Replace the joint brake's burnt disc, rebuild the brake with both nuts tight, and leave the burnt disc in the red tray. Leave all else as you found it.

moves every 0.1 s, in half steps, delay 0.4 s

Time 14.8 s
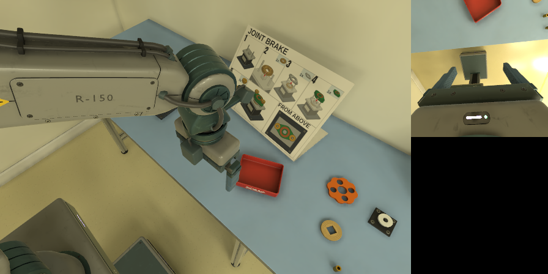C554 R495604303500600500572500431110e418523267

hold
B505500506
B518500520
B535501539
R502502508 B548502554
B553503560
B550503555
B538502542
B521501522
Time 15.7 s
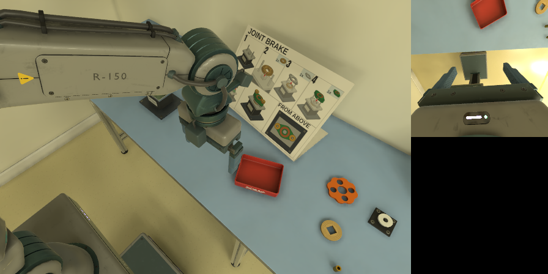C554 R497604317500600500577500436110e421523273

hold
R499498492
hold
hold
hold
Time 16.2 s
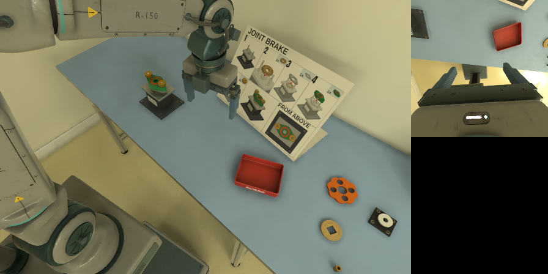C554 R497605347500600499585499448110e429523294

hold
E496500
E476503
E446506
E417509
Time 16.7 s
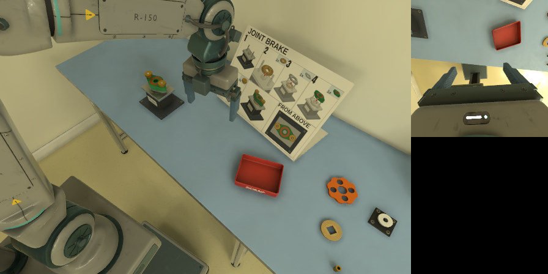C554 R497604345500600500585500447110e429523293

E405511
E415510
E444507
hold
hold
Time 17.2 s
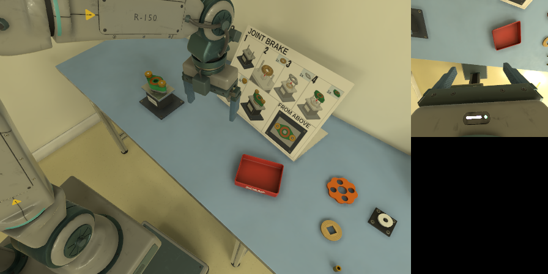C554 R497604345500600500585500448110e429523293

hold
hold
hold
hold
R488508519500522500460
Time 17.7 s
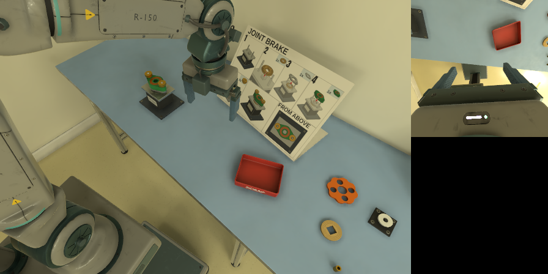C554 R497604345500600500585500448110e429523293

R473518540500546500460
R454530572500572500460
R442538591500592500478
R433542602500606500500
R431544602500610500500
R432544604500610500500
R432544604501612501500
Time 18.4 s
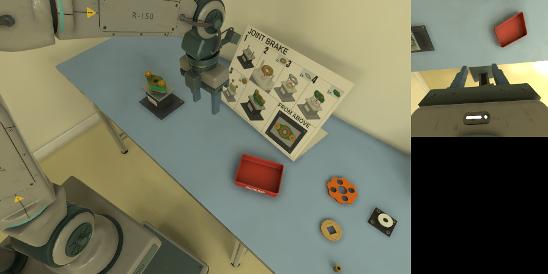C554 R492608353500600500567500426055e429524296

R432544604501612501500
R432544604501610499500e458538582
R431544605501610499500e451546586
R429544604500610500500
R433542599500608500500
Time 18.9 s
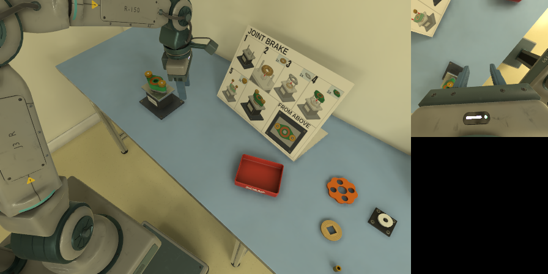C554 R475619379500600499480499402048e425529313

R440540592501600499500
R451532575503578500500
R466522550503554500500
R486508523501528501500
R496502507500512500500
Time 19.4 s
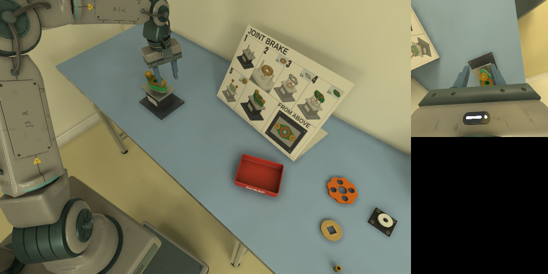C554 R457630404500600499408500460048e414541335

R503500500500502500500
R501500499
hold
hold
R498522496
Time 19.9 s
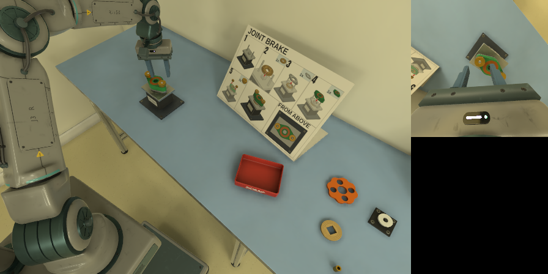C554 R450635416500600500400500502048e409549343

R496544493
R494552494
R496542499
R500524500
hold
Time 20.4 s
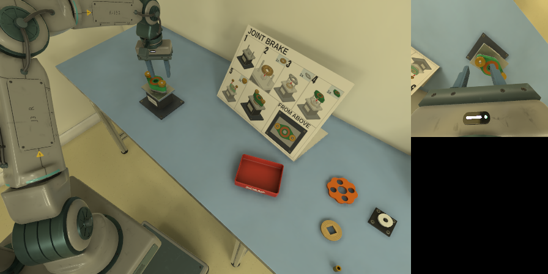C554 R450636416500600500400500502048e409549343

hold
R500498500500500500460
R500500500500500500460
R500500500500500500464
hold
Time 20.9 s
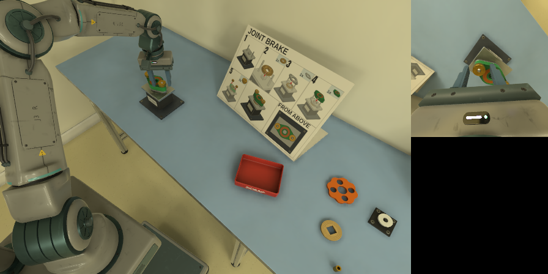C554 R449645415500600500400500501048e408551345

hold
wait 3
R499500499500450500500
R499500499500400500500
R499500499501370501500
R497500500501370501500
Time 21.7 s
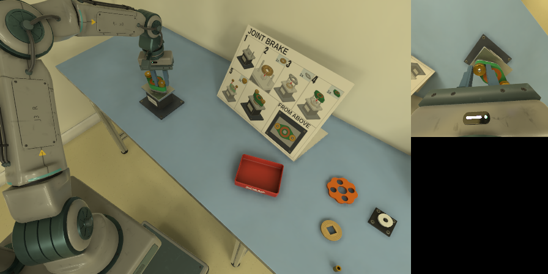C554 R449644415500600500400500501029e408551345

R497500500500370500500
R497500500500370500500
R497500500499370501500
R497500500499370501500
R497500500499370501500
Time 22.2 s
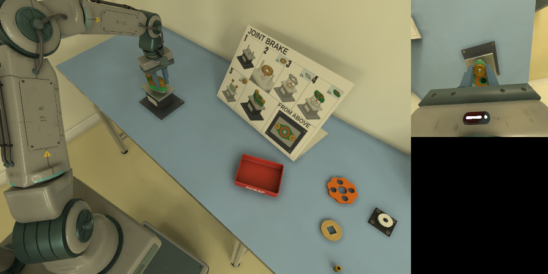C554 R449644415500600500427500432027e415548343

R497500500499370501500
R497500497499370501500
R497500497499370501500
R497500497499370501500
R497500497499372501500
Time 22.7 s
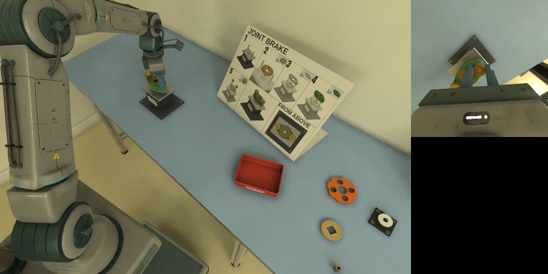C554 R449644415501600500530500405027e424546341

R497500497499372501500e528500494
R499500499500372500500
R500500497500370500500
R500500497499370501500
R500500497499370501500
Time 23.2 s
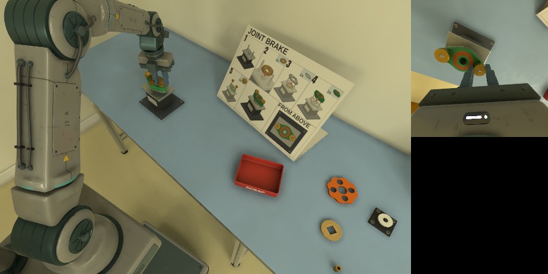C554 R449644415500600500599500486027e432546338

R500500497500372500500
R500500497500372500500
R500500497500372500500
R500500497500370500500
R500500497500370500500
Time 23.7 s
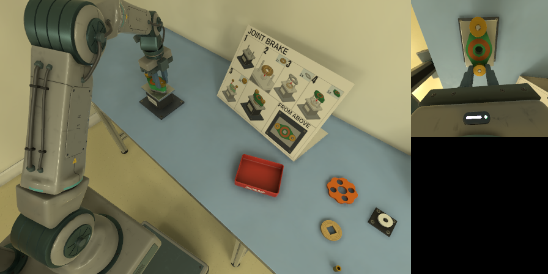C554 R449644415500600500555500584027e440546337

R499500499500372500500
R499500499499380501500
R499500499499420501500
hold
R499500499500494500500
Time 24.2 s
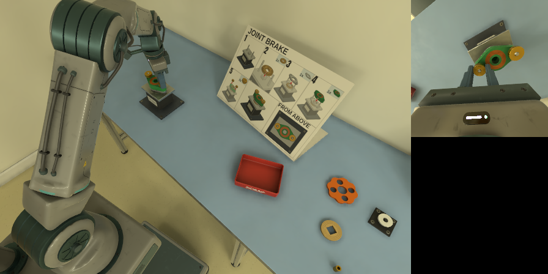C554 R449644415500600500448500586027e450548335

hold
hold
R499500499500550500517
R499500499500600500500
R499500501500628500500
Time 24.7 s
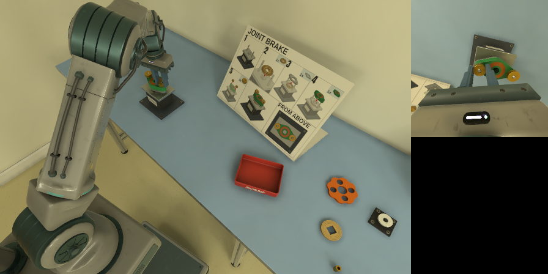C554 R449644415500600500410500544027e455550334

R500500500500630500500
R501500501500630500500
R501498499500630500500
R500500500500628500500
R501500499500628500500
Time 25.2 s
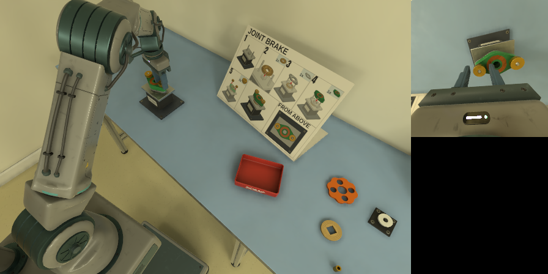C554 R449644415500600500446500584044e450549335

R500500500499628499500
R500498500500630500500
R500500500500628500500
R501500499500628500500
R500500500499628501500
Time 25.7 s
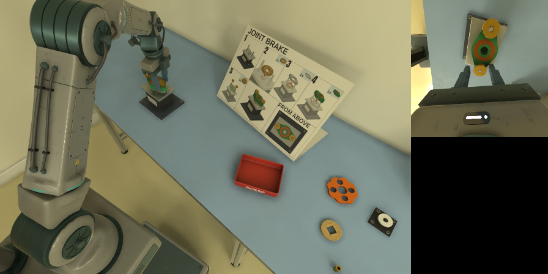C554 R449644415500600500552500585044e441546336

R500500503500630500500
R500500500500628500500
R500500500500628500500
R500500500500628500500
R500500500500628500500e458508512
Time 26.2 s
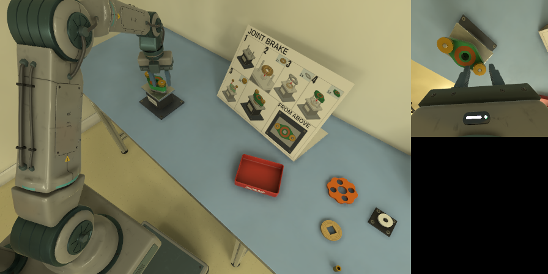C554 R449644415500600500599500489044e433545338

R499500499500628500500
R499500499500628500500
R500498500500630500500
R501500501500630500500
R500500500500628500500
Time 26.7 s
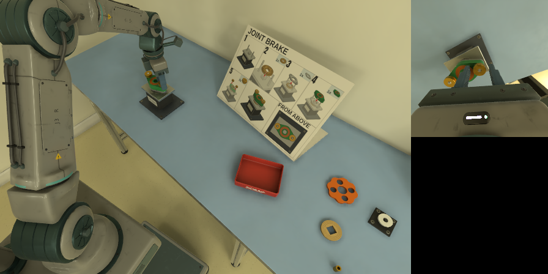C554 R449644415500600500534500406044e424546340

R500500500499628501500
R500498500500628500500
R500500500500620500500
R499500499500578500500
R501500499500524500460
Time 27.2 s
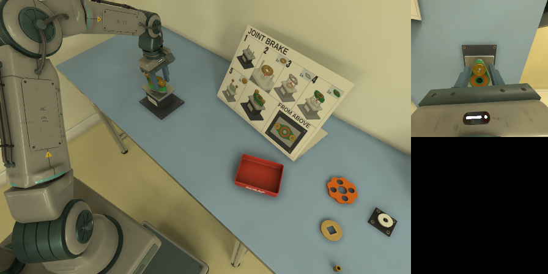C554 R449644415500600500429500429044e414549343

R503500500500456500460
R503500500500404500461
R497500500500376500500
R497500500500370500500
R497500500500370500500
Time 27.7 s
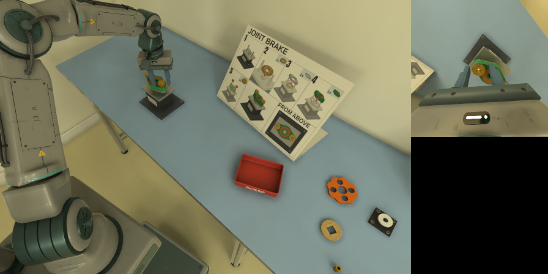C554 R449644415500600500400500500039e408551345

R497500500500372500500
R497500500500372500500
R497500500500372500500
R497500500499370501500
R499500499500370503500
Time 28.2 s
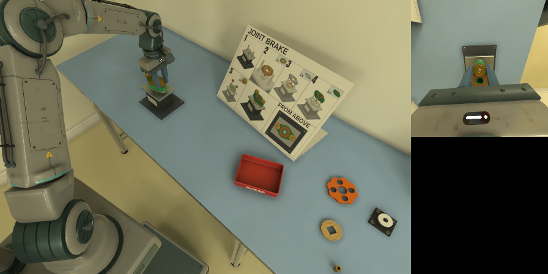C554 R449644415500600500445500417029e416548342

R499500499500370503500
R499500499499372501500
R499500499500372500500
R499500499500372500500
R499500499500370500500
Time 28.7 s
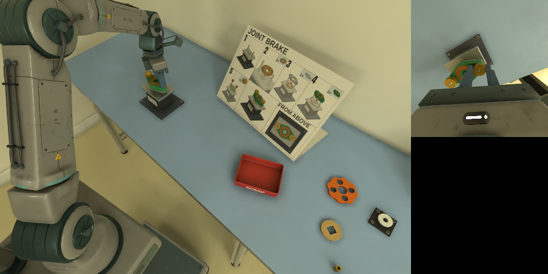C554 R449644415500600500551500414029e425546340

R499500499499370501500
R500500500499372501500e528502496
R500500500500372500500
R500500500500372500500
R500500500499370501500
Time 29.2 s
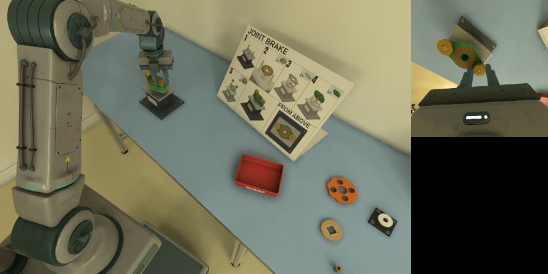C554 R449644415500600500600500509029e434546338

R500500500500370500500
R500500500501372501500
R500498500500372503500
R500498500499372501500
R500498500500372500500
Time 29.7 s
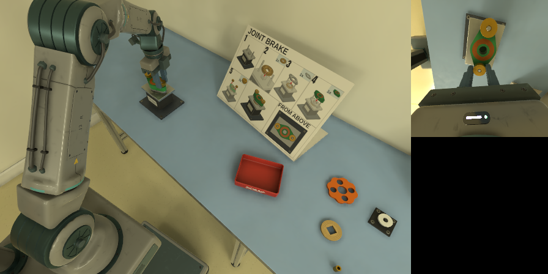C554 R449644415501600500535500594029e442546336

R500498500500380500500
R501498501501420501500
hold
R501498501500494500500
hold
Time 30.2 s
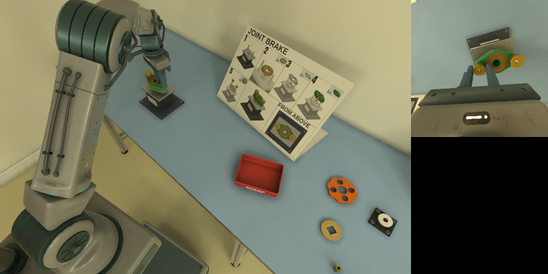C554 R449644415500600500431500572029e451549335

hold
R500500500500552500515
R500500500500602500500
R500500500500628500500
R500500500500630500500
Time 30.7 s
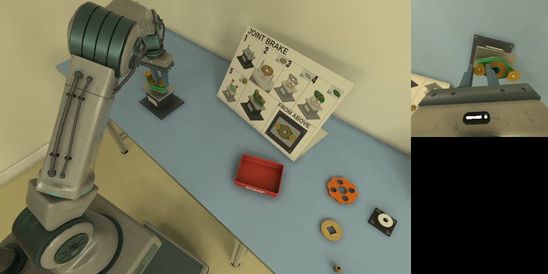C554 R449644415500600500410500543029e454550334

R500500500500630500500
R497498500499628499500
R497500500499628499500
R500500500500628500500
R501500499500630500500
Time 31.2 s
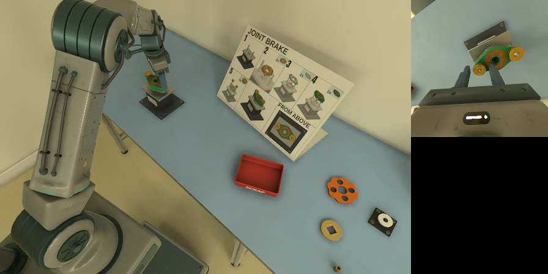C554 R449644415500600500466500594044e448548335

R501498499500630500500
R500500500499628499500
R500500500499628499500
R500500500500628500500
R500500500500628500500
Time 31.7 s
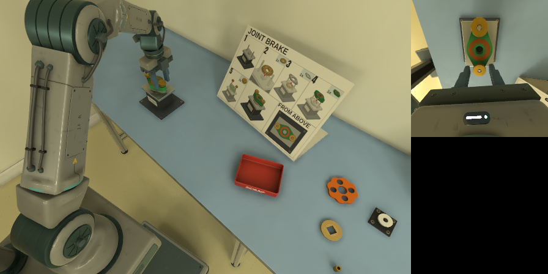C554 R449644415500600500570500571044e439546337

R500500500500628500500
R500500500500628500500
R499500499500630500500
R500500497500630500500
R500502500500628500500
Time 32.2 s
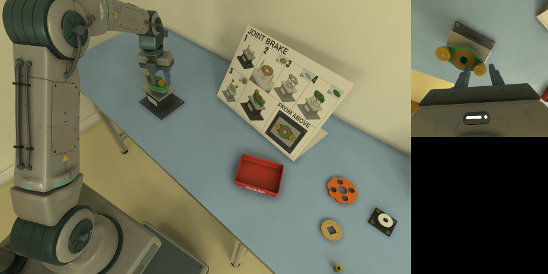C554 R449644415500600500595500468044e431545339

R503500500500628500500
R503500500500628500500e459512511
R500498500500628500500
R497500500500628500500
R500500500500628500500
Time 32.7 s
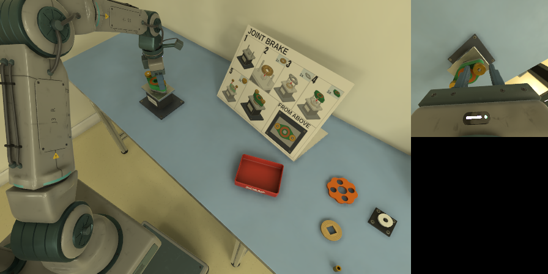C554 R449644415500600500512500401044e422546341

R501500499500630500500
R500500500500622500500
R500500500500578500500
R500500500500524500460
R501500499500456500460
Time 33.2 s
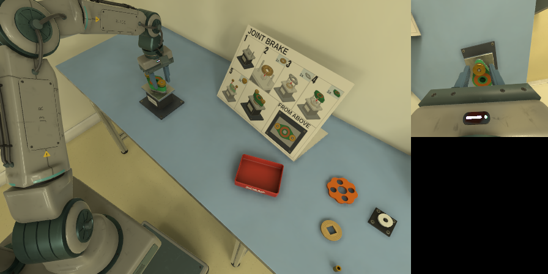C554 R449644415500600500416500446044e413549343

R499500499500404500471
R499500499500376500500
R499500499500370500500
R499500499500370500500
R499500499500370500500
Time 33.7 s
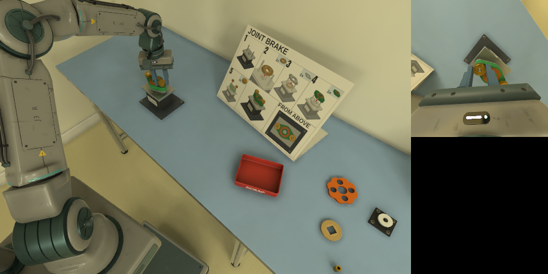C554 R449644415500600500401500490028e409551345

R500500500500370500500
R500500500500372500500
R500500500500372500500
R500500500499372501500
R500500500499370501500
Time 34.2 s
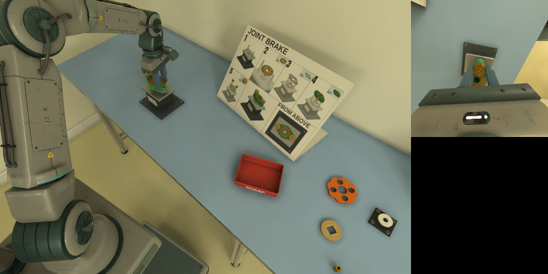C554 R449644415500600500465500407028e418547342

R500500500500370500500
R500500500501372501500
R499500501501372501500
R499500501500372500500
R500500500500372500500
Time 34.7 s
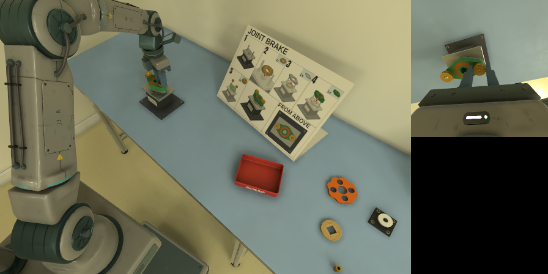C554 R449644415500600500569500428028e427546339

R499500501500370500500
R499500501500370500500
R499500501499370501500e528504496
R499500501500372503500
R499500501501372501500
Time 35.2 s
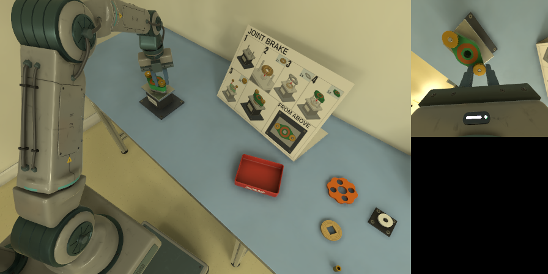C554 R449644415500600500595500531028e436546337

R500500500501372501500
R500500500500372500500
R500500500500370500500
R501500501501370501500
R501498501501380501500
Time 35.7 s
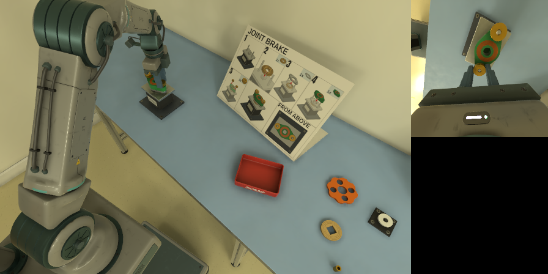C554 R449643415500600500513500599027e444547336

R501498501501422501500
R501498501501468501500
hold
hold
R501500501500550500517
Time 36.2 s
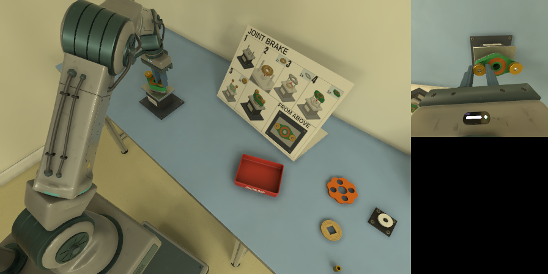C554 R449643415500600500417501556027e453550334

R501500501500600500500
R500500500500630500500
R500500500500630500500
R500500500500630500500
R500498500500628500500
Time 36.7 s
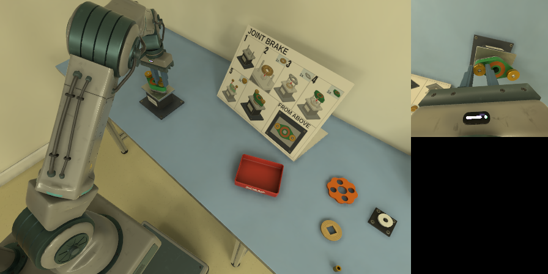C554 R449643415500600500415501552039e453550334

R499498499500628500500
R499500499500628500500
R499500501499630499500
R500500500499630499500
R500500500500628500500
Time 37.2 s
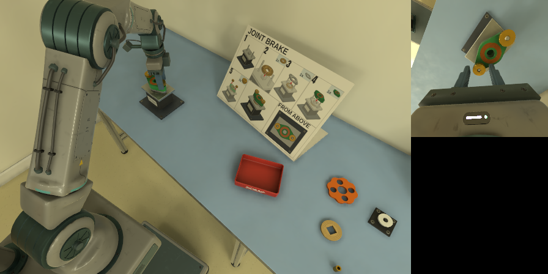C554 R449643415500600500510500599044e445547336

R500500500500628500500
R500500500500628500500
R499500499499628499500
R500500497500628500500
R500500500500628500500
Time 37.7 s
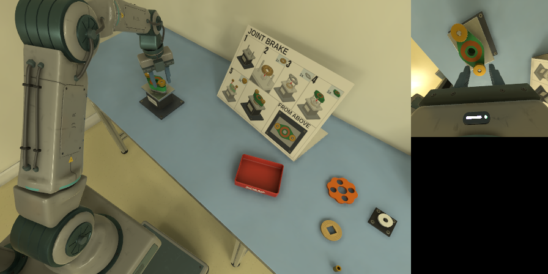C554 R449643415500600500594500534044e436545337

R500500500500630500500
R500500500500630500500
R499500499500628500500
R501500499500628500500
R501502499500628500500e461512512
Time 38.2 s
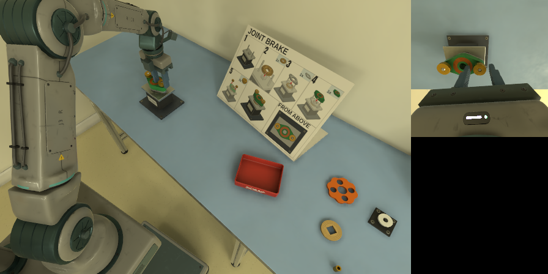C554 R449643415500600500571500430044e427545339

R503500500500628500500
R500500500500628500500
R500500500500630500500
R500500500500630500500
R500500500500620500500
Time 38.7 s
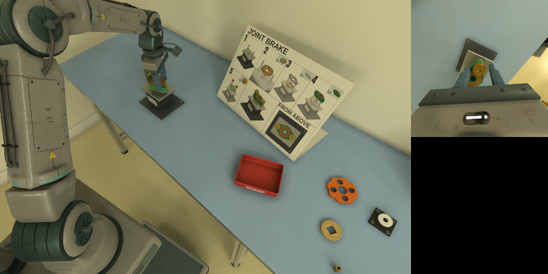C554 R449644415500600500467500405044e418547342

R500500500500578500500
R500500500500524500460
R501500499500456500460
R501500499500404500461
R497500500500376500500
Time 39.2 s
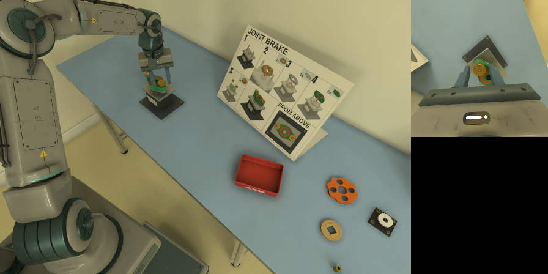C554 R449644415500600500401500487044e410550344

R497500500500370500500
R497500500500370500500
R500500500500370500500
R500500500500372500500
R500500500500372500500
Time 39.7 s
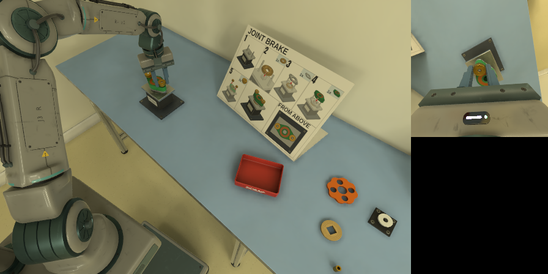C554 R449644415500600500414500450029e413549343

R500500500501372501500
R499500499501370501500
R499500499500370500500
R499500499500370500500
R499498499499372501500
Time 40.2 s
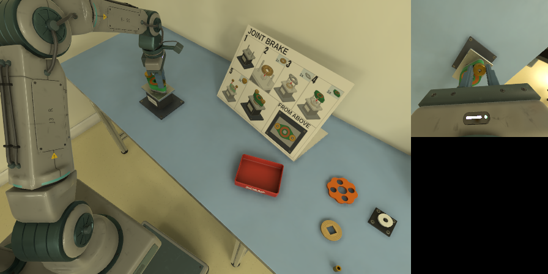C554 R449643415501600500508500400029e422546341

R499498499499372501500
R500498500500372500500
R500498500500372500500e527500495
R500498500500372500500
R500498500500370500500
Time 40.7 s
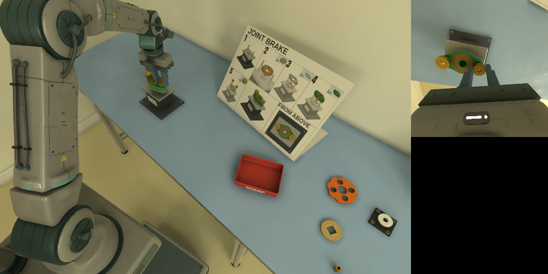C554 R449643415500600500594500465029e431545338

R500498500500370503500
R500498500500372503500
R500498500500372500500
R500498500500372500500
R500498500500370500500
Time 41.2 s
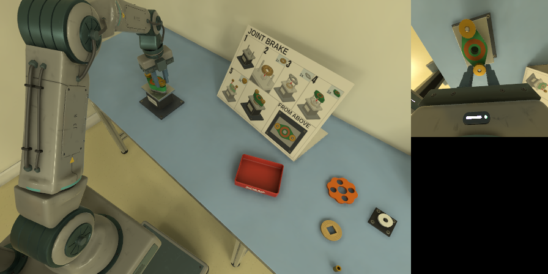C554 R449643415501600500572500569029e438546337

R500498500501370501500
R500498500500372503500
R500498500500380500500
R500498500500422500500
R500498500500466500500
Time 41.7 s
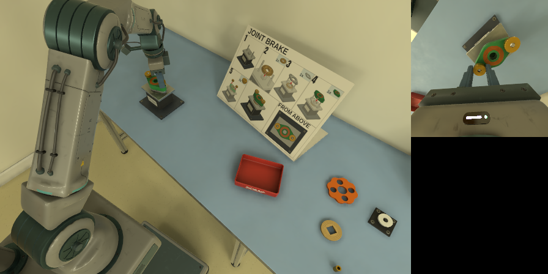C554 R449643415501600500469500595029e447548335

hold
hold
R500498500500552500515
R500498500500602500500
R500498500500628500500
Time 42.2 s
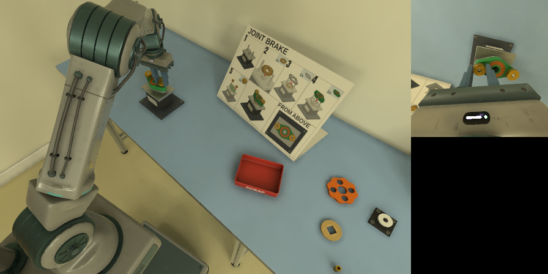C554 R449643415500600500410500544029e454550334

R500502500500628500500
R500500500500628500500
R497500500500628500500
R499500499499628499500
R500500500499628499500
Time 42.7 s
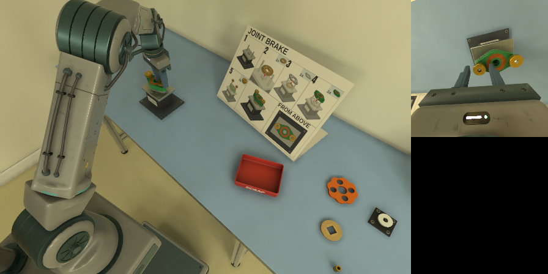C554 R449643415500600500446500584044e450548335

R500500500500628500500
R500500500500630500500
R501500499500630500500
R500500500500628500500
R500500500500628500500
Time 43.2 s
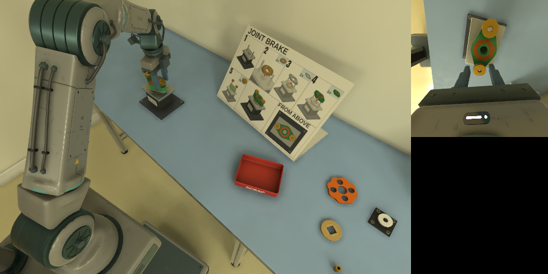C554 R449643415500600500552500585044e441546336

R499500499499628501500
R500500500499628501500
R501500499500620500500
R501500499499580499500
R499500499500524500460
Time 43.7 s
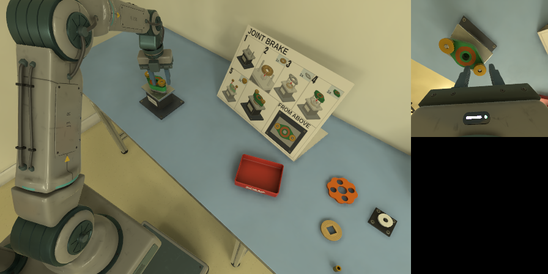C554 R449643415500600500599500489044e432545338

R500500500500456500460
R503500500500404500460
R500498500500376500490e525500494
R500498500500370500490
R500498500500370500490
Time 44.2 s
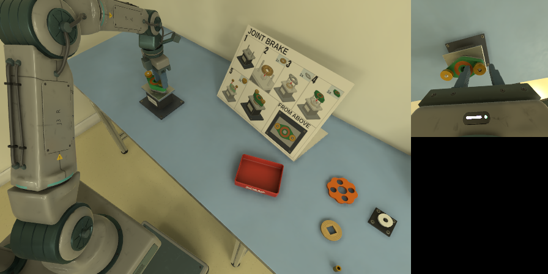C554 R449643415500600500563500422042e427546339

R499498501500370500500
R499498501501372501500
R499498501501372501500
R499498501501372501500
R499498501501370501500
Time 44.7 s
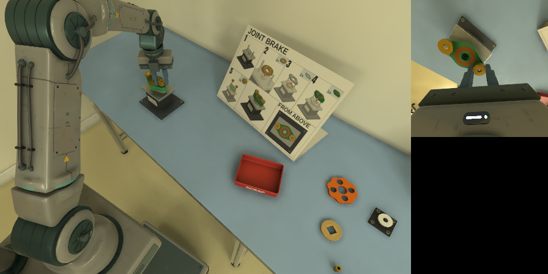C554 R449643415500600500600500509027e433545338

R499498501500370500500
R499498501500372500500
R500498500500372503500
R500496500500372503500
R500494500501372501500
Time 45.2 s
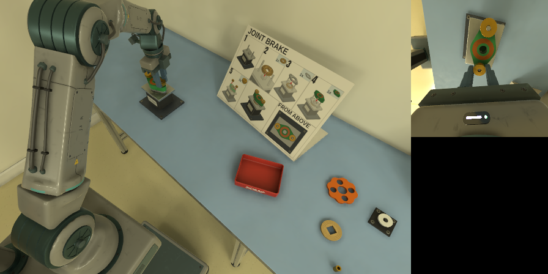C554 R449643415500600500535500594027e442546336

R500492500500380500500
R500494500500420500500
hold
R501500499
hold
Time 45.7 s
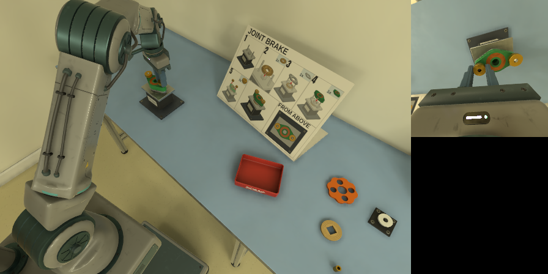C554 R449642415500600500431500572027e451549334

R501500499500500500500
R500500500
R500488500
R500466500
R501454496500510500500
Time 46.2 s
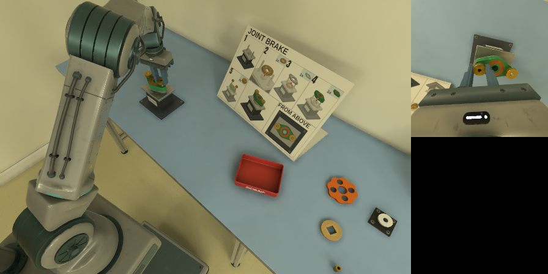C554 R449642415500600500410500544027e454550334

R504462490500524500500
R508478480500550500500
R512490470500580500500
R516498460500602500500
R517502456500612500500
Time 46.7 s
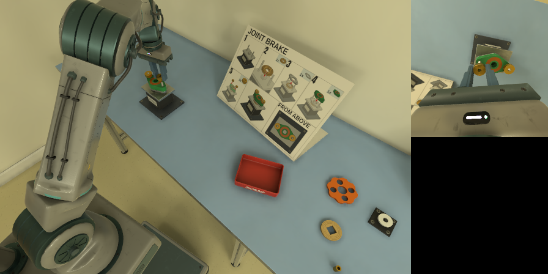C554 R449635415500600500412500548027e453548332

R519516454500616500500
R517536456499618501500
R519554454497620500500
R520564456497620500500
R519568454499618499500
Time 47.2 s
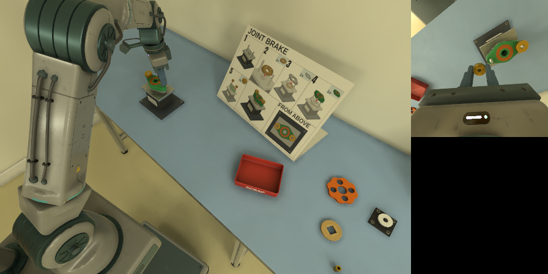C554 R453634406500600501471499596027e448541326

R519570454500618500500
R519568454500618500500
R519566454500618500500
R516560460499604499500
R513550469499580499500
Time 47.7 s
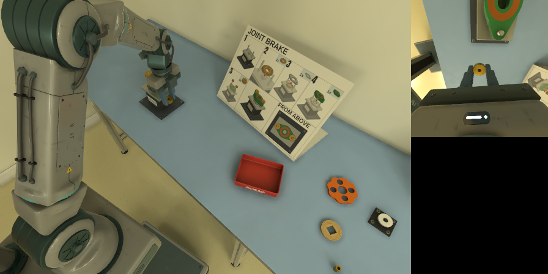C554 R458649395500600500568500574027e444539325

R508550480500552500500
R504558490500524500500
R503558497
R500544500500500500500
R500524500
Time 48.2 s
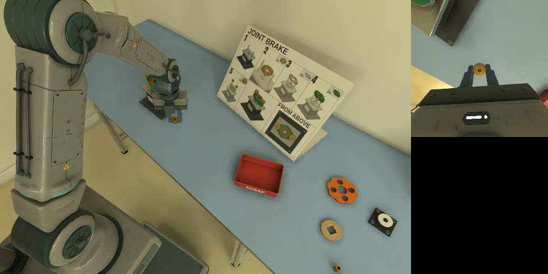C554 R462664385500600500600500496027e441540329

hold
hold
R500500500
R500498500500500500519
hold
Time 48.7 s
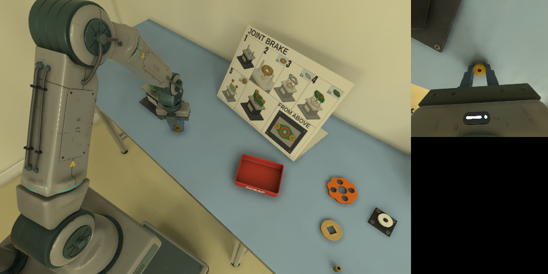C554 R462675384500600500599500490027e443546335

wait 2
R500496500
R500478500
R500454500500502500500
R499424504500508500500e472464465
R492406512500518500503
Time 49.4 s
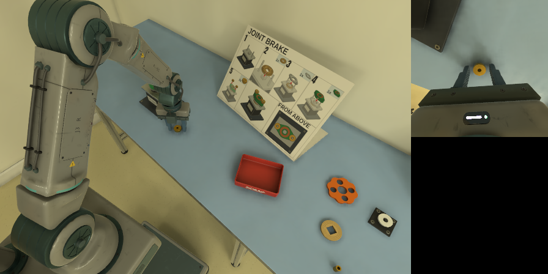C554 R462674384500600500599500490046e443546335

R481394529500548500500
R473390543500578500500
R467392555500600500500
R463402559499608501500
R462422560499612501500
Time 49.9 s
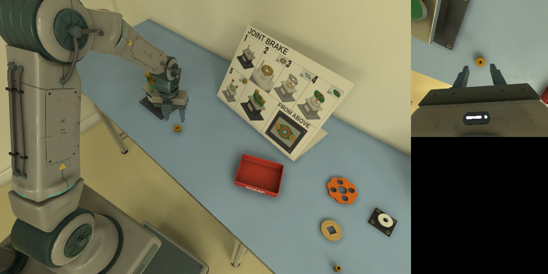C554 R461658386500600500598500481049e438539328

R462446560499614501500
R462470560500616500500
R463488562500616500500
R463500562500616500500
R462506563500614500500
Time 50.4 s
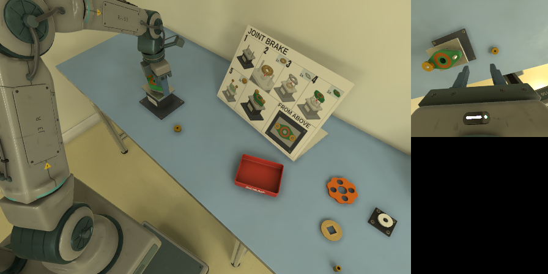C554 R452634400500600500546500411049e426535326

R461510562500614500500
R462514560500614500500
R463518559500612500500
R466518556500604500500
R473516543501582501500
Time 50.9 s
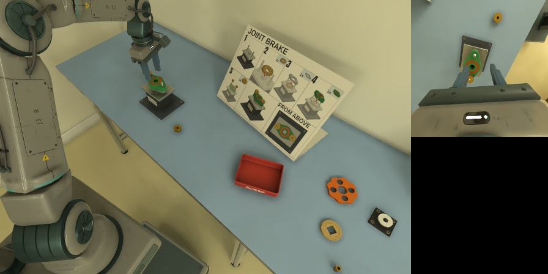C554 R443632415500600500450500413049e416542336

R482510527501556501500
R493504513501528499500
R499500504500510500500
hold
hold
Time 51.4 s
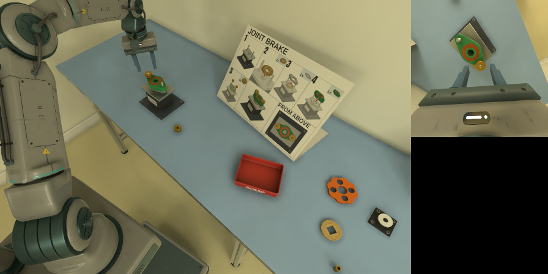C554 R434636428500600500402500481049e408554348

R500500500
R500510500
R501528499500500497500
R503540497
R501538499
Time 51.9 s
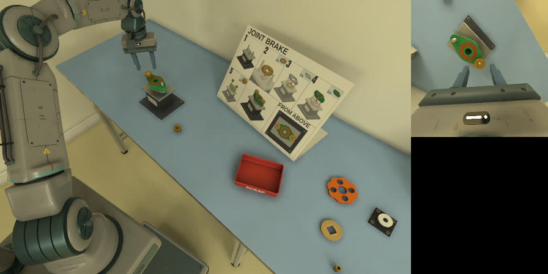C554 R434636429500600500401500489049e407556349

R500526500
hold
R499504499
hold
R499500499500500500460
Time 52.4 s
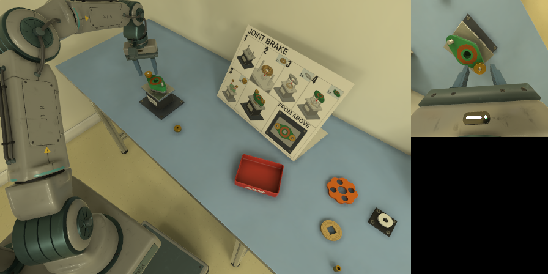C554 R434643429501600500401501489049e406558350

R499500501500500500460
R500500500500500500460
R500500500500500500490
R500500500500500500490
R500500500500500500490
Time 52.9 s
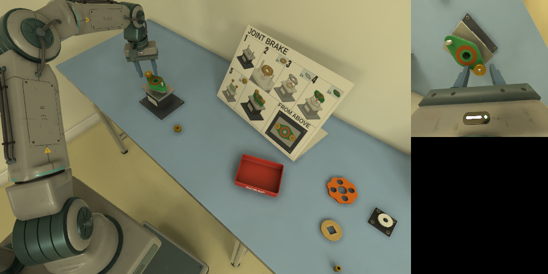C554 R434644429501600500401501489032e406558351

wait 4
R500500500500450500500
R500500500499400501500
R500500500499372501500
R500500500499372501490
R500500500500370500490
R500498500499370501490
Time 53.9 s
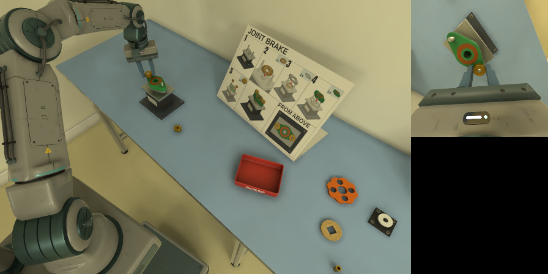C554 R434644429501600500405501468029e407558350

R500498500499370501500
R500498500499372501500
R500498500499372501500
R500498500499372501500
R500498500499370501500
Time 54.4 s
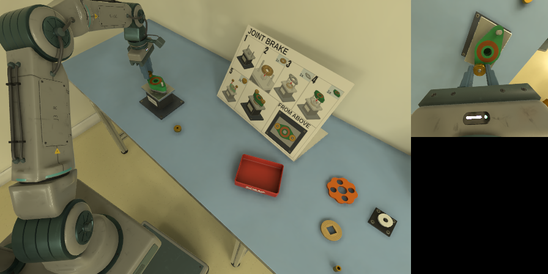C554 R434644429501600500488500401027e415555349

R500498500499370501500
R500498500497372500500
R500498500497372500500
R501498499499372501500
R503498500499372501500
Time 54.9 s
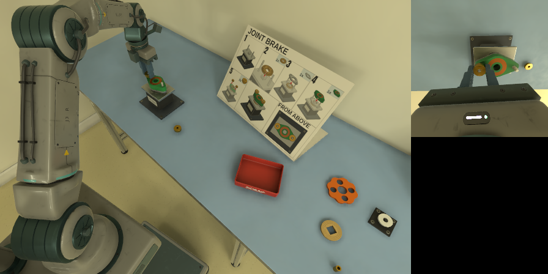C554 R434644430501600500584500446027e423554348

R503498500499372501500
R503498500499370501500
R503498500499370501500
R503498500499372501500
R503498500499372501500
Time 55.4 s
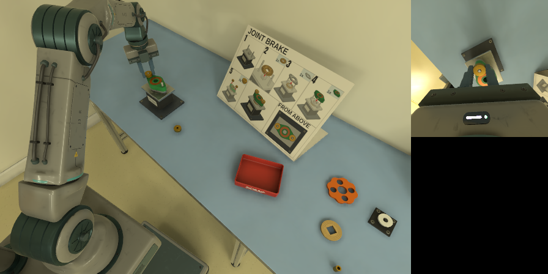C554 R434644430501600500585500552027e432554347

R503498500499372501500
R503498500499372501500
R503498500499372501500
R503498500499370501500
R504498501499378501500
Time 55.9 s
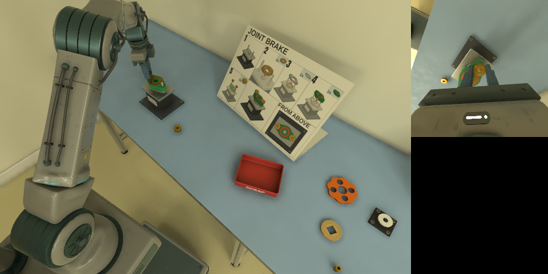C554 R434644429501600500489500599027e440556347

R504498501500422500500
R504498501500468500500
hold
hold
R501498501500552500517
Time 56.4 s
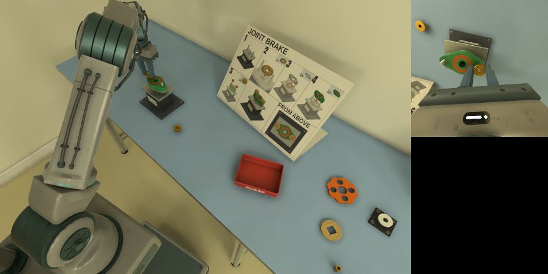C554 R434644429500600500407501537027e448560346

R501498501500602500500
R501498501501628499500
R499500499501630499500
R499500499500630500500
R499500499500628500500
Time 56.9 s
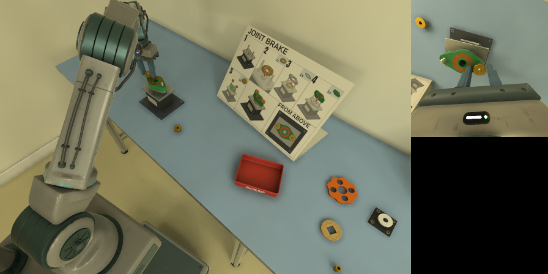C554 R434644430500600500414500551044e449560346

R500500500499628499500
R500500500499628499500
R500500500500630500500
R500500500501628499500
R501500499501628499500
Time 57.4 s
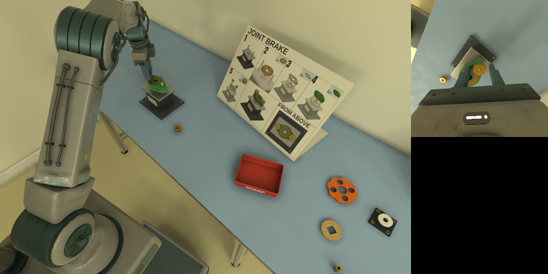C554 R434644430500600500509500600044e440556346

R500500500500628500500
R500500500500630500500
R499500499500630500500
R499500499500628500500
R501500499500628500500
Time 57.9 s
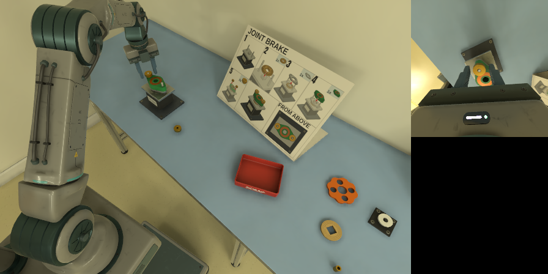C554 R434644430501600500594499535044e432554347

R503500500500628500500
R501500499500628500500
R500500500500628500500
R500500500499630499500
R500500500499630499500
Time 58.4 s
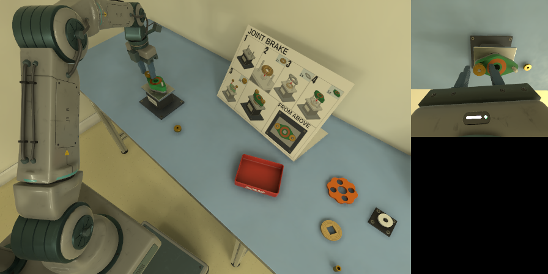C554 R434644429500600500572500431044e424554348

R500500500501628499500
R501500499501628499500
R500500500501628499500e461512507
R500500500500628500500
R499500501500620500500
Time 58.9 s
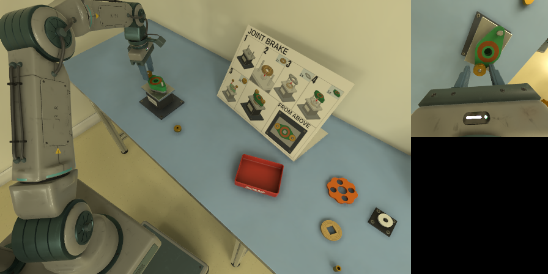C554 R434644429500600499469499405044e416555349

R500498500500580500500
R499500499500524500460
R499500499500456500460
R500500500500404500460
R500500500500376500490
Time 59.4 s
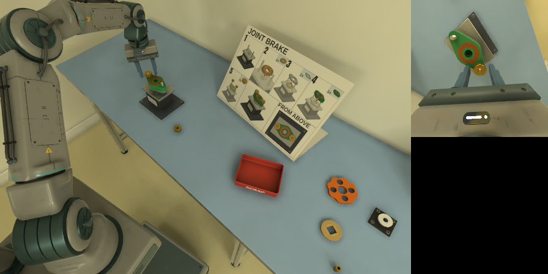C554 R434644429500600500402500482044e407558351

R500500500500370500490
R500500500500370500490
R500500500500370500500
R500500500499372501500
R500500500499372501500
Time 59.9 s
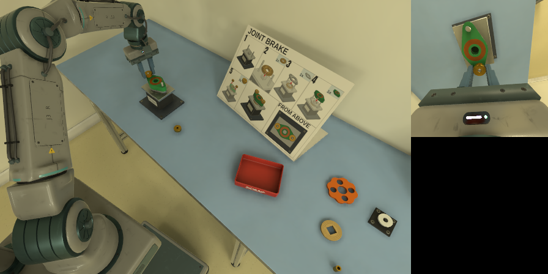C554 R434644429501600500428500430029e410557350

R500500500499372501500
R500500500499370501500
R500498500499370501500
R500498500499372501500
R500498500500372500500
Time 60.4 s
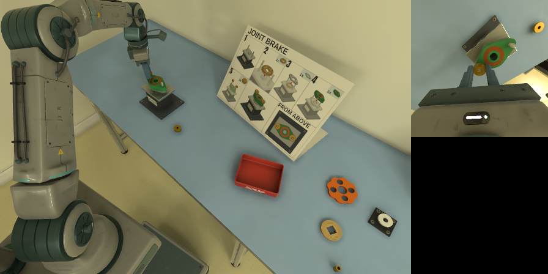C554 R434644429501600500532500405029e418554349

R500498500500372500500
R500498500500370500500
R500498500499370501500
R500498500500372500500
R501498501500372500500
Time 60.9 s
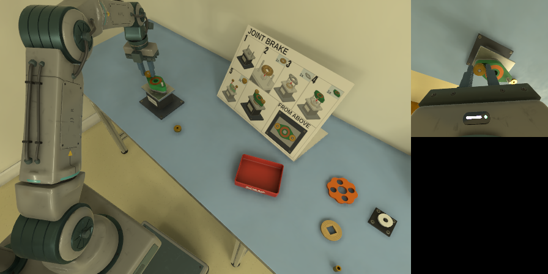C554 R434644429501600500599499488029e427554347

R501498501499372501500
R501498501499372501500
R501498501500372503500
R501498501500370503500
R501498501500370500500
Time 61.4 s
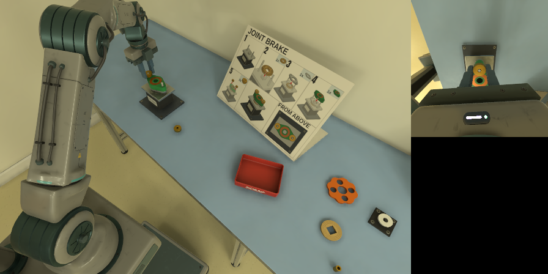C554 R434644429501600500554500584029e435555347

R501498501500372500500
R501498501500372500500
R501498501499380501500
R501498501500420500500
hold
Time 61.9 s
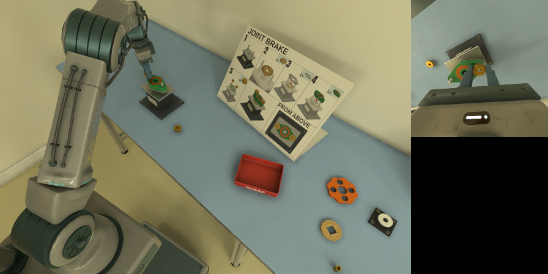C554 R434644429501600500447501585029e443558347

R500498500501494501500
hold
hold
R501498499500550500517
R501498499500600500500
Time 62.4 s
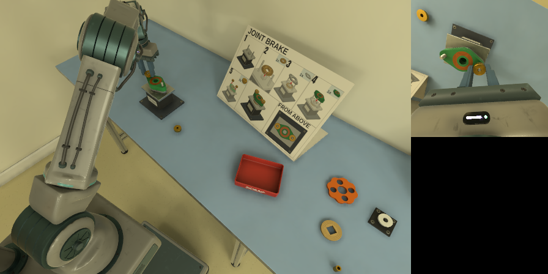C554 R434644430501600500405501532028e449560347

R500498497500628500500
R499500499500630500500
R497502500499630499500
R499500501499628499500
R500498500501628499500
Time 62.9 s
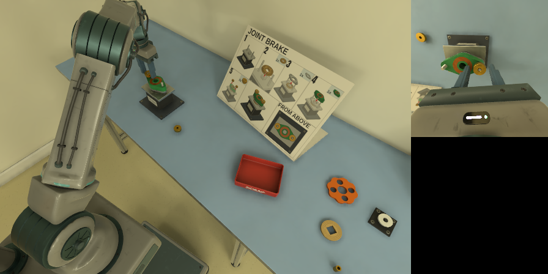C554 R434643430500600500427500569044e447559346

R501500499501628499500
R500500497500628500500
R500500500500628500500
R500500500500630500500
R500500500500630500500
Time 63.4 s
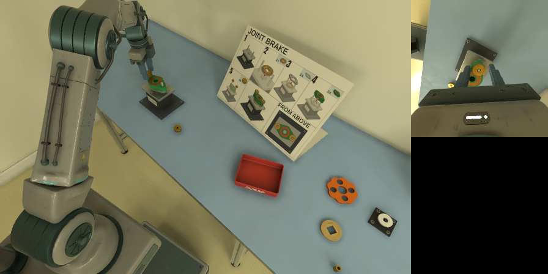C554 R434644430501600500531500595044e438556347

R500500500500628500500
R500500500499628499500
R500500500499628499500
R500500500501628499500
R500500500501628499500
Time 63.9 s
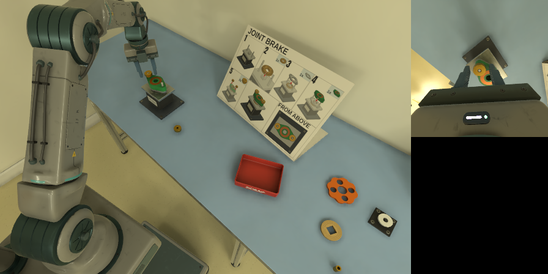C554 R434644430500600500599500513044e430554347

R501498499500630500500
R501500499500630500500
R501500499501628499500
R500500500501628499500
R500500500500628500500
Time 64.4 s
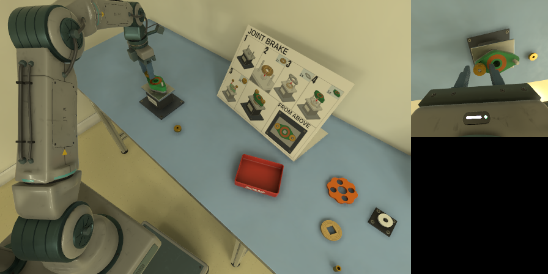C554 R434644429501600500555499417044e422554348

R500502500500628500500
R501500499500628500500
R500500500501630499500
R500500500501622499500
R497500500500578500500
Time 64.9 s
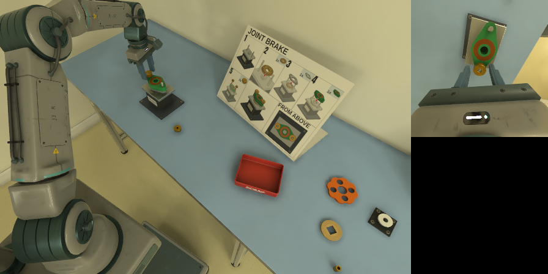C554 R434644429500600499449500414044e414555349

R499498499500524500460
R501500499500456500460
R503500500500404500468
R500500500500376500500e525492497
R500500500500370500500
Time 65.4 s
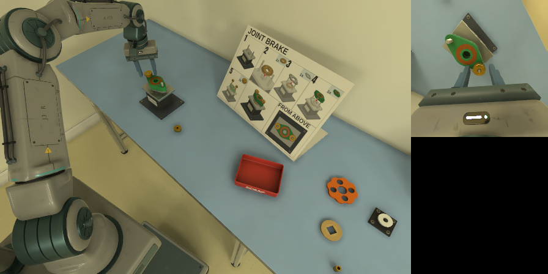C554 R434644429500600500401500488044e407558350

R500500500500370500500
R503500500499370501500
R500500500499372501500
R500500500499372501500
R501500499499372501500
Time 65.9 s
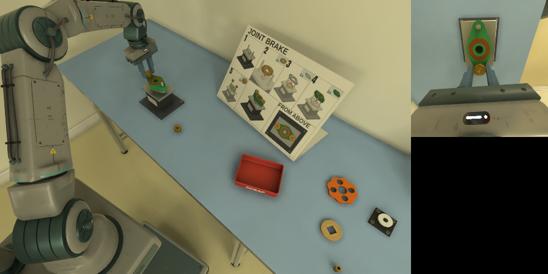C554 R434644429501600500446501416029e411556349

R503500500499370501500
R503500500500370500500
R501500501500372500500
R501500501500372500500
R501500501500372500500
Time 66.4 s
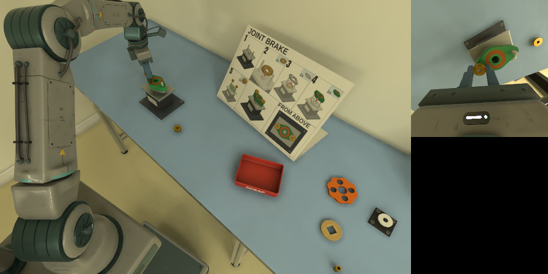C554 R434644429500600500552500415029e420554348

R501500501500370500500
R501500501500370500500
R501498501500372500500
R501498501500372500500
R501498501500372500500
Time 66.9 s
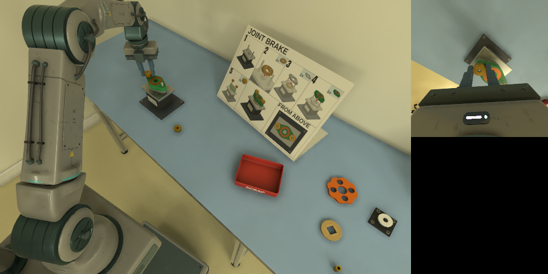C554 R434644429500600500599500510029e428554347

R501498501499370501500
R501498501499370501500
R501498501499372501500
R500498500501372501500
R500498500501372501500
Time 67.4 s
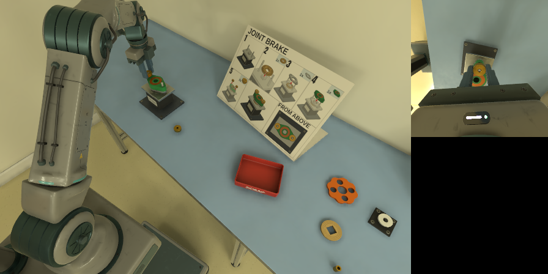C554 R434643429501600500534500594029e436555347

R500498500499370501500
R500498500499380501500
R500498500500420500500
hold
R500500500500494500500
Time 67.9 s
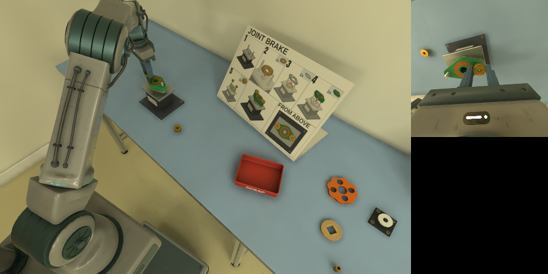C554 R434643430501600500430501571028e445558346

hold
hold
R500500500500550500517
R500500500500600500500
R500500500501628499500
R499498499501628499500
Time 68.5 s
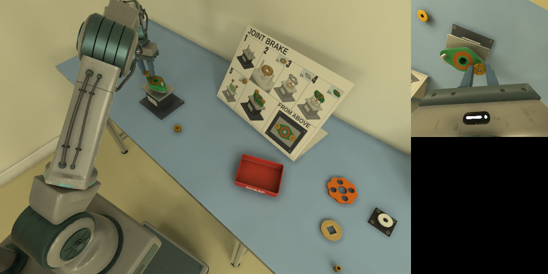C554 R434643430501600500405501532027e448560346

R499498499501628499500
R500500500500628500500
R500500500500630500500
R500500500500630500500
R501498499500628500500
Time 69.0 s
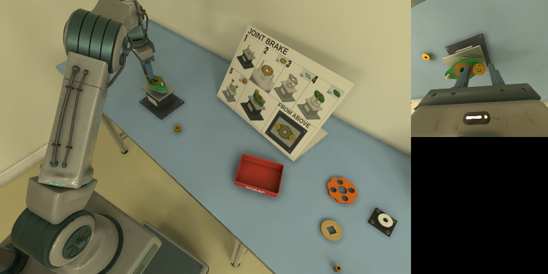C554 R434643430501600500454500589044e443557346

R501500499500628500500
R501500499499628499500
R500500500499628499500
R500500500500630500500
R501500499501630499500
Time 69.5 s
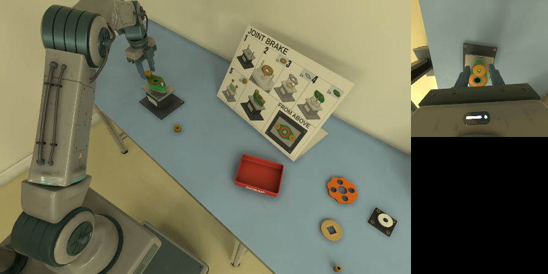C554 R434643430500600500560500580044e435555347

R501500499501628499500
R500500500500628500500
R500500500500628500500
R500500500500628500500
R500500500501628499500
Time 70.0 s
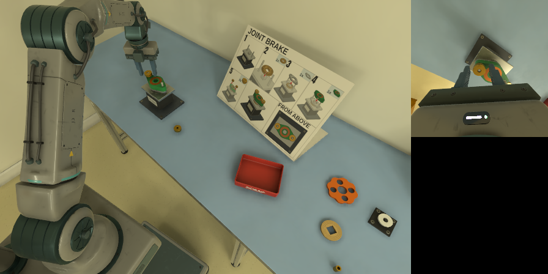C554 R434643429500600500598500480044e427554347

R500500500500630500500
R500500500500630500500
R500500500500628500500
R500500500500628500500
R499500499500628500500
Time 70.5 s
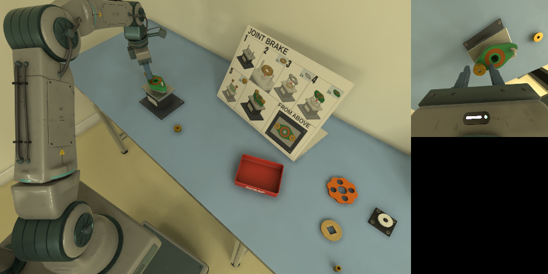C554 R434643429501600500525500403044e419554348

R500500500501628499500
R500500500500620497500
R500500500500580500500
R500500500500524500460
R501500499500456500460
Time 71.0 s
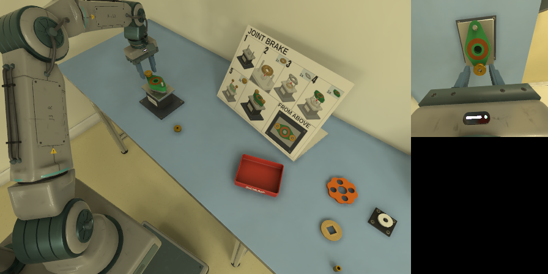C554 R434643429500600500423500436044e411556350

R501498499500404500461
R500498500500376500500
R501498499500370500500
R501498499500370500500
R501498499499372501500
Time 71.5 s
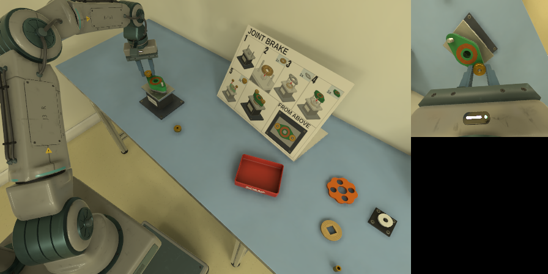C554 R434644429501600500403501477029e407558350

R503498500499372501500
R503498500499372501500
R501498501500372500500
R500498500500370500500e523496497
R500498500500370500500
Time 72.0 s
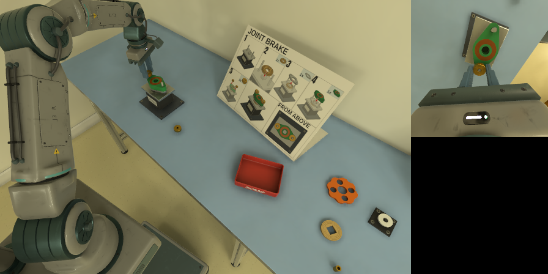C554 R434643429501600500477500403028e415555349

R500498500500372500500
R500498500499372501500
R501498499499370501500
R501498499500370500500
R501498499500372500500
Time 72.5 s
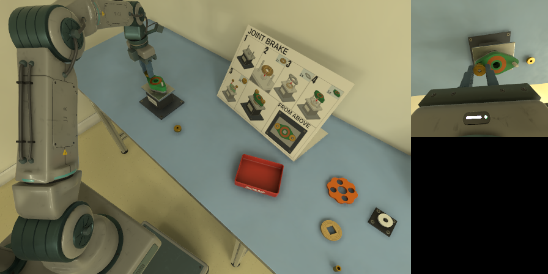C554 R434643430501600500578499437027e423554348

R501498499499372501500
R501498499499372501500
R501498499499372501500
R503498500499370501500
R503498500499370501500
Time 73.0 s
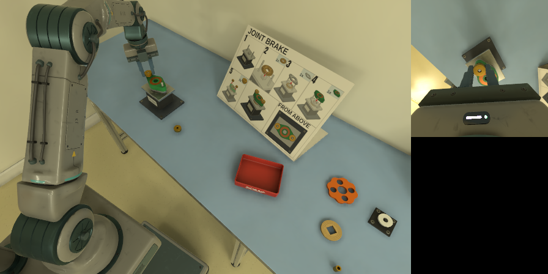C554 R434643430501600500590499543027e431554347

R503498500499372501500
R503498500499372501500
R501498501500372500500
R501498501500370500500
R501498501500380500500
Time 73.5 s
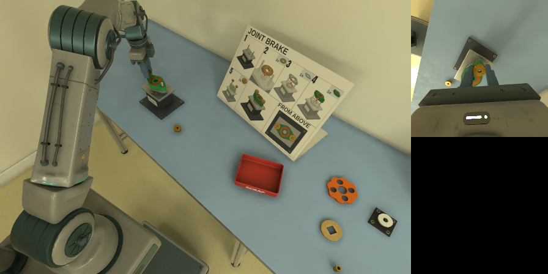C554 R434643429501600500500500600027e439556346

R501498501500422500500
R501498501500468500500
R501498501500494500500
R500498503
hold
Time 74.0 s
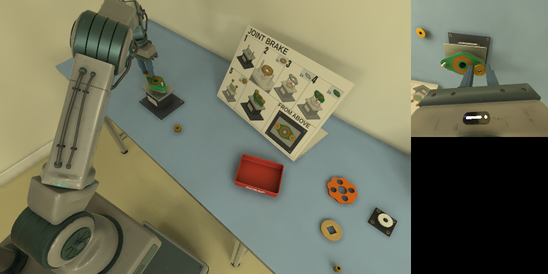C554 R434643429501600500411500545027e447559346

R500498503500528500517
R500498503500576500500
R500500500500614500500
R499500499500628500500
R499500499500628500500
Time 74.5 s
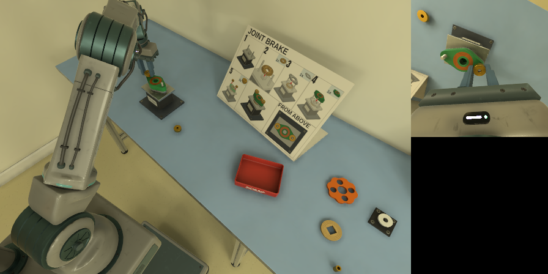C554 R434643429501600500405500532027e448560346

R499500499499628499500
R500500500499628499500
R500500500500630500500
R500500500501630499500
R501500499501628499500
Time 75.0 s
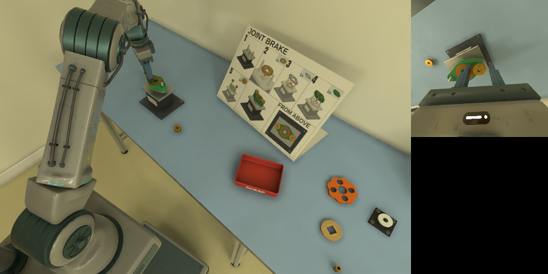C554 R434643430500600500465500594044e442557346

R500500500500628500500
R501500499500628500500
R500500500500628500500
R499500499500628500500
R500500500500630500500
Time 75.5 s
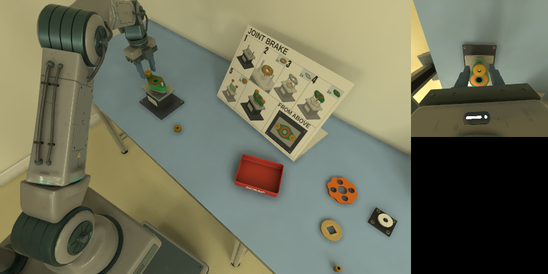C554 R434643430501600500569499572044e434554347

R503498500500630500500
R503498500500602500500
R500500500500554500500
R500500500500488500460
R500500500500426500460
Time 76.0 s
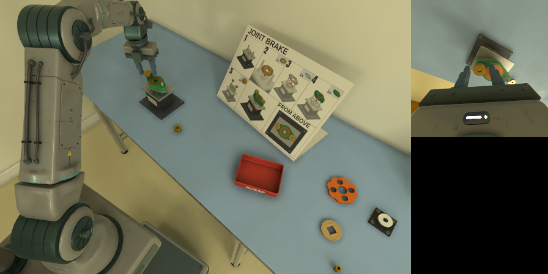C554 R434643429500600500595500469044e426554347

R501500499500386500468
R500500500500372500500
R500498500500372500500
R500498500500372500500
R501498499500370500500
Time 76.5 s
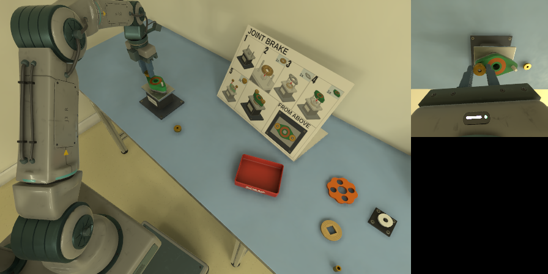C554 R434643430500600500585500447029e424554348

R501498499499370501500
R501498499499372501500
R501498501499372501500
R501498501499372501500
R501498501500370500500
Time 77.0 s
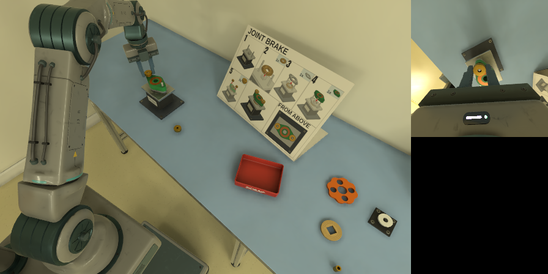C554 R434643430501600500585499553029e432554347

R501498501500370500500
R501496501499372501500
R501494501499372501500
R501490501499372501500
R501490501500398500500
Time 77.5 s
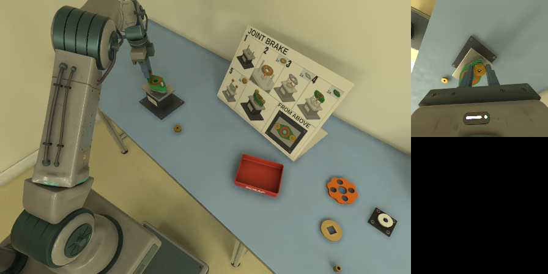C554 R434643429501600500489500599029e440556346

R500496500501446501500
hold
R500500500500498500500
hold
hold
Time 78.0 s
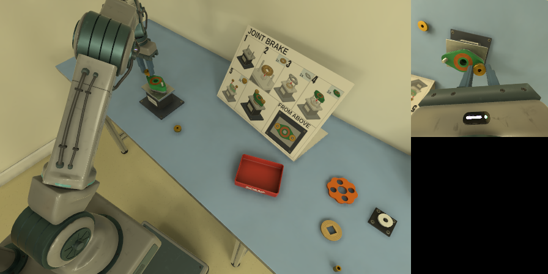C554 R434642430501600499408501539029e448559346

R500476500
R497454500500504500500
R483452500500520500500
R465470500500544500500
R445492500500574500500
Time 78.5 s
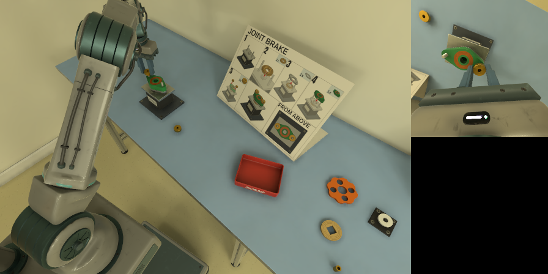C554 R434642430501600500405501532029e448559346

R426508499501600499500
R414542498501614499500
R411574498500618500500
R414598498500618500500
R418604499500616500500
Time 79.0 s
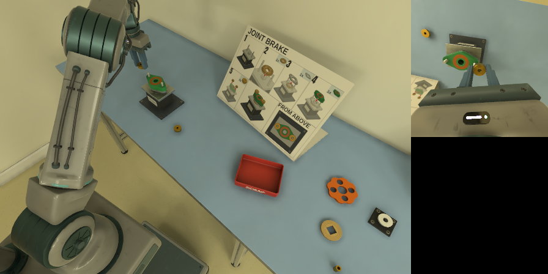C554 R428634430500600500418500557029e443556345

R421600499500608500500
R435592499500592500500
R460582498501558499500
R484574499501526499500
R497556500
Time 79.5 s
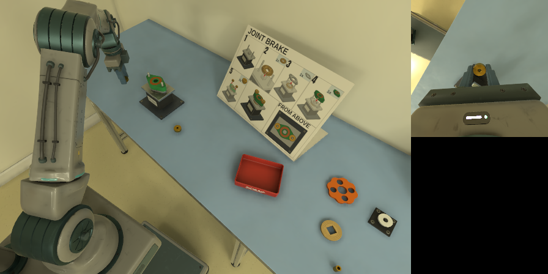C554 R406652429500600500505500600029e427558351

R501536499
R501516499
R501504499500500500500
hold
hold
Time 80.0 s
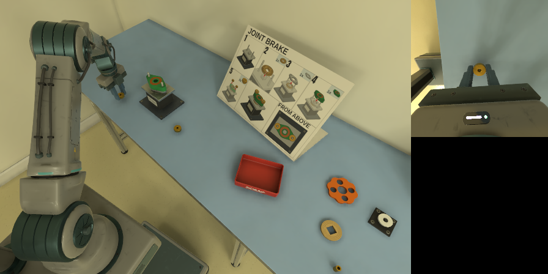C554 R397672429501600500548500588029e418567358

R500500500
R500498500500500500517
hold
hold
hold
R500496500
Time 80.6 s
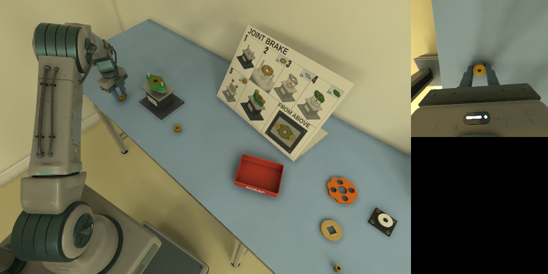C554 R397674429501600500548500588034e418568358

R500478500
R500454500
R507424498
R517406497500502500532
R538394495500506500500
R558392491500510500500
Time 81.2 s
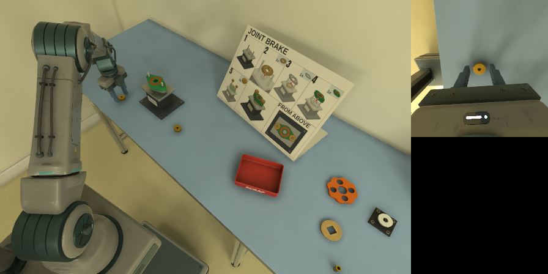C554 R397672429501600500548500588046e418567358

R575392488499512501500
R582398487499514501500
R596420486500516500500
R609446484500518500500
R616484483499518499500
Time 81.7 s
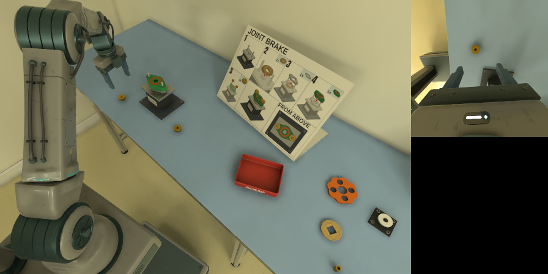C554 R405647428501600500552499585078e422556349

R610512483499518499500
R585526486500514500500
R558524491500510500500
R530514495
hold
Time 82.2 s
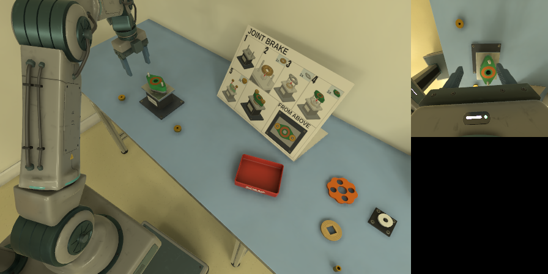C554 R431633424501600500564500577078e432547340

hold
hold
R499516499
R499536499
R500558500
R500564500
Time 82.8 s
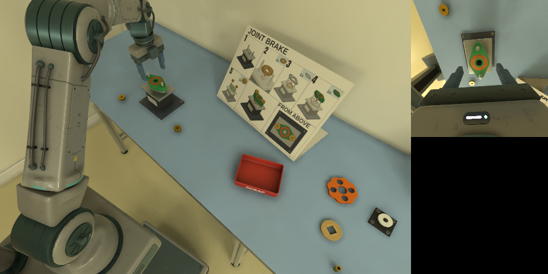C554 R442637422501600500568500573078e437548340

R501554499
R501536499
R501518499
hold
hold
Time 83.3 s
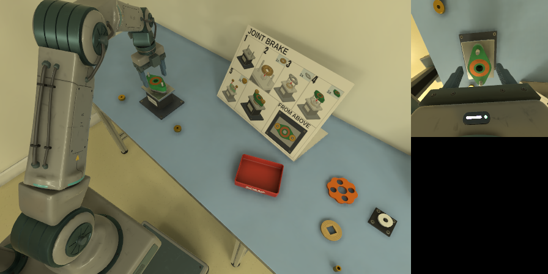C554 R441647422501600500568500573078e438551343

R500498500501500501460
R501498501501500501460
R501500501500500500460
R500500500500500500490
R500500500500500500490
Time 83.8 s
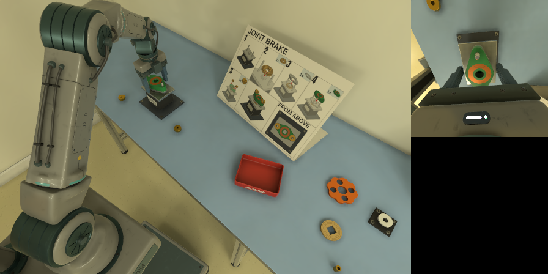C554 R441652422501600500568500573078e438553344

R500500500500500500490
hold
hold
hold
hold
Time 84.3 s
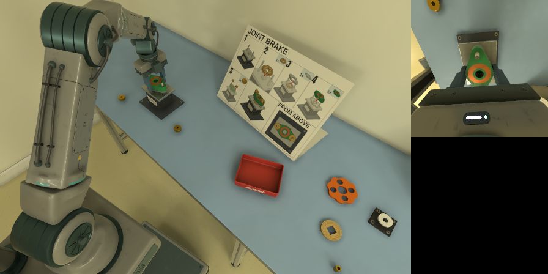C554 R441652422500600500568500573058e438553344

R500480500
R500460500
R500440500
R500434500
R503432497
R511436494
R536442482
R564452470
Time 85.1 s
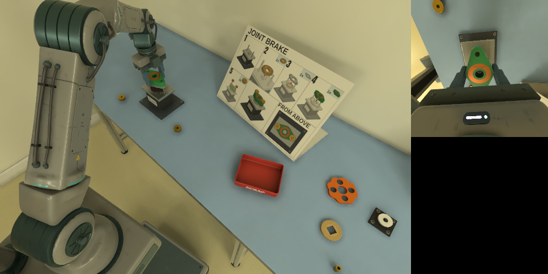C554 R442644422500600500568500573058e438551342

R594462457
R608474451
R608492451
R596516456
R574554466
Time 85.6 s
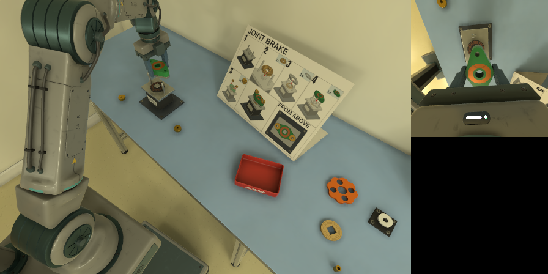C554 R450631418500600500568500573058e439545336

R553586473
R542608479
R541610481
R541610481
R535604481
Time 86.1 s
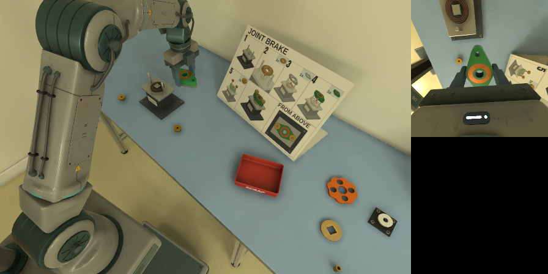C554 R474637408500600500568500573058e449544330

R521590490
R507572496
R500548500501500499500
R499530499
R499510499
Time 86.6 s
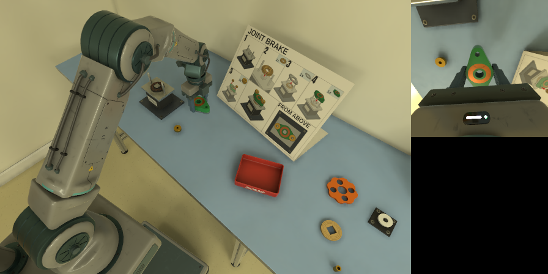C554 R484665403500600500568500573058e458554335

hold
hold
R501496499
R501498499500500500520
hold
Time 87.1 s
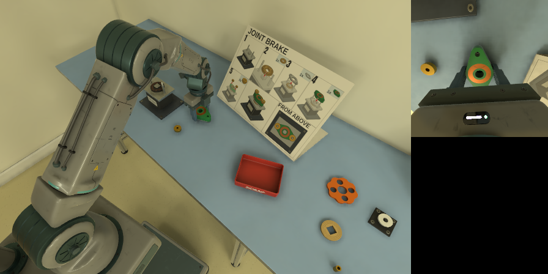C554 R484675403500600500568500573058e461560339

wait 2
R500496500
R500476500
R500452500
R497428500
R493414502
R472400512
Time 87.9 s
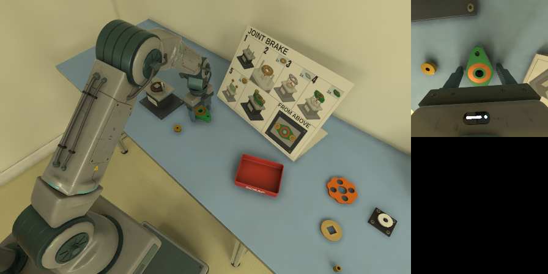C554 R484675403500600500568500573078e461560339

R450394524500500500496
R427392533
R418398538
R406418543
R395444549
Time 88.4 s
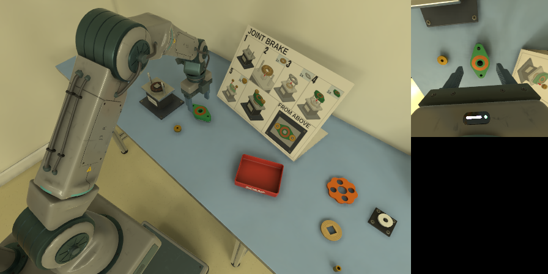C554 R482657404500600500568499573078e457551333

R388482551
R391512548
R415528538
R444524527
R473512513
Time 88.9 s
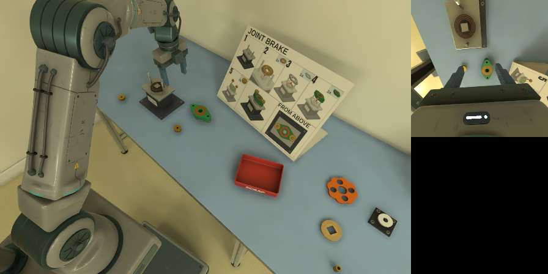C554 R461634414501600501568499573074e444544333

hold
R500502500
hold
hold
R499520499
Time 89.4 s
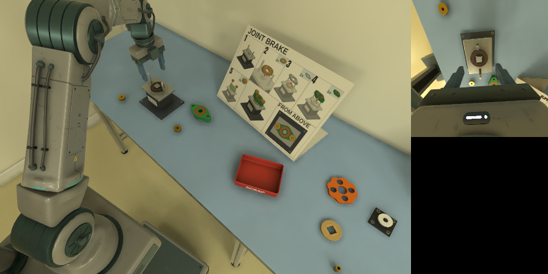C554 R442638422501600500568499573074e437548340

R499540499
R500562500
R501566501
R500558500
R500538500
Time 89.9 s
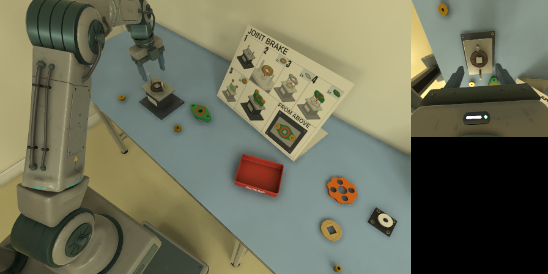C554 R442639422500600501568499573074e437548340

R500518500
hold
hold
R499500499500500500460
R500500500500500500460
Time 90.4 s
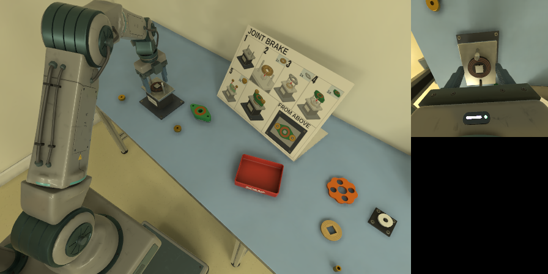C554 R442653422500600500568499573074e439553344

R500500500500500500460
R500500500500500500490
R501500499500500500490
R500500500500500500490
hold
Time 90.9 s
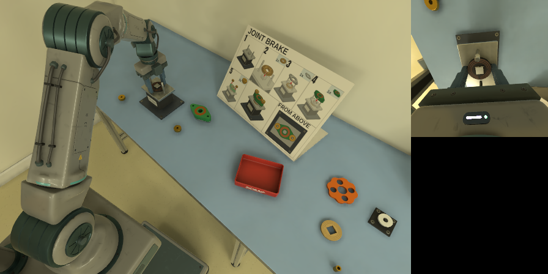C554 R441654422500600501568499573055e438553345

R500500500
R501500499
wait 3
R500474500
R500446500
R501420499
R504418496
R515438484499504501500
R534464467499510501500
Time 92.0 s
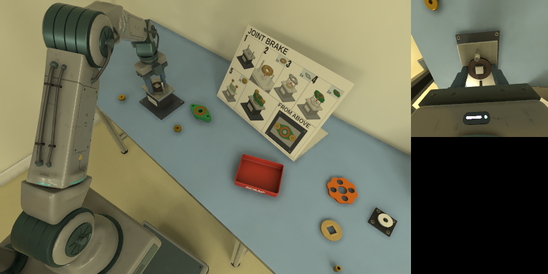C554 R442653422500600500568499573054e438553344

R562482440500516500500
R584484420500522500500
R595484406500524500500
R598484403499526501500
R598486405500524500500
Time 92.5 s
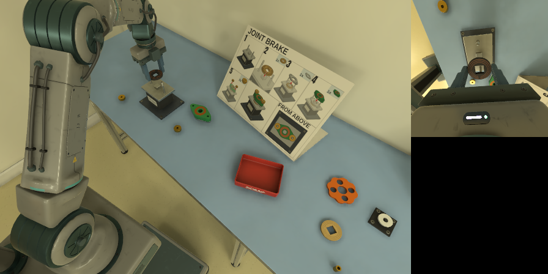C554 R445637419500600500570500571054e438546337

R598484405500524500500
R598486405499524499500
R598490403497526500500
R595508406499526501500
R595530408500524500500
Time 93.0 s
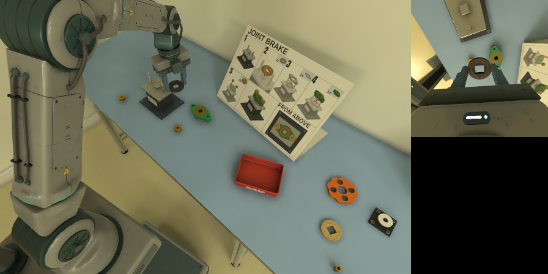C554 R468633397500600501583500555054e444536321

R592548411500524500500
R590556411499522499500e535510492
R588558413499522499500e540514496
R588560413500522500500
R590560411500524500500
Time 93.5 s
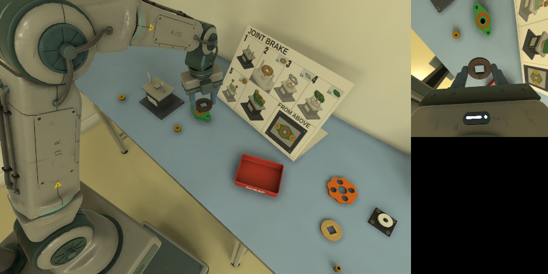C554 R492634373500600501593500536054e448533310

R590560411500524500500
R587558417500522497500
R580554422501520499500
R565542437500516500500
R544528456500512500500
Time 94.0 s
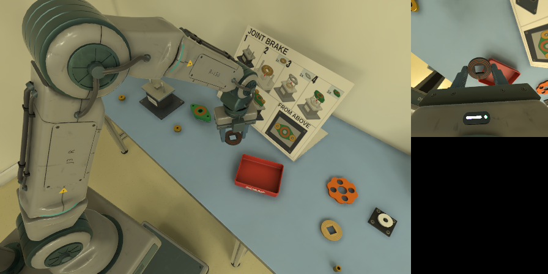C554 R515649351499600500599501517054e460537307

R521514481
hold
R500500500
hold
hold
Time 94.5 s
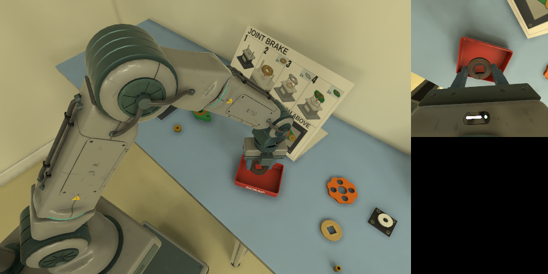C554 R533661334499600500600501501054e473544304

R502518504
R503540506
R503556506
R501556501
R500544497
R500530497
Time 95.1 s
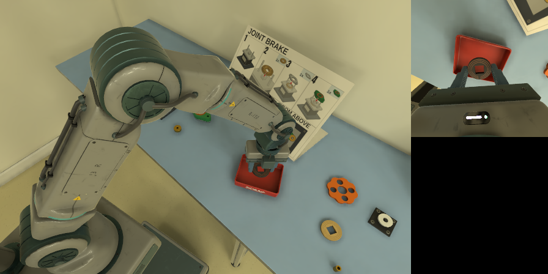C554 R534662333500600500600500500054e475545305

R500514500
hold
hold
R500500500500500500500
R500500500500500500513
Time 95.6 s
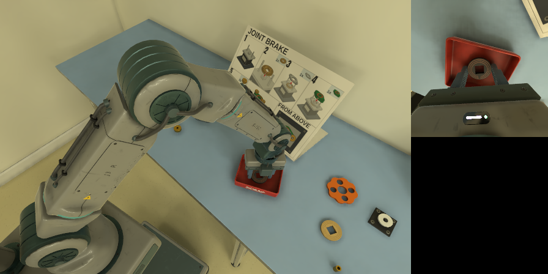C554 R534674334500600500600500500054e480551307

R499500501
hold
hold
R500496500
R500478500
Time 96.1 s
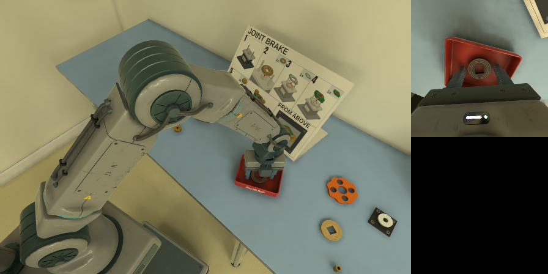C554 R534674334500600500600500500067e480551307

R500456500
R501442499
R506442494500506500513
R523458478500520500500
R543476458500538500500
R568490432500558500500
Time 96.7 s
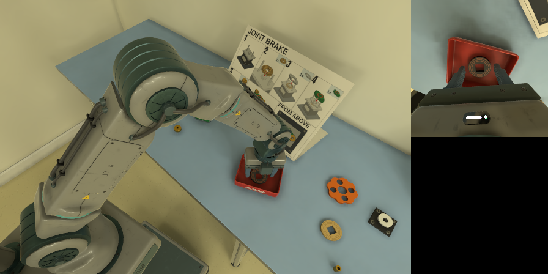C554 R534670334500600500600500500067e478549307

R584492417500572500500
R592492408500580500500
R594498407500582500500
R592502408500580500500
R591508410500580500500
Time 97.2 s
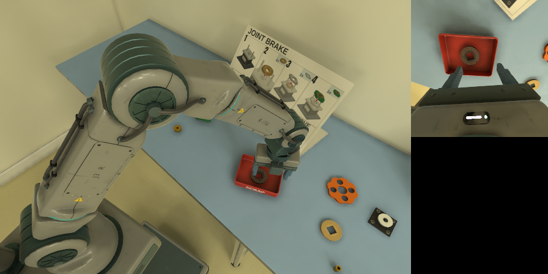C554 R542661326500600500597500476080e477547303

R590516414500576500500
R583524421500570500500
R563522439500554500500
R541516456500538500500
R521506478500520497500
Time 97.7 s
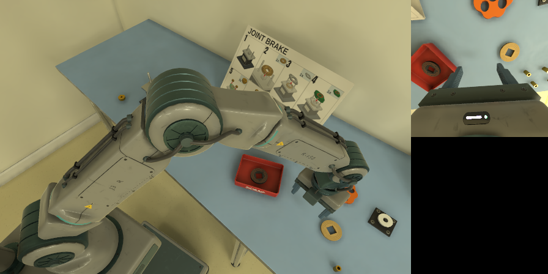C554 R565661303500600500558500419080e490558298

hold
hold
R499500501
hold
R500512503500494500500
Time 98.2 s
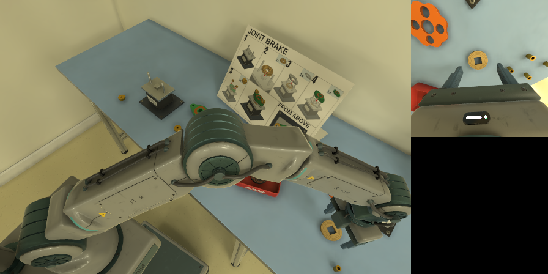C554 R580665289500600500519500402080e500571294

R503534508501482501500
R503550508500480503500
R503550503
R501532501
R500516500
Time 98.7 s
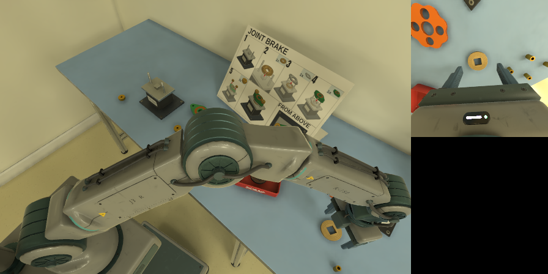C554 R580666289501600500520500402080e499571294

hold
hold
R499500499500500500460
R500500500500500500460
R500500500500500500460
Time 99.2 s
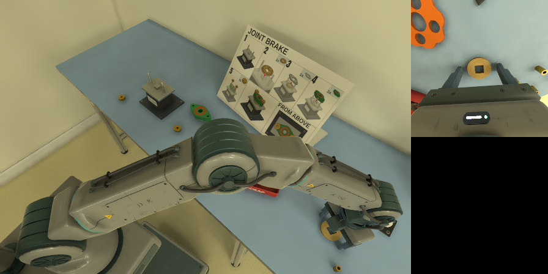C554 R581675291500600500529500404080e502577294

R499500501500500500460
R499500501500500500490
R500500500500500500490
R500500500500500500490
hold
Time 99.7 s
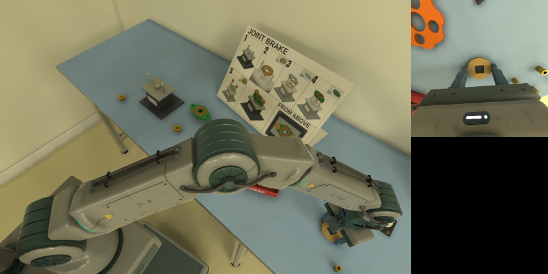C554 R581675290500600500528500404055e502577293

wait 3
R500476500
R497454503500498500500
R488446513501494499500
R470458529500486500500e469456521
R446464554500476500500
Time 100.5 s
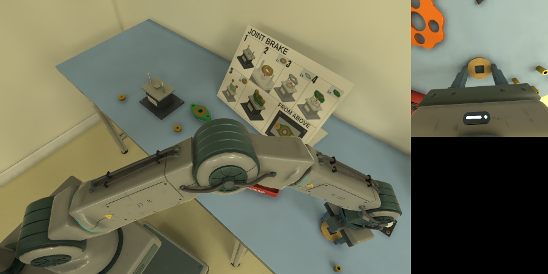C554 R580675291499600500528500404054e502576294

R424464574500466500500
R410462586500462500500
R405462589499460501500
R405464592499458501500
R405464592500458500500
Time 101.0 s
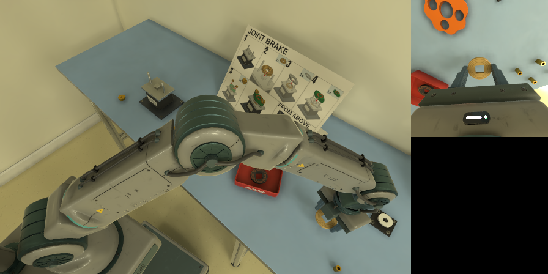C554 R573664298500600501540501408054e496567297

R405462589500460500500
R405462589500460500500
R406462590500458503500
R406462590500458503500
R406462590500458500500
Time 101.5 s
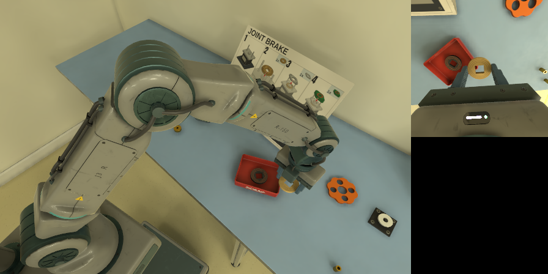C554 R549655321501600500570500428054e479549304

R403464590500460500500
R405464592500460500500
R405464592501460501500
R406462590500458500500
R406462590500458500500
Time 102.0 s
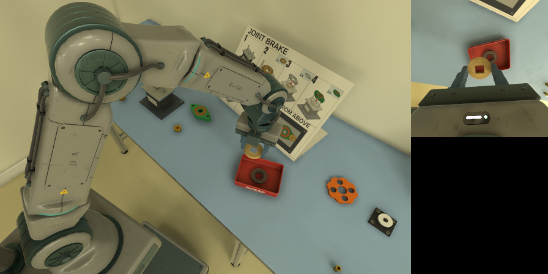C554 R525645343501600500591500458054e462538308

R405464592500458500500
R403468593500458503500
R403476593499458501500
R403486593500458500500
R402496595500458500500
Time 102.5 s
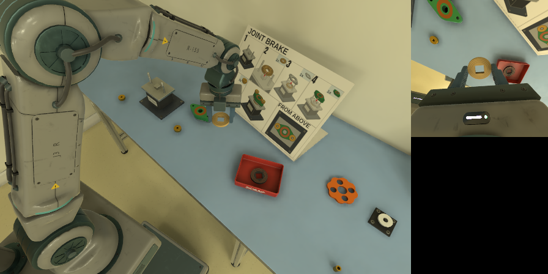C554 R501636366500600500600500493054e450533310

R401500593501458501500
R402502595501458501500
R402500595503456500500
R402498595500456500500
R403500593500458500500
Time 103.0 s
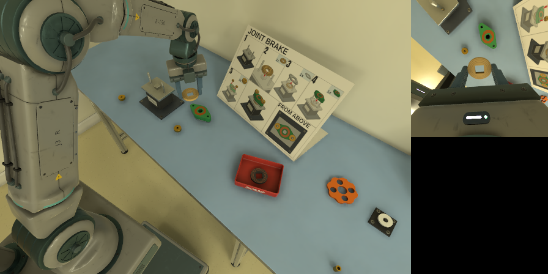C554 R476632390500600500596500529054e443534317

R410504586500462500500
R421508574503466500500
R448520549503476500500
R472532526500488500500
R492526509500496500500
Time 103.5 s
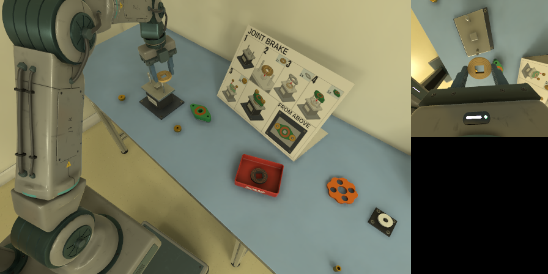C554 R451632413500600500578500562054e439541330

hold
hold
hold
hold
R499520499e494504506
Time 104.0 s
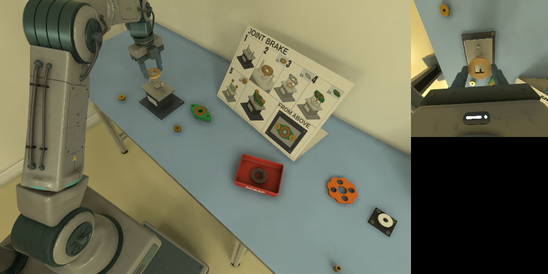C554 R441637422500600500568500573054e436548340

R499542499e495510511
R499558499
R500558500501500501500
R501544499
R501532499
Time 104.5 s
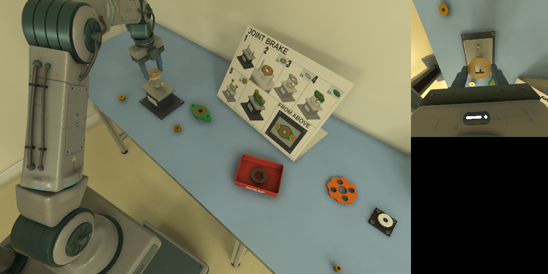C554 R442639422500600500568500573054e436548340

R500520500
R500518500
R500516500
R500516500
R500510500
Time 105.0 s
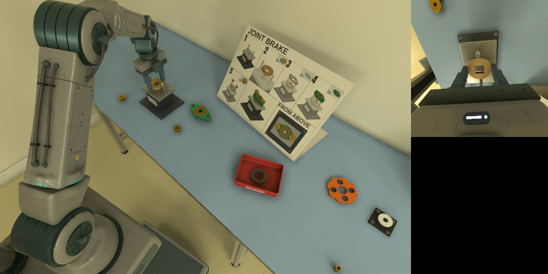C554 R441651422500600501568500573054e437551343

hold
hold
hold
R500500500500500500518
hold
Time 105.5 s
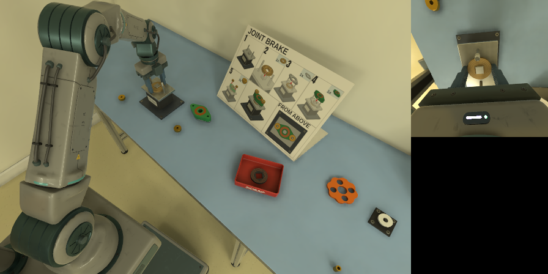C554 R441654422499600501568500573054e437553345

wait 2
R500496500
R500478500
R501458499
R501440499
R501436499
R506438497
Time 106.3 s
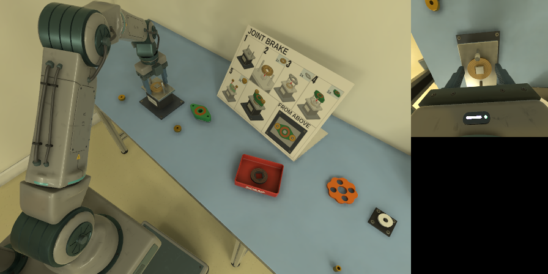C554 R441654422499600501568500573072e437553345

R515446493500500500508
R542458482
R570468470
R591474459
R596484456
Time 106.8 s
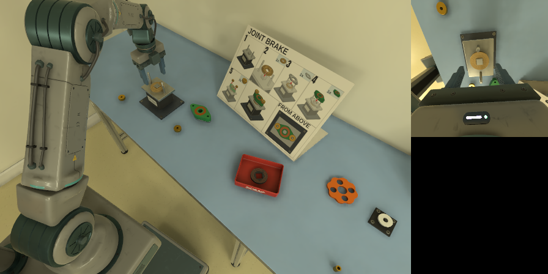C554 R442641422499600501568500573072e436548340

R588518460
R577556465
R568586468
R566598471
R564600470
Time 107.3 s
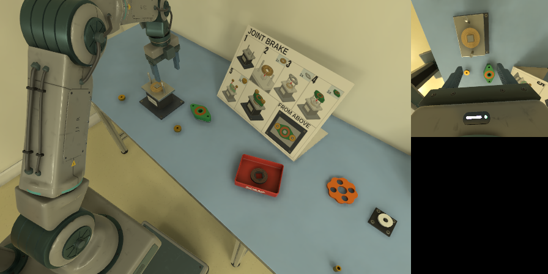C554 R459632414499600501568499573080e442544333

R559592473
R545572479
R531548485
R515524493
hold
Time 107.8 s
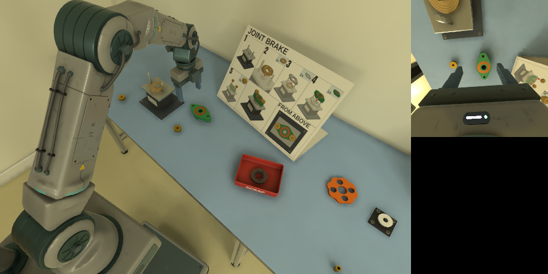C554 R477652406499600501568500573080e453549334

hold
hold
R500514500499500499500
R501530499
R500546497500500497500
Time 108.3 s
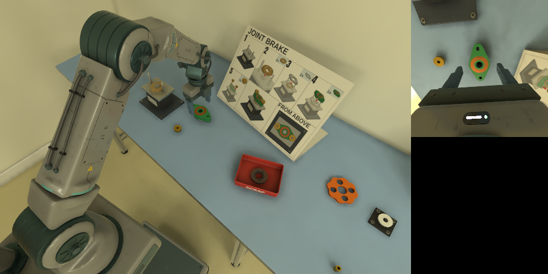C554 R484663403499600501568500573080e458554336

R501550499
R501542499
R501530501
R500514500
hold
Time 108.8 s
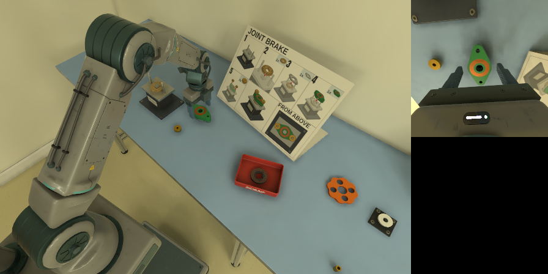C554 R484670403501600501568499573080e458556338

hold
R500500500500500500460
R500500500499500501460
R500500500499500501460
R500500500500500500490
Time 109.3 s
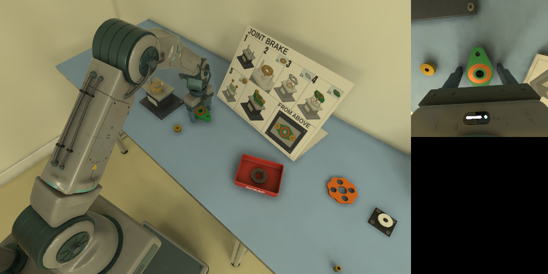C554 R484675403501600501568499573080e459559340

R500500500500500500490
R499500501500500500490
hold
hold
hold
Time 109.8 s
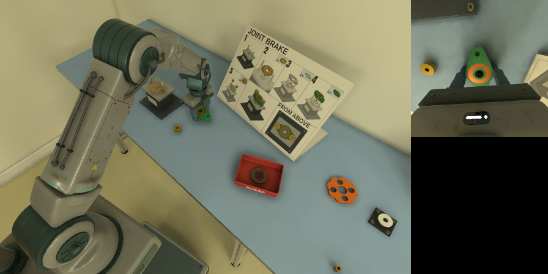C554 R484675403501600501568499573058e459560340

hold
R500476500
R499448501
R493410504
R483382506
R469370515
R455368521
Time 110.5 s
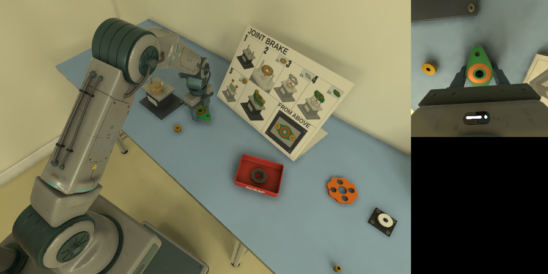C554 R484673403501600500568499573058e459559340

R441376527
R432386532
R410420539
R392458549
R381496553
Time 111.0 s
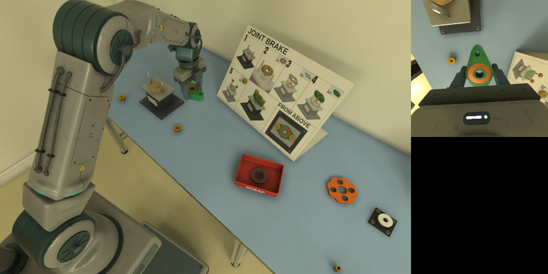C554 R477645406501600500568499573058e452547332

R388514551
R412520538501500501500
R441514527
R472506512
hold
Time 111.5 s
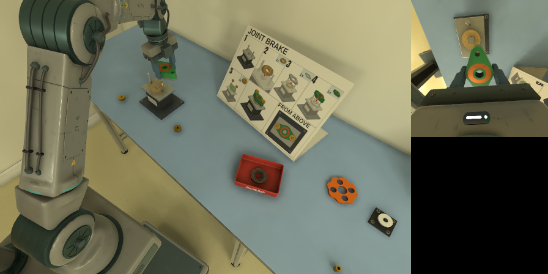C554 R452633417501600500568499573058e441544334

hold
hold
hold
hold
hold
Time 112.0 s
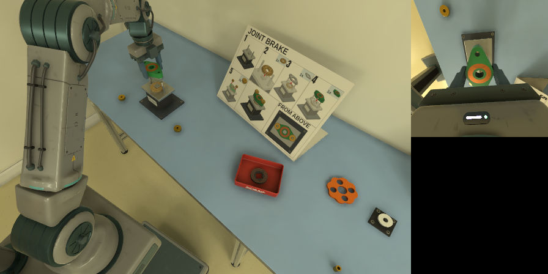C554 R441636422500600501568499573058e436547339

R500494497
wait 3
R500510500
R500524500
R500526500
R500518500
R501512499
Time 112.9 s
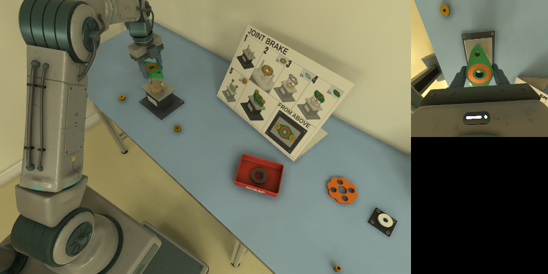C554 R442636422500600501568499573058e436547339

R501510499
R500504500
hold
hold
hold
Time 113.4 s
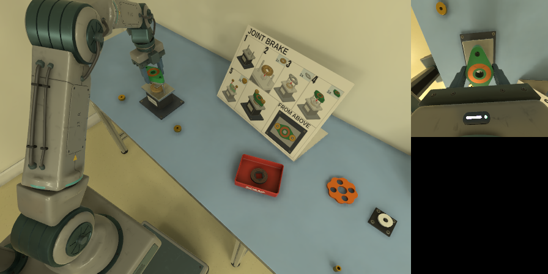C554 R442642422500600501568499573058e436549341

R501508499
R501520499
R501532499
R501532499
R501528499
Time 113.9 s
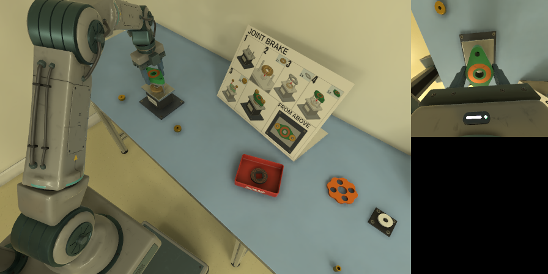C554 R442643422500600501568499573058e436549341

R500518500
R500508500
hold
hold
R500498497
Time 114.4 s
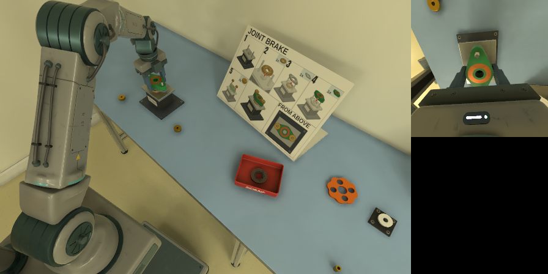C554 R442652422500600501568499573058e437552343

R501500499499500501516
hold
R500500500
hold
R499496499
R499476499
R499452499
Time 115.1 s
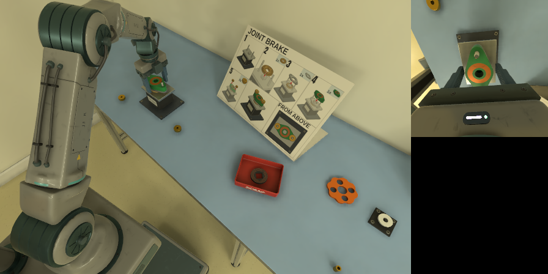C554 R442652422500600500568500573074e438553344

R500434500
R499428501
R487428502500498500500
R470434505500494500476
R432458510500484500500
R400484518500478500500
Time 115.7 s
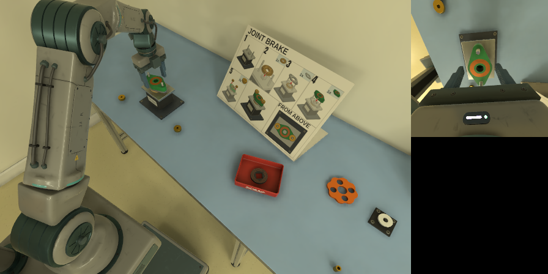C554 R442644422500600501568500573074e437550341

R380522519499474499500
R384552517499474499500
R400584515500478500500
R417604515501482501500
R428612512500484500500
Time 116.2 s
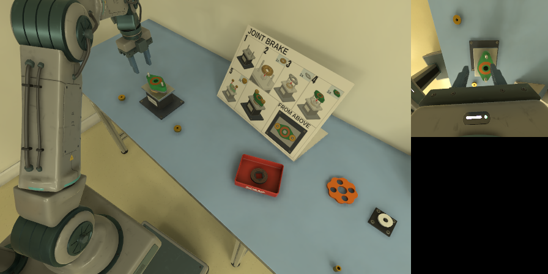C554 R430631424500600501561499579050e432547340

R435606510500484500500e464550543
R446584507500488500500
R463556504501492501500
R483528503
hold
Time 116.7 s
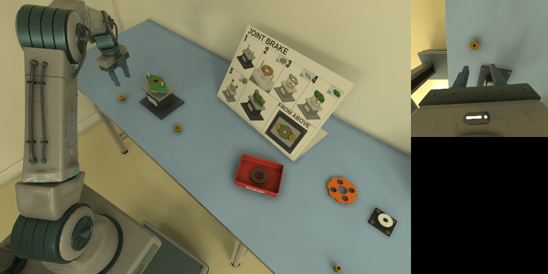C554 R405652428500600500545500589050e423556350

hold
hold
hold
R499520499
R500542497
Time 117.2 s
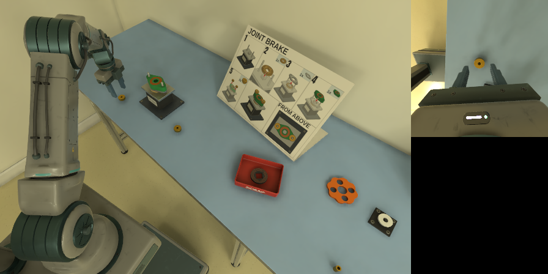C554 R397665429500600500540500592050e418563355

R500550497
R501540501501498499500
R500522500
hold
hold
R500500500500500500460
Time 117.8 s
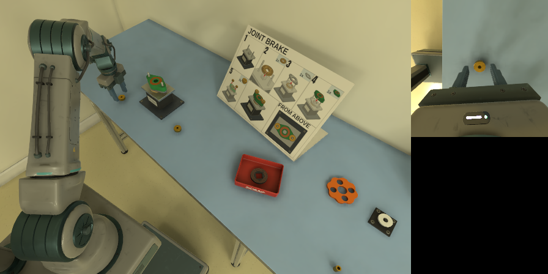C554 R397671429500600500540500592050e418566357

R500500500500500500460
R500500500500500500460
R501500499500500500490
R500500500500500500490
R500500500500500500490
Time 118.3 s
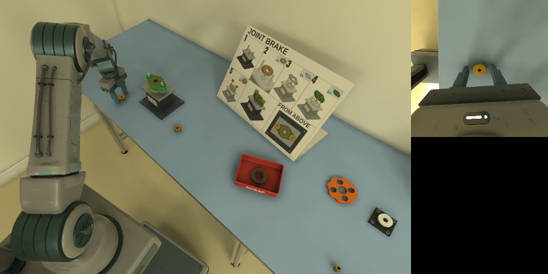C554 R397674429501600501539499592048e417567358

hold
R501500499
hold
R500500500
R500500500
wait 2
R500476500
R501452499500498500500
R514426500500480500500
R534412499500458500500
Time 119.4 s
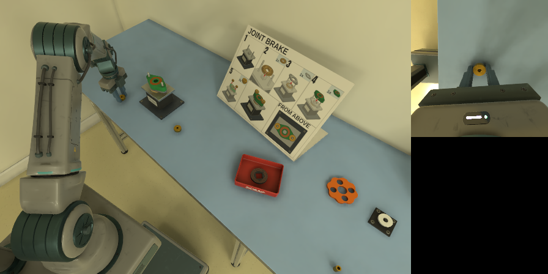C554 R397674429501600501539499592029e417567358

R551398501499438501500
R561390500500426500500
R565388501500420500500
R565392501500418500500
R571420501499410499500
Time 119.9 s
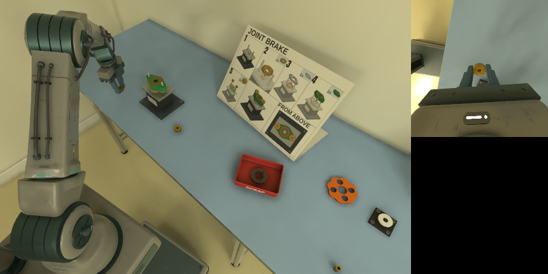C554 R401659429500600501521499598029e420561354

R576452501499400499500
R581480499500396500500
R579494501500398500500
R564500500500418500500
R542500502500442500500
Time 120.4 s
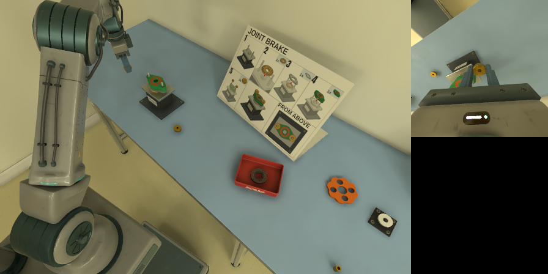C554 R418635429501600501450500586029e433553346

R521500501500470500500
hold
hold
hold
R499518499
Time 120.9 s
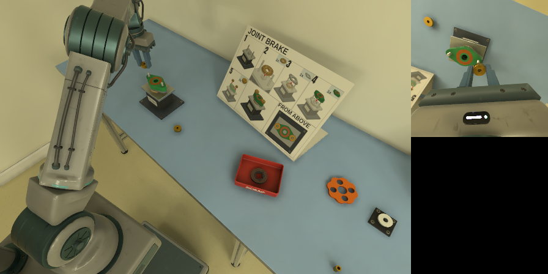C554 R433633429500600501406500534029e446555344

R500534500
R500538500
R500528500
R501520499
R501518499
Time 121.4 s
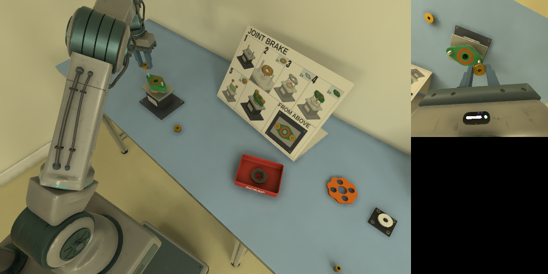C554 R434635429500600501405500532029e447556344

R501516499
R501514499
R500508500
hold
hold
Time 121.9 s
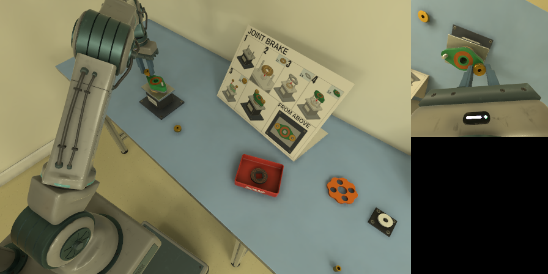C554 R434642429500600501405500532029e448558345

R501504499499550499500
R501504499499600499500
R501504499499628499500
R501504499500630500500
R501504499500632500500
R501504499499632501500
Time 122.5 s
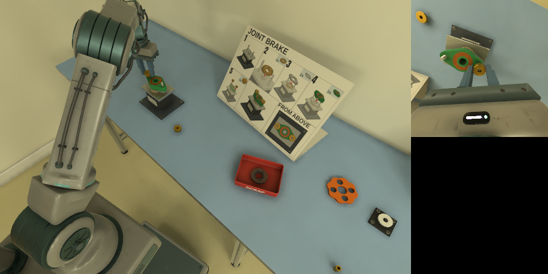C554 R434643429500600501409500542029e447558346

R501504499499630501500
R501504499500630500500
R501504499499630499500
R501504499497630500500
R501504496499630501500
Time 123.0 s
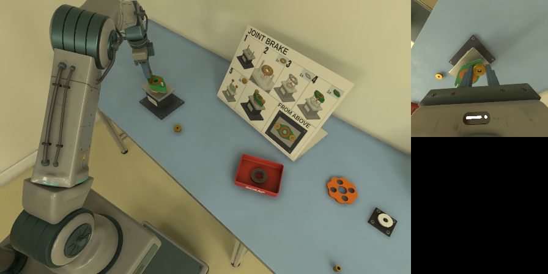C554 R434643429500600501498499600029e439555346

R501504496500632500500
R501504496499632501500
R501504496499630501500
R501504496499630501500
R501504496499630501500
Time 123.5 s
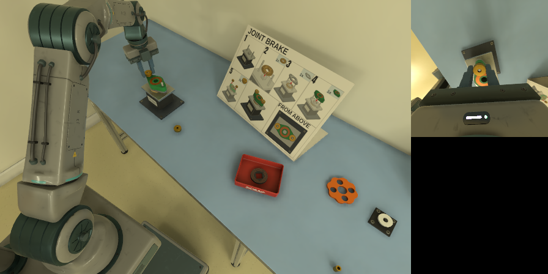C554 R434643430500600501589499546029e431553347

R500504497499632501500
R500504497499632501500
R500504497499630501500
R500504497500630500500
R500504497500630500500
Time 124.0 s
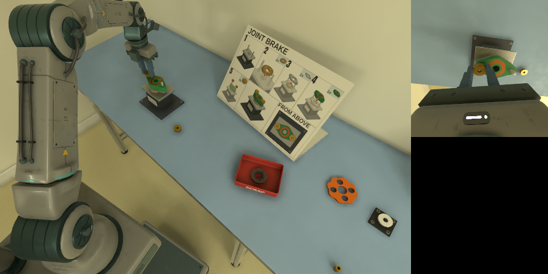C554 R434643429501600501580500440029e422553347

R500504497500630500500
R500504497500630500500
R500504497500632500500
R500504497500632500500e461516507
R500504497500622500500
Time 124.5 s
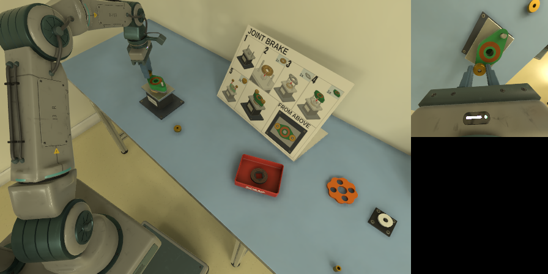C554 R434643429500600501480501402029e414555349

R500504497500580500500
R500504497500534500500
hold
hold
R500504497499450501515
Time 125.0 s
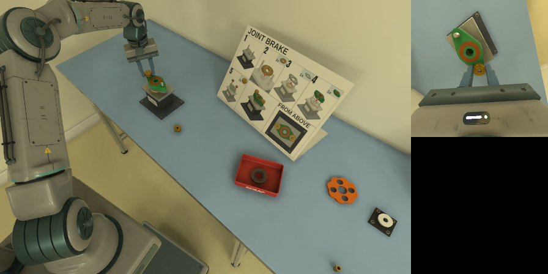C554 R434643429501600501403501474029e406558350

R500504497499400499500
R500500500500374500500
R500498500500372500500
R500498500500372500500
R500500500500372500500
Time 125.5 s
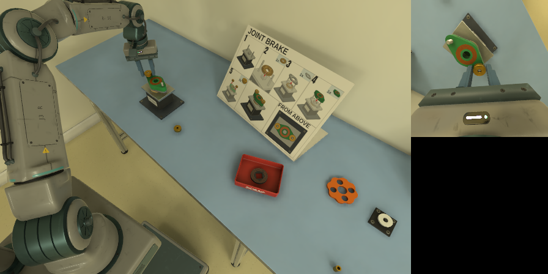C554 R434644429500600500402500478044e405558350

R500498500500372500500
R500498500500370500500
R500500500500370500500
R500500500500372500500
R500500500499372499500
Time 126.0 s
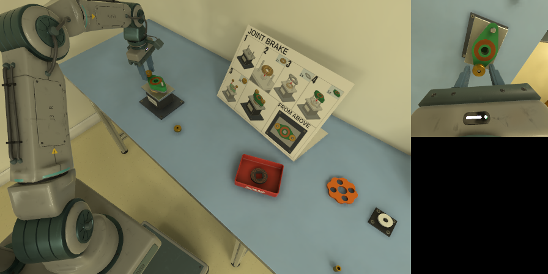C554 R434644429501600500476501403044e414555349

R500498500499372499500
R501498499500372500500
R503500500500372500500
R503500500500372500500
R500500500500372500500
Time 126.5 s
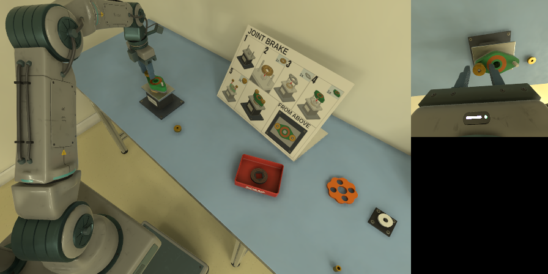C554 R434644429501600501577500437044e422553347

R500500500500372500500
R499500499499370499500
R499500501499370499500
R499500501500372500500
R500500500500372500500e527506498
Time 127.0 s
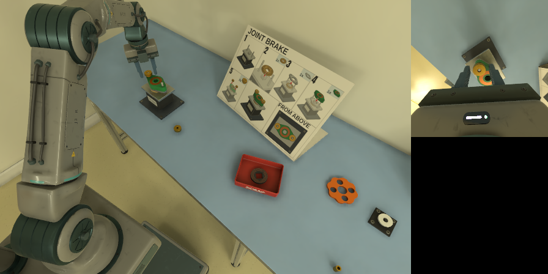C554 R434644429500600501591499542044e431554347

R501498499500372500500
R499498499500370500500
R500500500500372500500
R500502500500372500500
R500500500500380500500
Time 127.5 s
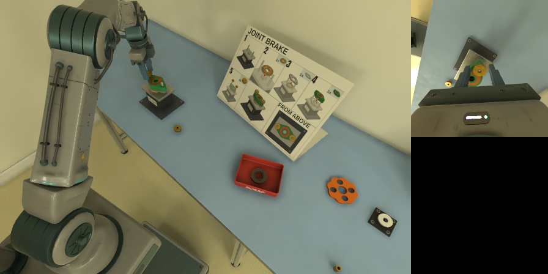C554 R434643429501600501501499600044e439555346

R500498500500420500500
R500500500500474500460
R500500500500544500460
R500500500500598500472
R500500500500624500500
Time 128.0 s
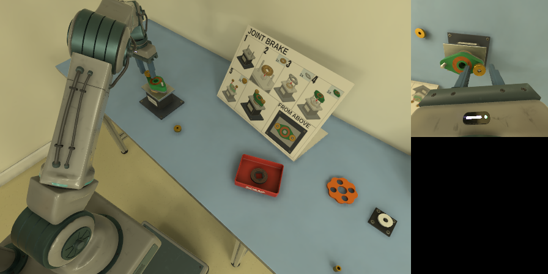C554 R434643429501600501411500546044e446558346

R500500500500628500500
R500500500500630500500
R500500500500630500500
R501500499500630500500
R501500499500628500500
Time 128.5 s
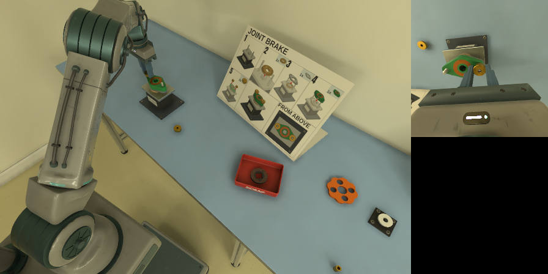C554 R434643429501600501436500577027e443557346

R501500499500628500500
R501500499500628500500
R501500499500630500500
R501500499500630500500
R501500499500630500500
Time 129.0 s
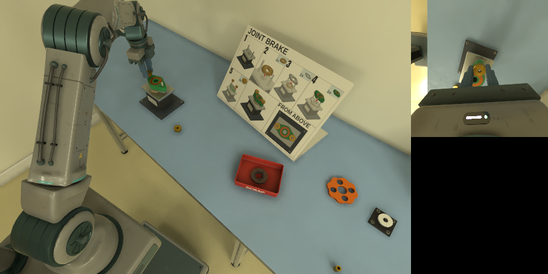C554 R434643430500600500542500591027e435555346

R501500499500628500500
R501500499500628500500
R501500499500628500500
R501500499500630500500
R501500499500630500500
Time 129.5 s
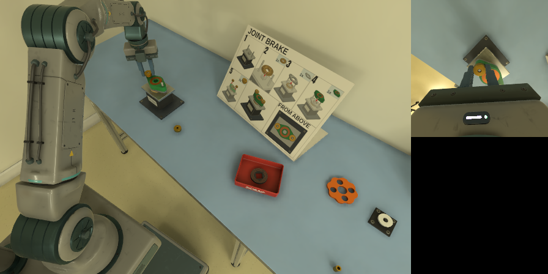C554 R434643430500600500600500501027e427554347

R501500499500628500500
R500500500500628500500
R500500500500628500500
R500500500500628500500
R500500500500628500500
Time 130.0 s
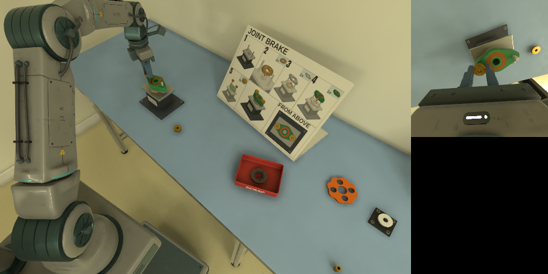C554 R434644429500600500544500410027e419554348

R500500500500630500500
R500500500500630500500
R500500500500620500500e462516508
R500500500500578500500
R500500500500532500500
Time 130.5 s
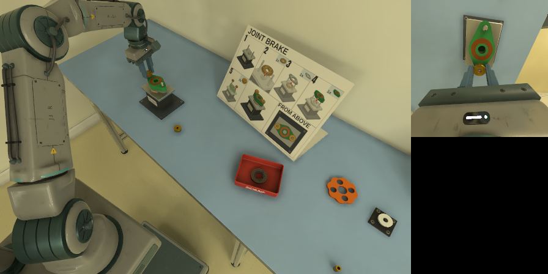C554 R434644429500600500439500421027e411556349

R500500500500506500500
hold
hold
R500500500500450500517
R500500500500400500500
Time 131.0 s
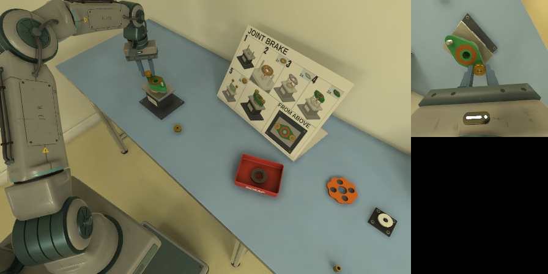C554 R434644429500600500401500489027e404558351

R500500500500372500500
R500498500500370500500
R500498500500370500500
R500500500500372500500
R500500500500372500500
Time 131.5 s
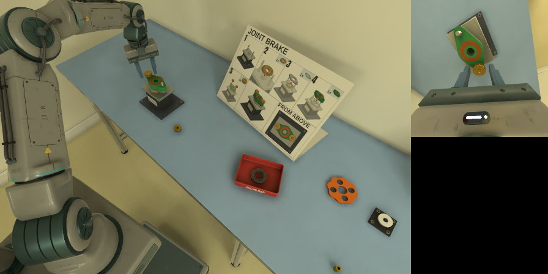C554 R434644429500600500414500448044e407557350

R500500500500372500500
R501500499500372500500
R501500499500372500500
R501500499500372500500
R501500499500372500500
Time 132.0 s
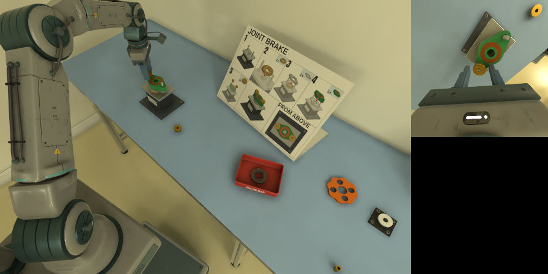C554 R434644429500600500510500400044e415555349

R500500500500370500500
R500500500500370500500
R500500500500372500500
R500500500500372500500
R500498500500372500500
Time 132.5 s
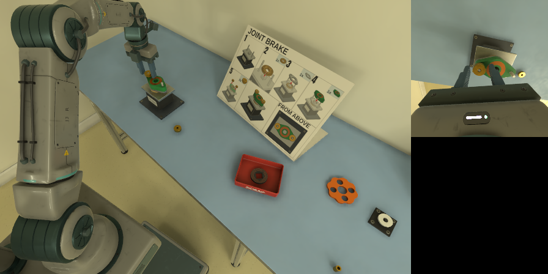C554 R434644429500600500594500466044e424553347

R501500499500372500500
R501500499500372500500
R500502500500370500500
R499500501500370500500
R500500500500372500500
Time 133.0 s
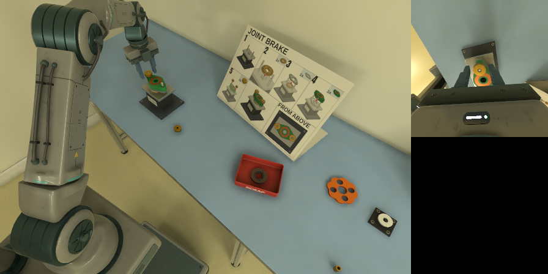C554 R434643429500600500572500570044e432554347

R499498499500372500500
R501500499500372500500
R500500500500372500500
R500500500500380500500
R497500500501420501500
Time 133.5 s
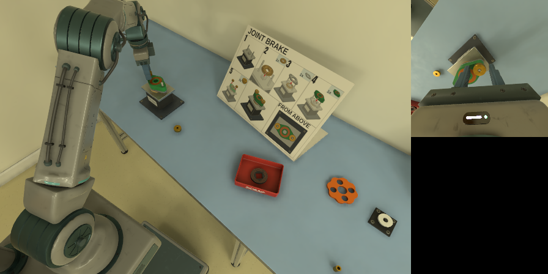C554 R434644429500600500468500595044e441556346

R500500500501474501460
R500500500500544500460
R500500500500598500471
R500500500500624500500
R500500500500628500500
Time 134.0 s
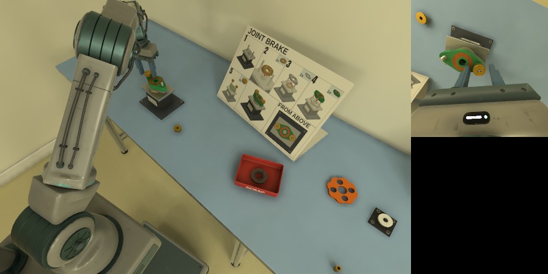C554 R434644429500600500406500533041e448559346

R500500500500630500500
R500500500500630500500
R501500499500630500500
R501500499500628500500
R501500499500628500500
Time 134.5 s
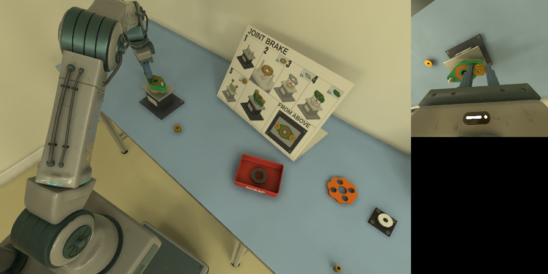C554 R434644429500600501465500594029e442557346

R501500499500628500500
R501500499500630500500
R501500499500630500500
R501500499500628500500
R501500499500628500500
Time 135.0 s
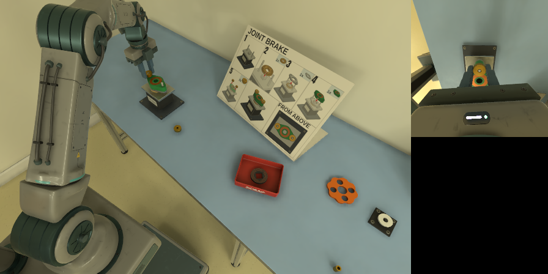C554 R434644430500600501569499572029e434554347

R501500499500630500500
R501500499500630500500
R501500499499628501500
R501500499499628501500
R501500499500628500500
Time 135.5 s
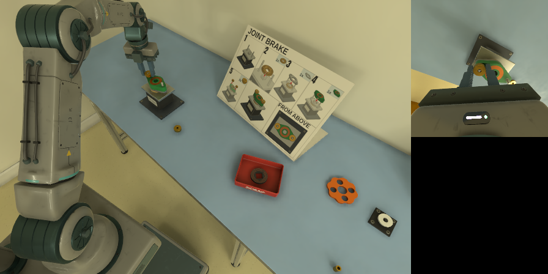C554 R434644430500600501595500469029e426553347

R500500500500630500500e459506505
R500500500500630500500
R500500500500628500500
R500500500500628500500
R500500500500628500500
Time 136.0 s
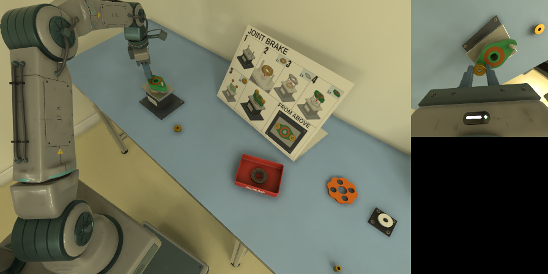C554 R434644429500600500513500401029e418554348

R500500500500628500500
R500500500500620500500
R500498500500580500500
hold
hold
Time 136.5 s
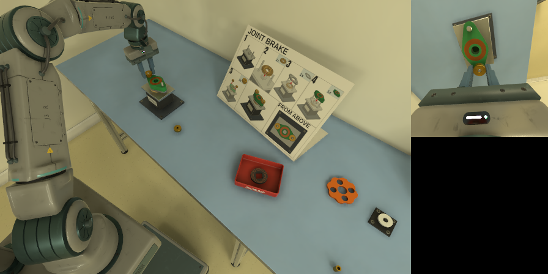C554 R434644429500600501416500445029e409556350

R500498500500500500500
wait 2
R500498500500450500516
R500500500499400499500
R500500500499374499500
R500500500500372500500
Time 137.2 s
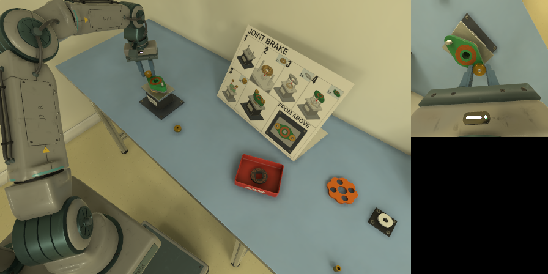C554 R434644429500600501401500489028e405558351

R500498500500370500500
R501500499500370500500
R500500500500372500500
R501500499500372500500
R501500499500372500500
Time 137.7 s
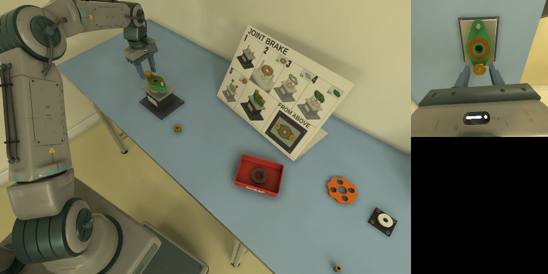C554 R434644429501600500445501416044e410556350

R501500499500372500500
R500500500500372500500
R500500500499372499500
R500500500499370499500
R500500500500370500500
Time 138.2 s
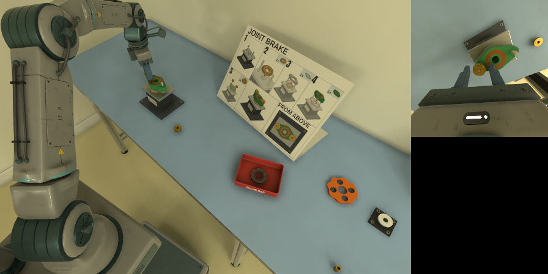C554 R434644429500600501552500415044e419554348

R500500500499372501500
R500498500500372500500
R500500500500372500500
R500500497500372500500
R501500499500372500500e525506499
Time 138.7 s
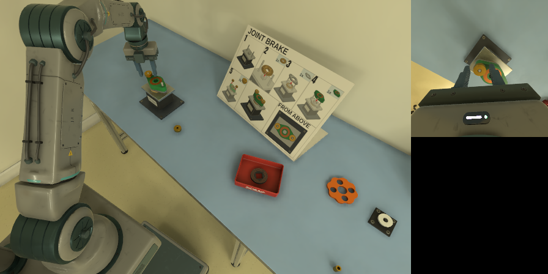C554 R434644429500600501599499510044e427553347

R500500500500370500500
R499500501500370500500
R500500500500372500500
R501500499500372500500
R501500499500372500500
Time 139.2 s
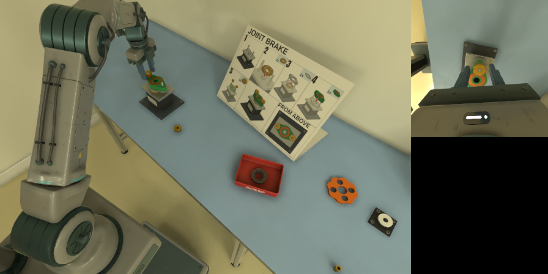C554 R434644429500600500534500594044e435554346

R501502499500372500500
R500500500500380500500
R500500500500420500500
R499500501500474500460
R499500501500544500460
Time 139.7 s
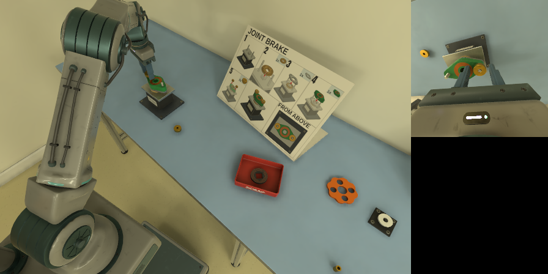C554 R434644429500600500430500571044e443557346

R500500500500598500471
R500500500500624500500
R500500500500628500500
R500500500500630500500
R500500500500630500500
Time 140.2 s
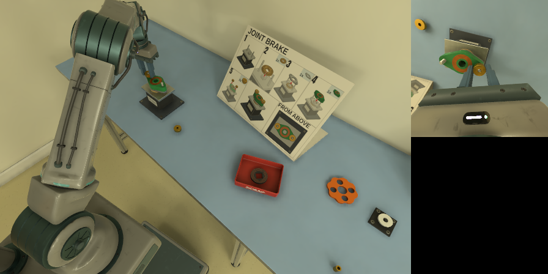C554 R434644429500600500414500552029e447559346

R500500500500628500500
R500500500500628500500
R500500500500630500500
R500500500499630499500
R500500500499628499500
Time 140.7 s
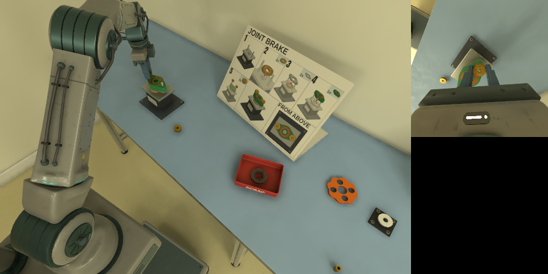C554 R434644429500600500509500600029e439556347

R500500500500628500500
R500500500500628500500
R500500500500630500500
R500500500500630500500
R500500500500628500500
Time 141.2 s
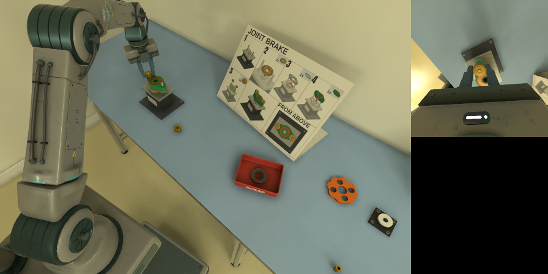C554 R434644430500600500594500535029e430554347

R500500500500628500500
R500500500500628500500
R500500500500630500500
R500500500500628500500
R500500500500628500500
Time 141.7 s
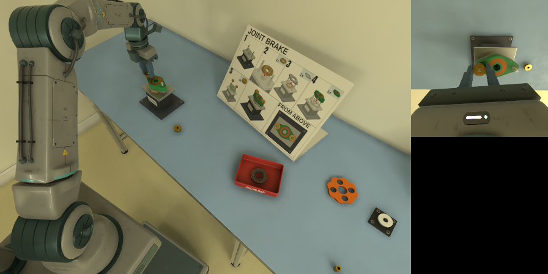C554 R434644429500600500572500431029e422554348

R500498500500628500500
R500498500500630500500
R500498500500630500500
R500498500500628500500
R500498500500620500500
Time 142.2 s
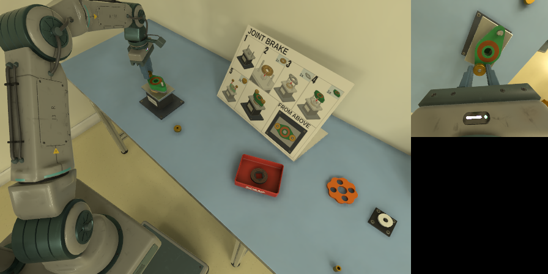C554 R434644429500600500469500405029e414555349

R500498500500580500500
hold
R501498501500506500500
hold
hold
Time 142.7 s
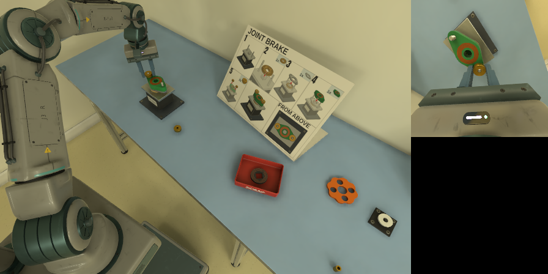C554 R434644429500600500401500483029e406558350

R501498501500454500515
R500498500500408500500
R500498500500384500500
R500498500500382500500
R500500500500382500500e524492495
R500500500500382500500
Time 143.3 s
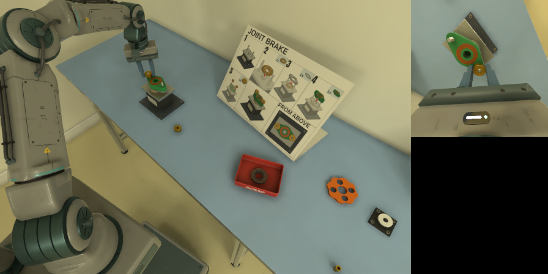C554 R434644429500600500404500471029e406558351

R501500499500384500500
R501498499500384500500
R501500499500384500500
R500500500500384500500
R500500500500384500500
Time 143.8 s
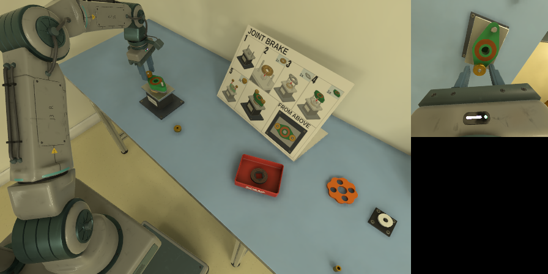C554 R434644429500600500475500403044e412556349

R500500500500390500500
R500500500500428500500
R500500500500478500460
R499500499500540500460
R499500499500586500470
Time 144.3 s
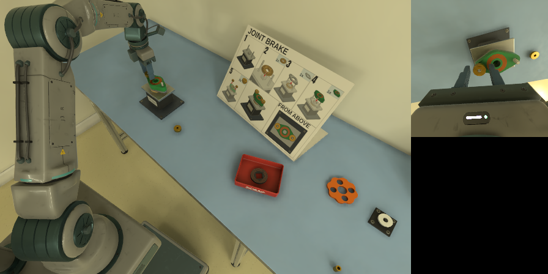C554 R434644429500600501569500428044e420554348

R499500499500612500500
R499500499500618500500
R499500499500618500500
R499500499500618500500
R499500499500618500500
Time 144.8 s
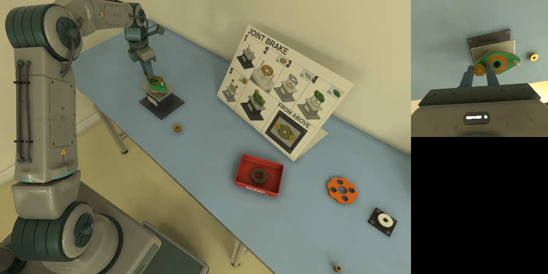C554 R434644430500600501557500418028e421554348

R500500500500616500500
R500500500501616501500
R499500501501616501500
R499500501500618500500
R499500501500610500500
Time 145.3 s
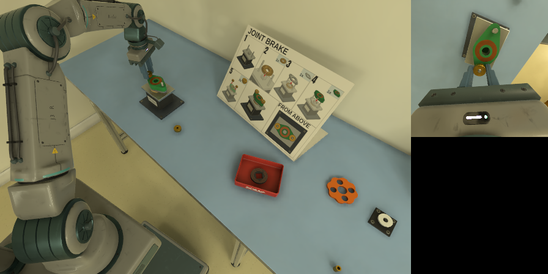C554 R434644429501600500458501409028e413555349

R499500501500572500500
hold
hold
hold
R500498503500500500518
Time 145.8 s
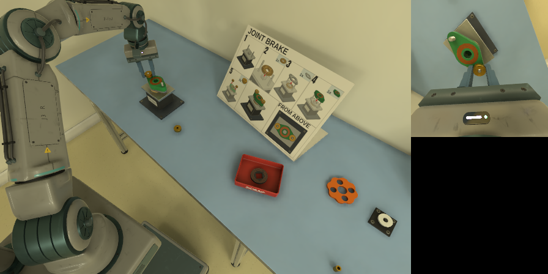C554 R434644429501600500401500484028e406558351

hold
hold
R501500499
R503488497
R501468499
R504454496501492501500
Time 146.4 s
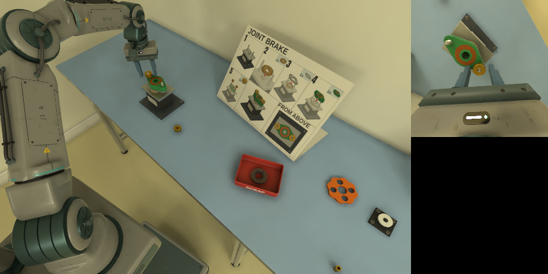C554 R434644430500600500401500490046e405559351

R507460490500478500500
R515468476500452500504
R523474464500422500500
R531472452500400500500
R535474445500388500500e531454455
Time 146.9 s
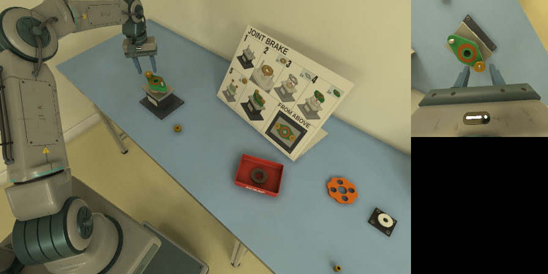C554 R434639429500600500401500488046e406556349

R534478444500382500500
R532484443499382499500
R534492444499382499500
R534498444497382500500
R534500444499380501500
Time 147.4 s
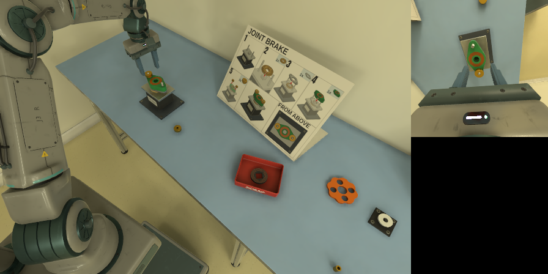C554 R440632420500600501431501428050e412546341

R535498445499380501500
R535514445500384500500
R533540448499392499500
R530574451499396499500
R528598453499400501500
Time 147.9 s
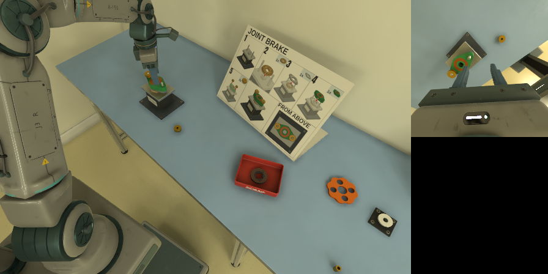C554 R449630406500600500527500404050e421537329

R530612454499402501500
R530614454500406500500
R526598461500418500500
R518572470500440500500
R511542483500464500500
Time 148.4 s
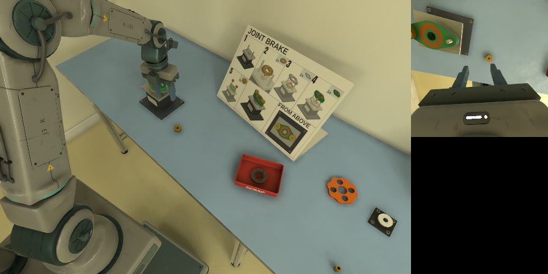C554 R457643393501600500594499466050e430535325

R504518493
hold
R499500501500500500500
hold
R500502500
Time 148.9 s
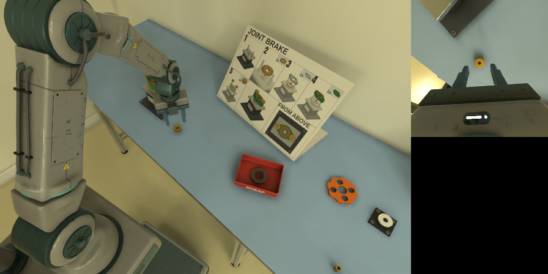C554 R462664385500600500596500527050e441541329

R500520500
R500540500
R499548501
R500540500
R501522499
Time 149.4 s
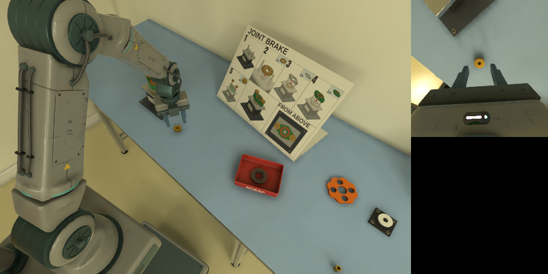C554 R462665384500600500596500528050e441541330

R501508499
hold
R500500500500500500460
R500500500500500500460
R500500500500500500468
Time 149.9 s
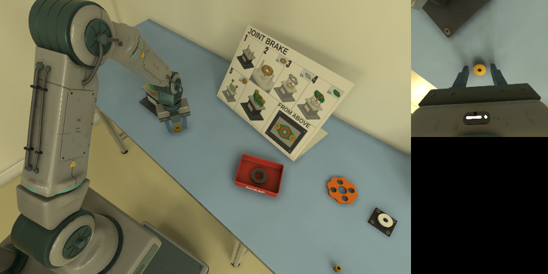C554 R462674385500600499596500528050e443546335

hold
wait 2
R500478500
R499454501500496500500
R493428513500472500500
R488418524500444500500
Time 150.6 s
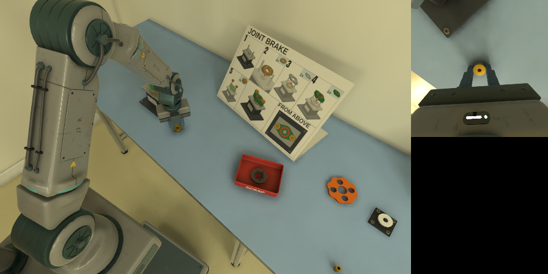C554 R462674385500600500596500528029e443546335

R484404540500414500500
R480394547499394501500e496478469
R479388551499386501500
R476394552499384501500
R479418551500384500500
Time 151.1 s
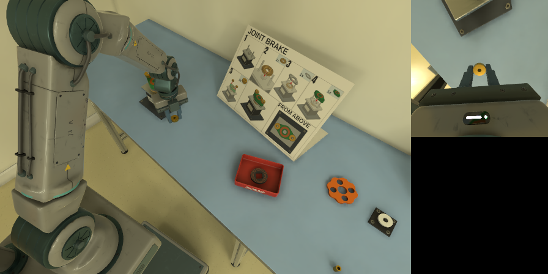C554 R461660388501600500586500552029e442541328

R480448550501382501500
R479478551500382503500
R479492551499384501500
R480500550500388500500
R480500547501396501500
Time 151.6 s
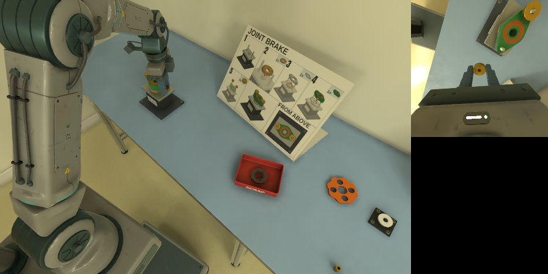C554 R455635400501600499503501600029e442537323

R485500536501418501500
R491500524501442501500
R495500511500470500500
R497500503500490500500
R496500502
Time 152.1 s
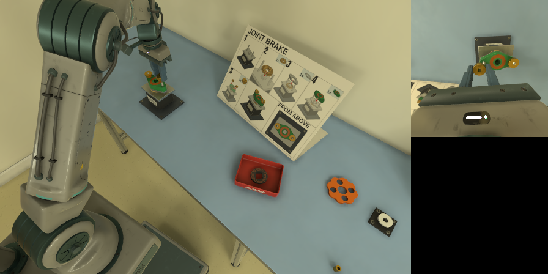C554 R450633413501600499419501559029e449544330

R497500500
hold
R501510499
R503526500501500501500
R503534500
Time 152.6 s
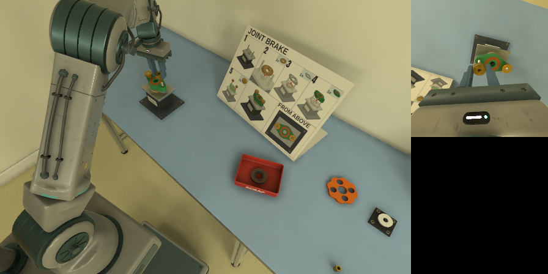C554 R449633415501600500410501543029e450546332

R501530501
R500522500
R499518499
R500516500
R500516500
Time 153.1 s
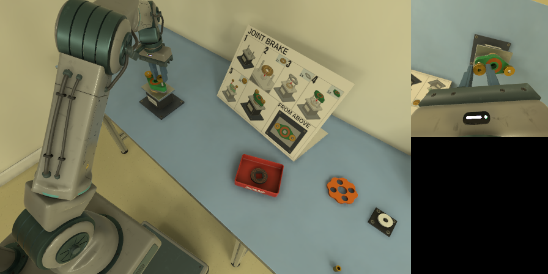C554 R449638415500600500410500543029e451548333

R500512500
hold
hold
R500504500500550500500
R500506500500600500500
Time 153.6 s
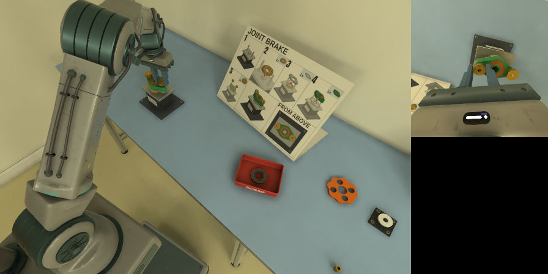C554 R449643415500600500410500543029e452549334

R500506500500628500500
R500506500500630500500
R500506500500630500500
R499504501500630500500
R499504501500630500500
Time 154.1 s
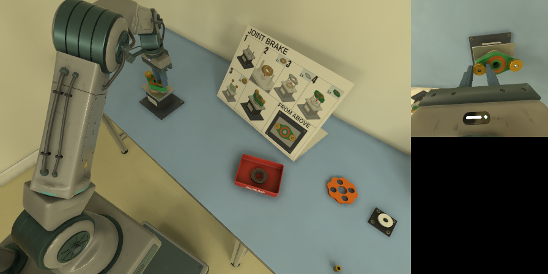C554 R449643415500600500436500577029e450548335

R499504501500630500500
R500504500500630500500
R500504500500630500500
R500504500500630500500
R500504500500632500500
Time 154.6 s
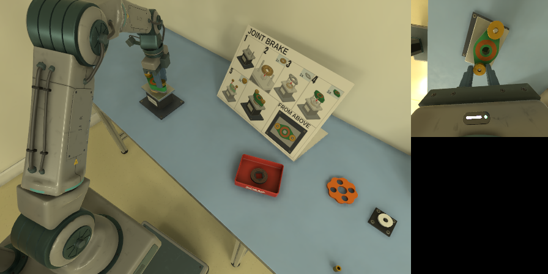C554 R449643415500600500541500591029e441546336

R500504500500632500500
R500504500499630501500e459504511
R500504500499630501500
R500504500500630500500
R500504500500632500500
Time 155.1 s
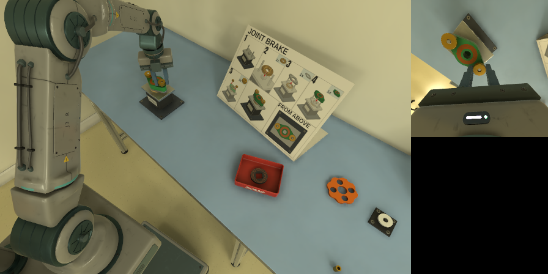C554 R449643415500600500600500502029e433545338

R500504500500632500500
R500504500500630500500
R501504499499630501500
R501504499499630501500
R501504499500630500500
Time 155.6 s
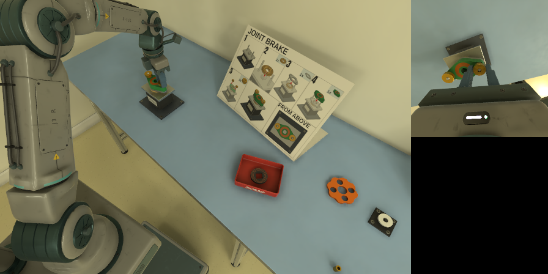C554 R449643415500600500545500411029e423546340

R501504499500630500500
R501504499500632500500
R501504499499632501500
R501504499499622501500
R501504499500580500500
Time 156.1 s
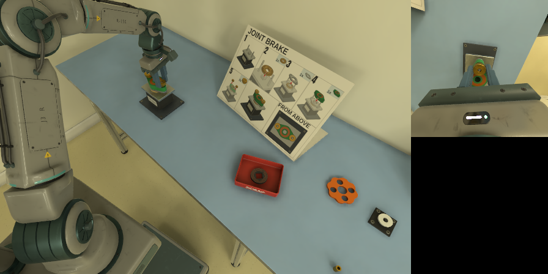C554 R449643415500600501440501420029e415548342

R501504499500534500500
hold
hold
R501504499499452499515
R501504499499402499500
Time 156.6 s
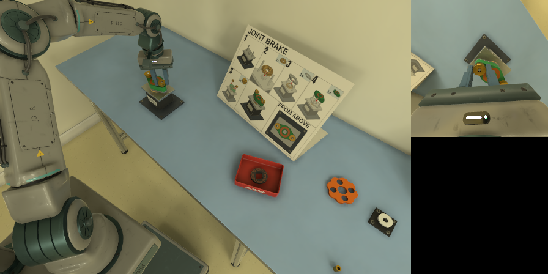C554 R449643415500600501400500499029e407551345

R500502500500372500500e530486492
R500498500499370501500
R497498500500370500500
R500500500500372500500
R500500500501372501500
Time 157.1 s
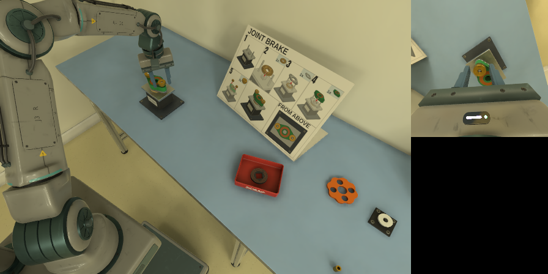C554 R449644415501600500409501459044e409551344

R500498500500372500500
R500500500500372500500
R500498500500372500500
R500498500500372500500
R500500500500370500500
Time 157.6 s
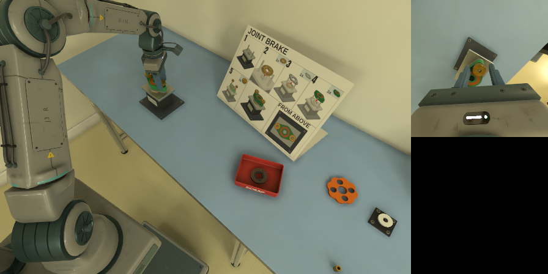C554 R449644415500600500498500400044e418547342

R500500500500370500500
R501500499500372500500
R501500499500372500500
R501500499500372500500
R501500501500372500500
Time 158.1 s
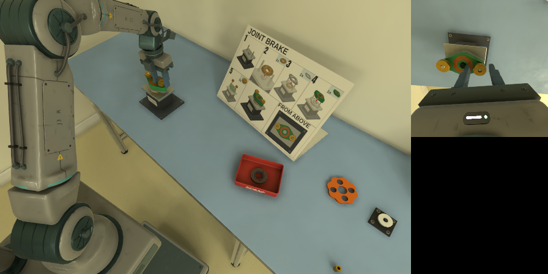C554 R449644415500600500590500456044e427546339

R500500500500372500500
R500500500500372500500
R500500500500372500500e528504494
R500500500500372500500
R500498500500370500500
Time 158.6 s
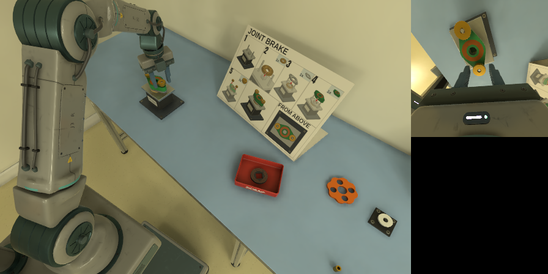C554 R449643415500600500579500561044e436545337

R501498499500370500500
R501498499501372501500
R500500500501372501500
R500500500500380500500
R500500500500422500500
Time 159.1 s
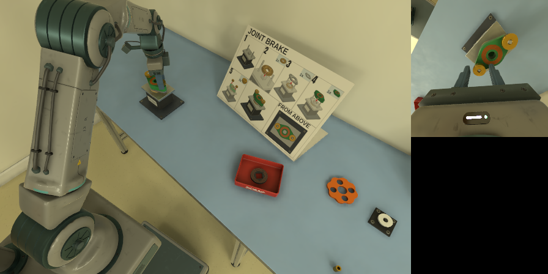C554 R449643415500600500479500598044e444547336

R499500501500476500460
R499500501500544500460
R500502500500596500471
R500502500500624500500
R500502500500628500500
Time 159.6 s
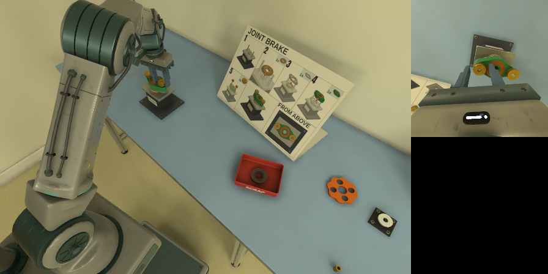C554 R449643415500600500410500544043e452549334

R499502501500628500500
R499502501500630500500
R499502501500630500500
R499502501500628500500
R499502501500628500500
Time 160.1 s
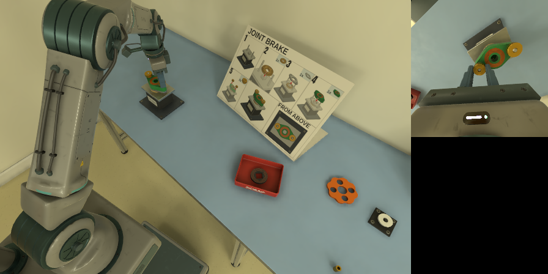C554 R449643415500600500476500597027e446547335

R499502501499628501500
R499502501499630501500
R499502501500630500500
R499502501500628500500e459502511
R499502501499628501500
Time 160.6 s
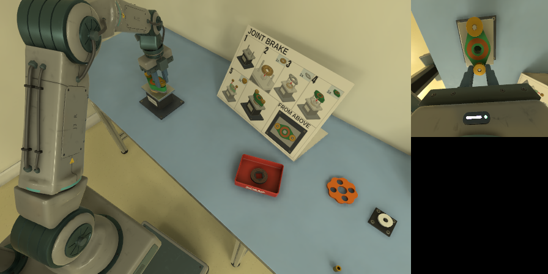C554 R449643415500600500577500564027e438546337

R499502501499628501500
R499502501500630500500
R500502500500630500500
R500502500500630500500
R500502500500628500500
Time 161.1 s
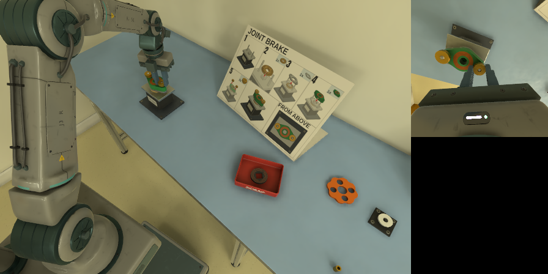C554 R449643415500600500591500458027e428546339

R500502500500628500500
R500502500500628500500
R500502500500630500500
R500502500500630500500
R500502500500628500500
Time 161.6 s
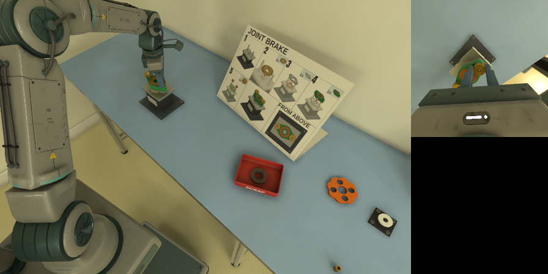C554 R449643415500600500501500400027e420547341

R500502500500628500500e459518514
R500502500500620500500
R500502500500580500500
R499502499
hold
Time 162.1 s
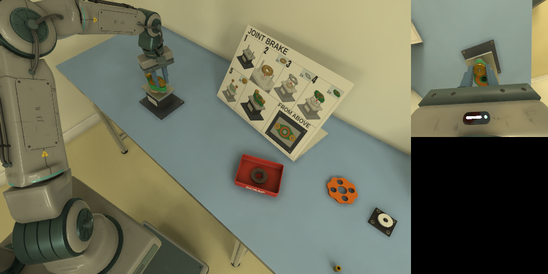C554 R449643415500600500410500455027e411550344

hold
R499502499500450500517
R499502499500400500500
R501500499500372500500
R503500500500370500500
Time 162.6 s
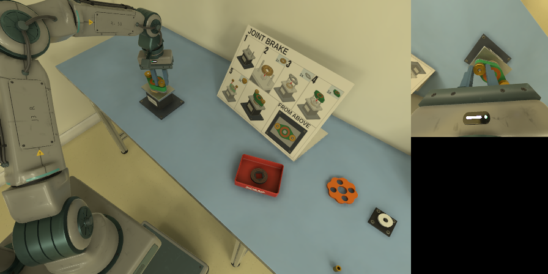C554 R449644415500600500400500501027e406552346

R500500500500372500500
R500500500500372500500
R500498500500372500500
R501498501500372500500
R501500501500372500500
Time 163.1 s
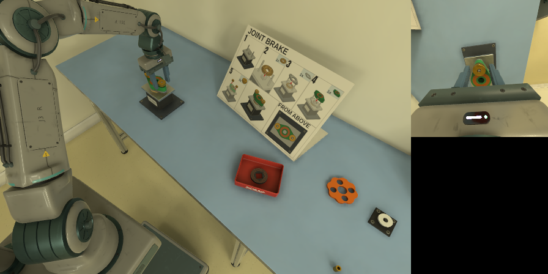C554 R449644415500600500437500423044e413549343

R501500499500370500500
R501500499499370501500e530496492
R501500499499372501500
R500502500500372500500
R500500500501372501500
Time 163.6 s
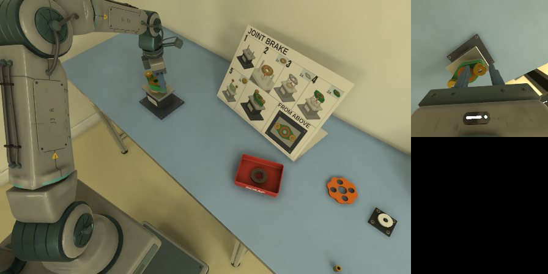C554 R449644415501600500542500409044e422547341

R500500500500372500500
R500500500500372500500
R500500500500370500500
R499500499500370500500
R500500500500372500500
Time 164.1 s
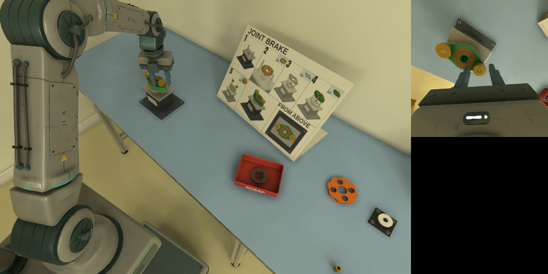C554 R449644415500600500600500499044e430546339

R499500501500372500500
R500500500500372500500
R500500500501372501500
R500500500501372501500
R500500500500372500500
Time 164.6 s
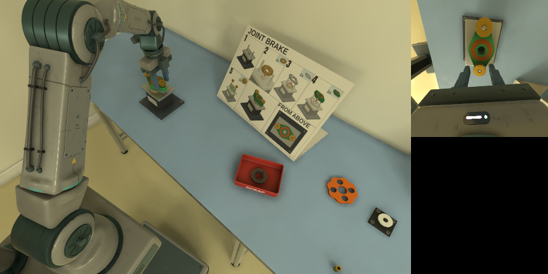C554 R449644415500600500544500590044e439546337

R500500500500370500500
R500500500500378500500
R503500500501422501500
R500500500500476500460
R499500499500544500460e480492503
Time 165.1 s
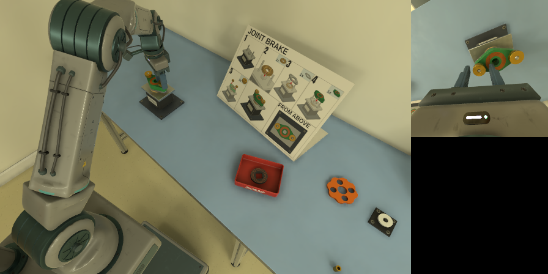C554 R449644415500600500439500579044e448548335

R497500500500596500470
R499500499500624500500
R499500499500630500500
R497500500500630500500
R497500500500630500500
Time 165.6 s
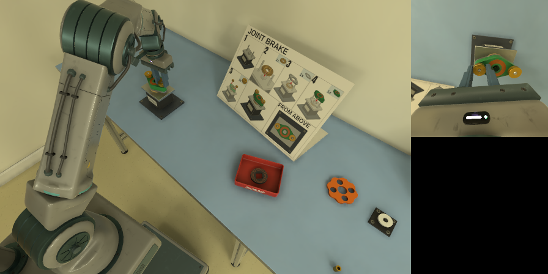C554 R449644415500600500421500561029e452549335

R497500500500630500500
R497500500500630500500
R499500501500630500500
R499500501500628500500
R499500501500628500500
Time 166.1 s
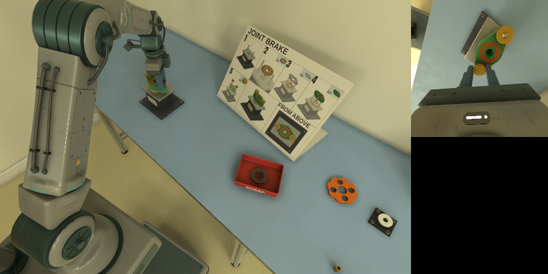C554 R449644415500600500520500598029e443547336

R499500501500628500500
R499500501500630500500
R499500501500630500500
R500500503500630500500
R501500501500628500500
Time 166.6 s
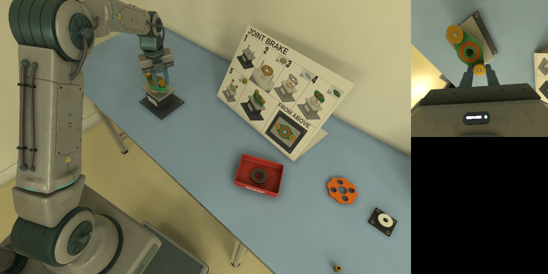C554 R449644415500600500597500524029e434546338

R501500501500628500500e461506512
R501500501500630500500
R501500501500630500500
R501500501500630500500
R503500500500628500500
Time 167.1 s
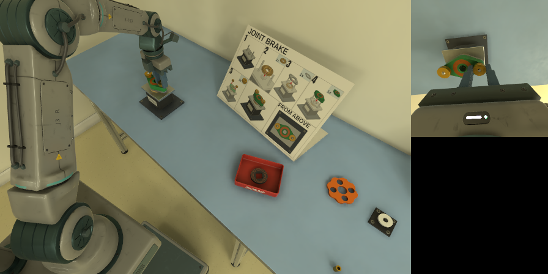C554 R449644415500600500564500423029e426546340

R501500499500628500500
R501502499500628500500
R501502499500630500500
R501502499500630500500
R501502499499620499500
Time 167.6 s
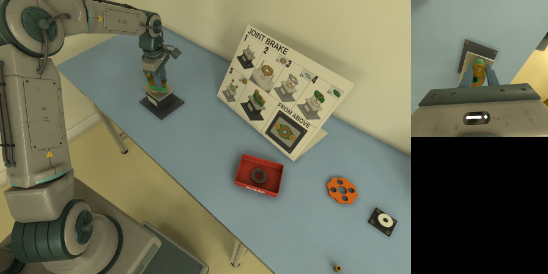C554 R449644415500600500458500409029e416548343

R501500499497578500500
R500500497499532501500
R500500497500506500500
R499500499
hold
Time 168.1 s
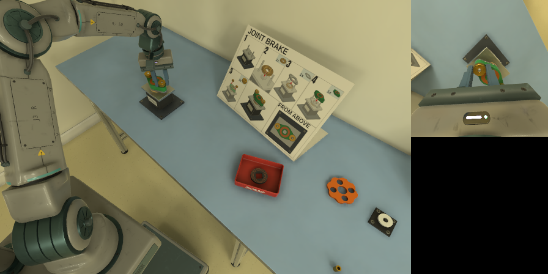C554 R449644415500600500400500494029e408551345

hold
R499500499500450500515
R499500499500400500500e522490491
R501500499500372500500
R501500499500370500500
R500500500500370500500
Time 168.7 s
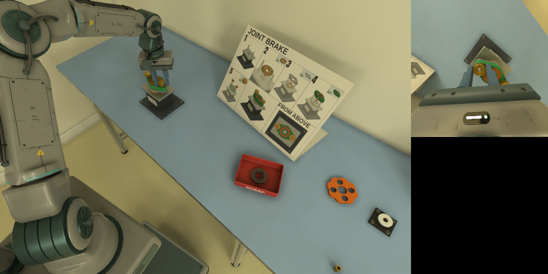C554 R449644415500600500400500501029e407552346

R500498500500372500500
R500500500500372500500
R500498500500372500500
R500500500500372500500
R501500501500372500500
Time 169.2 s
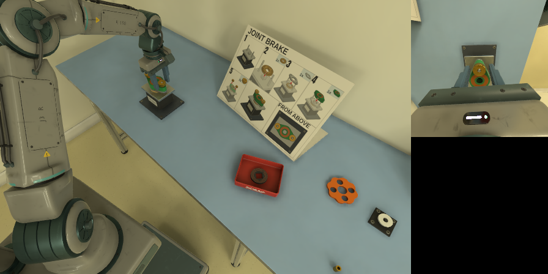C554 R449644415500600500446500416044e414549343

R503500500500370500500
R501500499501370501500
R501500499500372500500
R500500500500372500500
R500500500500372500500
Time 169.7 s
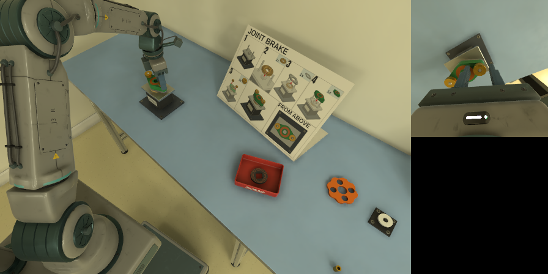C554 R449644415500600500552500414044e423547341

R500498500500372500500
R500498500500372500500e527500495
R500500500500372500500
R500502500500372500500
R500500500500370500500
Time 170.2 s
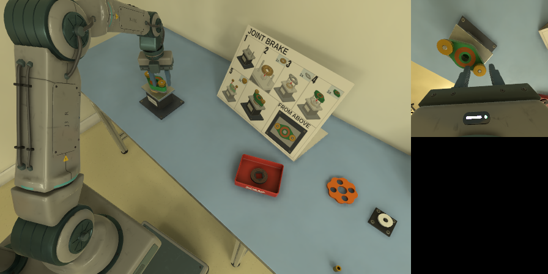C554 R449644415500600500600500510044e432546338

R500500500500370500500
R499500499500372500500
R500500500500372500500
R500498500500372500500
R500500500501372501500
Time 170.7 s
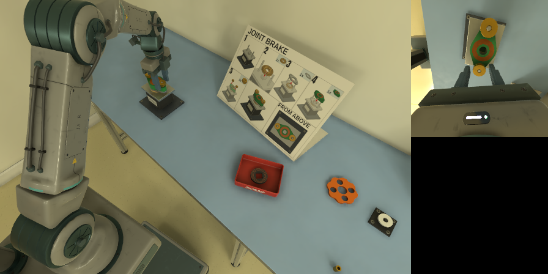C554 R449644415500600500534500594044e440546337

R500500500501380501500
R500500500500420500500
R500500500500474500460
R500500500500544500460
R499500501500598500472
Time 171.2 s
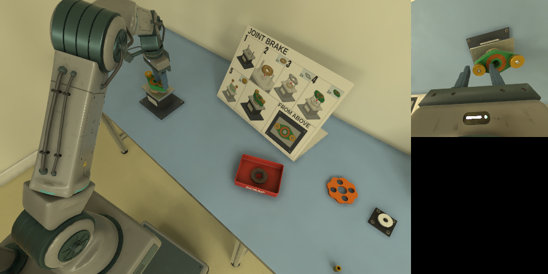C554 R449644415500600500430500572044e450549335

R500500500500624500500
R499500501500628500500
R499500501500630500500
R499500501500630500500
R499500501500630500500
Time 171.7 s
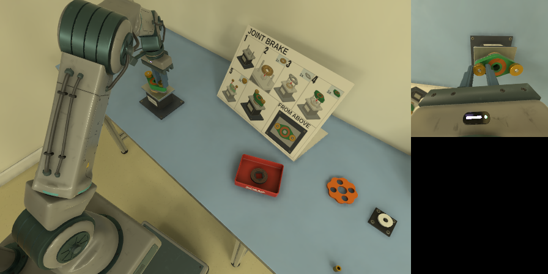C554 R449644415500600500428500569027e450549335

R499500501500628500500
R499500501499628501500
R499500501499628501500
R499500501499630501500
R499500501499630501500e458500512
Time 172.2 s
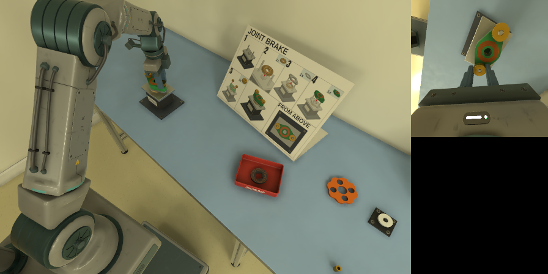C554 R449644415500600501532499595027e441546336

R499500501499630501500
R499500501499628501500
R500500500499628501500
R500500500500628500500
R500502500500630500500
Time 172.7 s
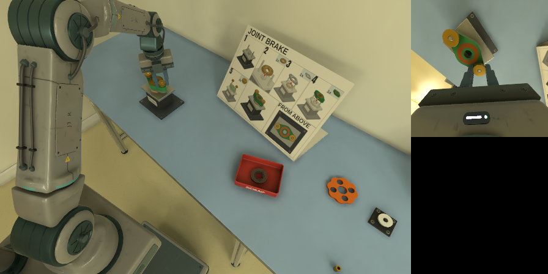C554 R449644415500600501599500513027e432546338

R500502500500630500500
R500502500499630501500
R500502500499628501500
R500502500500628500500
R500502500500628500500
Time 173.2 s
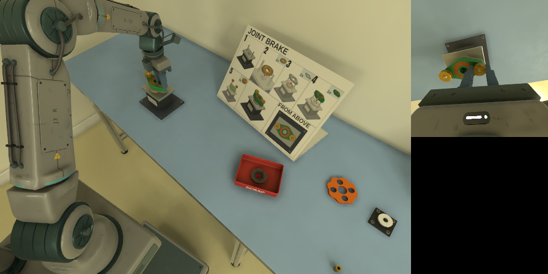C554 R449644415500600500555500416027e423546341

R500502500500630500500
R500502500500630500500
R500502500500628500500
R500502500499620501500
R499502499499578501500
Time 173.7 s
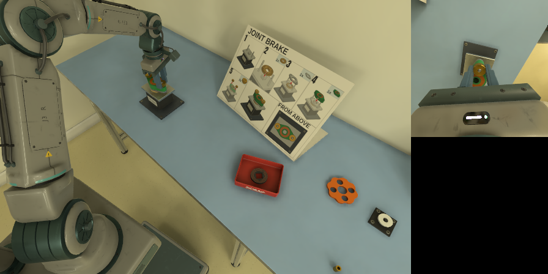C554 R449645415500600500448500415027e415548343

R499502499500532500500
hold
hold
R499502499500454500517e507498498
R499502499500406500500
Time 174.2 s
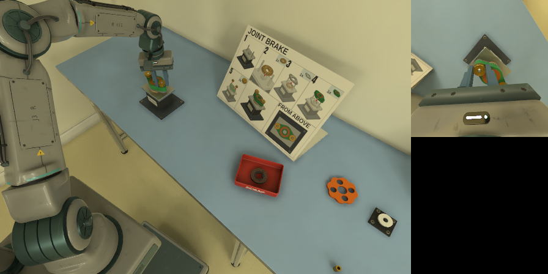C554 R449645415500600501400500498027e407552346

R501500501500380500500
R503498500500378500500
R501498499500380500500
R501498499500380500500
R501500499500380500500
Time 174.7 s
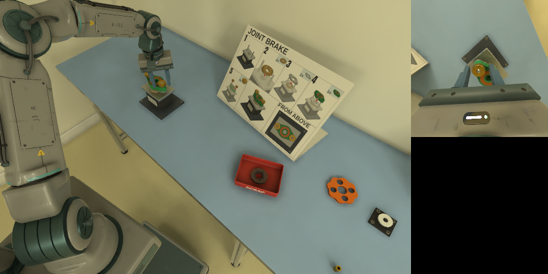C554 R449645415500600500404500471044e408551345

R501500501500380500500
R500500500500380500500
R500498500500380500500
R500500500500380500500
R500498500500380500500
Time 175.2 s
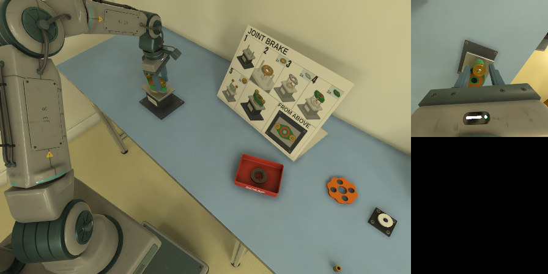C554 R449645415500600500478500402044e417548342

R500500500500380500500
R500500500500380500500
R500500500500380500500
R500500500500380500500
R500500500500380500500
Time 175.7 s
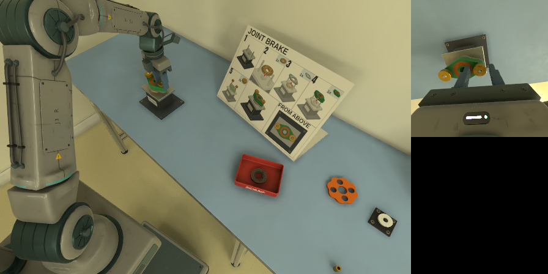C554 R449645415500600500574500432044e426546340

R500500500500380500500
R500500500500380500500e527502495
R500500500500380500500
R500500500500380500500
R500500500499386501500
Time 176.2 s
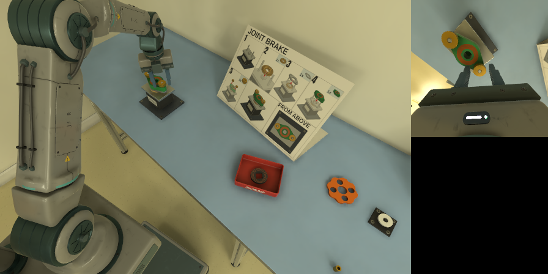C554 R449645415500600500595499530044e434546338

R500500500500426500500
R500500500500478500460
R499498499500544500460
R499498499500596500460
R500500500500624500490
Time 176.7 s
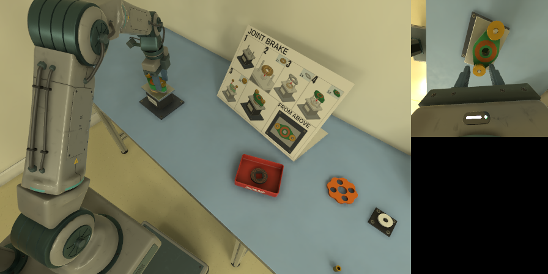C554 R449645415500600500522500597044e442547337

R500500500500630500490
R500500500500630500490
R500500500500628500500
R500500500500628500500
R500500500500630500500
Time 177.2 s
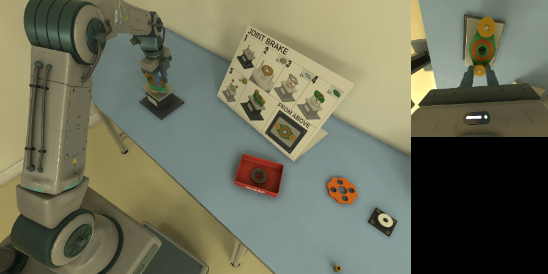C554 R449645415500600500559500580027e438546337

R500500500500630500500
R500500500500628500500
R499500499500628500500e459506511
R499500499499630501500
R499500499499632501500
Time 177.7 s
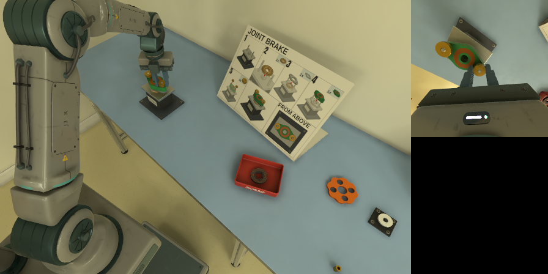C554 R449645415500600500598500481027e430546339

R500500500500634500500
R501500501500634500490
R503500500500632500490
R501500499500630500490
R501500499500632500490
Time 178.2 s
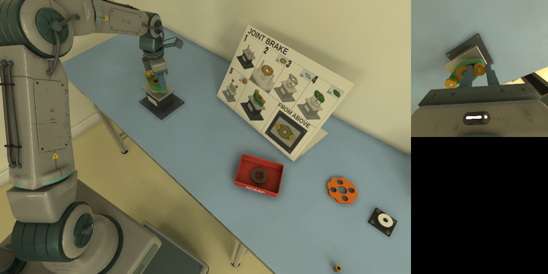C554 R449645415500600500527500404030e421547341

R500500500500632500490
R500500500500622500500
R500500500500580500500
R500500500500536500500
hold
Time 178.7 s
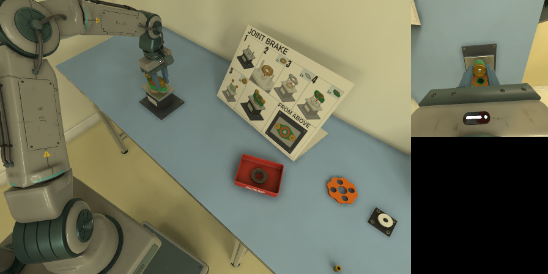C554 R449645415500600501424500435029e412550344

R500500500
hold
hold
hold
hold
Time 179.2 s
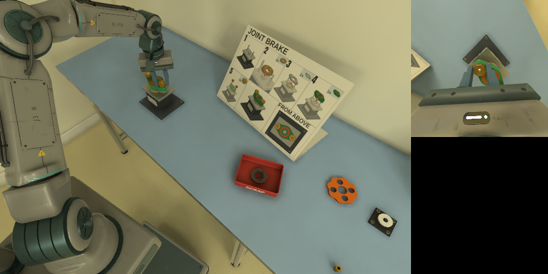C554 R449645415500600501401500487029e408552345

R499502501
hold
hold
R499502501500516500500
R499502501500528500500
R500502500500524500500
hold
hold
R499502499499500501517
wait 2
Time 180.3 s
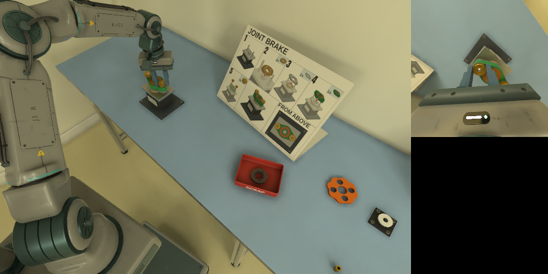C554 R449645415500600501400500500029e407552346

hold
R501494499
R501474499
R501452501500498500500
R496438504500478500500e498482484
R490436510500452500503
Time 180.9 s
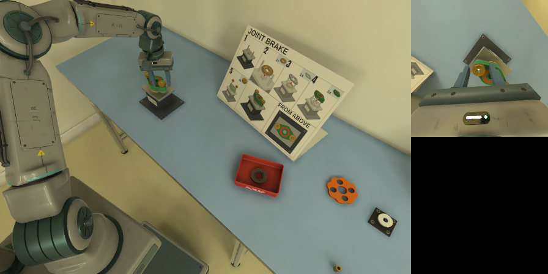C554 R449645415500600500400500500046e407553346

R482426516500420500500
R479418522500396500500
R475432523500382500500
R474458525500376500500
R474482525500376500500
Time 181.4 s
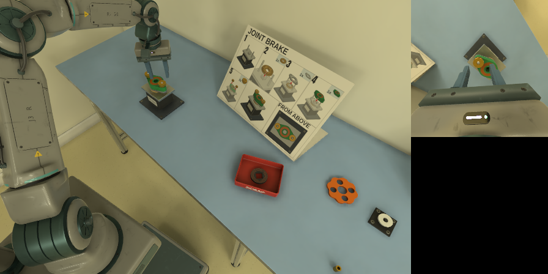C554 R448634416500600500401500485049e407549343

R475496523500376500500
R474514525500376500500
R474534525500378500500
R477562525501380501500
R477580522500388503500
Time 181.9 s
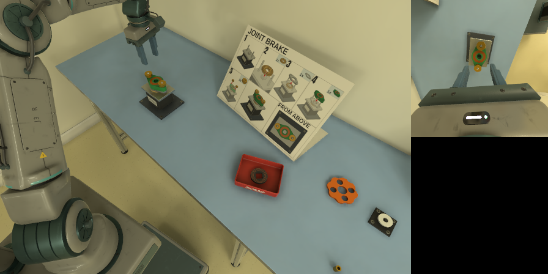C554 R442620422500600500459500409049e413546340

R481572517499410501500
R486550512500438500500
R492522506501468499500
R497508500500488500500
hold
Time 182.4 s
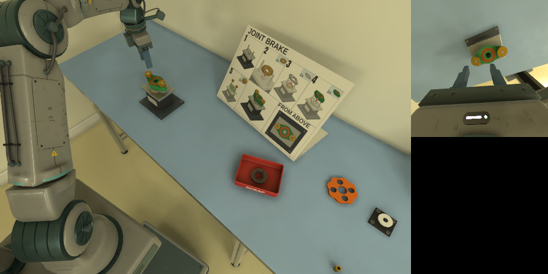C554 R436631428500600500559500419049e418550345

hold
hold
hold
R501514499501500499500
R503530500e490506505
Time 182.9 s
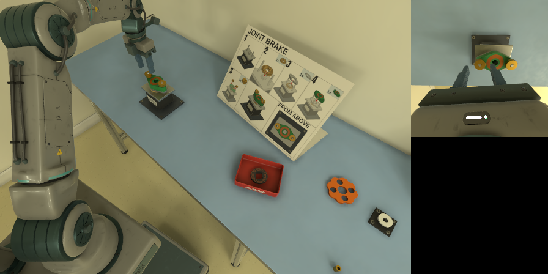C554 R434638429500600499580499440049e419553347

R501536499501500499500e492510506
R501530501e497508506
R501516499e500504503
hold
hold
R500500500500500500460
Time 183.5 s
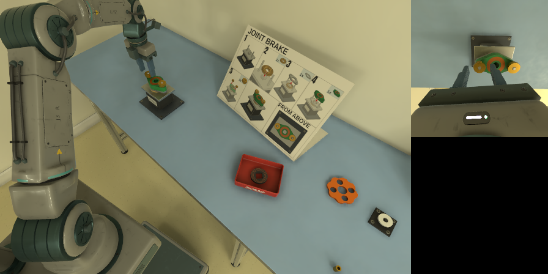C554 R434642429501600500580499440049e418554348

R501500499500500500460
R501500499500500500460
R501500499500500500490
R501500499500502500490
R501500499500502500490
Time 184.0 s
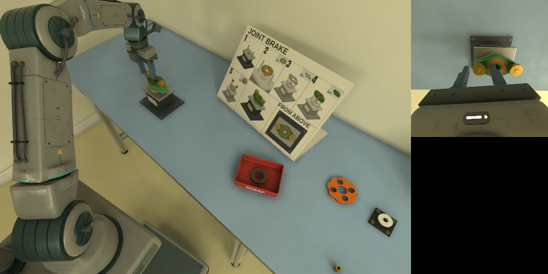C554 R434644429501600500580499440047e418554348

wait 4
R501500499500550500500
R501500499501600501500
R501500499501628501500
R501500499501630501500
R501502499500632500500
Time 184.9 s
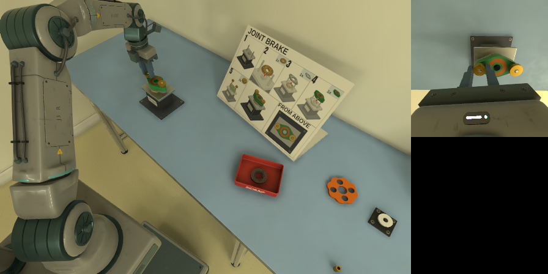C554 R434644429501600500579500438028e418554348

R501502499500634500500
R501502499500634500490
R500502500503632500490
R499500501501630499490
R499500501500622500490e462520508
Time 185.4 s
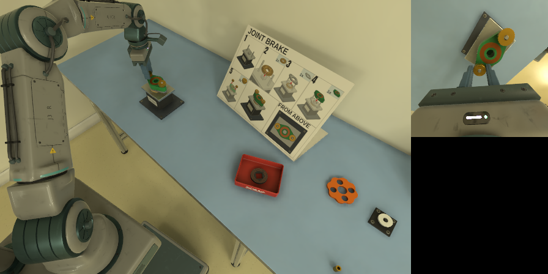C554 R434644429501600500483500401030e411556350

R499500501500582500490
R501500501501536499490
R500500500501508499490
hold
hold
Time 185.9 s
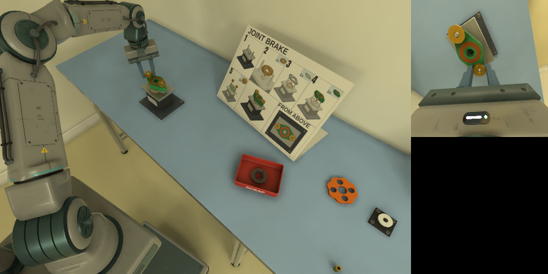C554 R434645429500600500405500469030e403560351

hold
hold
R500500500500514500500
R500500500500526500500
R500498500500522500500
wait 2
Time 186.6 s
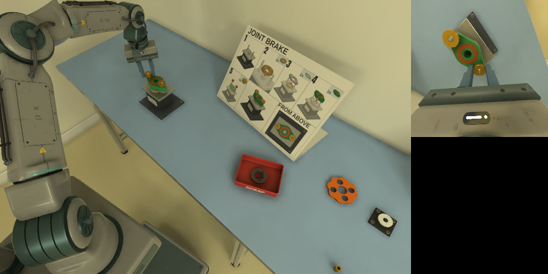C554 R434645429501600500403501476028e401560351

hold
hold
R501498499
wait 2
R501496499500500500519
hold
R503498500
hold
R501490499
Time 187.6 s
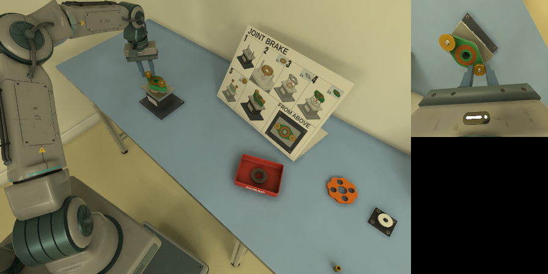C554 R434645429501600500401501489027e400561352

R500468497
R498448490
R498436479
R496426463
R493418449
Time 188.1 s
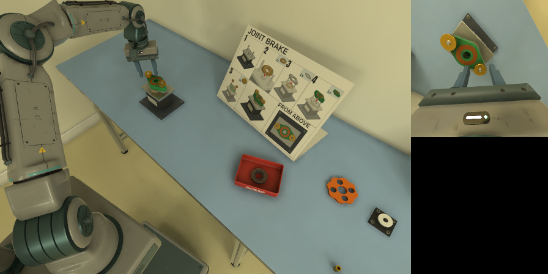C554 R434644429501600500401501488046e400561352

R492424448
R495442459
R498468476
R500488489
hold
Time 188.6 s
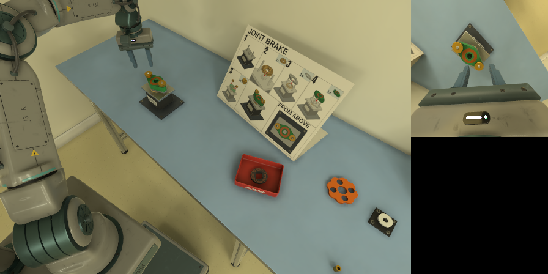C554 R433627423501600501401501489046e400551343

hold
R501500501
hold
hold
hold
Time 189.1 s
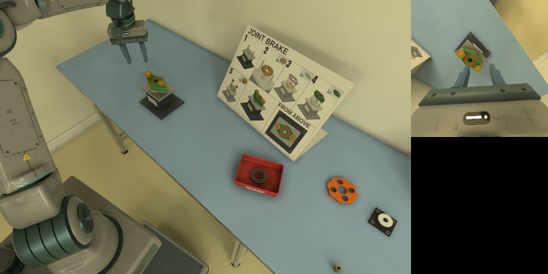C554 R433619416501600500401501489046e399545336

hold
hold
hold
hold
hold
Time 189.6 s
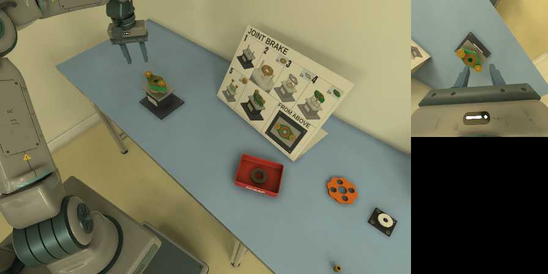C554 R433619417501600500401501489046e399545337

hold
hold
hold
hold
hold
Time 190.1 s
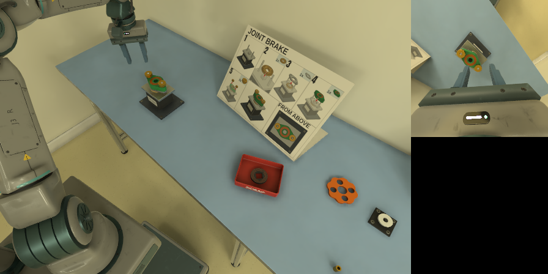C554 R433619417501600500401501489046e399545337

done
